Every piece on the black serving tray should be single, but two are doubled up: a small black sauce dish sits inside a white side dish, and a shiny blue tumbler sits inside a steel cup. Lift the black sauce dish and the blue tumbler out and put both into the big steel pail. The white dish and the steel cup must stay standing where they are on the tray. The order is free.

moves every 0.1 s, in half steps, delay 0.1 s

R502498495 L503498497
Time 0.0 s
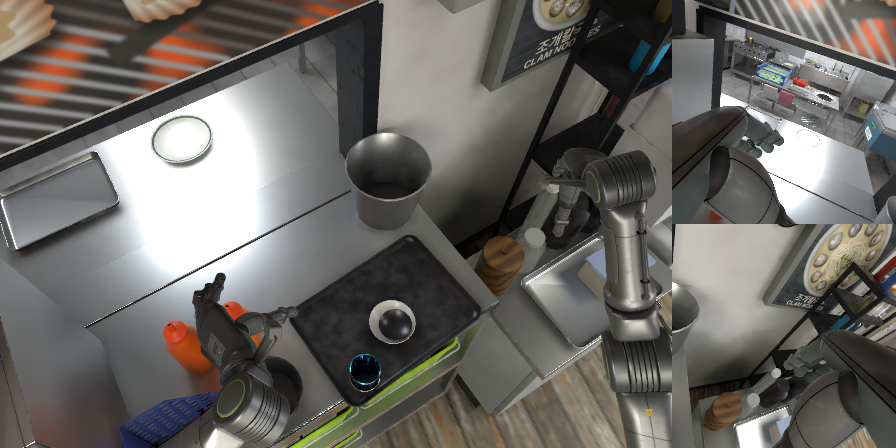C558 R604720396500600500523500597114t518487647i525624648m505625649r485625645l467623622e624729320 L463711342529564571592503460114t518513647i525376648m505376649r485375645l467377622e414726254

R502496495 L503494497
R502488495e497488499 L503488497e498494507
R502478495e497478499 L502476495e497484510
R502466495e497466499 L502466495e497474514
R503458497e496456500 L503454497e497460510
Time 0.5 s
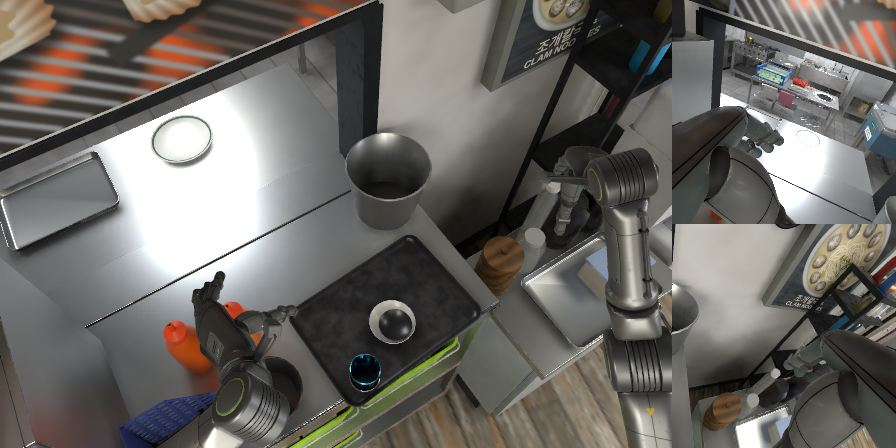C558 R604718396500600500523500597114t518487647i525624648m505625649r485625645l467623622e624727320 L463709342529564571592503460114t518513647i525376648m505376649r485375645l467377622e414724254

R503446497e495444498 L503444497e501448502
R502436495e493432494 L503434497e508432486
R502432495e492426490 L503430497e510428481
R502434495e493428492 L502432495e509432484
R502442495e494440496 L502440495e501444502
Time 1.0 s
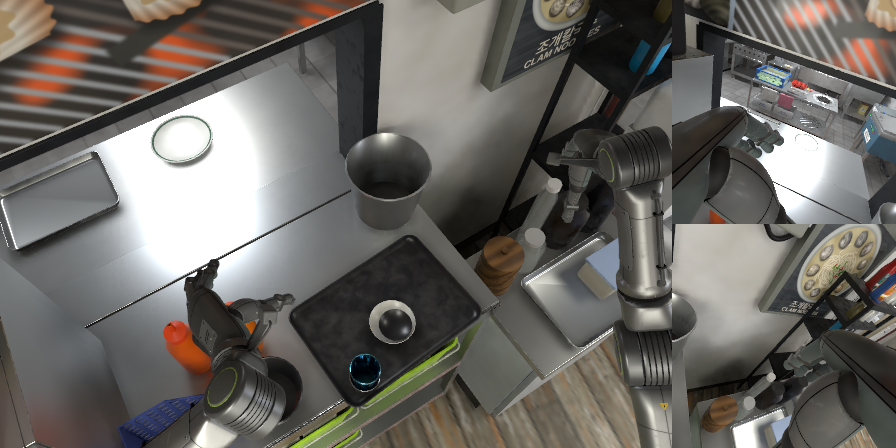C558 R604706396500600499523500597114t518487647i525624648m505625649r485625645l467623622e624716319 L463697342529564571592503460114t518513647i525376648m505376649r485375645l467377622e415712251

R503446497e497444499 L503444497e498450507
R501446497e497444499 L504444499e499450509
R501446497e498446501 L504446499e496452512
R502444495e497444499 L503444497e497450510
R502444493e497446499 L504444494e496452512
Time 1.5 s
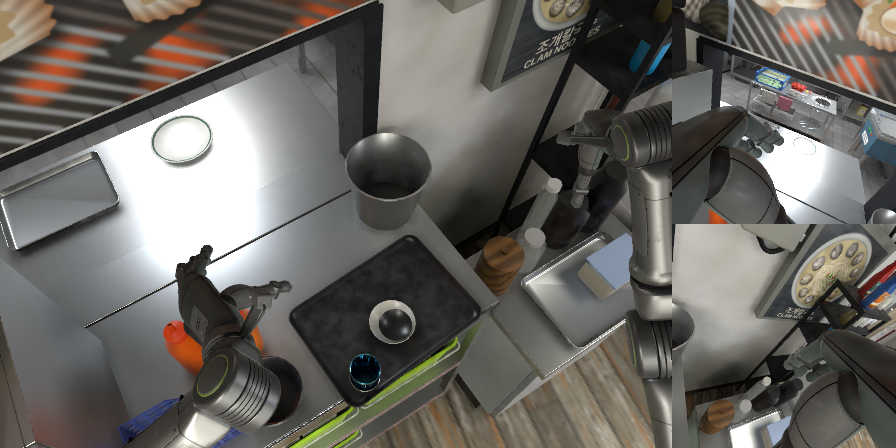C558 R604695396500600500523500597114t518487647i525624648m505625649r485625645l467623622e623704319 L463686342529564571592503460114t518513647i525376648m505376649r485375645l467377622e416700250

R502444495e497442499 L502442495e498448507
R502442495e497440497 L503440497e500444504
R503444497e497444499 L503442497e497448510
R502444495e497442499 L503442497e496448512
R502444495e497444499 L503442497e496450512
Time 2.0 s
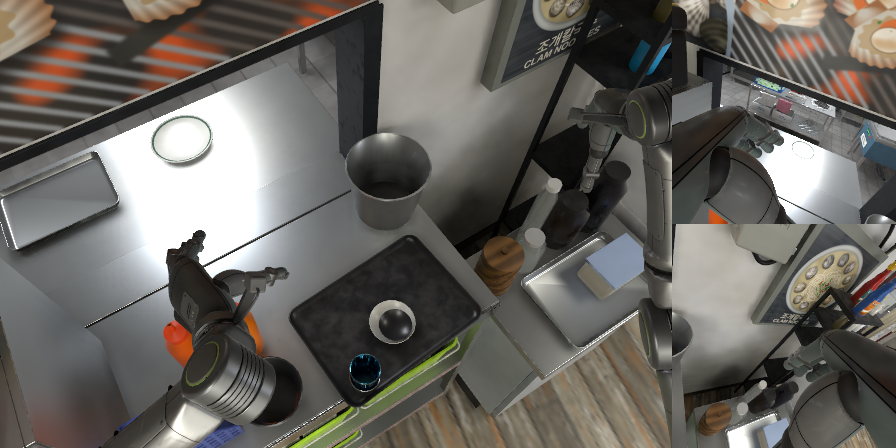C558 R604683396500600500523500597114t518487647i525624648m505625649r485625645l467623622e623692319 L463674342529564571592503460114t518513647i525376648m505376649r485375645l467377622e416689250

R502444495e497442499 L503442497e497448510
R502440495e497438497 L503440497e500444504
R504442494e497440497 L502442495e497448510
R504442494e497440497 L502442495e498448507
R502446495e497444497 L503444497e498450507
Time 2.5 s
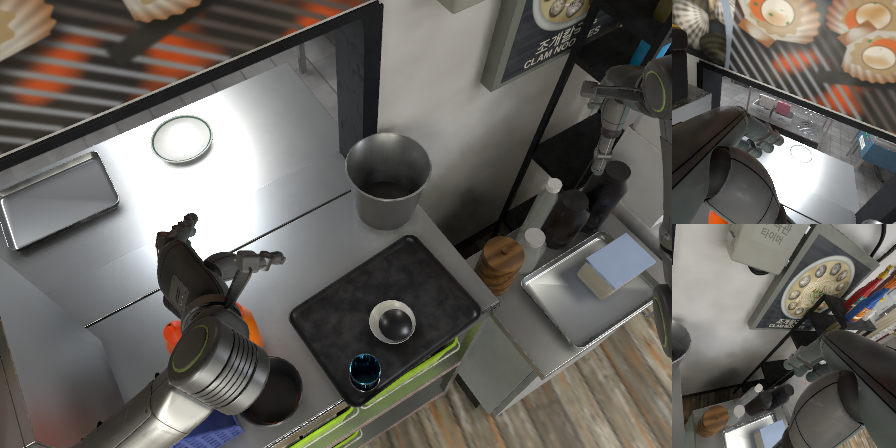C558 R604671396500600500523500597114t518487647i525624648m505625649r485625645l467623622e624681319 L462663342529564571592503460114t518513647i525376648m505376649r485375645l467377622e415677250

R503448497e496446500 L503446497e499450509
R503446497e496444500 L503444497e497450510
R502446495e498446501 L503444497e495452515
R502450495e500452504 L503448497e489460528
R502460495e500464506 L503458497e485474540
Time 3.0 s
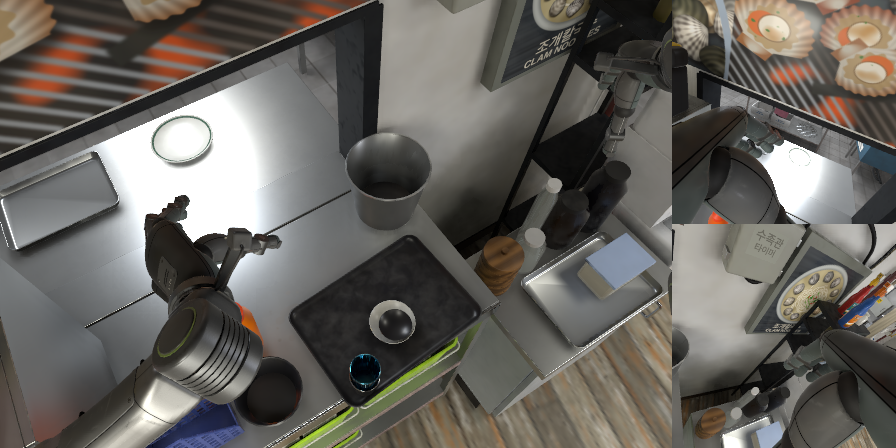C558 R604660396500600500523500597114t518487647i525624648m505625649r485625645l467623622e624670319 L462652342529564571592503460114t518513647i525376648m505376649r485375645l467377622e415666250

R502472495e498474505 L503470497e489482532
R503484497 L503482497e495492519
Le499496509
hold
hold
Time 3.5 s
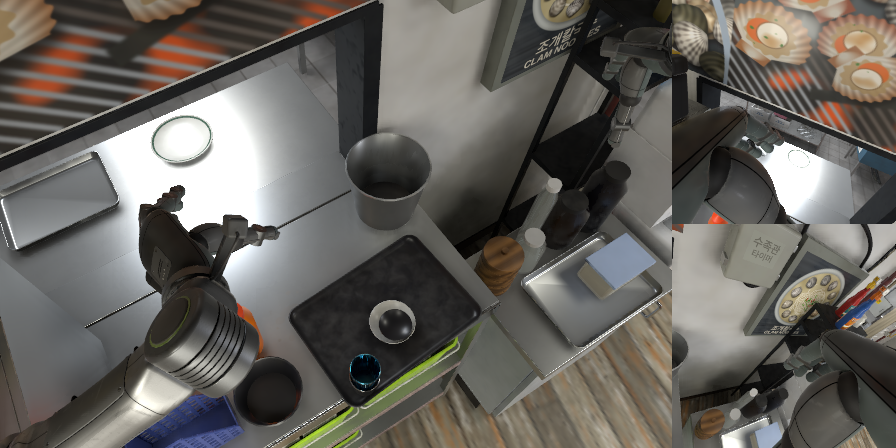C558 R604656397500600500523500597114t518487647i525624648m505625649r485625645l467623622e624665320 L462647343529564571592503460114t518513647i525376648m505376649r485375645l467377622e414662254

hold
hold
hold
hold
Li501500500r500506501
Li502500500m501500500r500532498l502518507
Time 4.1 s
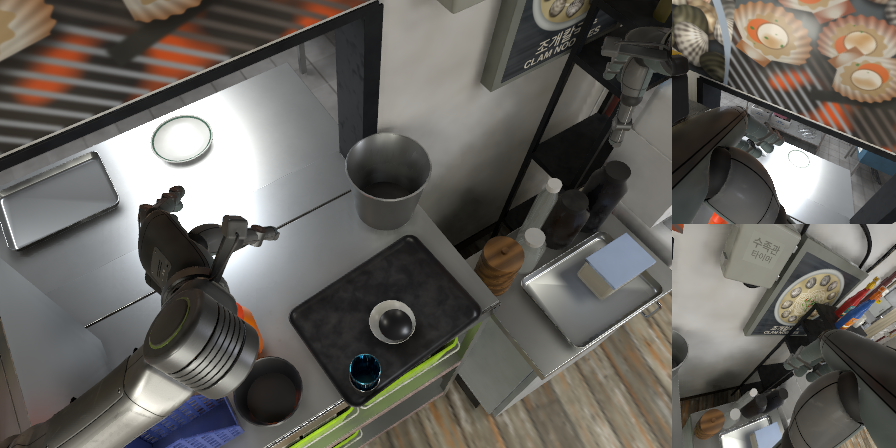C558 R604656397500600500523500597114t518487647i525624648m505625649r485625645l467623622e624665320 L462647342529564571592503460114t518513647i525376648m505376649r485375645l467377622e414662254

Li503500500m502500500r502569472l506554502
Lm502500500r503566442l508573472
Lm502500500r498534444l505551444
R502498495 Ll501517455
Lr501501493l500498479
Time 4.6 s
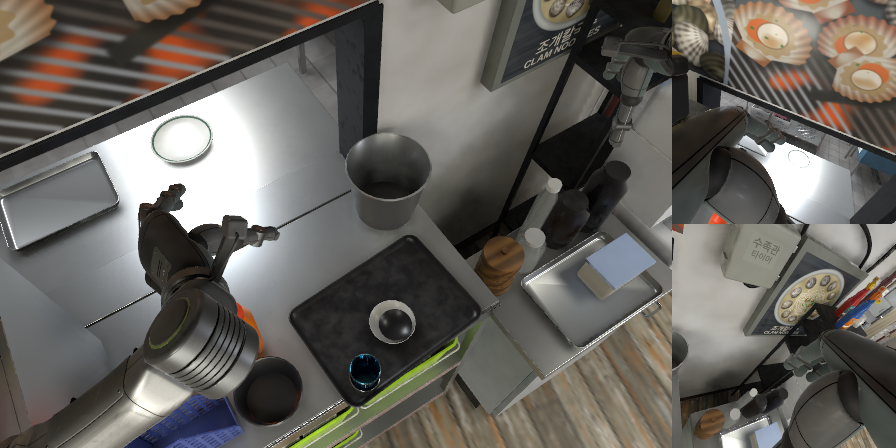C558 R604656396500600500523500597114t518487647i525624648m505625649r485625645l467623622e624665320 L462647342529564571592503460114t518513647i528376648m507376649r487452591l474455595e414662254

Lr501500497l501500496
L505496502501502497500t500497501i500505501m500503500r501500495l501500495
L511496517505504490500t500494501i500509501m500506500
L520494535507508480500t500491501i500510500m500509500
L529492558510512470500t500490500i500510500m500510500
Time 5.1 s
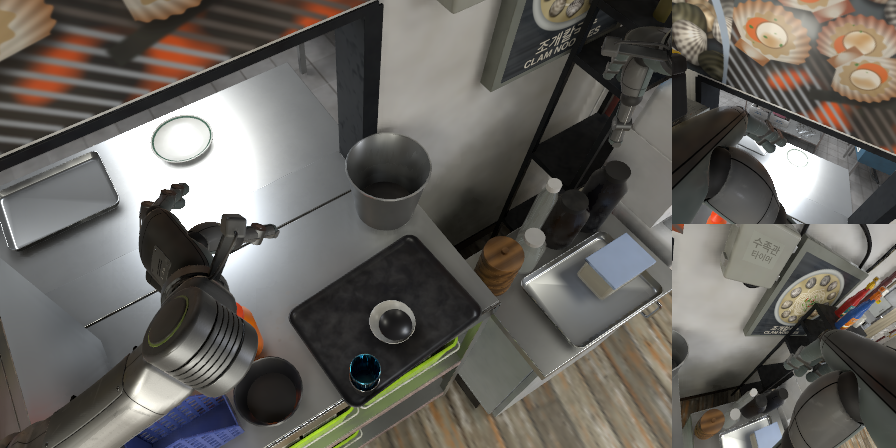C558 R604656396500600500523500597114t518487647i525624648m505625649r485625645l467623622e624665320 L463647343530563571592501460112t518510648i528382650m508379649r488452579l474454571e413662256

L533492569510514466500t500490500i500509500m500510500
L534492566510514466500t500490500i500510500m500510500
L531492557510512470500t500490500i500510500m500511500
L530490550509512473500t500490500i500510500m500511500e495550592
L535490557510512470500t500490500i500510500m500511500e499554597
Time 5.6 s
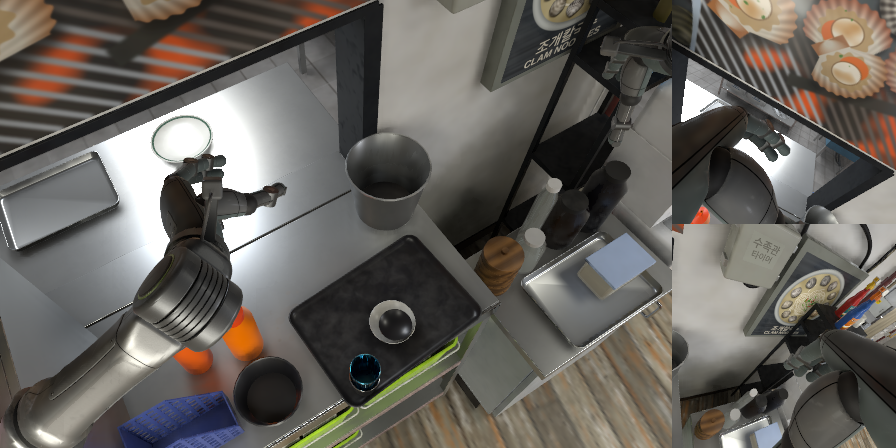C558 R604656397500600500523500597114t518487647i525624648m505625649r485625645l467623622e624665320 L469646357549550571586484451078t518493648i528399649m508396649r488452578l475453571e412668268

L543490571512514463500t500490500i500511500m500510500e501554592
L545492583514516458500t500490500i500511500m500510500e504548578
L547494589513516456500t500491500i500511500m500510500e504552571
L547494587514516454500t500490500i500510500m500511500e508554570
L546494585514516454500t500490500i500510500m500511500
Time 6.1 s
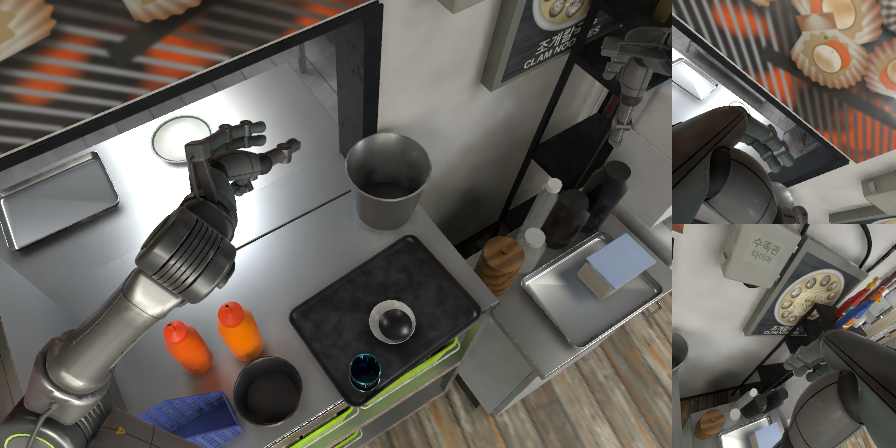C558 R604656397500600500523500597114t518487647i525624648m505625649r485625645l467623622e624665320 L478643372567530568574468441045t518478648i528416650m508413649r488452578l475453571e412678285

L543496584515516456500t500489500m500511500
L541498583515518456500t500489500i500505500m500505500
L537502580515518456500t500495500m500504500
L537504578517516455500m500501500
L535506574517516455500t500499500m500501500
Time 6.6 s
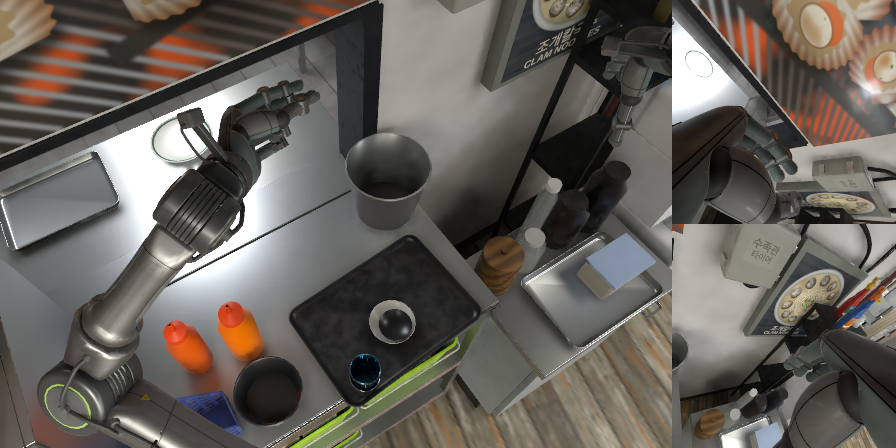C558 R604656397500600500523500597114t518487647i525624648m505625649r485625645l467623622e624665320 L488642390580499560552453429018t518462648i528427650m508426649r488452578l475453571e414690300

L534508572515516456500t500498500m500501500
L531512569515516456500
L530514568514516454500
L531518563516516453500
L529518559517516455500
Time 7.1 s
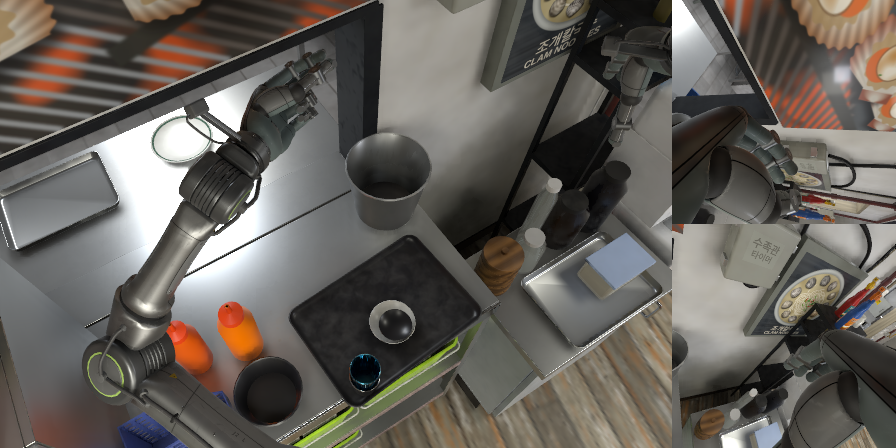C558 R604656397500600500523500597114t518487647i525624648m505625649r485625645l467623622e624665320 L494643406581467548527448419015t518461648i528428650m508428649r488452578l475453571e420707313

L528522556517514455500
L527522554517514455500
L528524549517514455500
L527526547517512455500
L525528544517512455500
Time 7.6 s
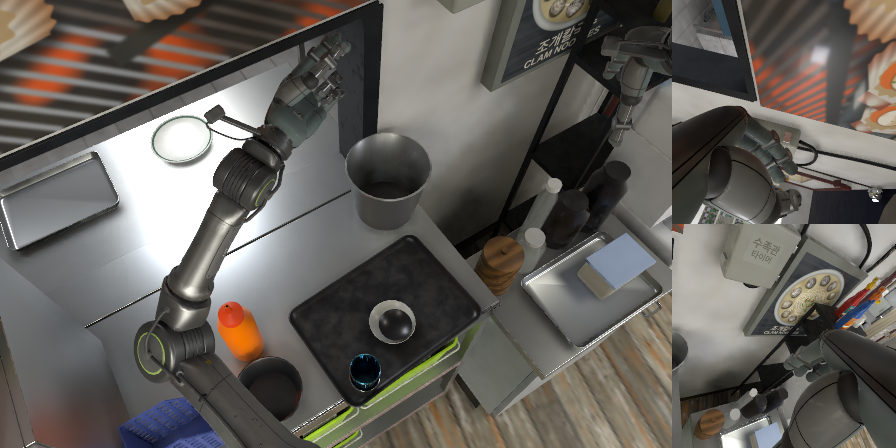C558 R604656397500600500523500597114t518487647i525624648m505625649r485625645l467623622e624665320 L499646418570437534501454411015t518461648i528428650m508428649r488452578l475453571e430726325

L526528539516512453500
L524528536516510453500
L526528533516510453500
L524530529514508454500
L525528525514508454500
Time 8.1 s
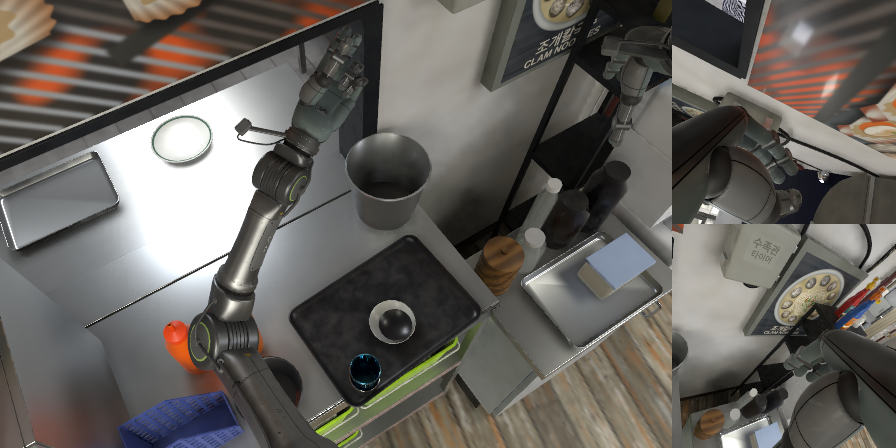C558 R604656397500600500523500597114t518487647i525624648m505625649r485625645l467623622e624665320 L503651427548414520480467408015t518461648i528428650m508428649r488452578l475453571e446745334

L523528521514508454500
L524526518515508451500
L524528517514506452500
L524528512514506452500
L523528510511504451500
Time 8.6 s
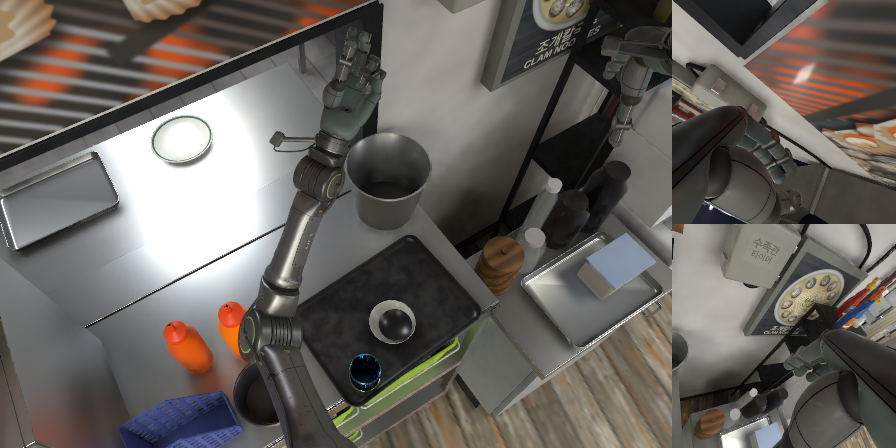C558 R604656397500600500523500597114t518487647i525624648m505625649r485625645l467623622e624665320 L506657433517402508466487407015t518461648i528428650m508428649r488452578l475453571e466758341

L524528506511504451500
L523530504511504451500
L522532502511504451500
L524536501509504451500
L525536499509504451500
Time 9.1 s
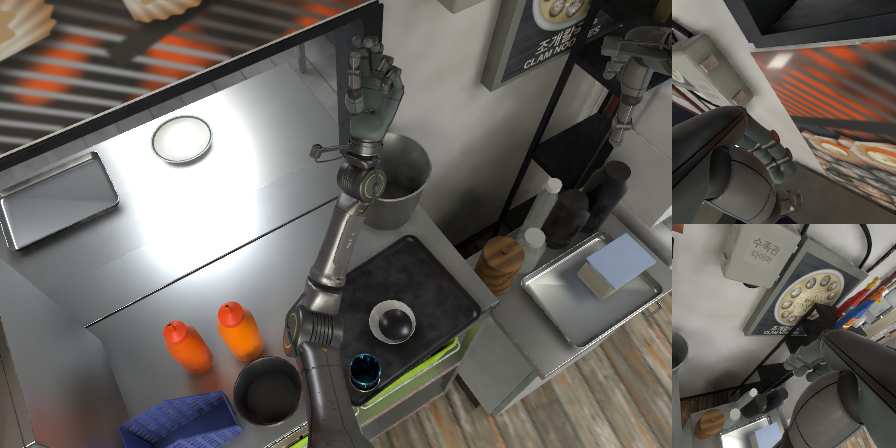C558 R604656397500600500523500597114t518487647i525624648m505625649r485625645l467623622e624665320 L508664435483402500462507408015t518461648i528428650m508428649r488452578l475453571e486765344

L526540496509504451500
L526542494508502450500
L527546492507502450500
L527548487507502450500
L526550484507504450500
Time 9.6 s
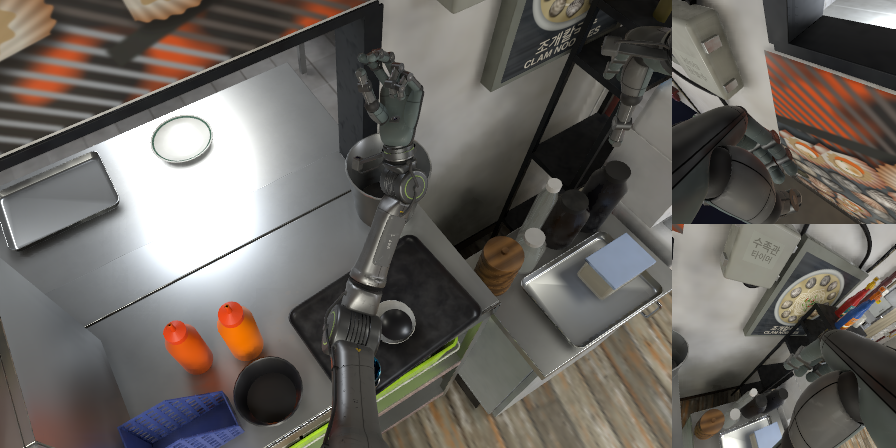C558 R604656397500600500523500597114t518487647i525624648m505625649r485625645l467623622e624665320 L511673435450414495466525410015t518461648i528428650m508428649r488452578l475453571e505768345

L526554479507504450500
L526556477507504450500
L524560474506502448500
L523562470506502448500
L521566466506504448500
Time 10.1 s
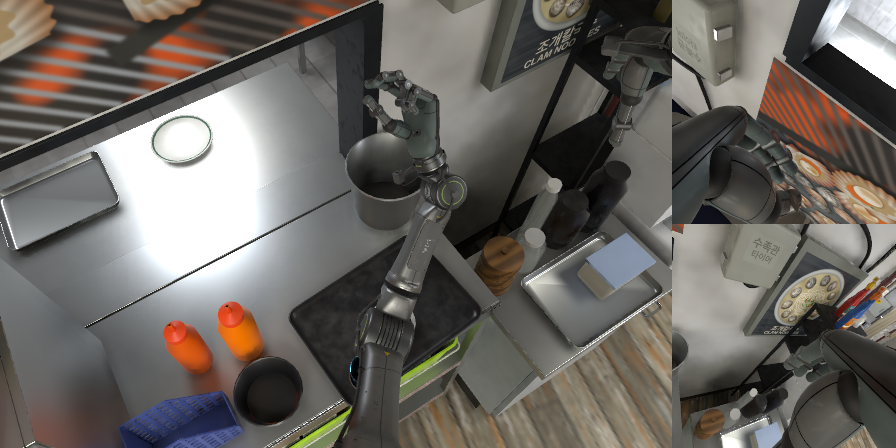C558 R604656397500600500523500597114t518487647i525624648m505625649r485625645l467623622e624665320 L515686432423437494475540412015t518461648i528428650m508428649r488452578l475453571e521769343

L520568464507504450500
L520570462507504450500
L517572461507502450500
L516574459507502450500
L514576458507502450500
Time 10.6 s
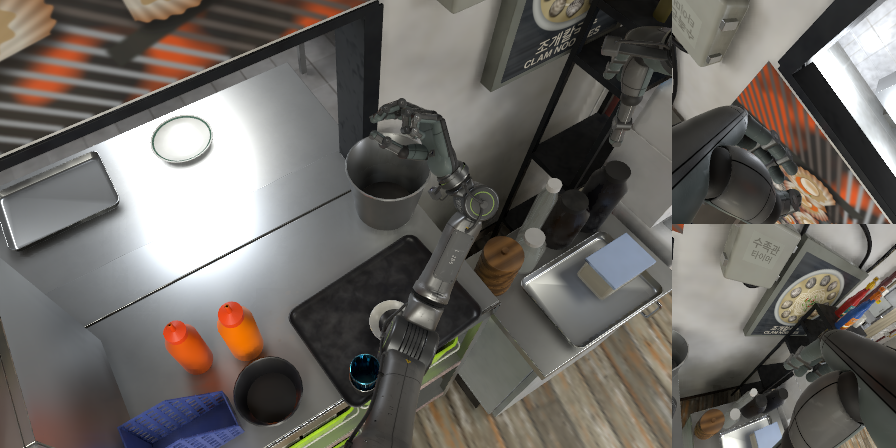C558 R604656396500600500523500597114t518487647i525624648m505625649r485625645l467623622e624665320 L518702425405469494489550414015t518461648i528428650m508428649r488452578l475453571e533771339

L511578457507502450500
L511580455507502450500
L509582456507502450500
L511584455507502450500
L509586456507502450500
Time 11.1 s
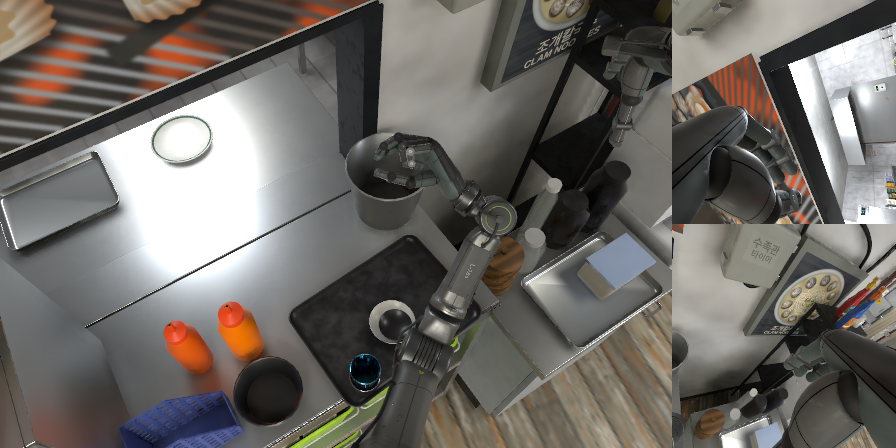C558 R604656396500600500523500597114t518487647i525624648m505625649r485625645l467623622e624665320 L520721417400504496506555416015t518461648i528428650m508428649r488452578l475453571e540776333

L508586454507502450500
L508586454507502450500
L507588452507502450500
L507588452507502450500
L507590450507502450500
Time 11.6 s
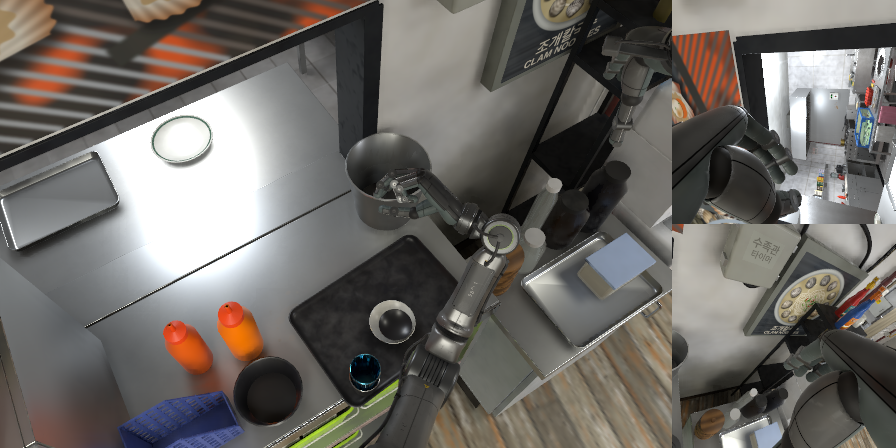C558 R604656396500600500523500597114t518487647i525624648m505625649r485625645l467623622e624665320 L521741408408539499523553419015t518461648i528428650m508428649r488452578l475453571e543782326

L508590450507502450500
L507590450507500450500
L505590451507500450500
L505590451507502450500
L504592449507502450500
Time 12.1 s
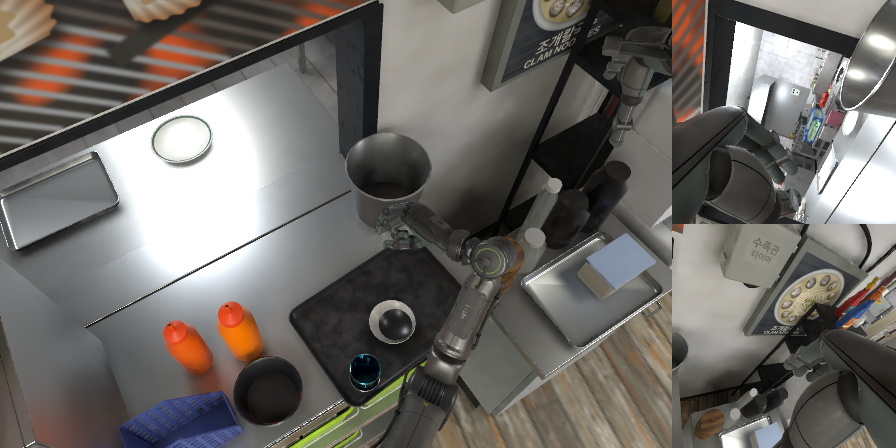C558 R604656396500600500523500597114t518487647i525624648m505625649r485625645l467623622e624665320 L523762399427569503540546420015t518461648i528428650m508428649r488452578l475453571e543791318

L502592450505502451500
L502592450505502451500
L500592451507502450500
L500594451507502450500
L498592451507502450500
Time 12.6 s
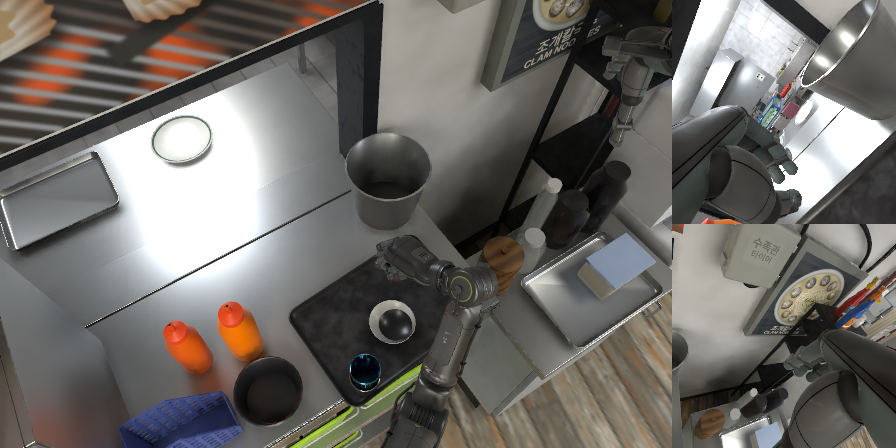C558 R604656396500600500523500597114t518487647i525624648m505625649r485625645l467623622e624665320 L525783389456589508552533421015t518461648i528428650m508428649r488452578l475453571e538801306

L499588453505502453500
L501574459504500460500
L502558467503500469500
L502536478503500480500
hold
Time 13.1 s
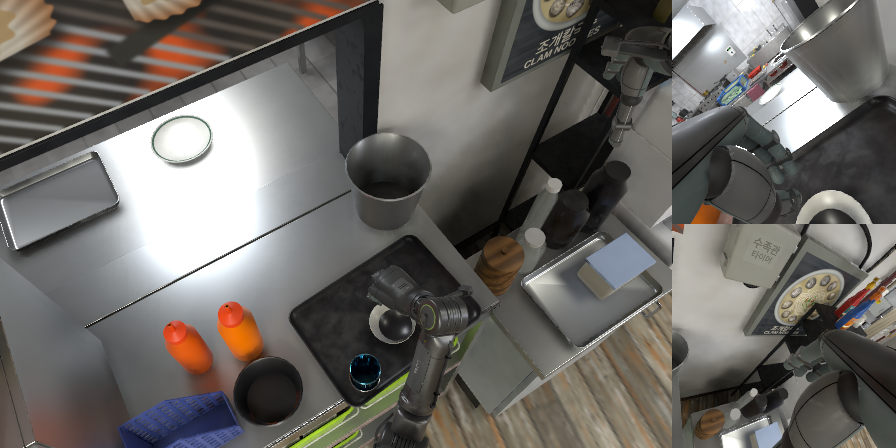C558 R604656396500600500523500597114t518487647i525624648m505625649r485625645l467623622e624665320 L526801381486598512559518422015t518461648i528428650m508428649r488452578l475453571e528811294

hold
hold
hold
hold
hold
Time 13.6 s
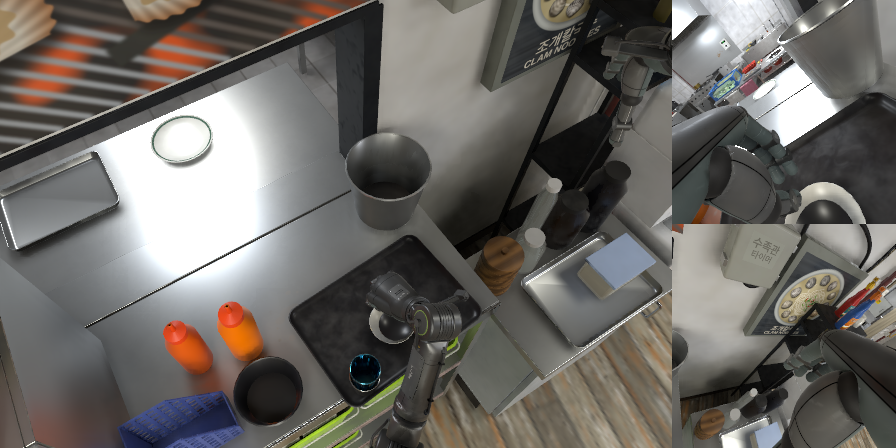C558 R604656397500600500523500597114t518487647i525624648m505625649r485625645l467623622e624665320 L526804380491599513560516422015t518461648i528428650m508428649r488452578l475453571e526812292

hold
L502496495
hold
L502496495
hold
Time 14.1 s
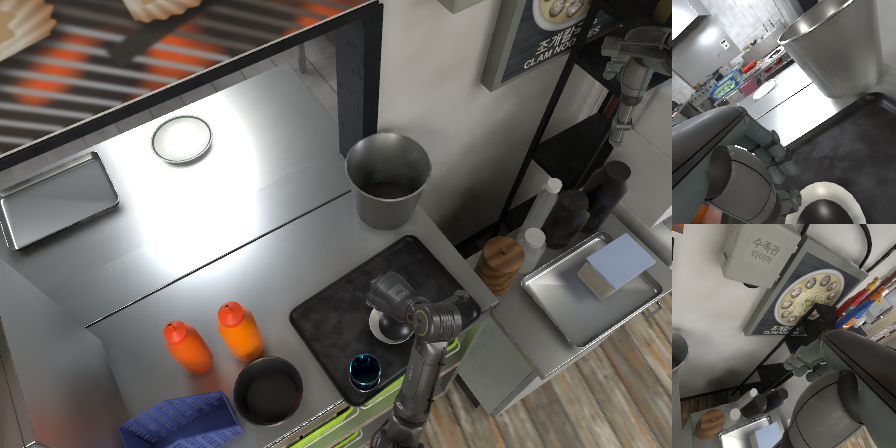C558 R604656396500600500523500597114t518487647i525624648m505625649r485625645l467623622e624665320 L526803380491599513560516422015t518461648i528428650m508428649r488452578l475453571e526812292

hold
L499514496497500497500
L497534497494502496500
L495554498491502493500
L497562497490502491500
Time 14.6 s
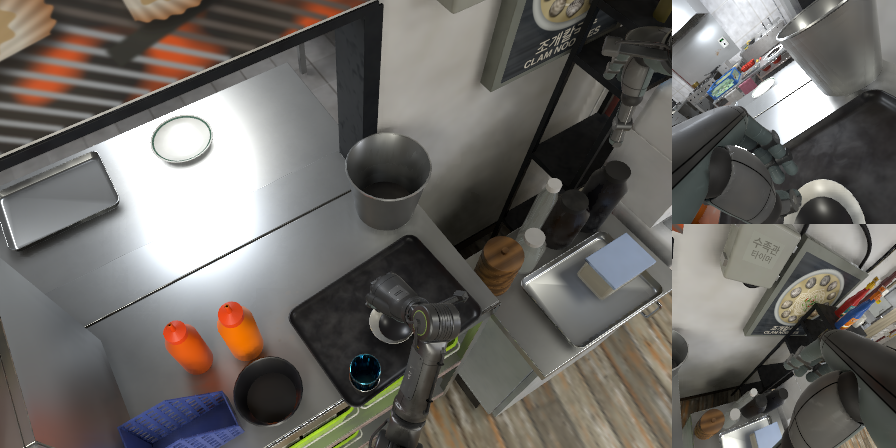C558 R604656396500600500523500597114t518487647i525624648m505625649r485625645l467623622e624665320 L526805379491599511560514421015t518461648i528428650m508428649r488452578l475453571e525812291

L497560499491502493500
L499554498492502495500
L500544496494502496500
L502534495
L505526492
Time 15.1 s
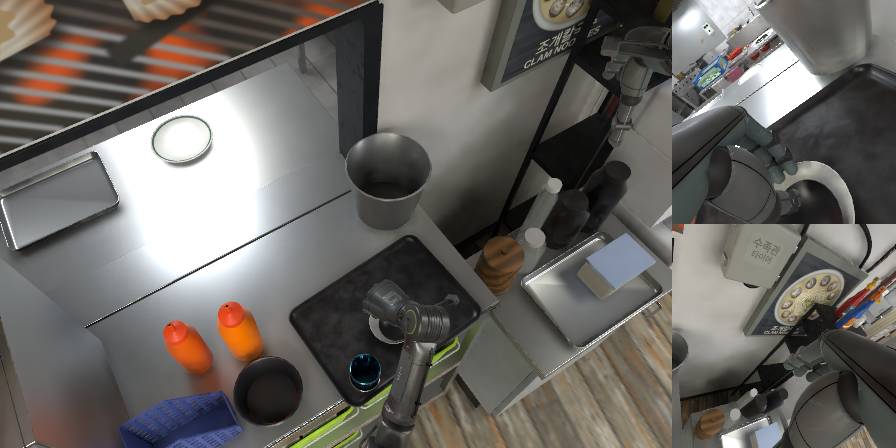C558 R604656397500600500523500597114t518487647i525624648m505625649r485625645l467623622e624665320 L526818379496600505559506420015t518461648i528428650m508428649r488452578l475453571e520814288

L507518491
L505510492
L504502494
hold
Lt499502500
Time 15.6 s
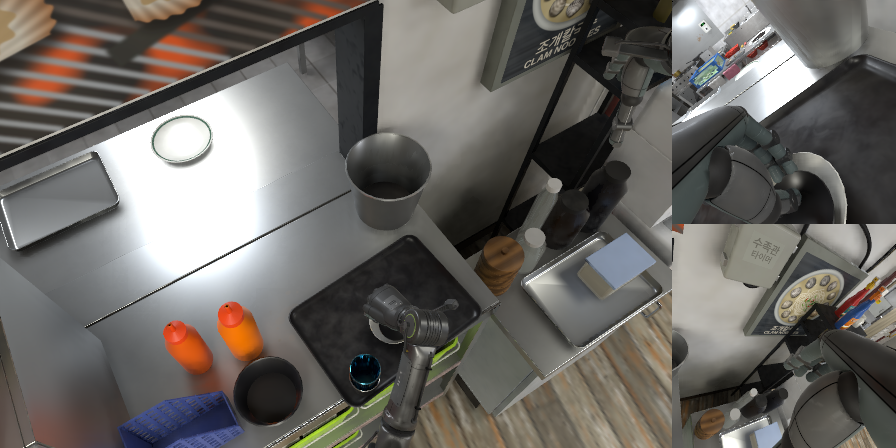C558 R604656396500600500523500597114t518487647i525624648m505625649r485625645l467623622e624665320 L526821378497600504559506420014t518459648i528427650m508427649r488452578l475453571e520815286

hold
Li500501499
Lt500498500i500505499
Lt500497501i500506500
Li499500500
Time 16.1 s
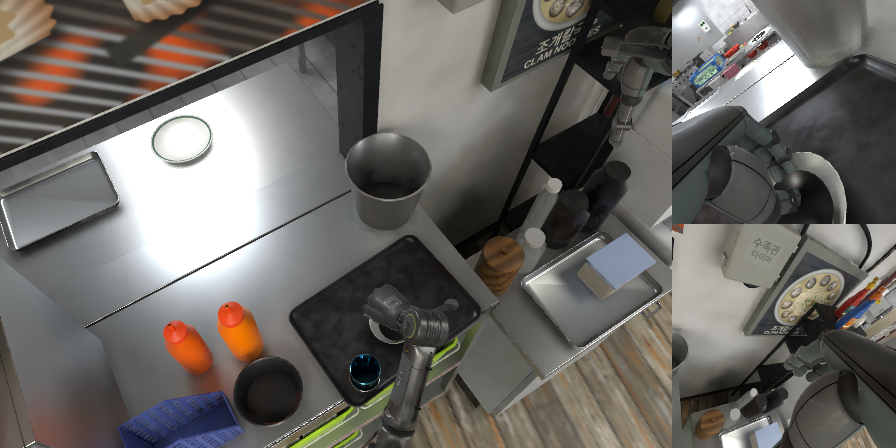C558 R604656396500600500523500597114t518487647i525624648m505625649r485625645l467623622e624665320 L526822378497600504559505420014t518459648i528428649m508427649r488452578l475453571e520815285

Lt500495500
Lt500493499i500500499
Lt500493499
Lt500495500
Lt500499499i499502499m500503499
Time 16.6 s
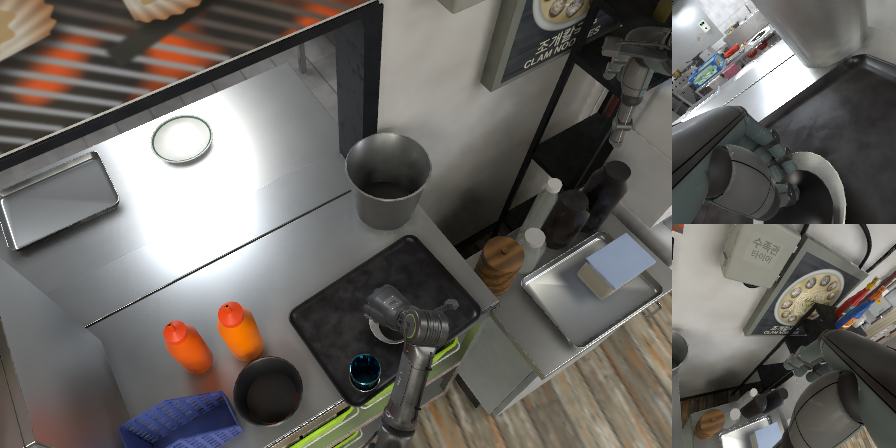C558 R604656396500600500523500597114t518487647i525624648m505625649r485625645l467623622e624665320 L527822378497600504559505420008t518453648i529427649m508427650r488452578l475453571e520815286

Lt501494497i499505499m500505498r500500498l500500498
Lt501488495i499508498m499508497r500500496l501500497
L503490497t501488495i499507498m499507497l501499497
L503474497i499506498r500500497l501499497
L504458494r500500497l501499497
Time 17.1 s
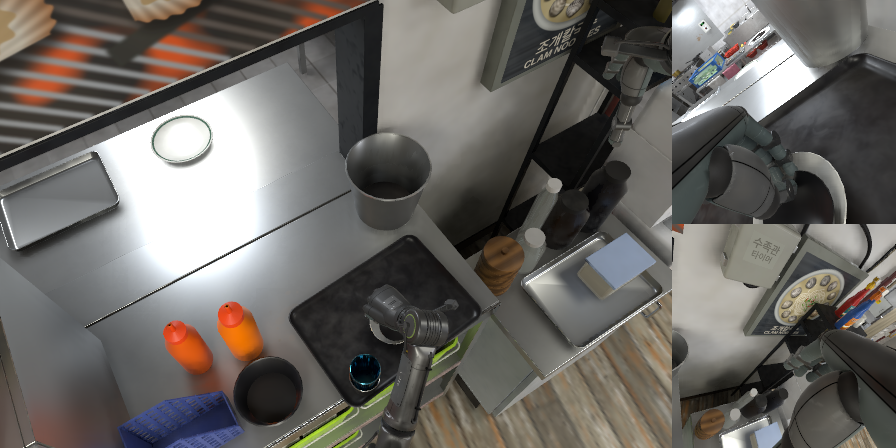C558 R604656397500600500523500597114t518487647i525624648m505625649r485625645l467623622e624665320 L526822378497600504559505420000t518448646i528431649m507430648r488452575l475453568e520815285

L504446494i499506498r500500497l500499497
L504440494503500503500t501492498r500499497l500500497
L504434494506500504500r500499497l500500497
L504434494508500505500t501492497r500499497l500499497
L504440494507500506500i499506498m500504499r500499497
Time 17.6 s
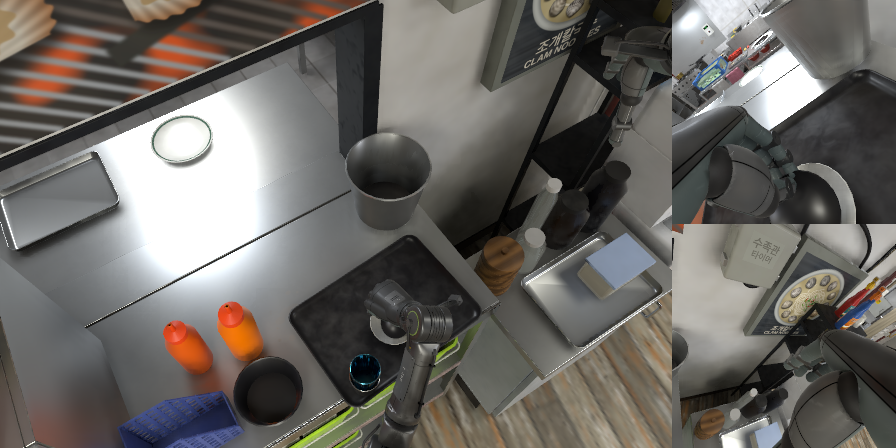C558 R604656397500600500523500597114t518487647i525624648m505625649r485625645l467623622e624665320 L527812378496600506559507420000t518446646i528432648m507432648r488451570l475452563e522813290

L502454495507500506500t501492497
L501472497
Lr499498499l500499499
hold
hold
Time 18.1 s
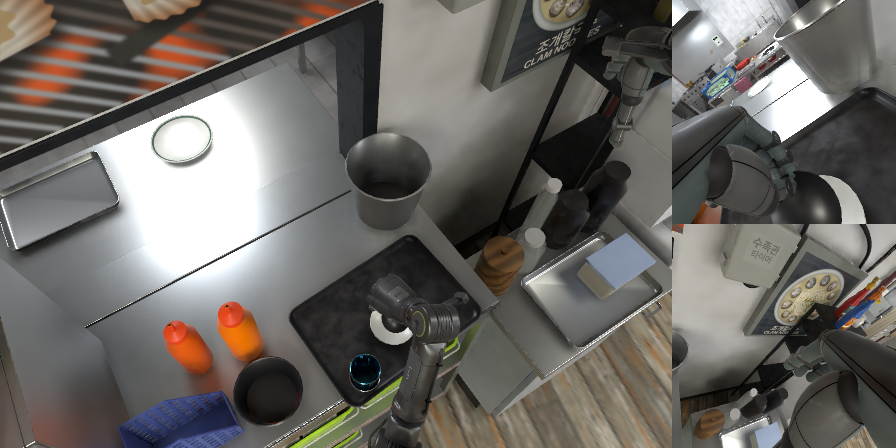C558 R604656396500600500523500597114t518487647i525624648m505625649r485625645l467623622e624665320 L527803377493599510559512420000t518446646i528432648m507432648r488450567l474451561e525812292

L506480510501502504500
L513460523505504507500
L525436544506506510500
L537424557507508512500
L553418570508510514500
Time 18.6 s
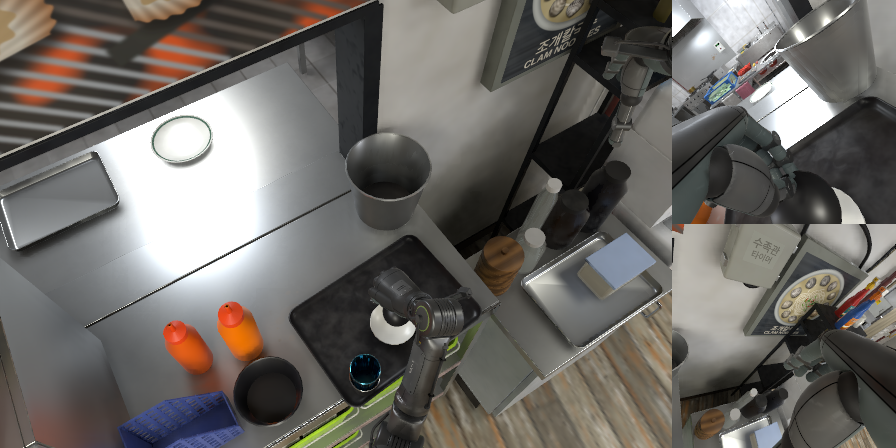C558 R604656396500600500523500597114t518487647i525624648m505625649r485625645l467623622e624665320 L528798381490599512557516419000t518446646i528432648m507432648r488449567l474450560e527809297

L563416574506512515500
L571416578506514515500
L571416580505514513500
L568418583504516511500
L564420587504518509500
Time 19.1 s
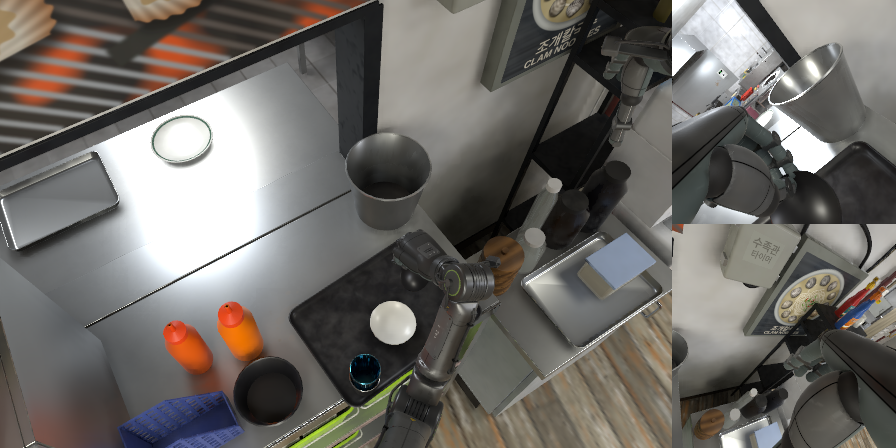C558 R604656397500600500523500597114t518487647i525624648m505625649r485625645l467623622e624665320 L540782397481597516548524416000t518446646i528432648m507432648r488449567l474450560e537797313

L551422594503520507500
L539424601504524505500
L518430607505526502500
L498436610504530499500i498507498m500504498
L473444613502532495500
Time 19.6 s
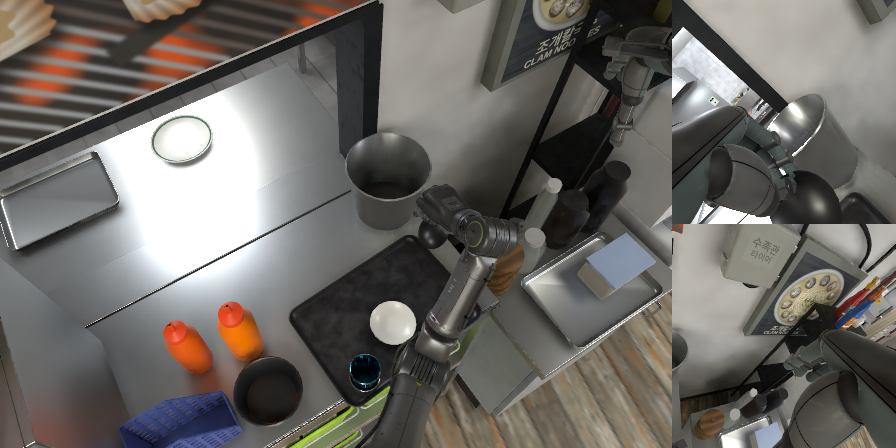C558 R604656397500600500523500597114t518487647i525624648m505625649r485625645l467623622e624665320 L551766418478595521534527410000t518446646i528432648m507432648r488449567l474450560e537780330

L451454613501534491500
L433466610502536489500
L421480606501536485500
L419494596500534483500
L425506585500530483500
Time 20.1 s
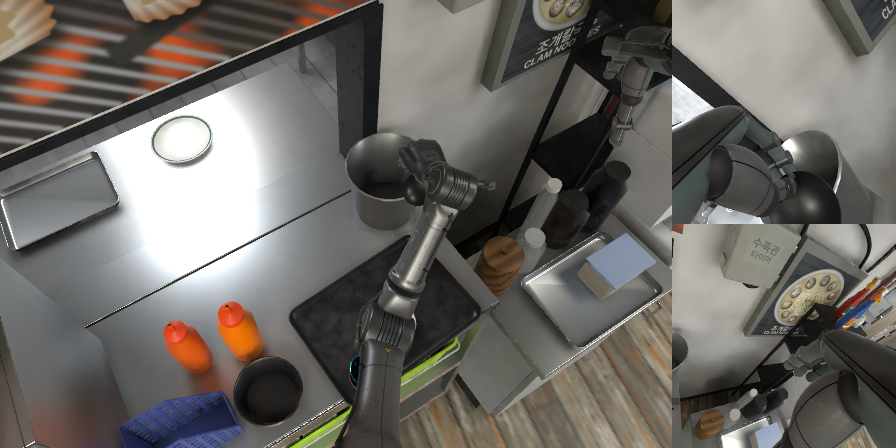C558 R604656397500600500523500597114t518487647i525624648m505625649r485625645l467623622e624665320 L542758442487596524512526404000t518447646i527432649m507433648r488449567l474450560e517765346

L440516566501524485500
L457518549500518489500
L476512526502512493500
L489504511
hold
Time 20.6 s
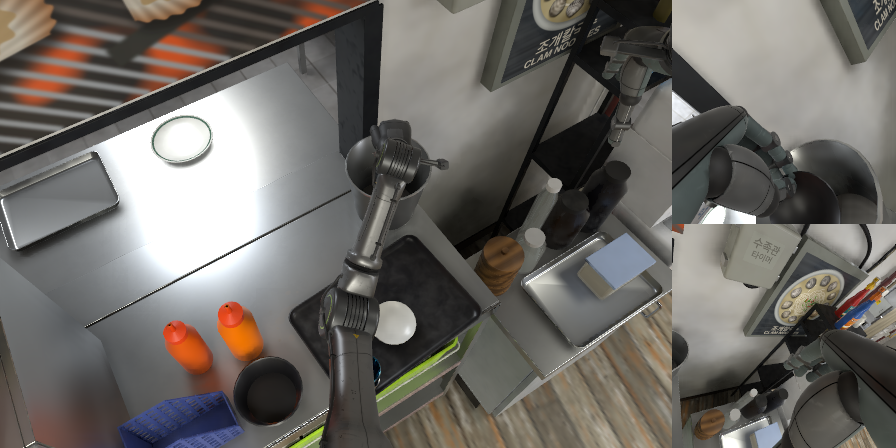C558 R604656397500600500523500597114t518487647i525624648m505625649r485625645l467623622e624665320 L531761457500597523498523403000t518447646i527433649m507433648r488449567l474450560e502757350

hold
hold
hold
L502520506497498499500
L502542516492498501500t500491496
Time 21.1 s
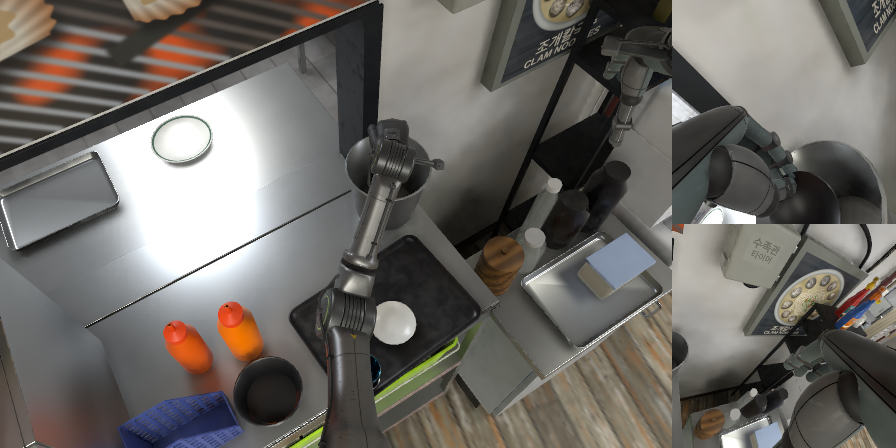C558 R604656396500600500523500597114t518487647i525624648m505625649r485625645l467623622e624665320 L530761457501597524497524403000t518447646i527433649m507433648r488449567l474450560e501758350

L503572529485496501500
L502590538483496500500
L501608536483496500500
L501616525483496500500
L501618513487498501500
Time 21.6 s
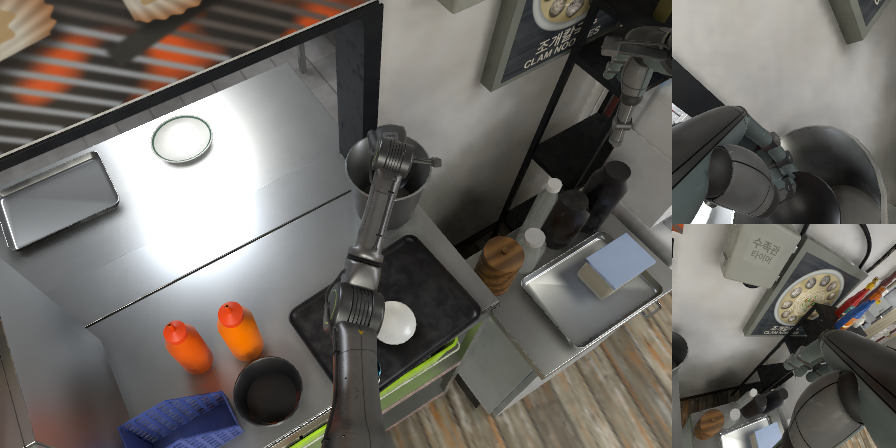C558 R604656397500600500523500597114t518487647i525624648m505625649r485625645l467623622e624665320 L530776463500599514500514401000t518447646i527433649m507433648r488449567l474450560e505754352

L500616500489498500500
L497612493491498499500
L498608490494500500500
L500596489496500500500
L503582490498500501500
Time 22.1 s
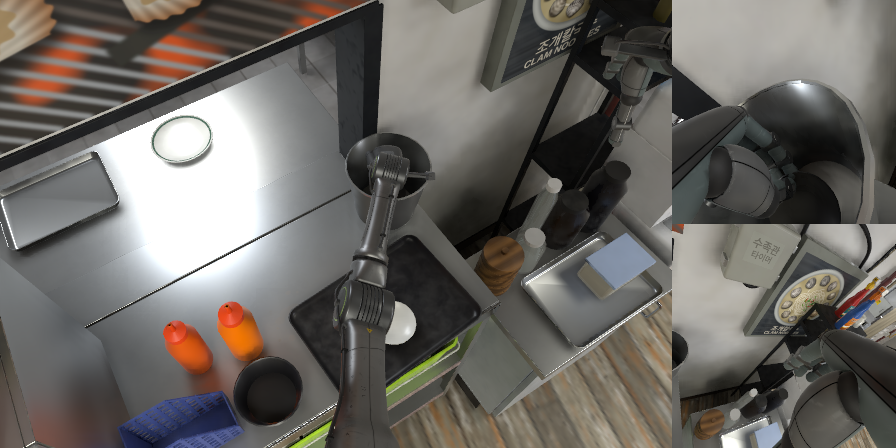C558 R604656396500600500523500597114t518487647i525624648m505625649r485625645l467623622e624665320 L530801465500600505501505400000t518447646i527433649m507433648r488449567l474450560e510753352

L501562491
L501546491
L501526491
L501510491500500500500
L501500491
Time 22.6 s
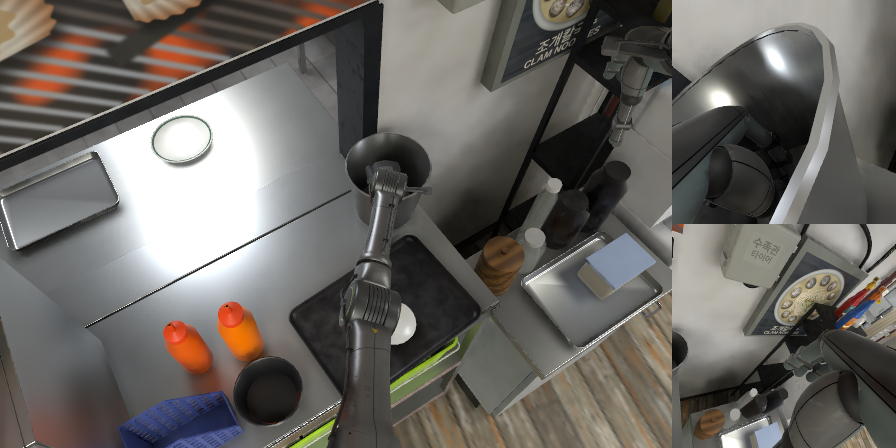C558 R604656397500600500523500597114t518487647i525624648m505625649r485625645l467623622e624665320 L530815465500600504501504400000t518447646i527433649m507433648r488449567l474450560e513753352

hold
hold
hold
hold
Lt498510502i500497500m501496500r500502500l501501502
Lt499508501i499497500
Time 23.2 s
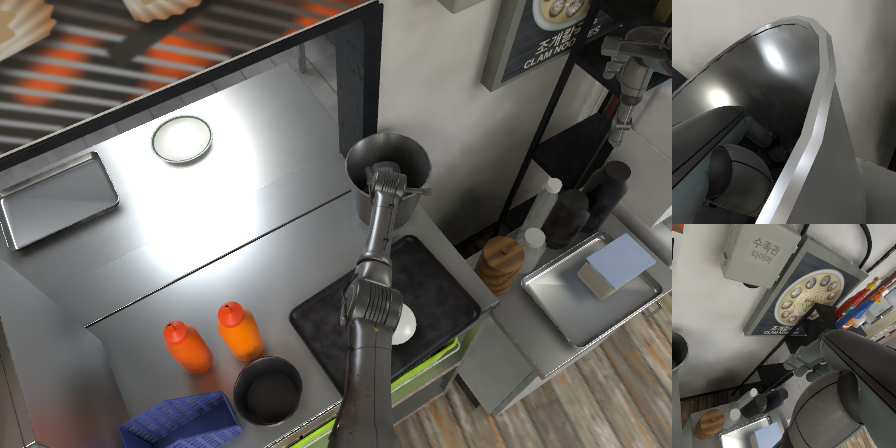C558 R604656397500600500523500597114t518487647i525624648m505625649r485625645l467623622e624665320 L530815465500600504501504400000t518447646i527433649m507433648r488449567l474450560e513752352

Lt499514503l501500502
Lt499514502i499497500m500496499r500502501l501500503
Lt498514502i499497500m499496500
Lt498513501i499496500m499495500r500502501l501500503
Lt498513501i499494501m499494502r500502501l501500503
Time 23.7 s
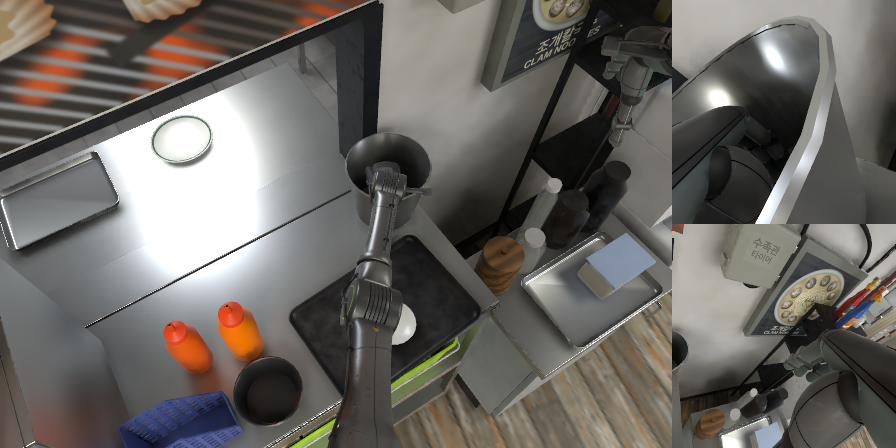C558 R604656397500600500523500597114t518487647i525624648m505625649r485625645l467623622e624665320 L530815465500600504501504400023t515468649i526428648m507426647r488452569l474451564e513752352

Lt498511500i499494501m498494501
Lt498510499i499494501m499494501r500502501l501500503
Lt498509499i499494501m499495501r500501500l501500503
Lt498509499i500494501m500494501l501500503
Lt499508499i500495501m500494501l501500503
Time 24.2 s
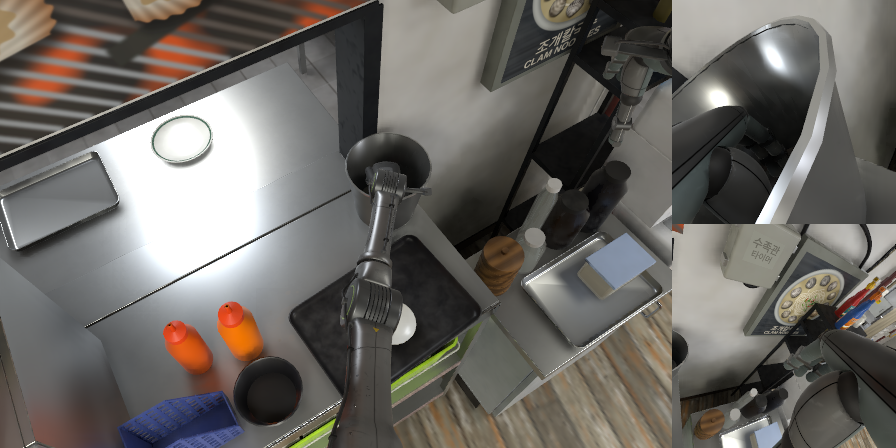C558 R604656397500600500523500597114t518487647i525624648m505625649r485625645l467623622e624665320 L530815465500600504501504400050t512485649i524418650m506416649r488455570l475451568e513752352

Lt499504499i500495500m500495500l501500503
Li500496500m500495500l501500503
Lt500500499i500496499m499495500l501500503
L501492491i500492499m499491500l501500505
L501472491i500491500m500491500
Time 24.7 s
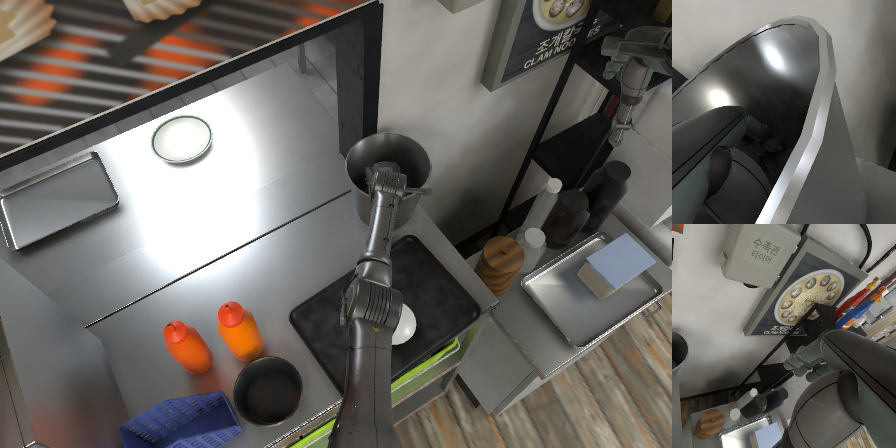C558 R604656397500600500523500597114t518487647i525624648m505625649r485625645l467623622e624665320 L530815465500600504501504400063t511490647i524410650m505407650r489455570l475451572e513752352

L501446491i500489500m500491500l502500504
L501414491504500500500i501490499m500491499l502501503
L502392493509500501500m500492499l502501503
L503374497513500501500
L504364499515502499500i500499500l502501503
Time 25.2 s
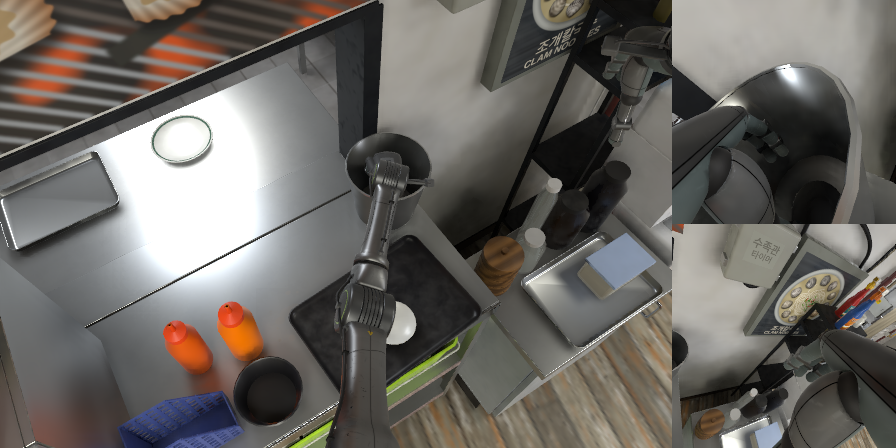C558 R604656397500600500523500597114t518487647i525624648m505625649r485625645l467623622e624665320 L530802465500600507501507400078t511490647i525395649m505393649r489455570l475452578e510755351

L504364499512506498500
L500372494509514495500l502501503
L494394474500524489500l503501503
L486418452492532486500
L481442422485538484500l503500503
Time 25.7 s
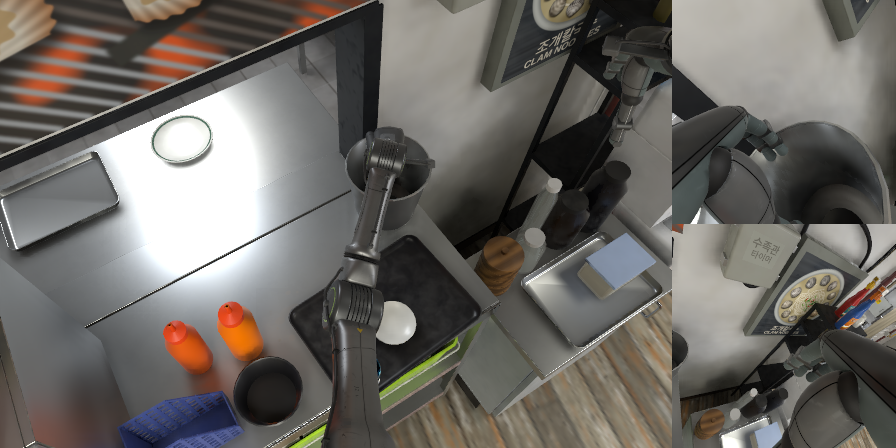C558 R604656397500600500523500597114t518487647i525624648m505625649r485625645l467623622e624665320 L530777464505599513493513401079t511490647i525395649m505391649r489455570l476454581e504753352

L476460398481542484500l503500503
L475472379480544486500l503500503
L475482368480542486500l503500503
L475490364479540489500l503500503
L477494363479540489500l503500503
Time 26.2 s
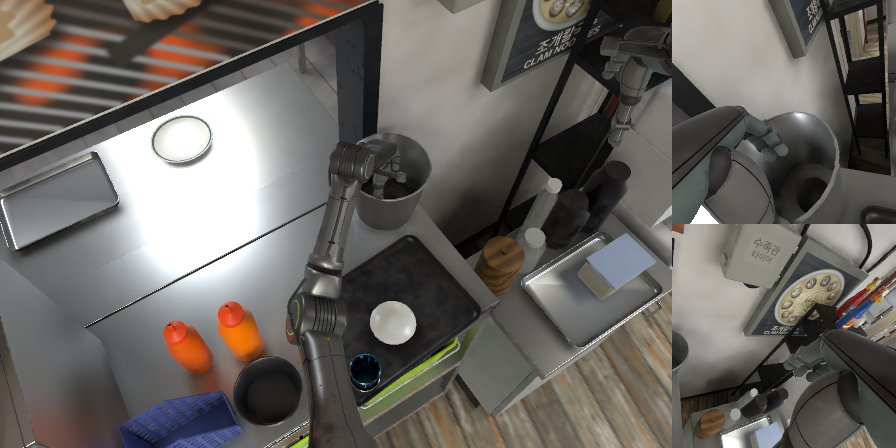C558 R604656396500600500523500597114t518487647i525624648m505625649r485625645l467623622e624665320 L525770442516599499466504406079t511490647i525395649m505391649r489455571l476455584e486757348

L475498364479540489500l503500503
L475502364478538487500l503499503
L473504364476536488500l503499503
L475506364476536488500l503499503
L475508364474536489500l503499503
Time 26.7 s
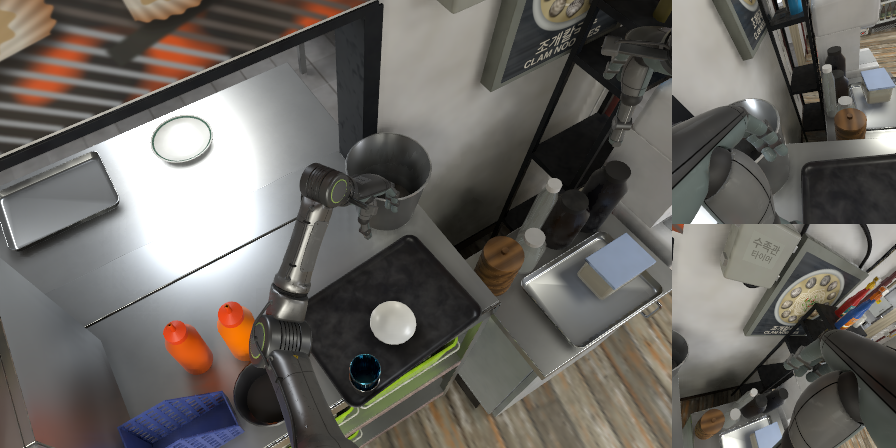C558 R604656397500600500523500597114t518487647i525624648m505625649r485625645l467623622e624665320 L520770413520596481442496418079t511490647i525395649m505391649r489455572l476456586e468763339

L475512364474536489500l503499503
L473514364474536489500l504499503
L474516366474536489500l504499503
L475520368474536489500l504499503
L477524367472536489500l504499503
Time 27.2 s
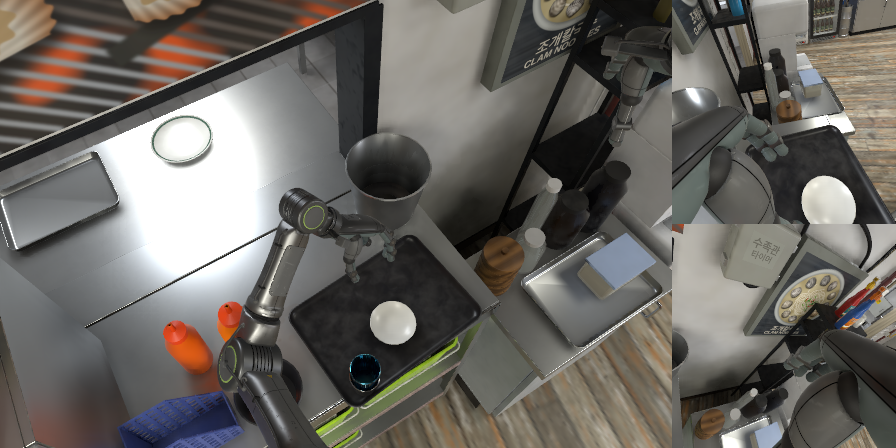C558 R604656396500600500523500597114t518487647i525624648m505625649r485625645l467623622e624665320 L515773385519590461423489437079t511490647i525395649m505391649r489455572l477456588e453766328

L479530369472536489500l504499503
L480536371472538489500l504499503
L486544381472536489500l504499503
L491546394474532489500l504499503
L495544414479526489500l504499503
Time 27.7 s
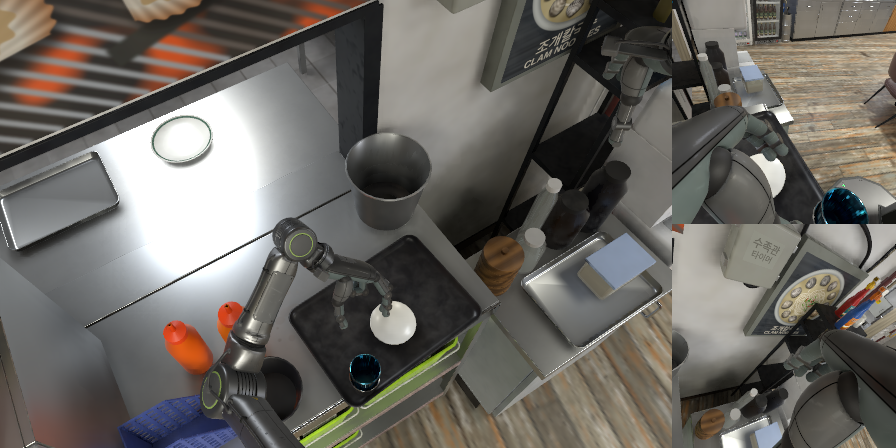C558 R604656396500600500523500597114t518487647i525624648m505625649r485625645l467623622e624665320 L510780358512580441409485461079t511490647i525395649m505391649r489455571l477456592e445772317

L499536436484520491500l504499503
L499522460490514495500l505499503
L503510480l505499503
Ll505499503
Ll504499503
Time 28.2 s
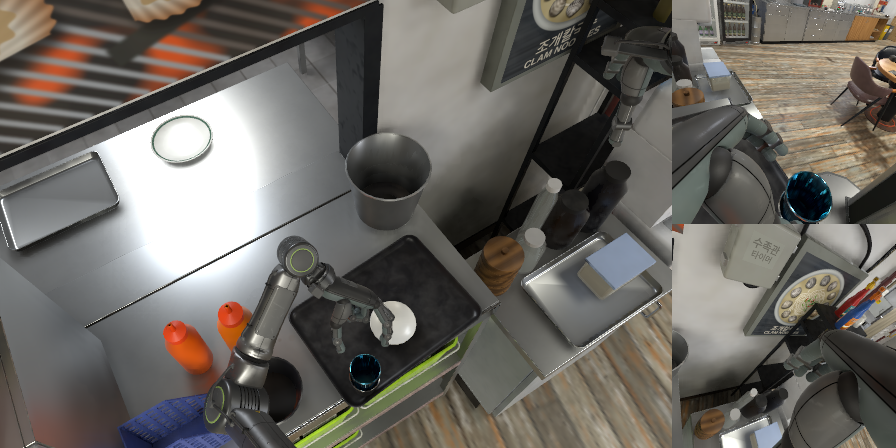C558 R604656397500600500523500597114t518487647i525624648m505625649r485625645l467623622e624665320 L509786348508574433404487474079t511490647i525395649m505391649r489455570l477455599e446779311

Ll503498503
Ll503498503
Ll502498503
Ll502498503
Ll501498503
Ll501498503
Ll501498503
Ll501498503
Ll501498503
Ll501498503
Ll501497504
Ll500497504
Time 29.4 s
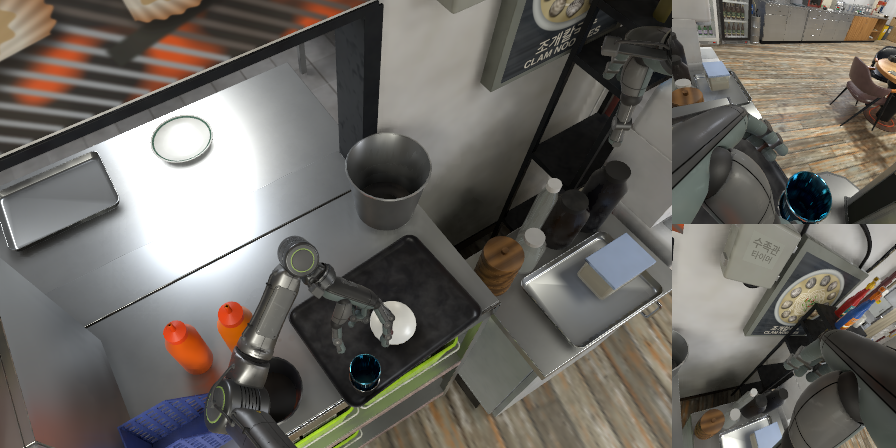C558 R604656397500600500523500597114t518487647i525624648m505625649r485625645l467623622e624665320 L509786348508574433404486474079t511490647i525395649m505391649r488455570l478454611e446780311

Ll500496504
hold
Ll503498501
Ll505499500
L502500495l505499500
L504512488500502500500l505499500
L506528476500504500500
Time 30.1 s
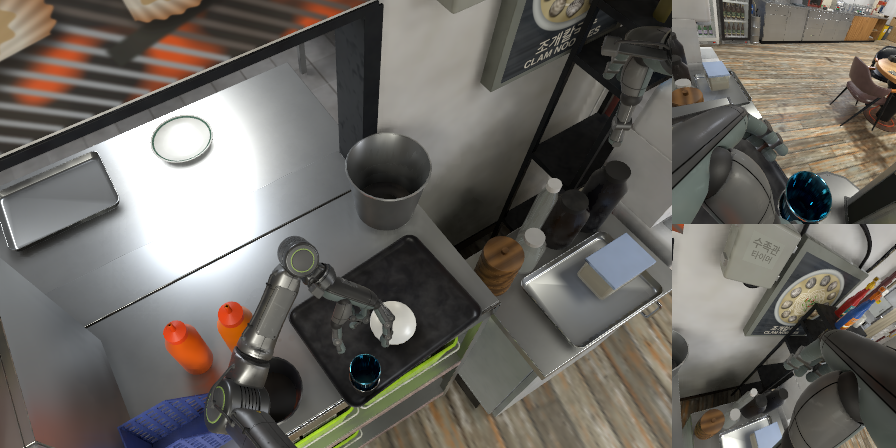C558 R604656397500600500523500597114t518487647i525624648m505625649r485625645l467623622e624665320 L509786347508574433404486474079t511490647i525395649m505391649r488455570l474450616e446780311

L510544464500506500500
L511556457500508500500
L512560454500508500500
L512560454500508500500
L510550460
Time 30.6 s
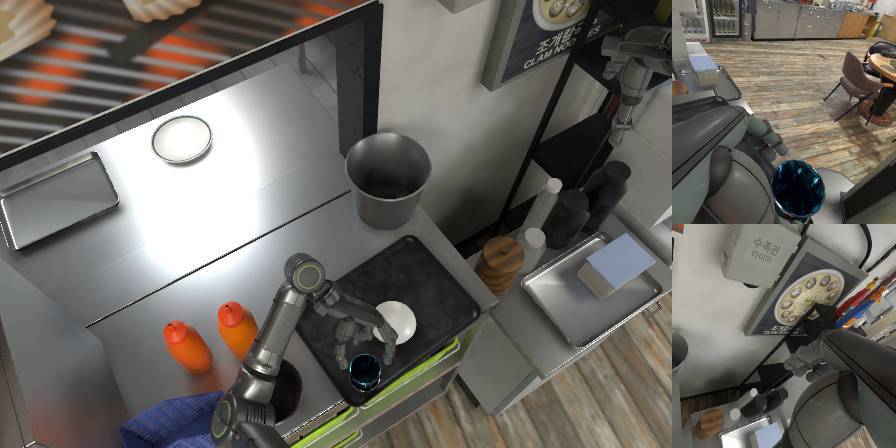C558 R604656396500600500523500597114t518487647i525624648m505625649r485625645l467623622e624665320 L511796340505573432403487478079t511490647i525395649m505391649r488455570l474450617e448786305

L510540464
L508530471
L506524476
L504516483
hold
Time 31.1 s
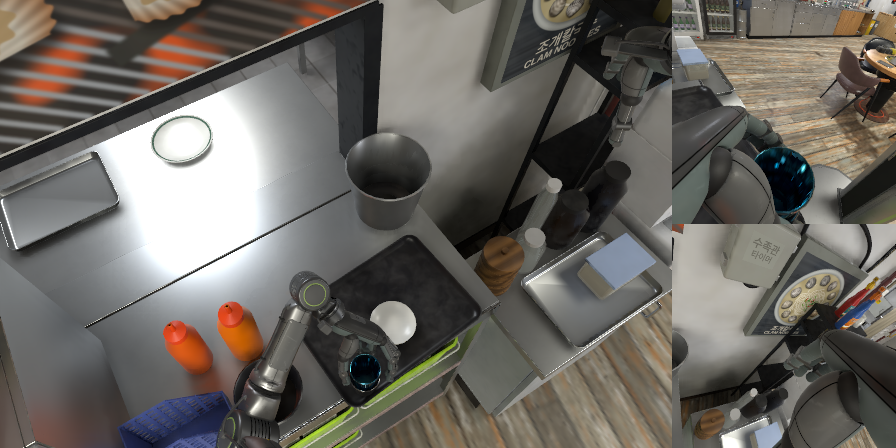C558 R604656396500600500523500597114t518487647i525624648m505625649r485625645l467623622e624665320 L512805334504573432403486480079t511490647i525395649m505391649r488455570l474450617e450793298

Ll505500499
Ll505500498
Ll505500499
Ll505499499
Lt503482500m500510500l505499500
Lt503481500l505499500
Lt503485500m499509500
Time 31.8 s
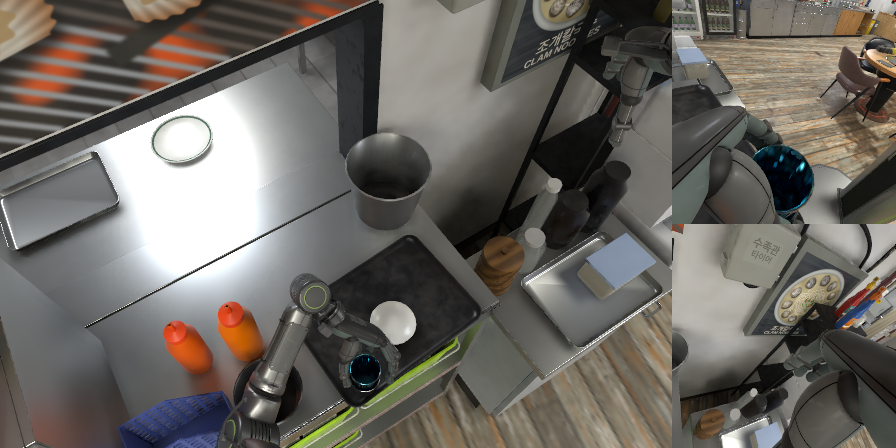C558 R604656396500600500523500597114t518487647i525624648m505625649r485625645l467623622e624665320 L512805334504573432403487480074t512486647i525395649m505394649r488455570l474450616e450794297

Lt502490500m500508500
Lt504486499m499508501
Lt505483498
Lt505484498m499510500
Lt503488498
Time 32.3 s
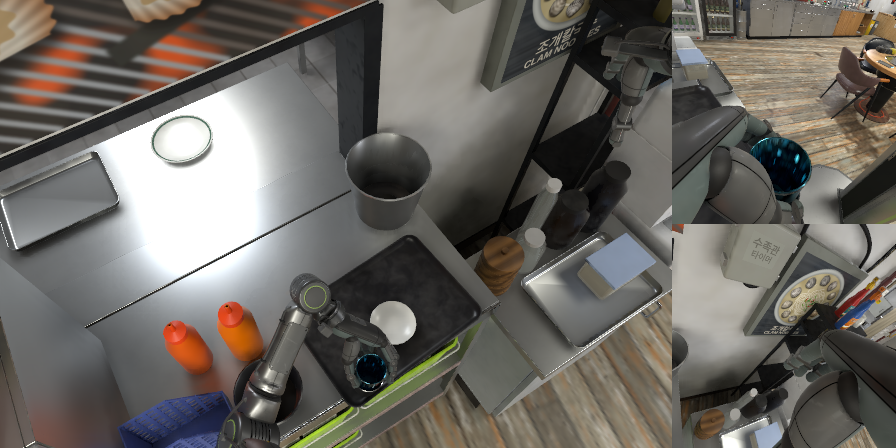C558 R604656396500600500523500597114t518487647i525624648m505625649r485625645l467623622e624665320 L512805334504573432403487480056t517470648i525395649m504398651r488455570l474450617e450793297

Lt501490498m500513499
Lt499492498
Lm499510499
Lt499492498
hold
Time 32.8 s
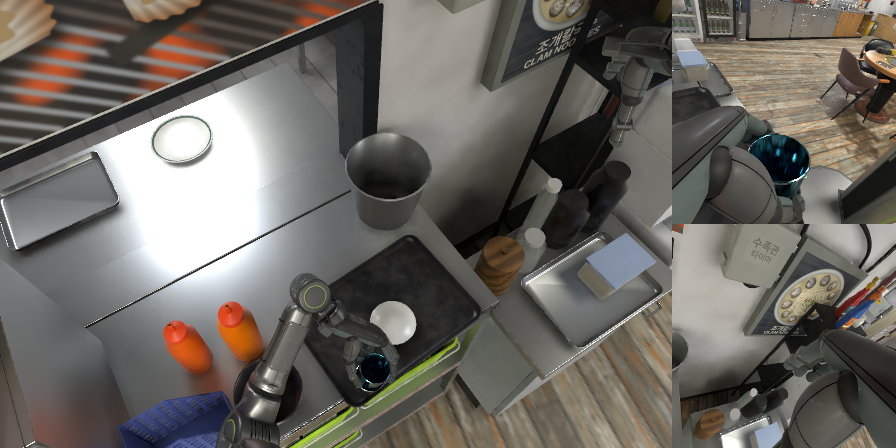C558 R604656396500600500523500597114t518487647i525624648m505625649r485625645l467623622e624665320 L513805334505574432403488480052t520467648i525395649m504399651r488455570l474450617e450793297

Lt499492498
Lt500501500i500509500m499497501
Lt501500500i501509501m499490501
Lt500499500i501509501m499487500
Li501507501m500488499
Li501508500m501498499
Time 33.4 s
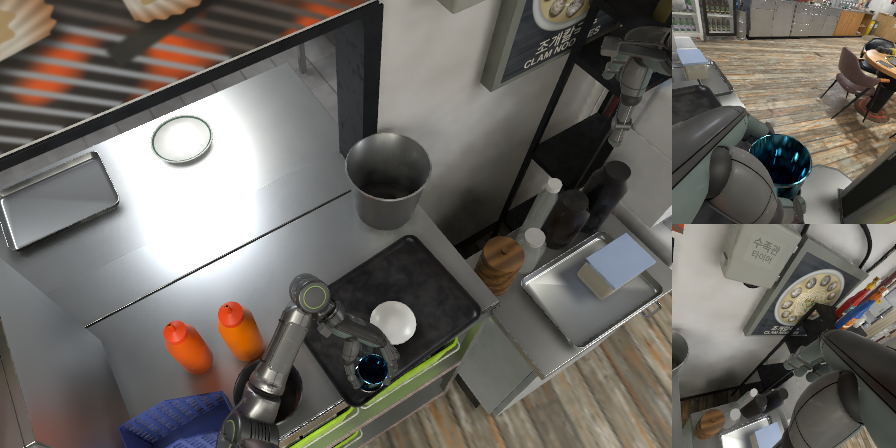C558 R604656397500600500523500597114t518487647i525624648m505625649r485625645l467623622e624665320 L512805334504573432403487480056t520469648i526404650m504388651r488455570l474450617e450793297

Li500509500m501504500
Lm500506500
Lt501495499i499505500m500504500
Li500503500
hold
hold
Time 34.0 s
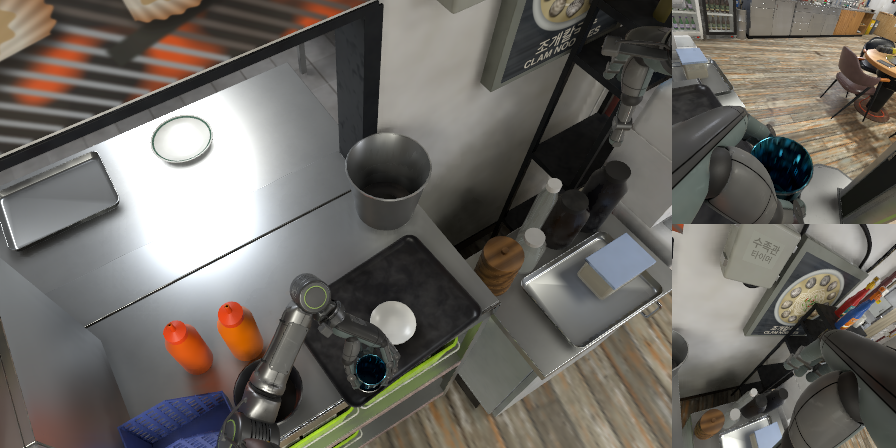C558 R604656397500600500523500597114t518487647i525624648m505625649r485625645l467623622e624665320 L512805334504573432403486480054t519471649i527409650m504391651r488455570l474450617e450794297

Ll502492504
hold
Ll502493504
Ll501496503
Ll501495503
Ll500494503
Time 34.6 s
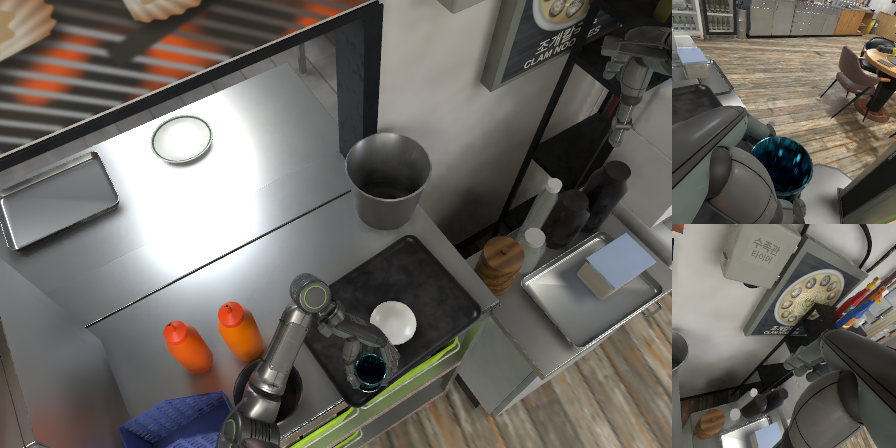C558 R604656397500600500523500597114t518487647i525624648m505625649r485625645l467623622e624665320 L512805334504573432403486480053t519471649i527409650m504391651r488455570l474443621e450794297

hold
hold
hold
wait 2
L502496495
hold
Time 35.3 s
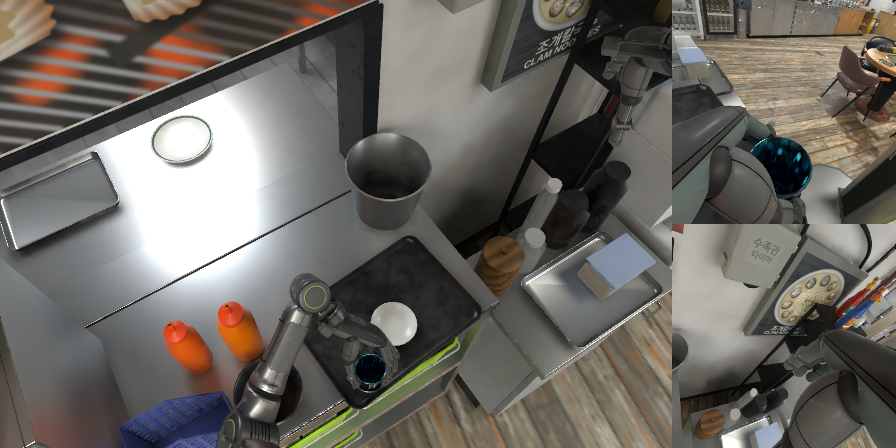C558 R604656397500600500523500597114t518487647i525624648m505625649r485625645l467623622e624665320 L512805334504574432403486480053t519471649i527409650m504391651r488455570l473441623e450793297

hold
L501496497
L501494497
hold
L503492497
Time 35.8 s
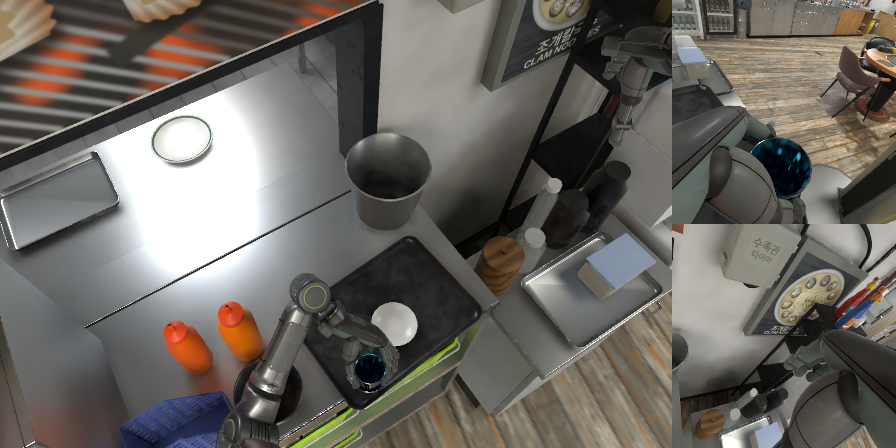C558 R604656397500600500523500597114t518487647i525624648m505625649r485625645l467623622e624665320 L512805334504573432403486480053t519471649i527409650m504391651r488455570l473439623e450793297

L503490497l500500501
L503488497l500502501
L501486497l500503501
L501484497
L501482497l499499502
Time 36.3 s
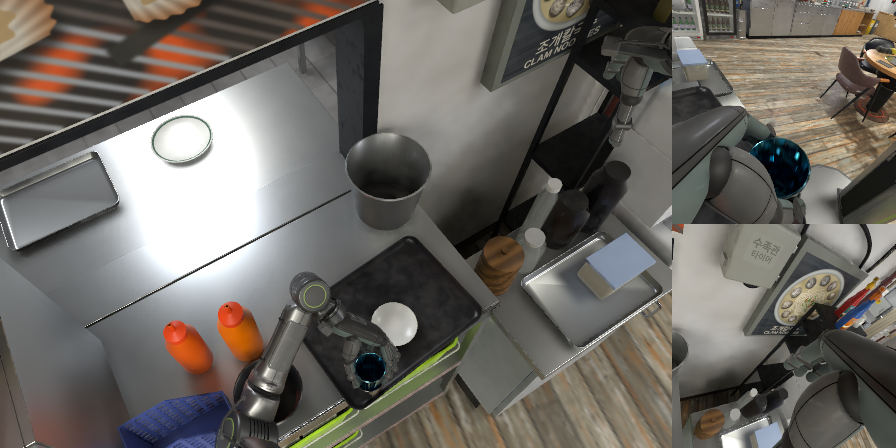C558 R604656397500600500523500597114t518487647i525624648m505625649r485625645l467623622e624665320 L512803334504573432403486480053t519471649i527409650m504391651r488455570l472441625e450793298

Ll497496503
L501490497
hold
Ll496492503
Lr500501500l496491503
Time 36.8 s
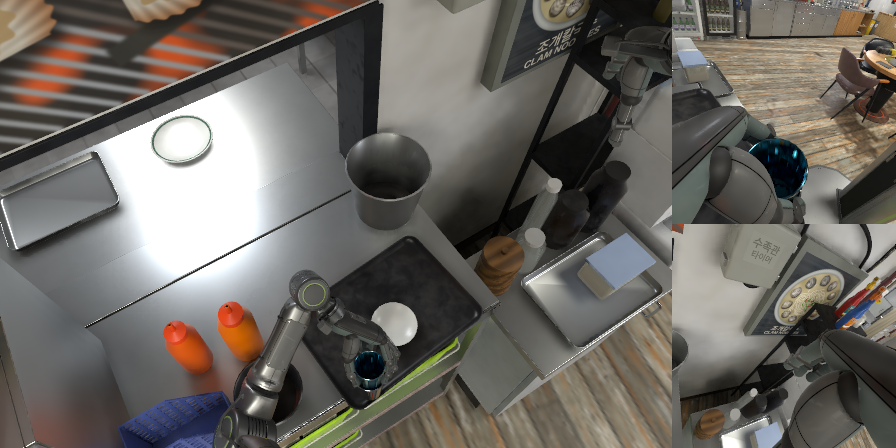C558 R604656397500600500523500597114t518487647i525624648m505625649r485625645l467623622e624665320 L512801334504573432403486480052t519470648i527409650m504391651r488455570l470438628e449792299

Ll496491503
Lr499501500
Ll499498500
Ll501502499
hold
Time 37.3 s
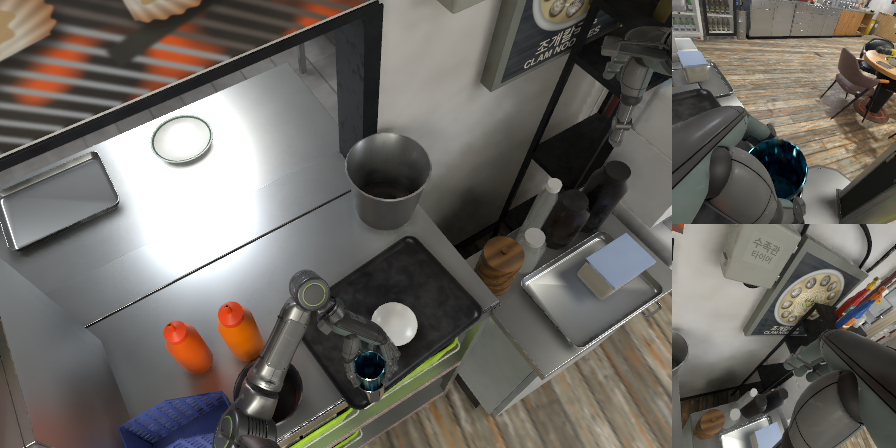C558 R604656397500600500523500597114t518487647i525624648m505625649r485625645l467623622e624665320 L512801334504573432403486480053t520470648i527408651m504391651r488456570l467430630e449792299

L501496497503502501500r501499500l503507498
L499496498505502502500r502498500l502504499
L499496498505502502500r502497500l500502500
L499496498507502502500l499499500
L497496499507502502500r500500501
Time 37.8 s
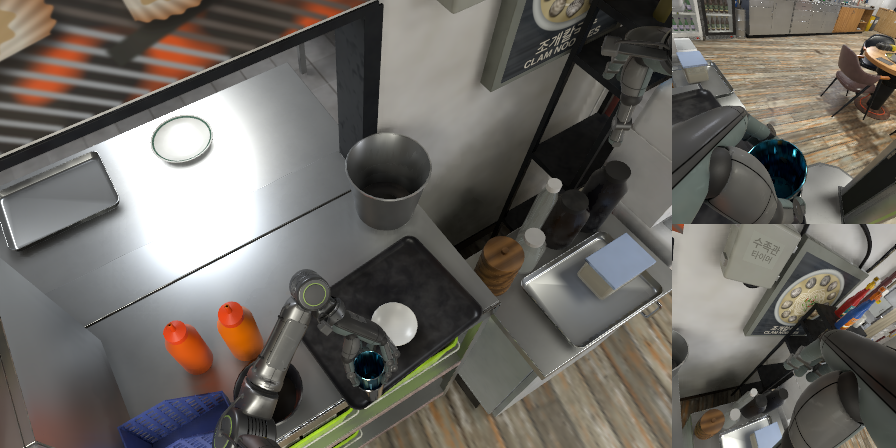C558 R604656397500600500523500597114t518487647i525624648m505625649r485625645l467623622e624665320 L512801334502575434403486481053t519470648i527408651m504391651r490453569l469436629e449791299

L497496499507502502500r498502501
L497496499505502502500
L497496499505502502500
L497496499505502502500
L497498499507502502500
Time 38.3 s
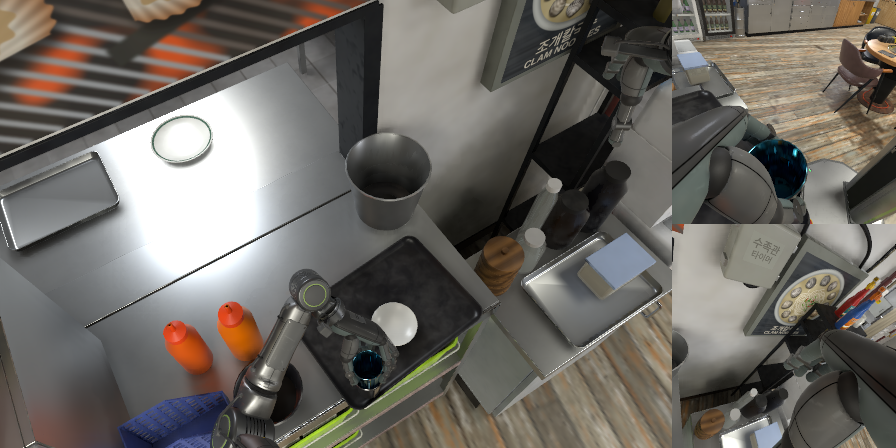C558 R604656396500600500523500597114t518487647i525624648m505625649r485625645l467623622e624665320 L511801334501578437403486482053t520470648i527408651m504391651r488455570l468435628e448791299

L497498499
L497498499505502502500
L497498499505502502500
L498498501505504502500
L496498501506504500500
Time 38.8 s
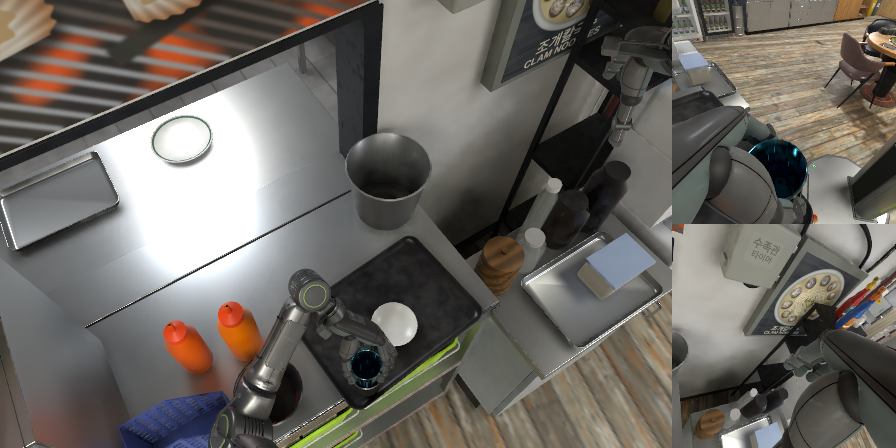C558 R604656396500600500523500597114t518487647i525624648m505625649r485625645l467623622e624665320 L510801335499580440403485482053t520470648i527408651m504391651r488455570l468435628e447790299

L496498501504502500500
L497498499504502500500
hold
hold
hold
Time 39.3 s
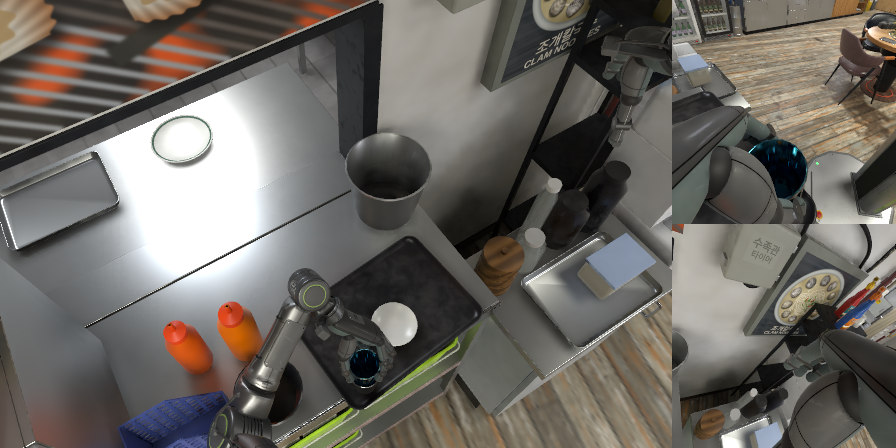C558 R604656396500600500523500597114t518487647i525624648m505625649r485625645l467623622e624665320 L509802336497582442402485484053t520470648i527408651m504391651r488455570l468435628e447789299

L503500497
L503504497
L501506497
L501506497
L501504497
hold
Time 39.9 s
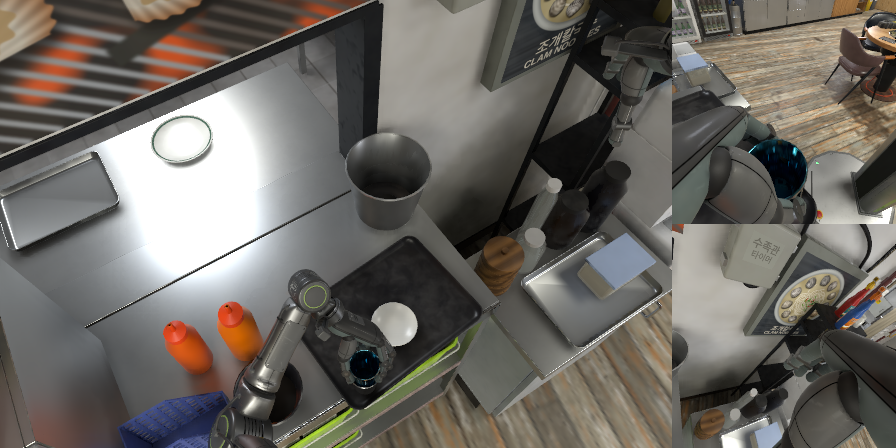C558 R604656397500600500523500597114t518487647i525624648m505625649r485625645l467623622e624665320 L509803336497582442402485484053t520470648i527408651m504391651r488455570l468435628e447790299

hold
hold
Lr501500499l499492501
Lr501501499
Lr501501498l499492501
Ll500493501
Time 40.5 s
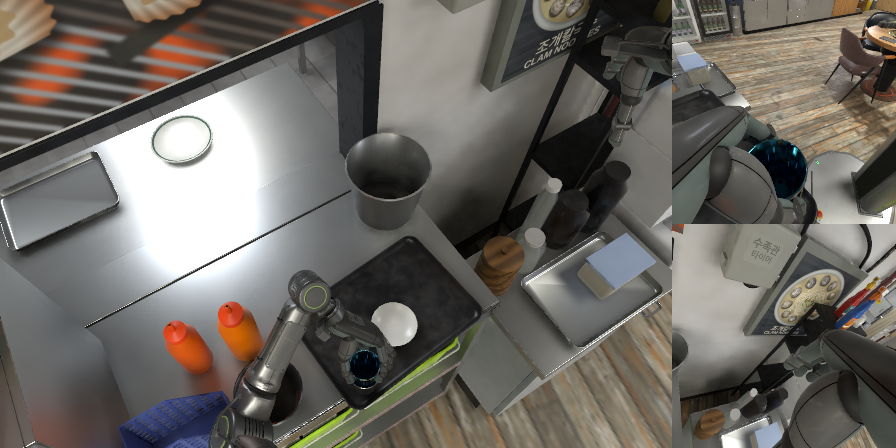C558 R604656397500600500523500597114t518487647i525624648m505625649r485625645l467623622e624665320 L509803336497582442402485484053t520470648i527408651m504391651r489455570l468429629e447790298

Ll500491501
Lr499500500l500491501
Lr498499502l499498501
hold
hold
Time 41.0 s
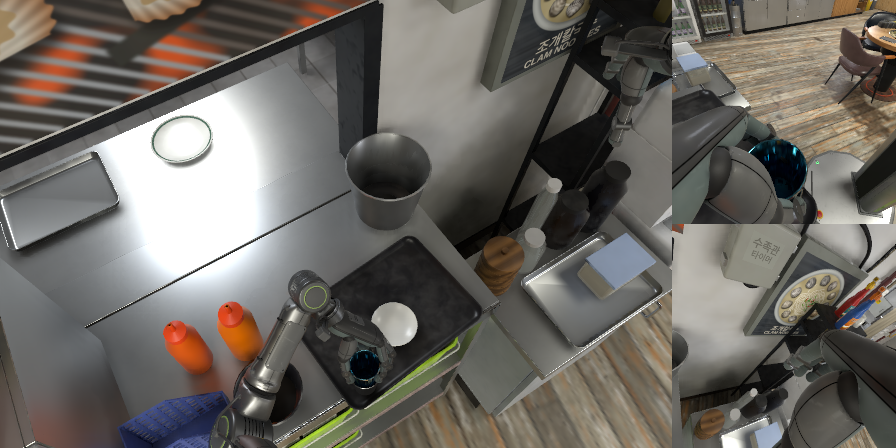C558 R604656397500600500523500597114t518487647i525624648m505625649r485625645l467623622e624665320 L509803336497582442402485484053t520470648i527408651m504391651r488456569l467418631e447790298

L500496500
L501498502
L501500504
L501504504
hold
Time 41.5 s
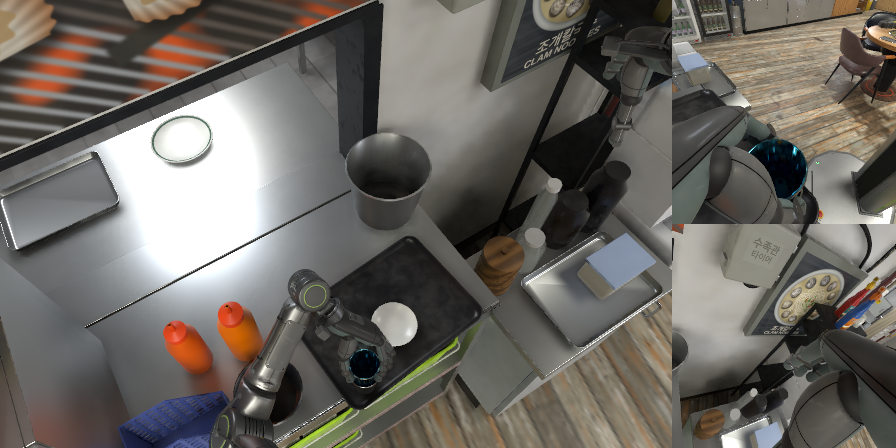C558 R604656396500600500523500597114t518487647i525624648m505625649r485625645l467623622e624665320 L509804336497582442402485484053t520470648i527408651m504391651r487455570l467420631e448790299

hold
hold
hold
Lt497517500i501487500r502500500l501511498
Lt496525499i500487500r503500499
Lt497525499i500487500l501511498
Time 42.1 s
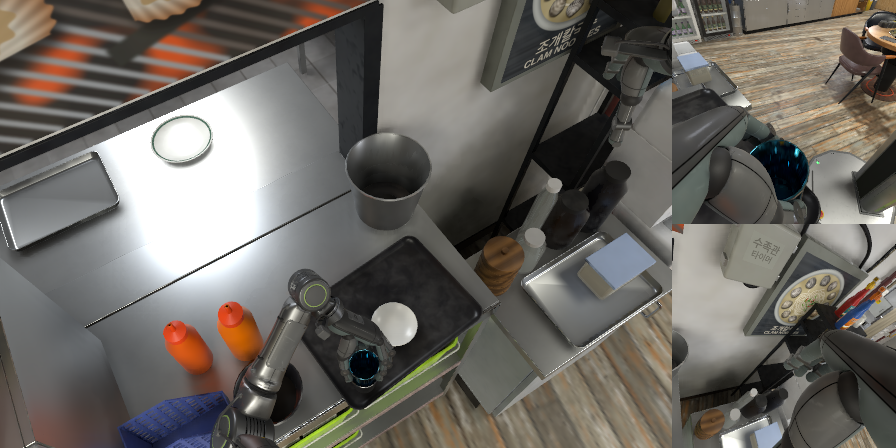C558 R604656396500600500523500597114t518487647i525624648m505625649r485625645l467623622e624665320 L509804337497582442402485484065t518478649i528401651m504391651r488455570l467427630e448791299

Lt499510499i499496499r500501500l503510497
Lt500499500i498500499m500500499r499500500l504509497
Lt501495500i498500499m500499499l504509496
Li499501499r499500500l504508496
Lm500499499
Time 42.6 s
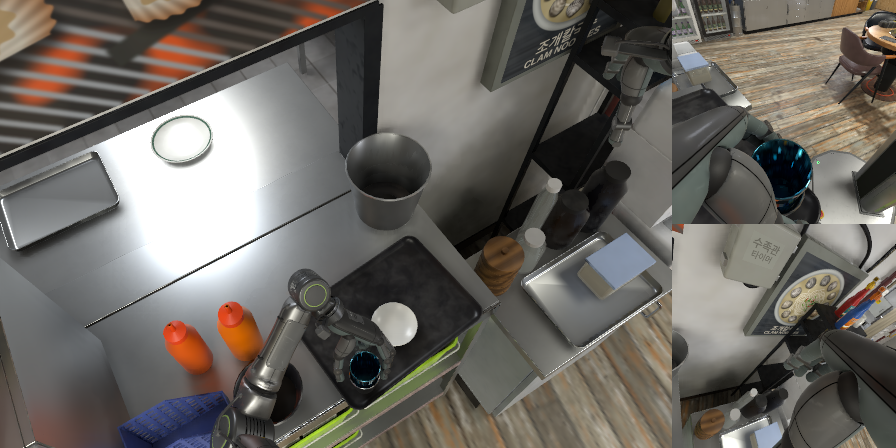C558 R604656397500600500523500597114t518487647i525624648m505625649r485625645l467623622e624665320 L509804337497582442402485484081t517491648i526394650m504391650r489455569l472442625e448791299

Ll502503497
Ll501502498
Ll500502498
Ll500502498
Ll501502498
Ll501501498
L505500496496498500500l501501498
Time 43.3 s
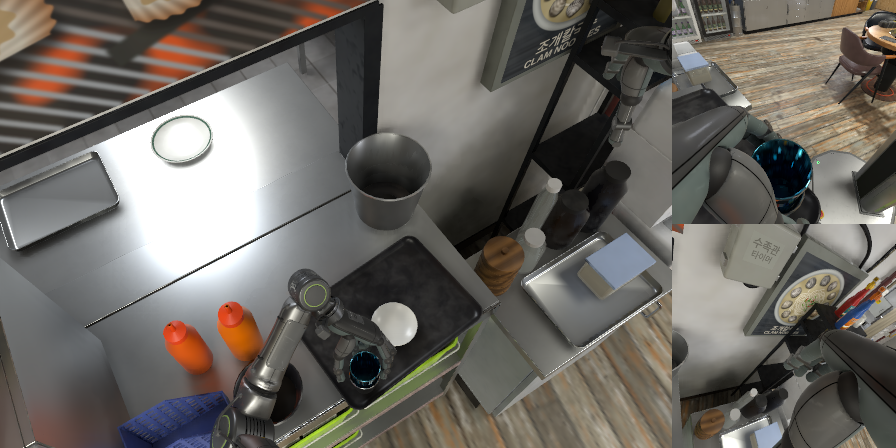C558 R604656396500600500523500597114t518487647i525624648m505625649r485625645l467623622e624665320 L509804337497582442402485484080t517490648i526396649m504390649r488455569l475449620e448791299

L510502492490496497500l500501498
L513502491483492496500l500501497
L515504490481492495500l501501497
L515504488483492496500l501502497
L513506489488496496500
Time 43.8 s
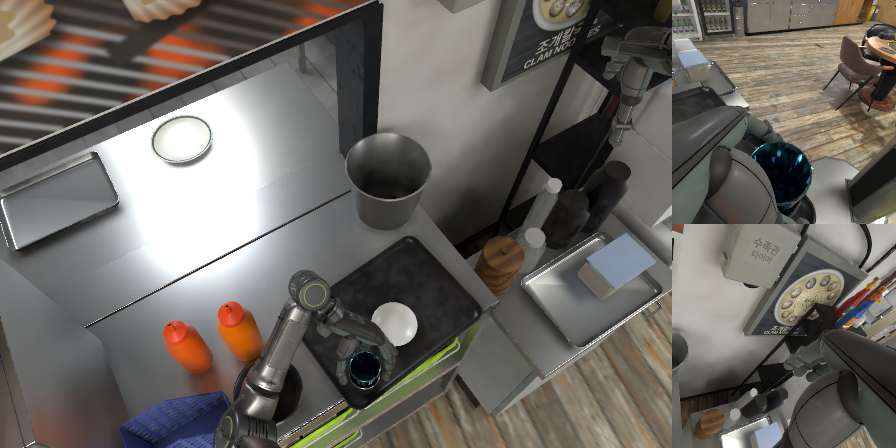C558 R604656396500600500523500597114t518487647i525624648m505625649r485625645l467623622e624665320 L510805336501577436403486482080t517490648i526396649m504390649r488455569l476451615e449792298

L507504491l501501499
L503502492
hold
hold
hold
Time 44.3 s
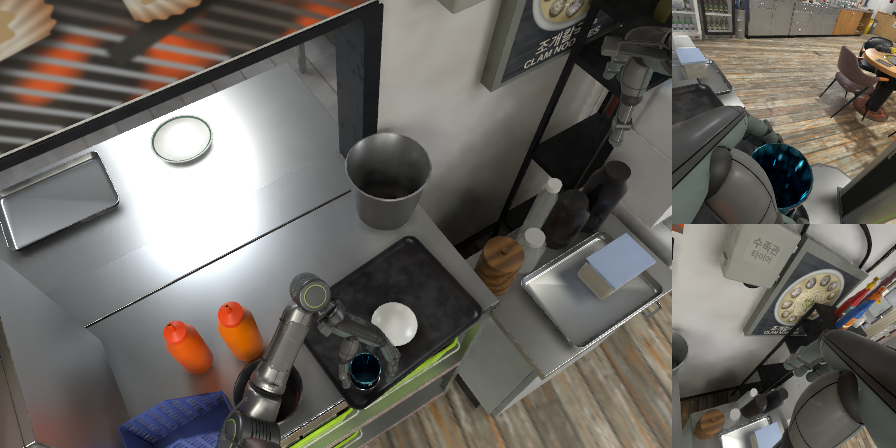C558 R604656396500600500523500597114t518487647i525624648m505625649r485625645l467623622e624665320 L512806334503573432403487481080t517490648i526396649m504390649r488456569l475452614e451794297

Lt501491500i499508500
Lt502481500i500509501
Li501509501
Li501508500
Lt501493500i500509500
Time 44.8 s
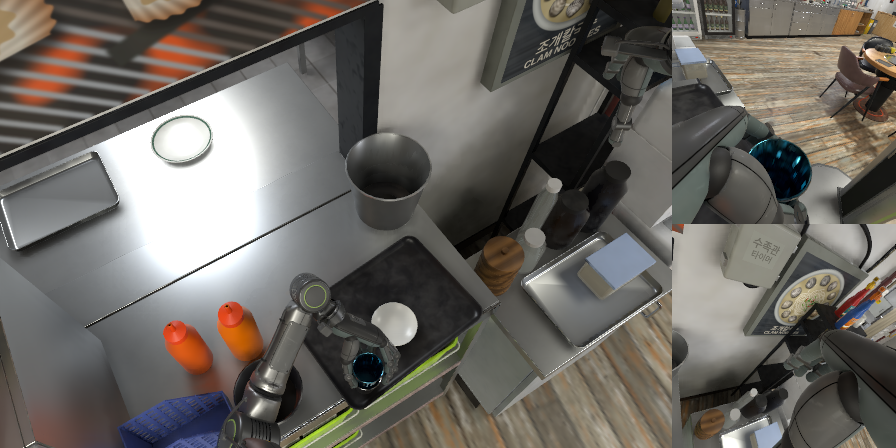C558 R604656397500600500523500597114t518487647i525624648m505625649r485625645l467623622e624665320 L512806334503573432403487481058t519474648i526406650m504390649r488456569l475452614e451794297

Lt502491499i499509500
Lt502490498i499508500
Li499509499
Li499509499r500499502
hold
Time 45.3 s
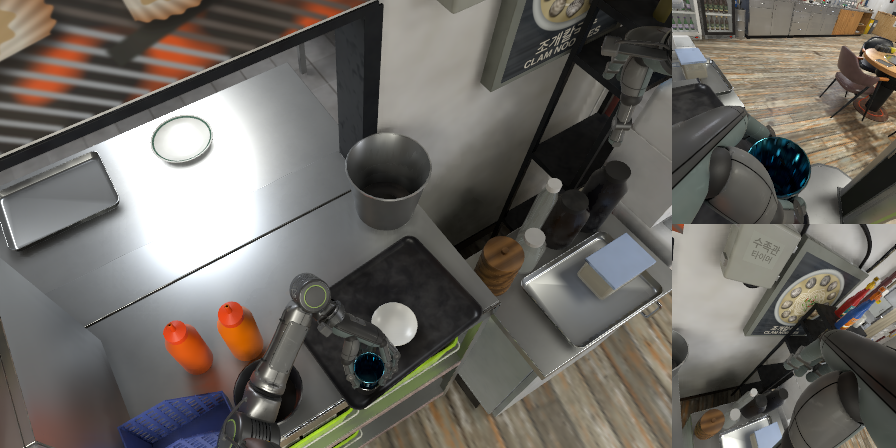C558 R604656397500600500523500597114t518487647i525624648m505625649r485625645l467623622e624665320 L512806334503573432403487481051t520471648i525413650m504390649r488456569l474452614e451794297

Lr500498503
hold
Lr501499501
hold
Lr500502497l501492505
Lr499503497
Lr499503497l501492505
Lr499503498l500494504
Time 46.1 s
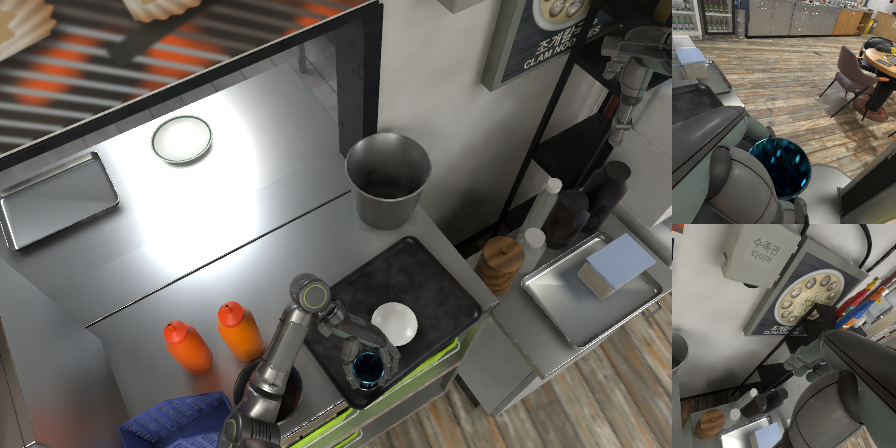C558 R604656397500600500523500597114t518487647i525624648m505625649r485625645l467623622e624665320 L512806334503573432403487481052t521471648i525414650m504390649r488456569l474447618e451794297

Lr500501499l500493504
Lt500491498r501498501l499492504
hold
hold
Lr500499502l500500502
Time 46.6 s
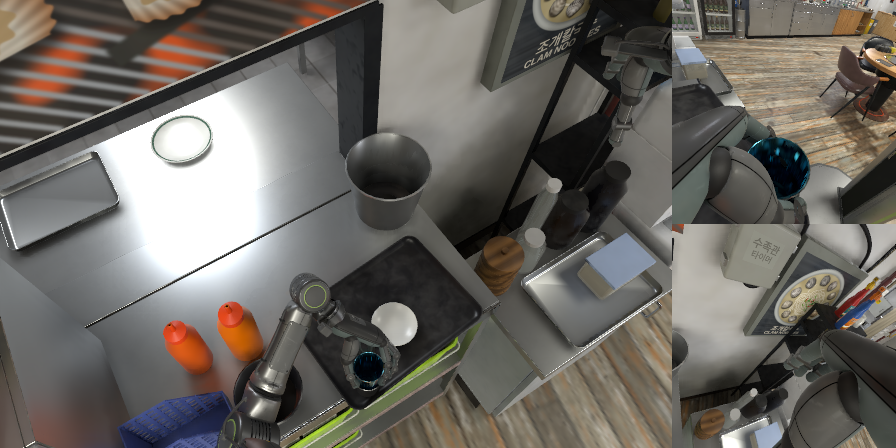C558 R604656396500600500523500597114t518487647i525624648m505625649r485625645l467623622e624665320 L512806334503574432403487481052t521471648i526413650m504390649r488456568l472442621e451794297

Lr500499503l501502501
Lr499499504l501502501
Ll500500502
Ll499498502
Lr500501500l497494504
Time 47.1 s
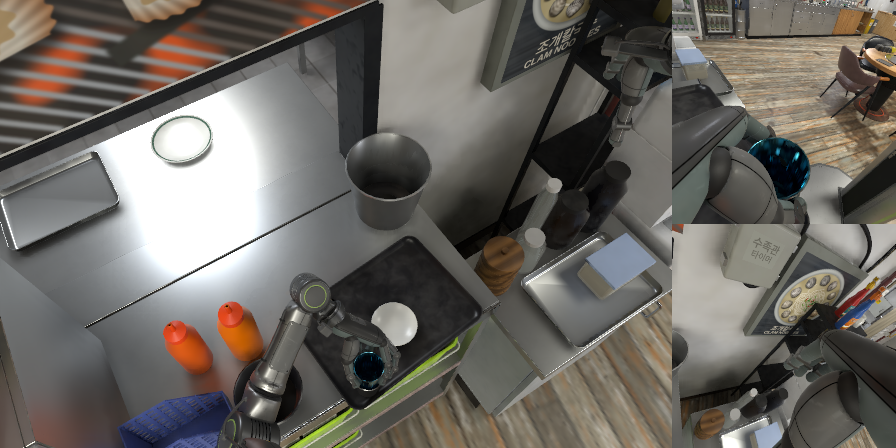C558 R604656397500600500523500597114t518487647i525624648m505625649r485625645l467623622e624665320 L512806334503574433403487481052t521471648i526413650m504390649r488455572l472445622e451794297

hold
hold
L503498497
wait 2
L503496497
hold
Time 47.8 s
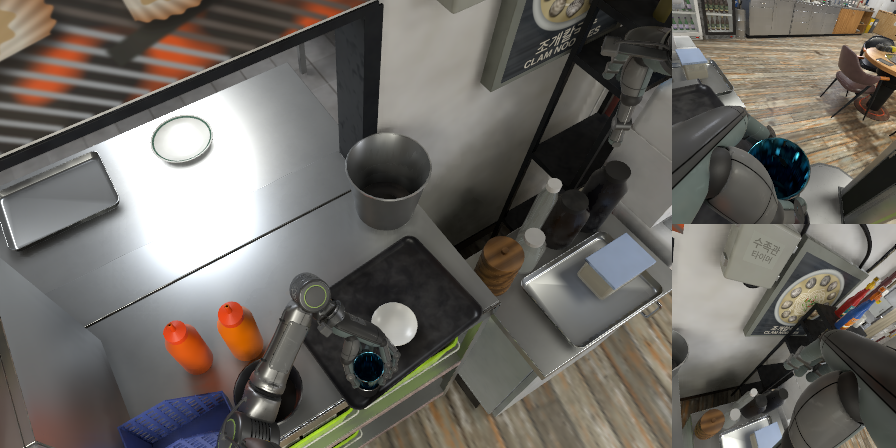C558 R604656396500600500523500597114t518487647i525624648m505625649r485625645l467623622e624665320 L512805334503574433403486481052t521471648i526413650m504390649r488455572l472445622e451793297

L502494495
L500494496
L501492497
L501490497
L501488497
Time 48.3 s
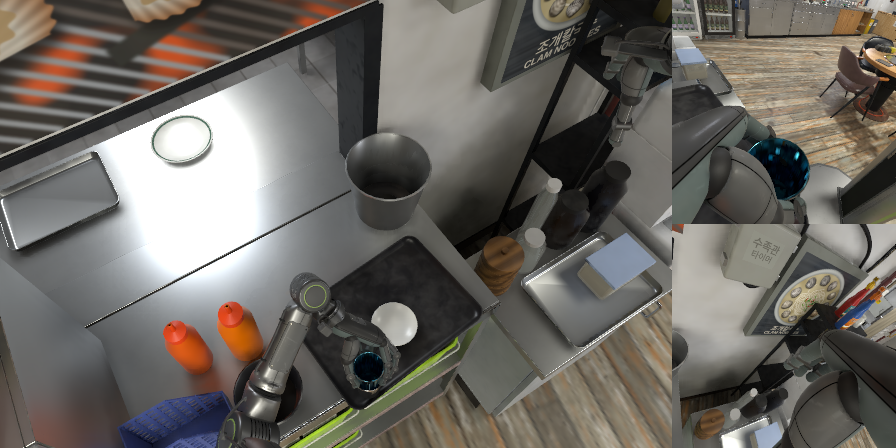C558 R604656397500600500523500597114t518487647i525624648m505625649r485625645l467623622e624665320 L512805334503573432403486481052t520471648i526412650m504390649r488455572l472443624e450793298

L501486497
L501488497
L503490497
hold
hold
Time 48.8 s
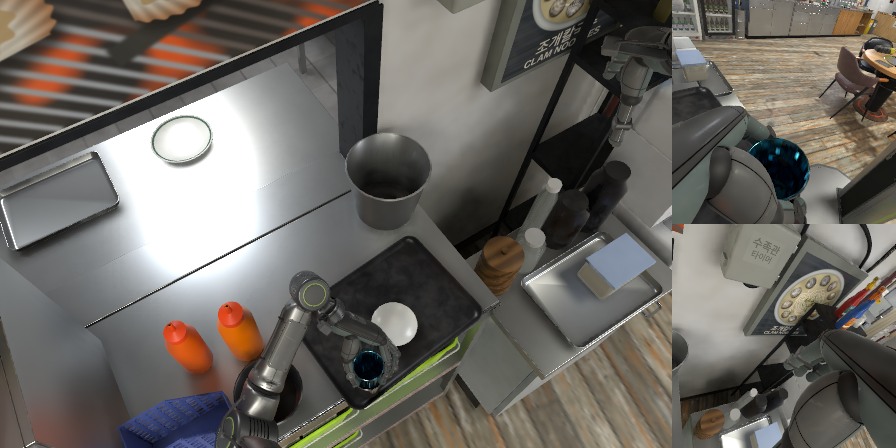C558 R604656397500600500523500597114t518487647i525624648m505625649r485625645l467623622e624665320 L512803334503573432403487481052t520471648i526412650m504390649r488455572l472443624e450792298

hold
L501500502
L500504504
hold
hold
hold
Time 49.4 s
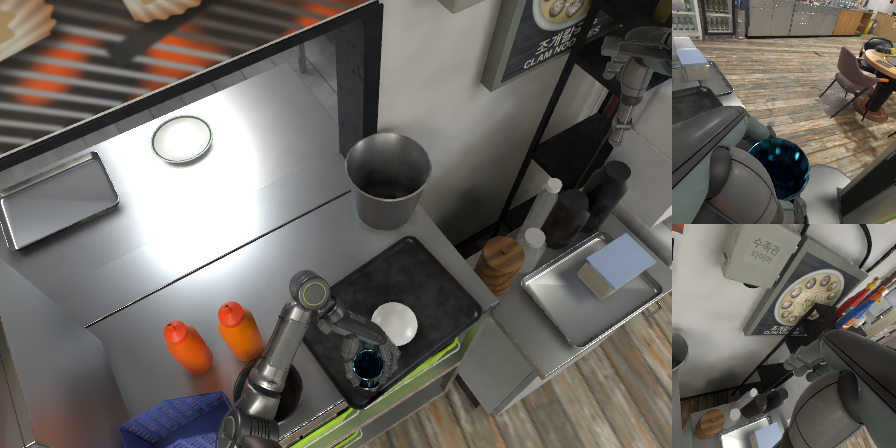C558 R604656397500600500523500597114t518487647i525624648m505625649r485625645l467623622e624665320 L512804335503573432403487481052t520471648i526412650m504390649r488455572l472443624e450793299

hold
Lm500511500r501500496l498493503
Lm500510500r502499495l498491504
Lm500510500r502499495l498490504
Lm500510500l497491503
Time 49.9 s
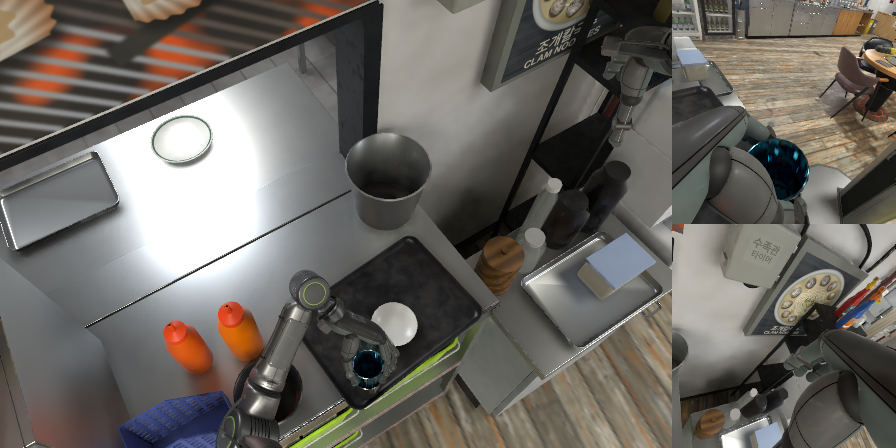C558 R604656396500600500523500597114t518487647i525624648m505625649r485625645l467623622e624665320 L512804335503573432403487481049t521471648i526412650m504396649r489454568l471439625e450793299

Lr499501500l496492503
Lr498502504l496495503
Lt499489498m500506500r497501506l497499502
hold
hold
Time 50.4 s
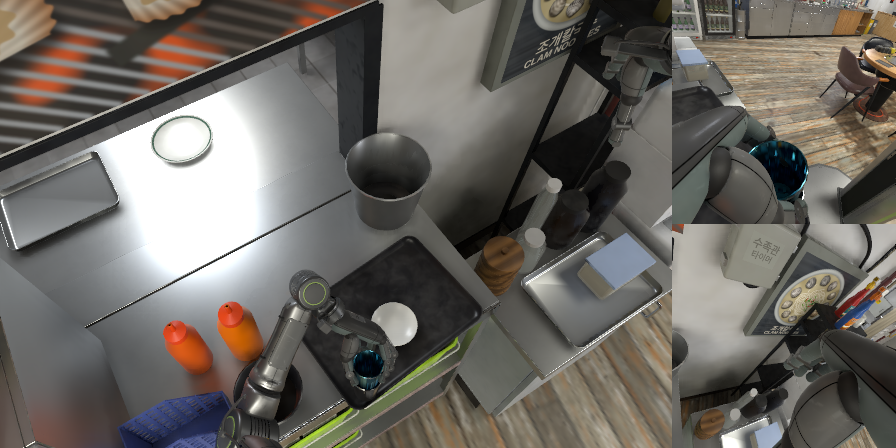C558 R604656397500600500523500597114t518487647i525624648m505625649r485625645l467623622e624665320 L512804335503573432403487481048t521473648i525412650m504401650r487456570l468435628e450792299

Lr502499499l501500501
Lm500505500r503499497l502501501
Lm500506500r503499497l503501501
Ll502499501
Lr500501499l500497500
Lr498502501l497496500
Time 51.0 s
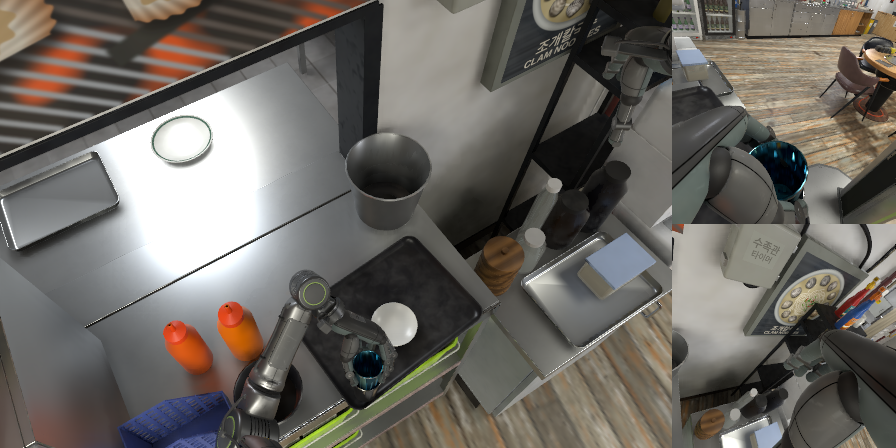C558 R604656397500600500523500597114t518487647i525624648m505625649r485625645l467623622e624665320 L512804335503573432403487481048t521473648i525413650m504403650r490454568l470437629e450793299

Lm500491500r498502503
Lm500487501r497501504l496497500
Lm500487501r498500504
Lm500491500l498499500
Lm500498499r500498500l500501501
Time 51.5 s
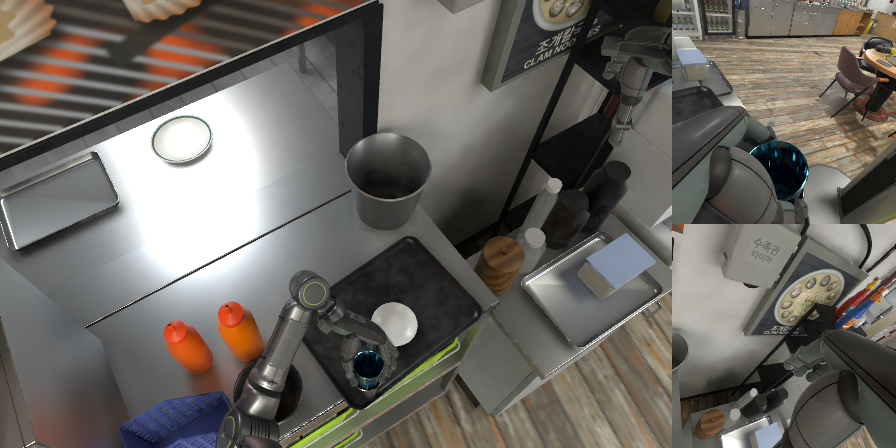C558 R604656397500600500523500597114t518487647i525624648m505625649r485625645l467623622e624665320 L512804335503573432403487481053t521473648i525413650m505392651r487456571l467433628e450793299

Lm500501500r502497498l503504500
Lm500503500r502498497l504503500
hold
Lr500503500l499498501
Ll496496501
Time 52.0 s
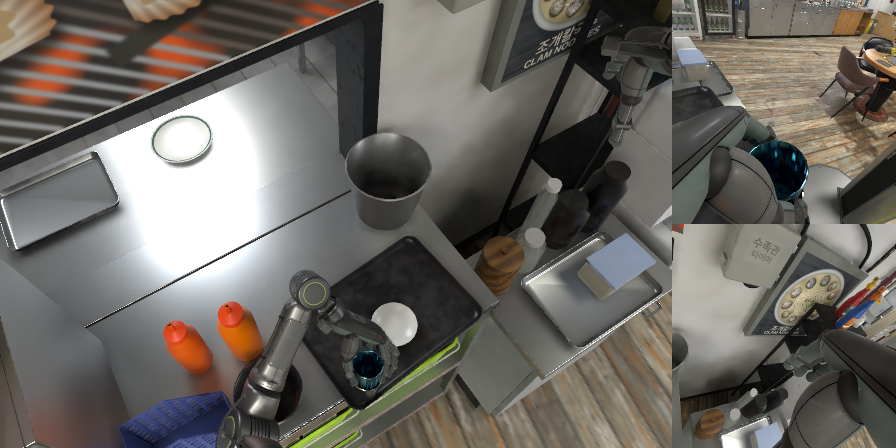C558 R604656396500600500523500597114t518487647i525624648m505625649r485625645l467623622e624665320 L512804335503573432403487481053t521473648i525413650m505391651r488453569l470437628e450793299

Lr499503501l495495501
Lr499502501l495495501
Ll496495501
Lr500499499l498496501
hold
L501496497503498501500
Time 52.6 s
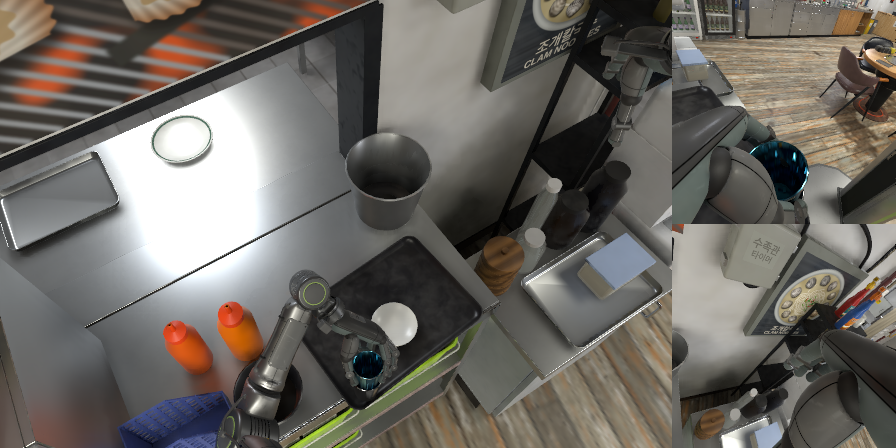C558 R604656397500600500523500597114t518487647i525624648m505625649r485625645l467623622e624665320 L512804335503573432403486481053t521473648i525412650m505391651r488456570l467434628e450793299

L496494501508498499500
L493494505513500499500
L490494506515500499500
L490496508513500499500
L490498508513500499500
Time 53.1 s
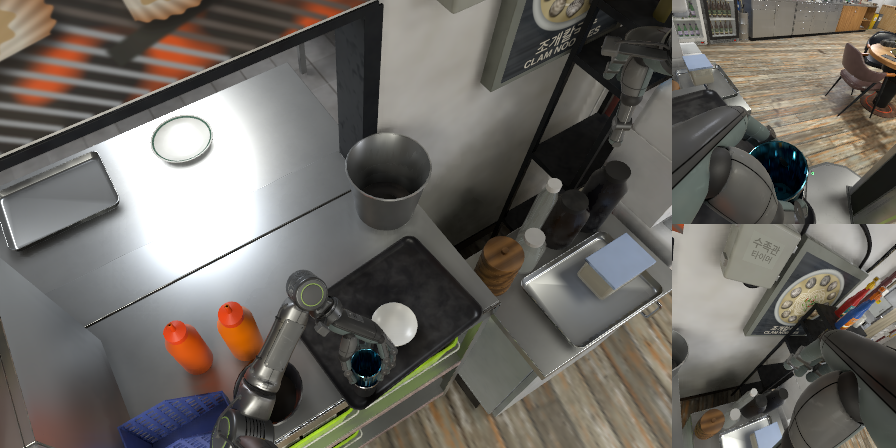C558 R604656396500600500523500597114t518487647i525624648m505625649r485625645l467623622e624665320 L510803336504578437403488479053t520473648i525412650m505391651r488456570l467433628e448791298

L494500507
L499500503506500500500
hold
L501498497
hold
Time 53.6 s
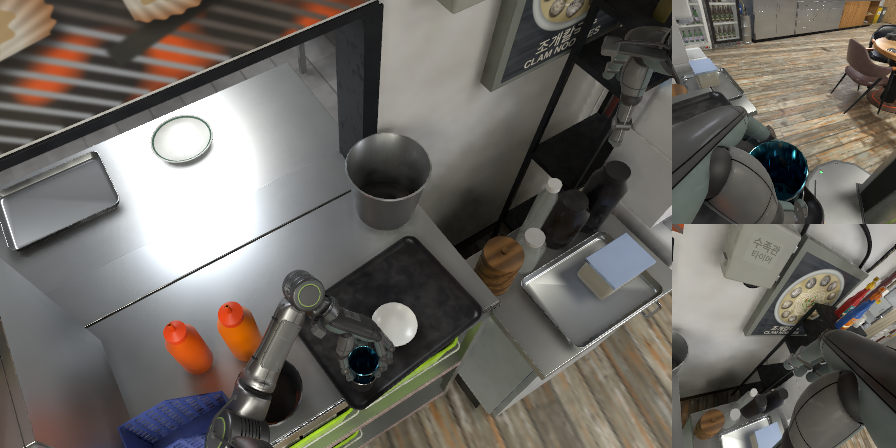C558 R604656397500600500523500597114t518487647i525624648m505625649r485625645l467623622e624665320 L509804338504581441403490479053t520473648i525412650m505391651r488456570l467433628e446790298

hold
Lt498517500i500487501r501499500l505508496
Lt497525499
Lt497524499i499487500r501499500
Lt498511499i500492499m500500499l501503499
Lt500497500l502503499
Lt501492501i501499500r499501500l502504498
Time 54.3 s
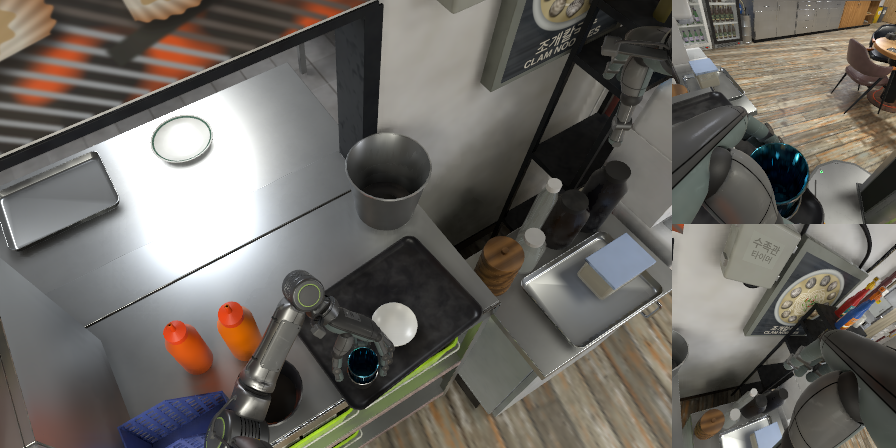C558 R604656397500600500523500597114t518487647i525624648m505625649r485625645l467623622e624665320 L509804338504581441403490479085t517497647i525397651m505391650r489455570l472441625e446789298

Li500501500l502504498
Ll502504497
Ll502503498
Lt500499500
hold
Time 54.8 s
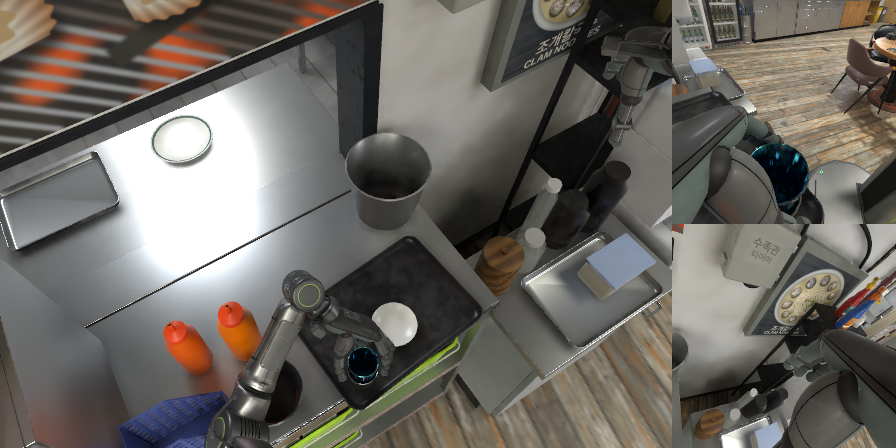C558 R604656396500600500523500597114t518487647i525624648m505625649r485625645l467623622e624665320 L509804338504581441403490479078t518489648i525396651m505391650r488455570l475448621e446789298

hold
L504502494489500500500
L508506493478500498500
L512510491475500497500l500501499
L512510491480500497500l501503498
L508506493487500499500l502504497
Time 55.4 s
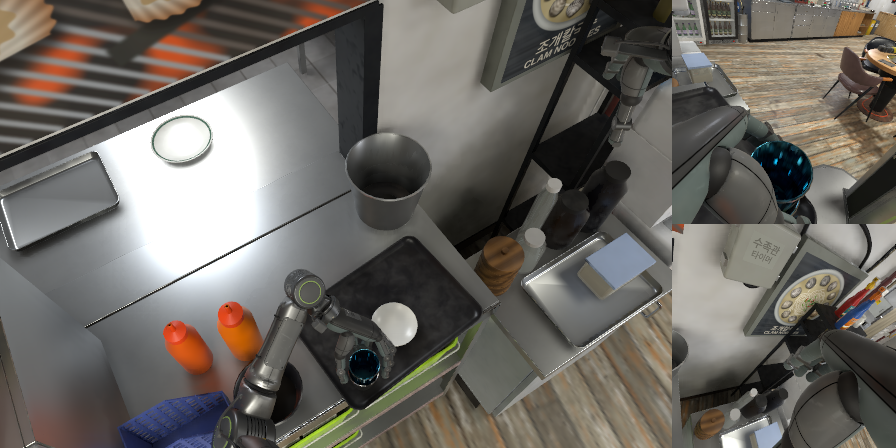C558 R604656397500600500523500597114t518487647i525624648m505625649r485625645l467623622e624665320 L510805337505574433403489480077t518489648i525396651m505391650r488455570l475449620e449791298

Ll502504497
Ll501503498
Lt500501500i500499499
L501498497m500499500
hold
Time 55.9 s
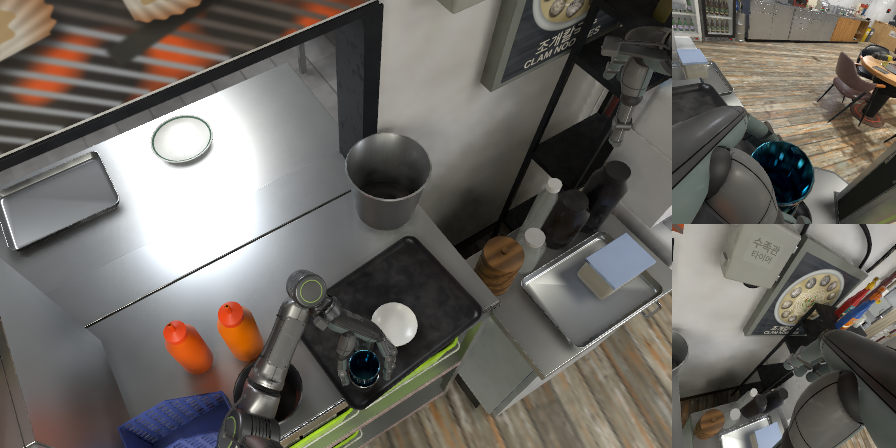C558 R604656396500600500523500597114t518487647i525624648m505625649r485625645l467623622e624665320 L511806336505571430403488480078t518489648i525396650m505391650r488456569l475454617e451793299

Lt499501500
Lt500494500i500508500
Lt502479500i500515501
Li500514501
Li500513500
Lt501493499i500514498m500500499
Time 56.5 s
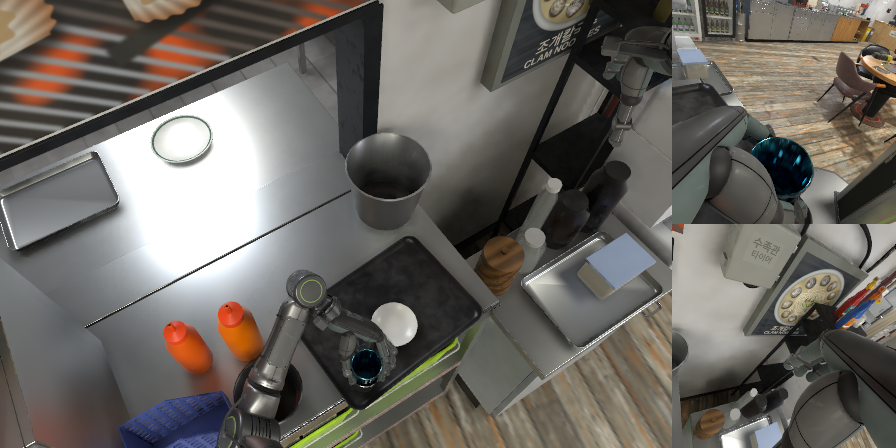C558 R604656396500600500523500597114t518487647i525624648m505625649r485625645l467623622e624665320 L511806336505571430403488480054t520472649i525410651m505390650r488456569l475454617e451793299

Lt502492498i500516497
Lt502489497i500516497
Li499515497
Lt502488498
hold
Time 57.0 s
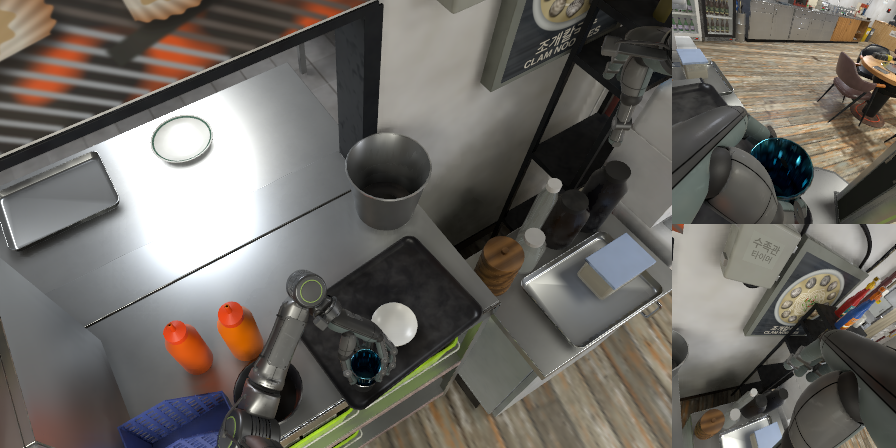C558 R604656397500600500523500597114t518487647i525624648m505625649r485625645l467623622e624665320 L511806336505571430403488480052t520472648i526416650m505390649r488456569l475454617e451793299

hold
Ll500487507
hold
Ll499487507
Ll497487506
Ll497487506
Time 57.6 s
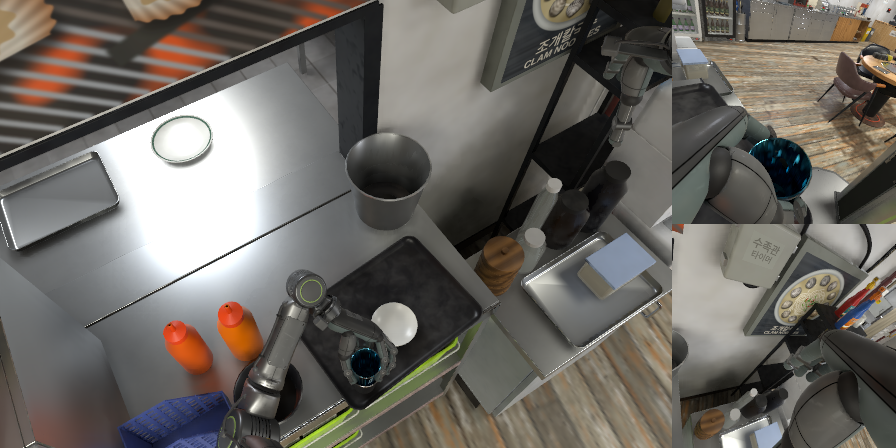C558 R604656396500600500523500597114t518487647i525624648m505625649r485625645l467623622e624665320 L511805336505571430403488480051t520472648i526415650m505390649r488455570l474448621e451793299

L502500495500500500500l496487506
hold
L502502495
hold
hold
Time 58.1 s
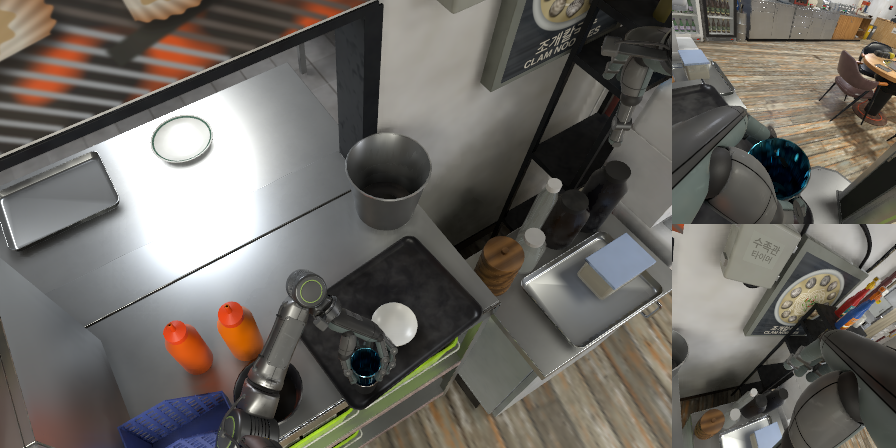C558 R604656396500600500523500597114t518487647i525624648m505625649r485625645l467623622e624665320 L511805336505572431403488480051t519471648i527415650m505390649r488455570l472445622e450792299

hold
L502500495
hold
L502498495
Ll495490505
L502496495r501499500l493489505
L500494496l492489505
L501494497l492489505
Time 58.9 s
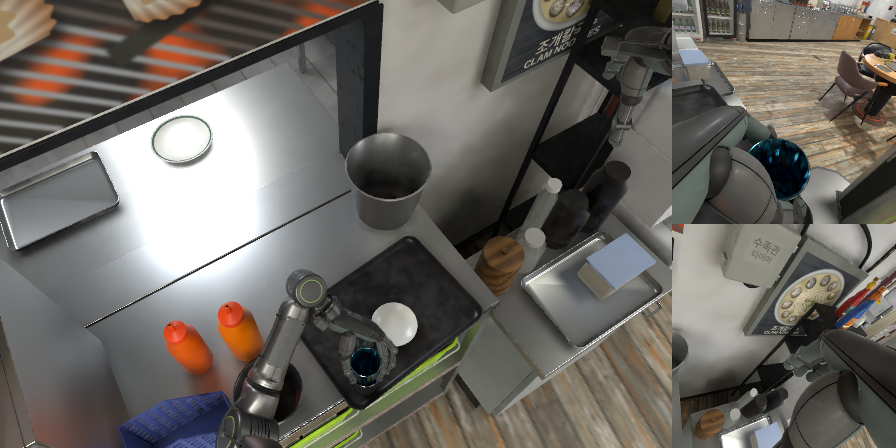C558 R604656397500600500523500597114t518487647i525624648m505625649r485625645l467623622e624665320 L511805336505572431403488480051t519471648i527415650m505390649r488455570l471443623e450792299

L501492497l494488505
L501492497r500501501l498491503
hold
hold
L502498495
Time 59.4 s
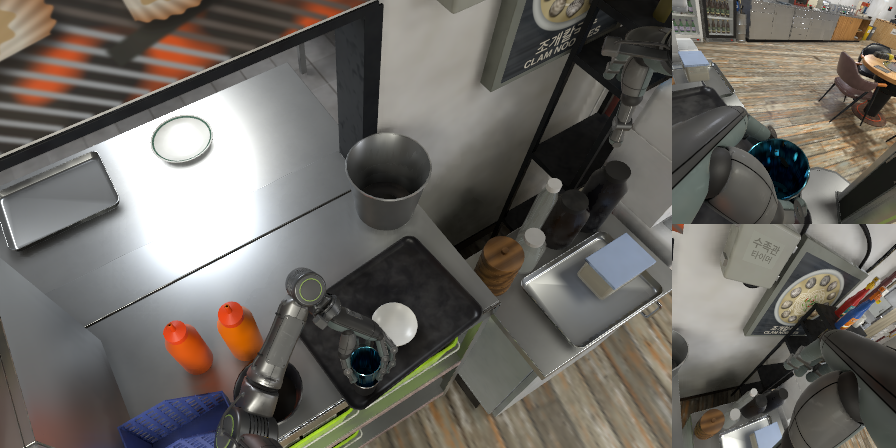C558 R604656396500600500523500597114t518487647i525624648m505625649r485625645l467623622e624665320 L511803337505572431403488480051t520472648i527415650m505390649r489455570l467433627e450792299

hold
hold
hold
L503496497i499509498r499500500l501504500
L503490497r498499500
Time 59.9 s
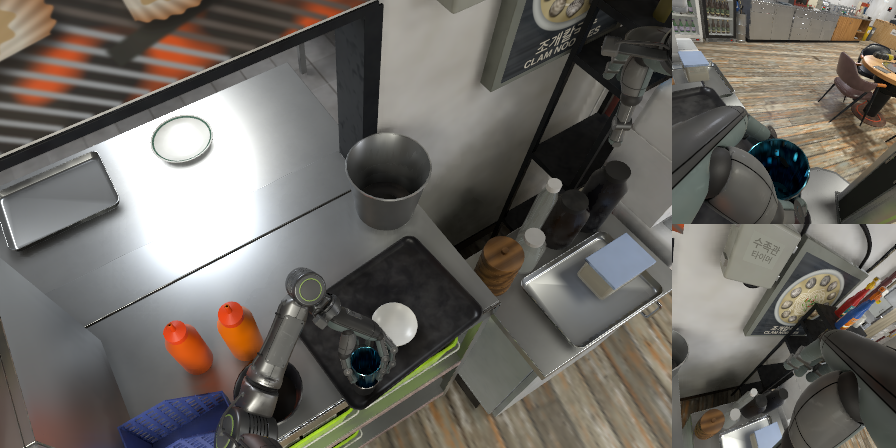C558 R604656396500600500523500597114t518487647i525624648m505625649r485625645l467623622e624665320 L511803336505572430403488480051t521472648i527415650m505390649r489455570l467432627e450792299

L503482497l501504500
L501478497l502504500
L501482497r501500501
Li499508499r502501501l503502500
hold
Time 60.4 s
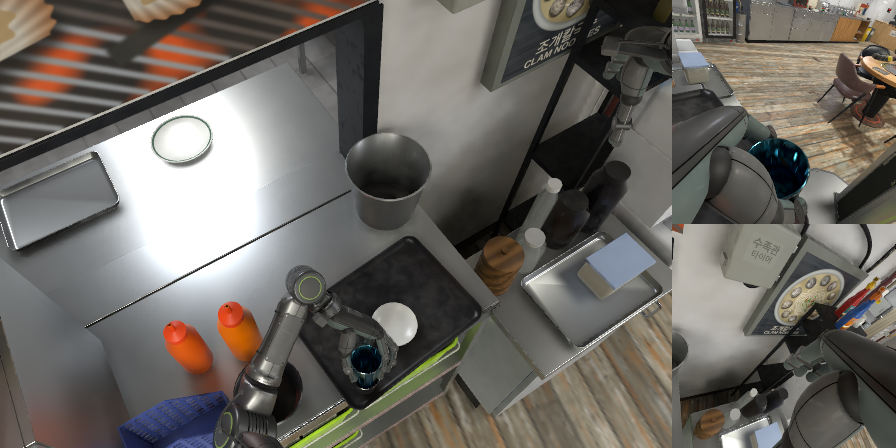C558 R604656397500600500523500597114t518487647i525624648m505625649r485625645l467623622e624665320 L511801336505571430403488480051t521471648i527414650m505390649r487454569l468438628e449790300

hold
hold
L501476497r499500499l498494502
L502452499500498500500i499506499
L502424512503492503500r498500499l497494502
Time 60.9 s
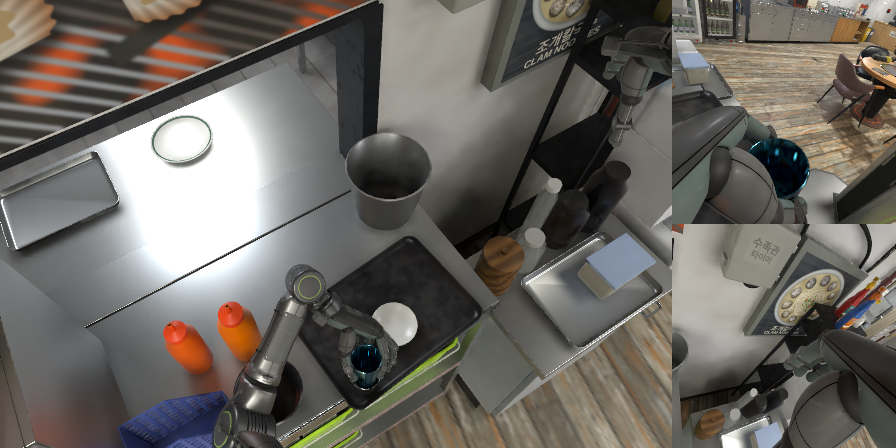C558 R604656397500600500523500597114t518487647i525624648m505625649r485625645l467623622e624665320 L511799336505571430403488480051t521471648i527413650m505390649r488455570l467435629e449790301

L504410526506484504500l498496501
L507408551511472506500l500499500
L512416570514464508500r501500501l502501500
L517432588516458507500
L523444598515458505500
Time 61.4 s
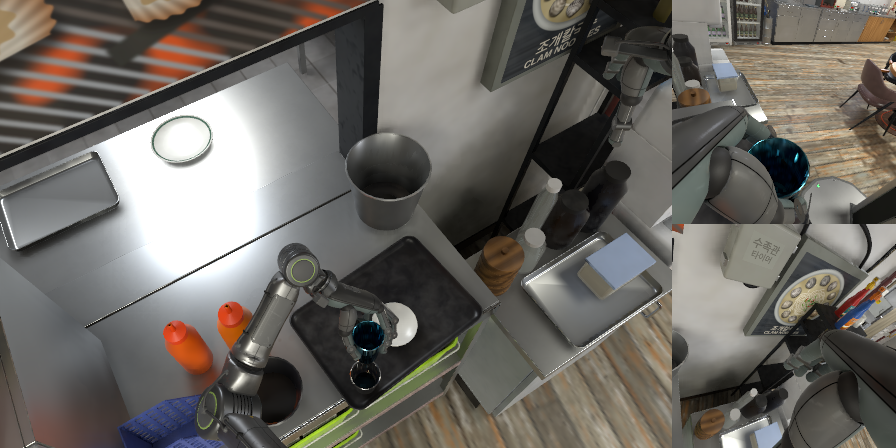C558 R604656396500600500523500597114t518487647i525624648m505625649r485625645l467623622e624665320 L512782346513576436408486464051t521470648i527412650m505390649r487455569l466432630e442778308

L524456607517456504500
L525462610516456502500
L524464613516454502500
L523466615516454502500
L523468615517454504500
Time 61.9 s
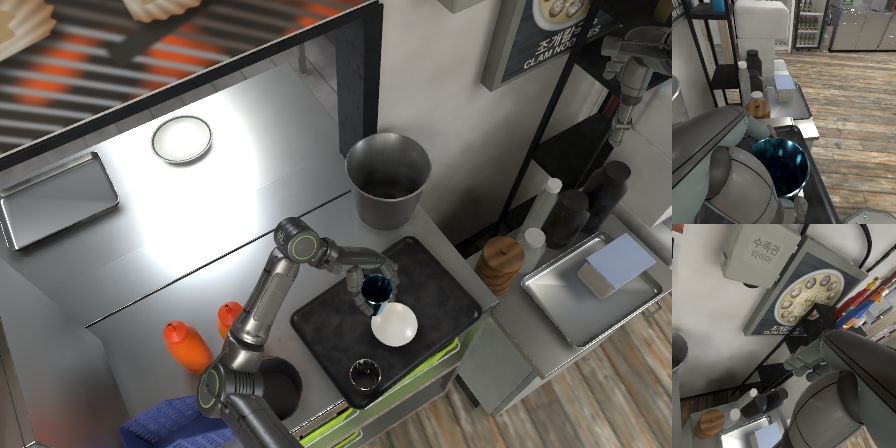C558 R604656397500600500523500597114t518487647i525624648m505625649r485625645l467623622e624665320 L518774370529582451424489436051t521470648i527412650m505390649r488455570l467432630e444771317

L524470617517454504500
L525468619516454502500
L525468619516454502500
L523468620516454502500
L523470620514454503500
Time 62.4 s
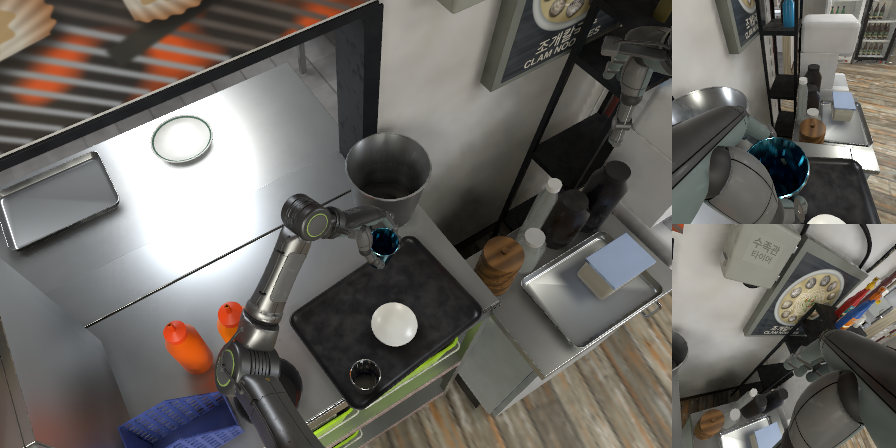C558 R604656397500600500523500597114t518487647i525624648m505625649r485625645l467623622e624665320 L523767396540587471449495414051t521470648i527412650m505390649r488455570l467432630e452767327

L522472622514454503500
L523472622514454503500
L523474622514454503500
L523476622512452504500
L523480622512452504500
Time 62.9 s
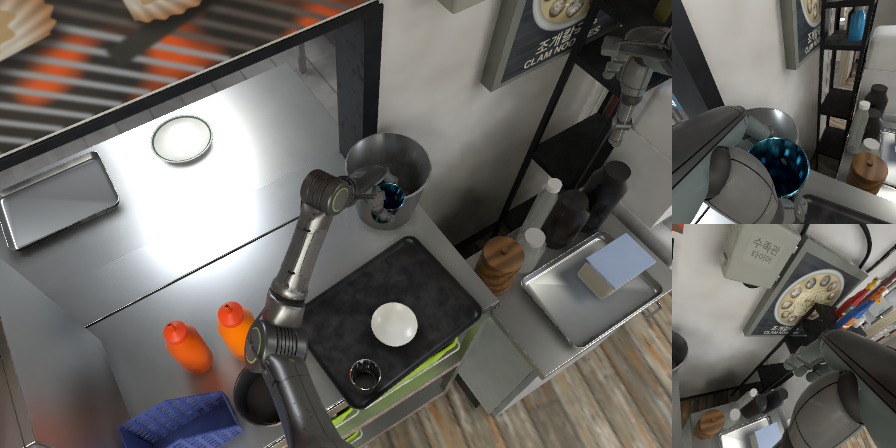C558 R604656397500600500523500597114t518487647i525624648m505625649r485625645l467623622e624665320 L527762423545589492479502402051t521470648i527412650m505390649r488455570l467432630e466764337

L523484622512452504500
L523490620513452506500
L524496617511452506500
L522502607511456506500
L522506596510460505500
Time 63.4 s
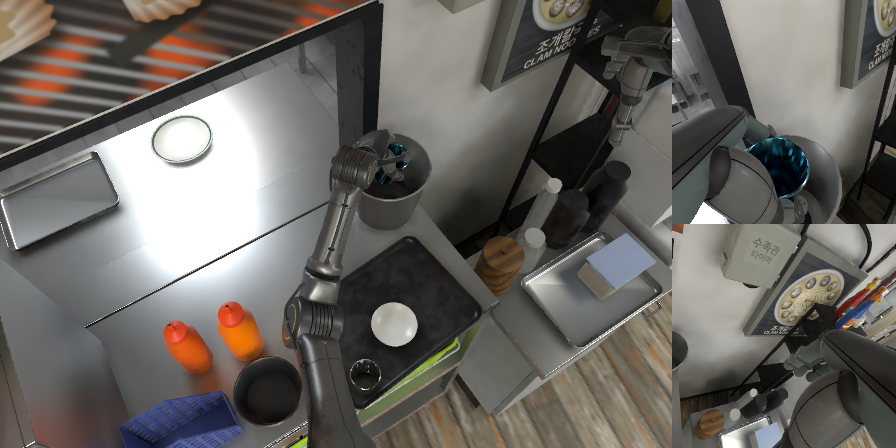C558 R604656397500600500523500597114t518487647i525624648m505625649r485625645l467623622e624665320 L531760450542590513512509401051t521470648i527412650m505390649r488455570l467432630e484759346

L517508577508466505500
L515510556508474503500
L510508531
hold
hold
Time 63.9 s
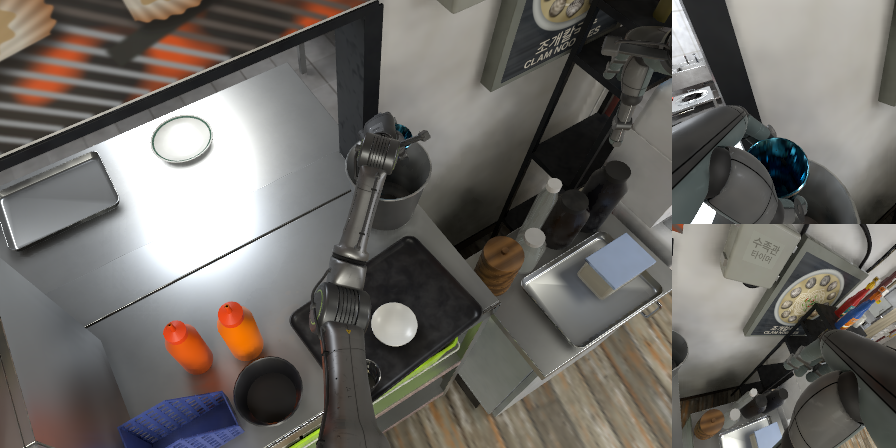C558 R604656397500600500523500597114t518487647i525624648m505625649r485625645l467623622e624665320 L533761465537590525530513406051t521470648i527412650m505390649r488455570l467432630e498754351

hold
L502498495501498502500
hold
hold
L503496497
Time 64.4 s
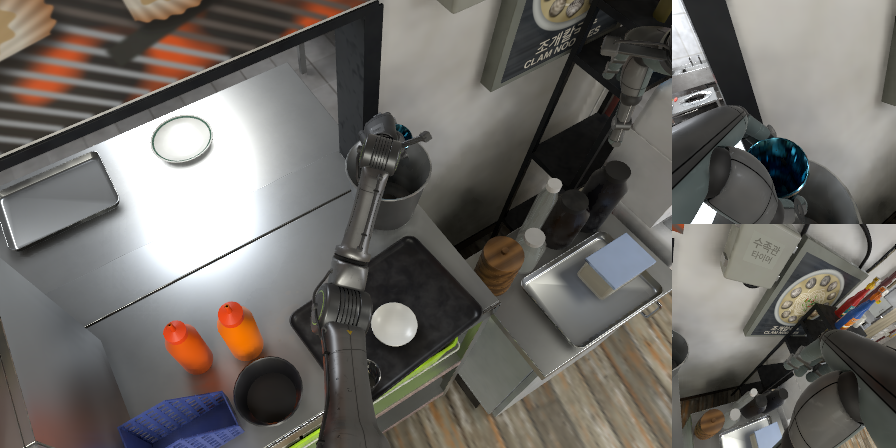C558 R604656397500600500523500597114t518487647i525624648m505625649r485625645l467623622e624665320 L533762465536590526531514406051t521470648i527412650m505390649r488455570l467432630e498754351

R502504493 L503500497
R502516493e497514499 L500514496e506508504
R502534493e498534501 L500532496e505526502
R502554495e501552502 L500552496e505544502
R503560497e501558502 L503556497e505548502
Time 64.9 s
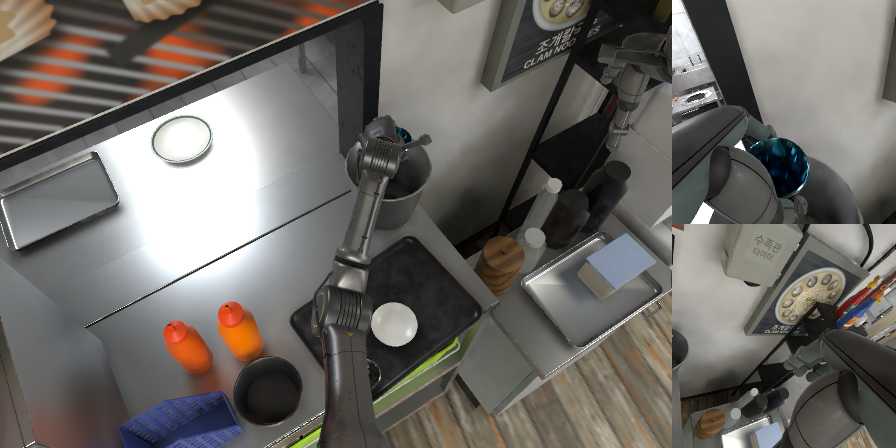C558 R604659396500600500523500597114t518487647i525624648m505625649r485625645l467623622e624668320 L533765465536590526531514406051t521470648i527412650m505390649r488455570l467432630e499756351

R505558496e500556500 L503554497e505548502
R504554494e499552498 L503552497e505546502
R503550492e499546496 L502546495e506544504
R503538492e495532491 L502536495e505540507
R502522493e494514490 Le505524507
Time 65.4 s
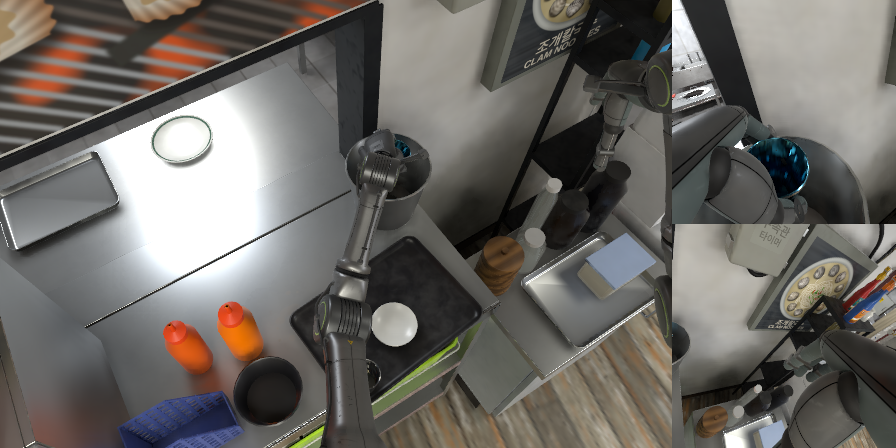C558 R604671397500600500523500597114t518487647i525624648m505625649r485625645l467623622e624680321 L534777465536590525531514406051t521470648i527412650m505390649r488455570l467432630e499768351

L500504496
hold
hold
hold
hold
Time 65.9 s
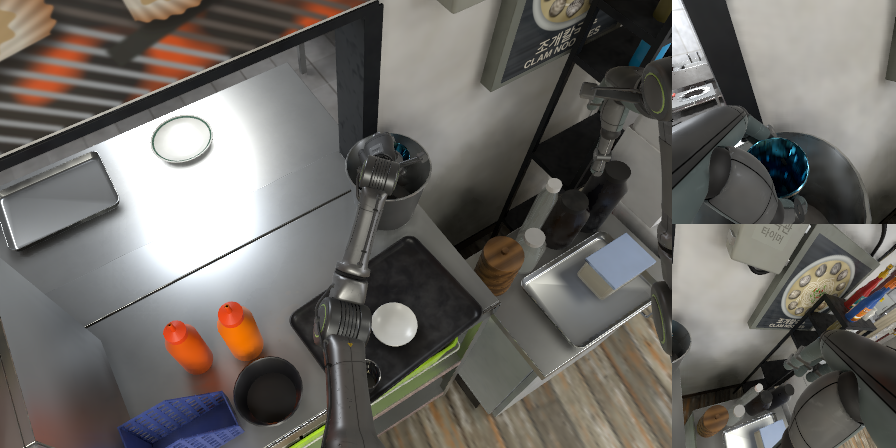C558 R604673396500600500523500597114t518487647i525624648m505625649r485625645l467623622e624682320 L533779465536590526531514406051t521470648i527412650m505390649r488455570l467432630e499771351

L503502497
L503520497493500498500
L503544497486500497500
L501574497477500496500
L501594497471500496500
L501606497468500495500
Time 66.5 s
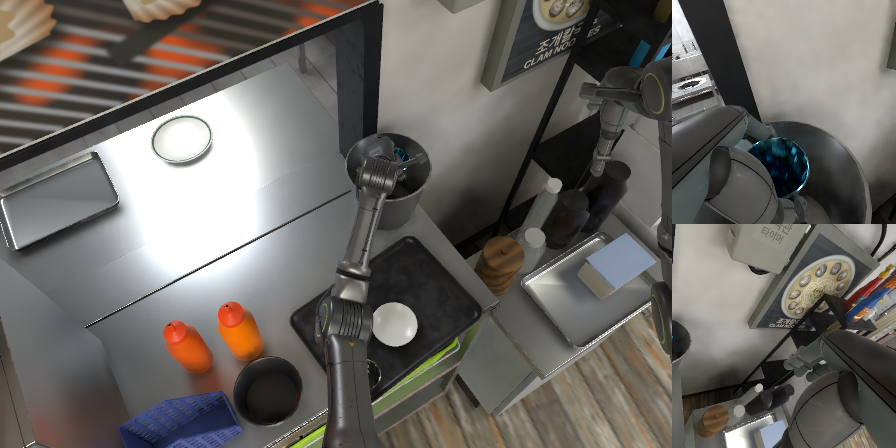C558 R604673396500600500523500597114t518487647i525624648m505625649r485625645l467623622e624682320 L534786465537591519531507405051t521470648i527412650m505390649r488455570l467432630e500771351

L504606499468500495500
L506596498473500496500
L510578498480500497500
L512560498489498498500
L511544496494498500500
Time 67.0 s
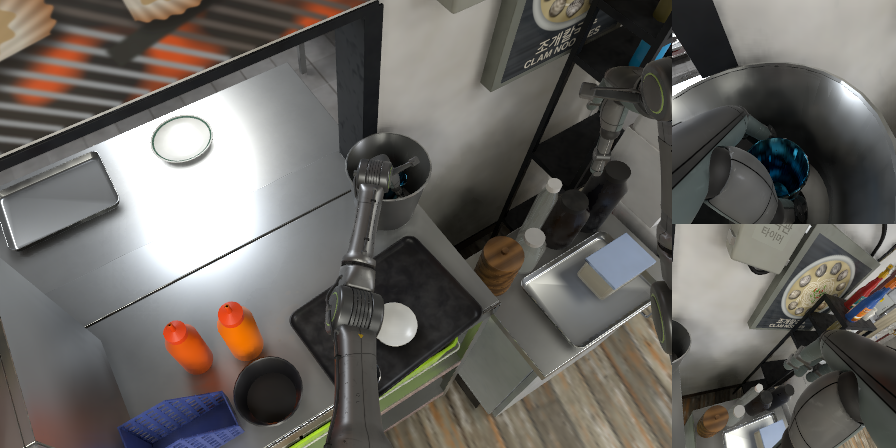C558 R604673397500600500523500597114t518487647i525624648m505625649r485625645l467623622e624682320 L534807465541591499531485406051t521470648i527412650m505390649r488455570l467432630e506763355

L509526495
hold
hold
L500500489500500500500
hold
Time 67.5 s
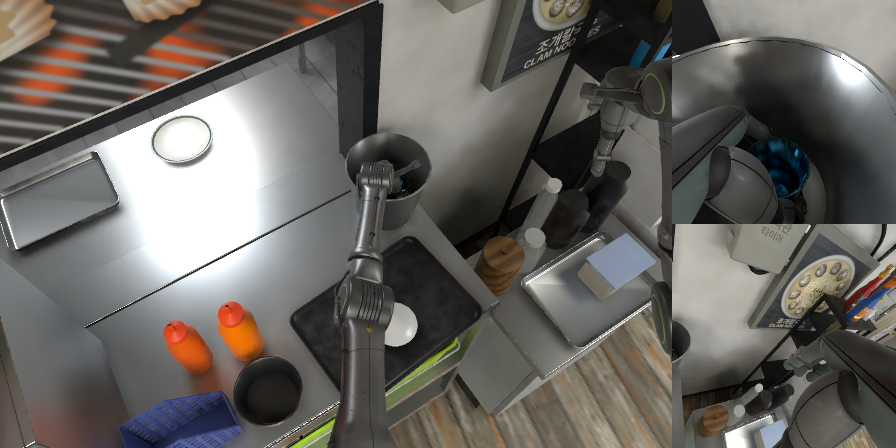C558 R604673396500600500523500597114t518487647i525624648m505625649r485625645l467623622e624682320 L536813466541591497531483407051t522470648i527412650m505390649r488455570l467432630e510758356

hold
hold
Lt498517501i500492501r501500500
Lt498516500
Lt498516500i499491501r501500500l501501499
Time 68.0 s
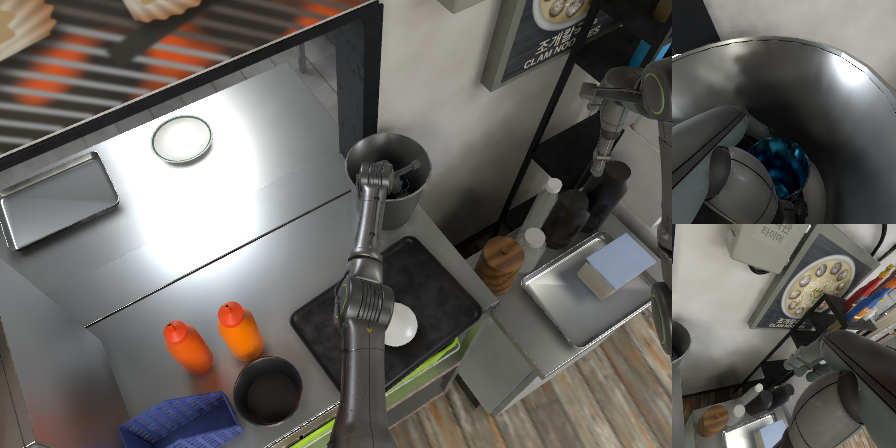C558 R604673396500600500523500597114t518487647i525624648m505625649r485625645l467623622e624682320 L536814465541591496531482407060t521477649i527409651m505390649r488455570l467432630e510758356

Li500495500
Lt500500501i501497499l500499500
Lt500497500i501498499r499500500l500499501
Lt500496500i500500499
hold
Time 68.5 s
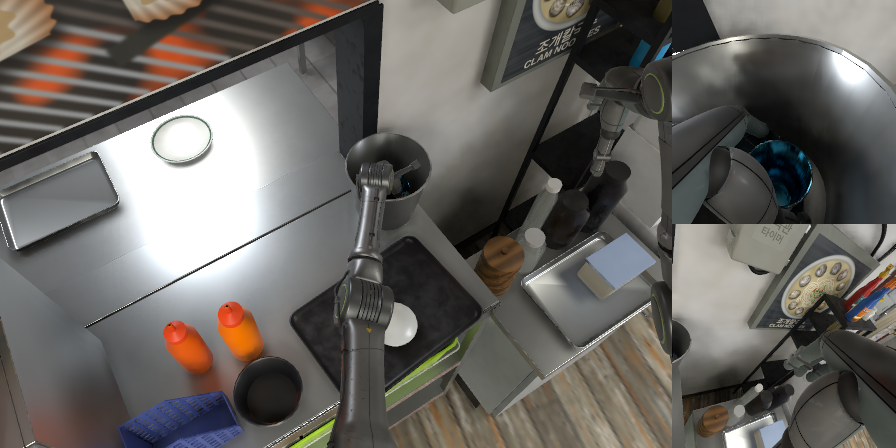C558 R604673396500600500523500597114t518487647i525624648m505625649r485625645l467623622e624682320 L536814465541591496531482407071t519485649i527401651m505390649r488455570l467432630e510758356

hold
Lt500499500
hold
hold
hold
L498480490503500501500
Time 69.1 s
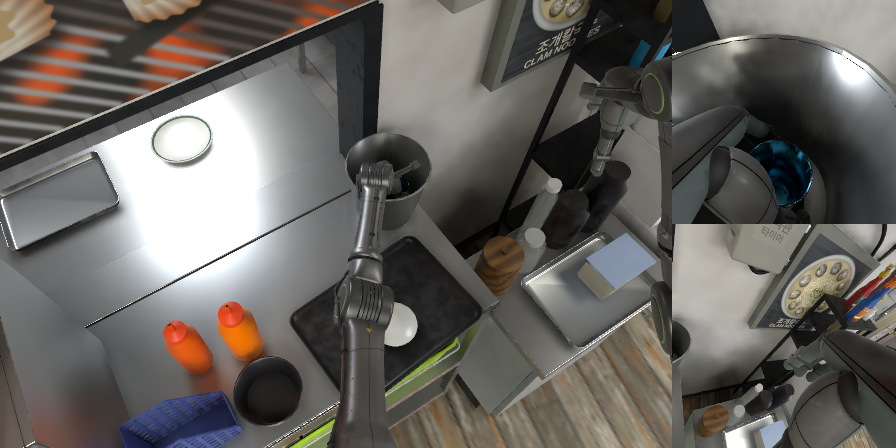C558 R604673396500600500523500597114t518487647i525624648m505625649r485625645l467623622e624682320 L536814466541591496531482407069t520483649i527402650m505390649r488455570l468432630e510758356

L495462487505500502500
L491440487509500501500
L489424487511500502500
L490404491516500502500
L495386491519500504500t500502500i500499500
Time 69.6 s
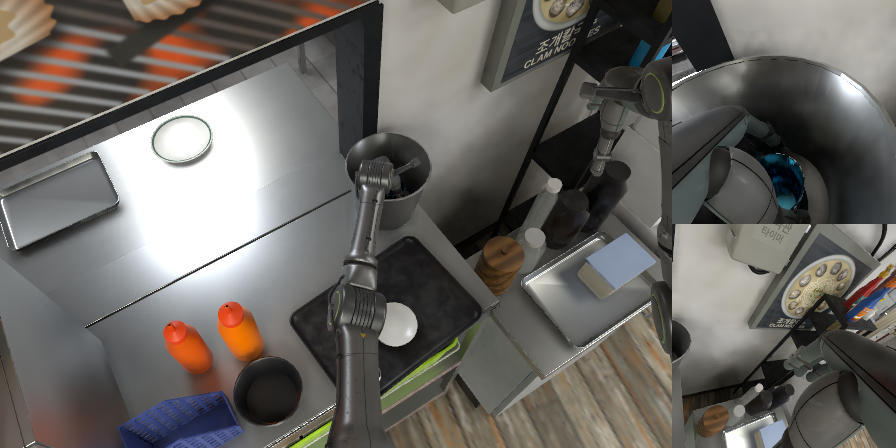C558 R604673396500600500523500597114t518487647i525624648m505625649r485625645l467623622e624682320 L534806465540592500532487406069t520483649i527402650m505390649r488455570l468432630e505764354

L497374493523500504500
L496368491526500505500t499504500i499499500
L493368481527500509500t499504499i499499499
L489372466530500510500t499504499i499498499
L486382447528500513500t499503499
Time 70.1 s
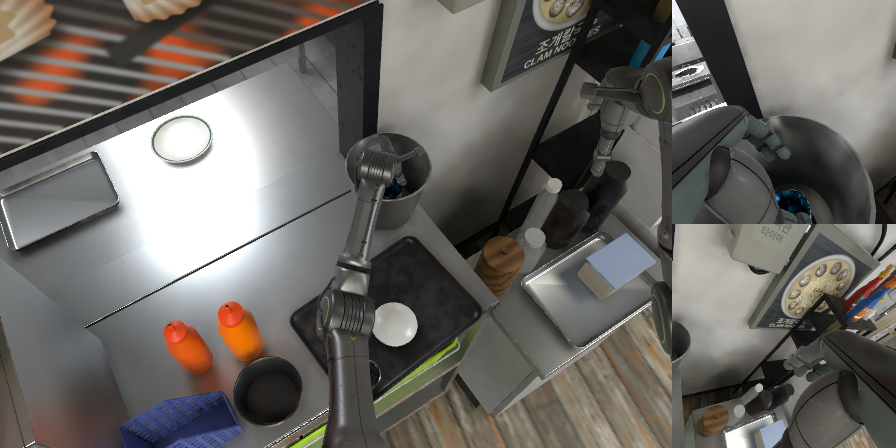C558 R604673396500600500523500597114t518487647i525624648m505625649r485625645l467623622e624682320 L533781464536592516532504405073t519487648i526401650m505390649r488455570l468432630e500767353

L484394431529500514500t499502500i499499500
L483408423528500517500t500502500
L482418421525500516500
L487434432520500514500
L490448446515500511500
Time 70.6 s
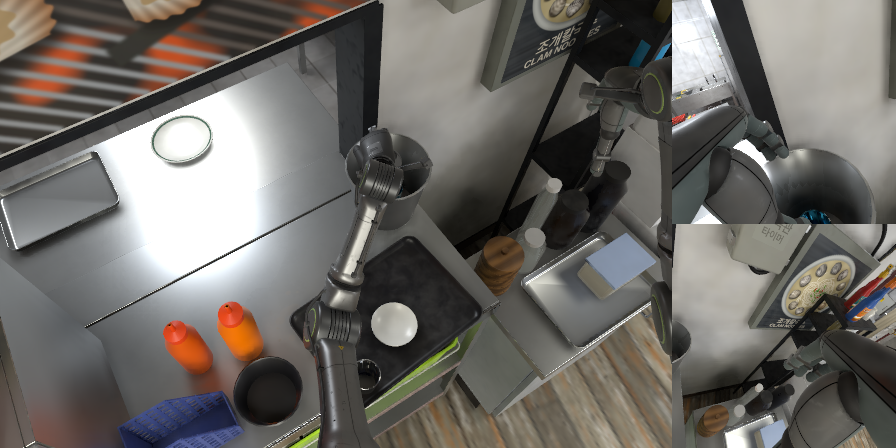C558 R604673396500600500523500597114t518487647i525624648m505625649r485625645l467623622e624682320 L528760453527589536531527409078t518491648i525399649m505390649r488455570l468432630e492774349

L495466465509500507500
L497482480
hold
hold
hold
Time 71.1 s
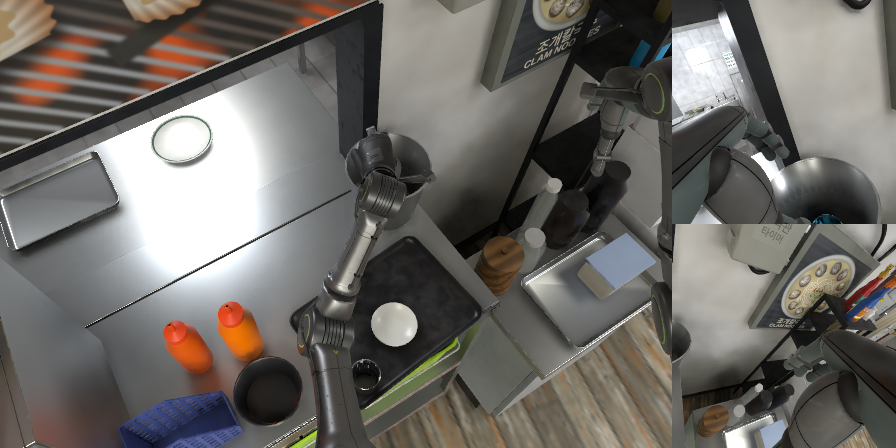C558 R604673396500600500523500597114t518487647i525624648m505625649r485625645l467623622e624682320 L526753446522588543530535411078t518491648i525399649m505390649r488455570l468432630e490776348

hold
hold
hold
L503498497
hold
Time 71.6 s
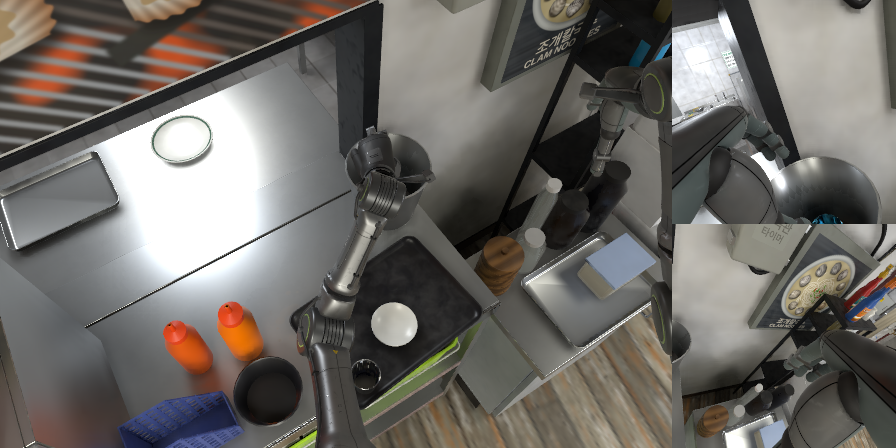C558 R604673396500600500523500597114t518487647i525624648m505625649r485625645l467623622e624682320 L526753446522588542530535411078t518491648i525399649m505390649r488455570l468432630e490776348

hold
hold
hold
hold
hold
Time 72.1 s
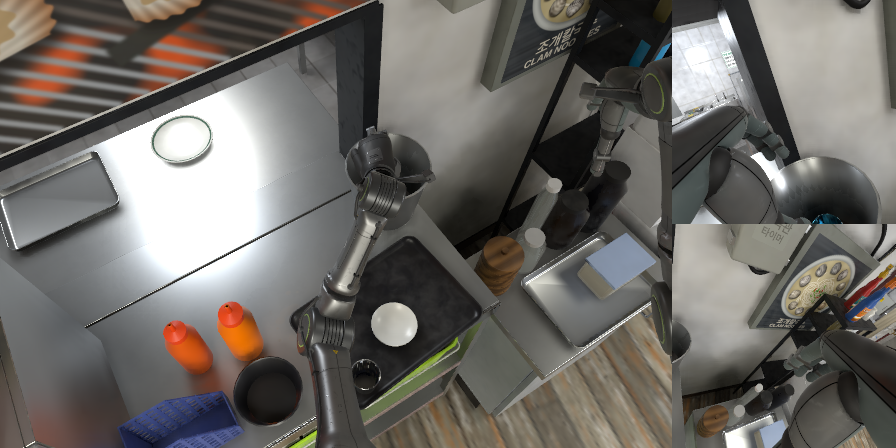C558 R604673396500600500523500597114t518487647i525624648m505625649r485625645l467623622e624682320 L526753446522588542530535411078t518491648i525399649m505390649r488455570l468432630e490776348

done
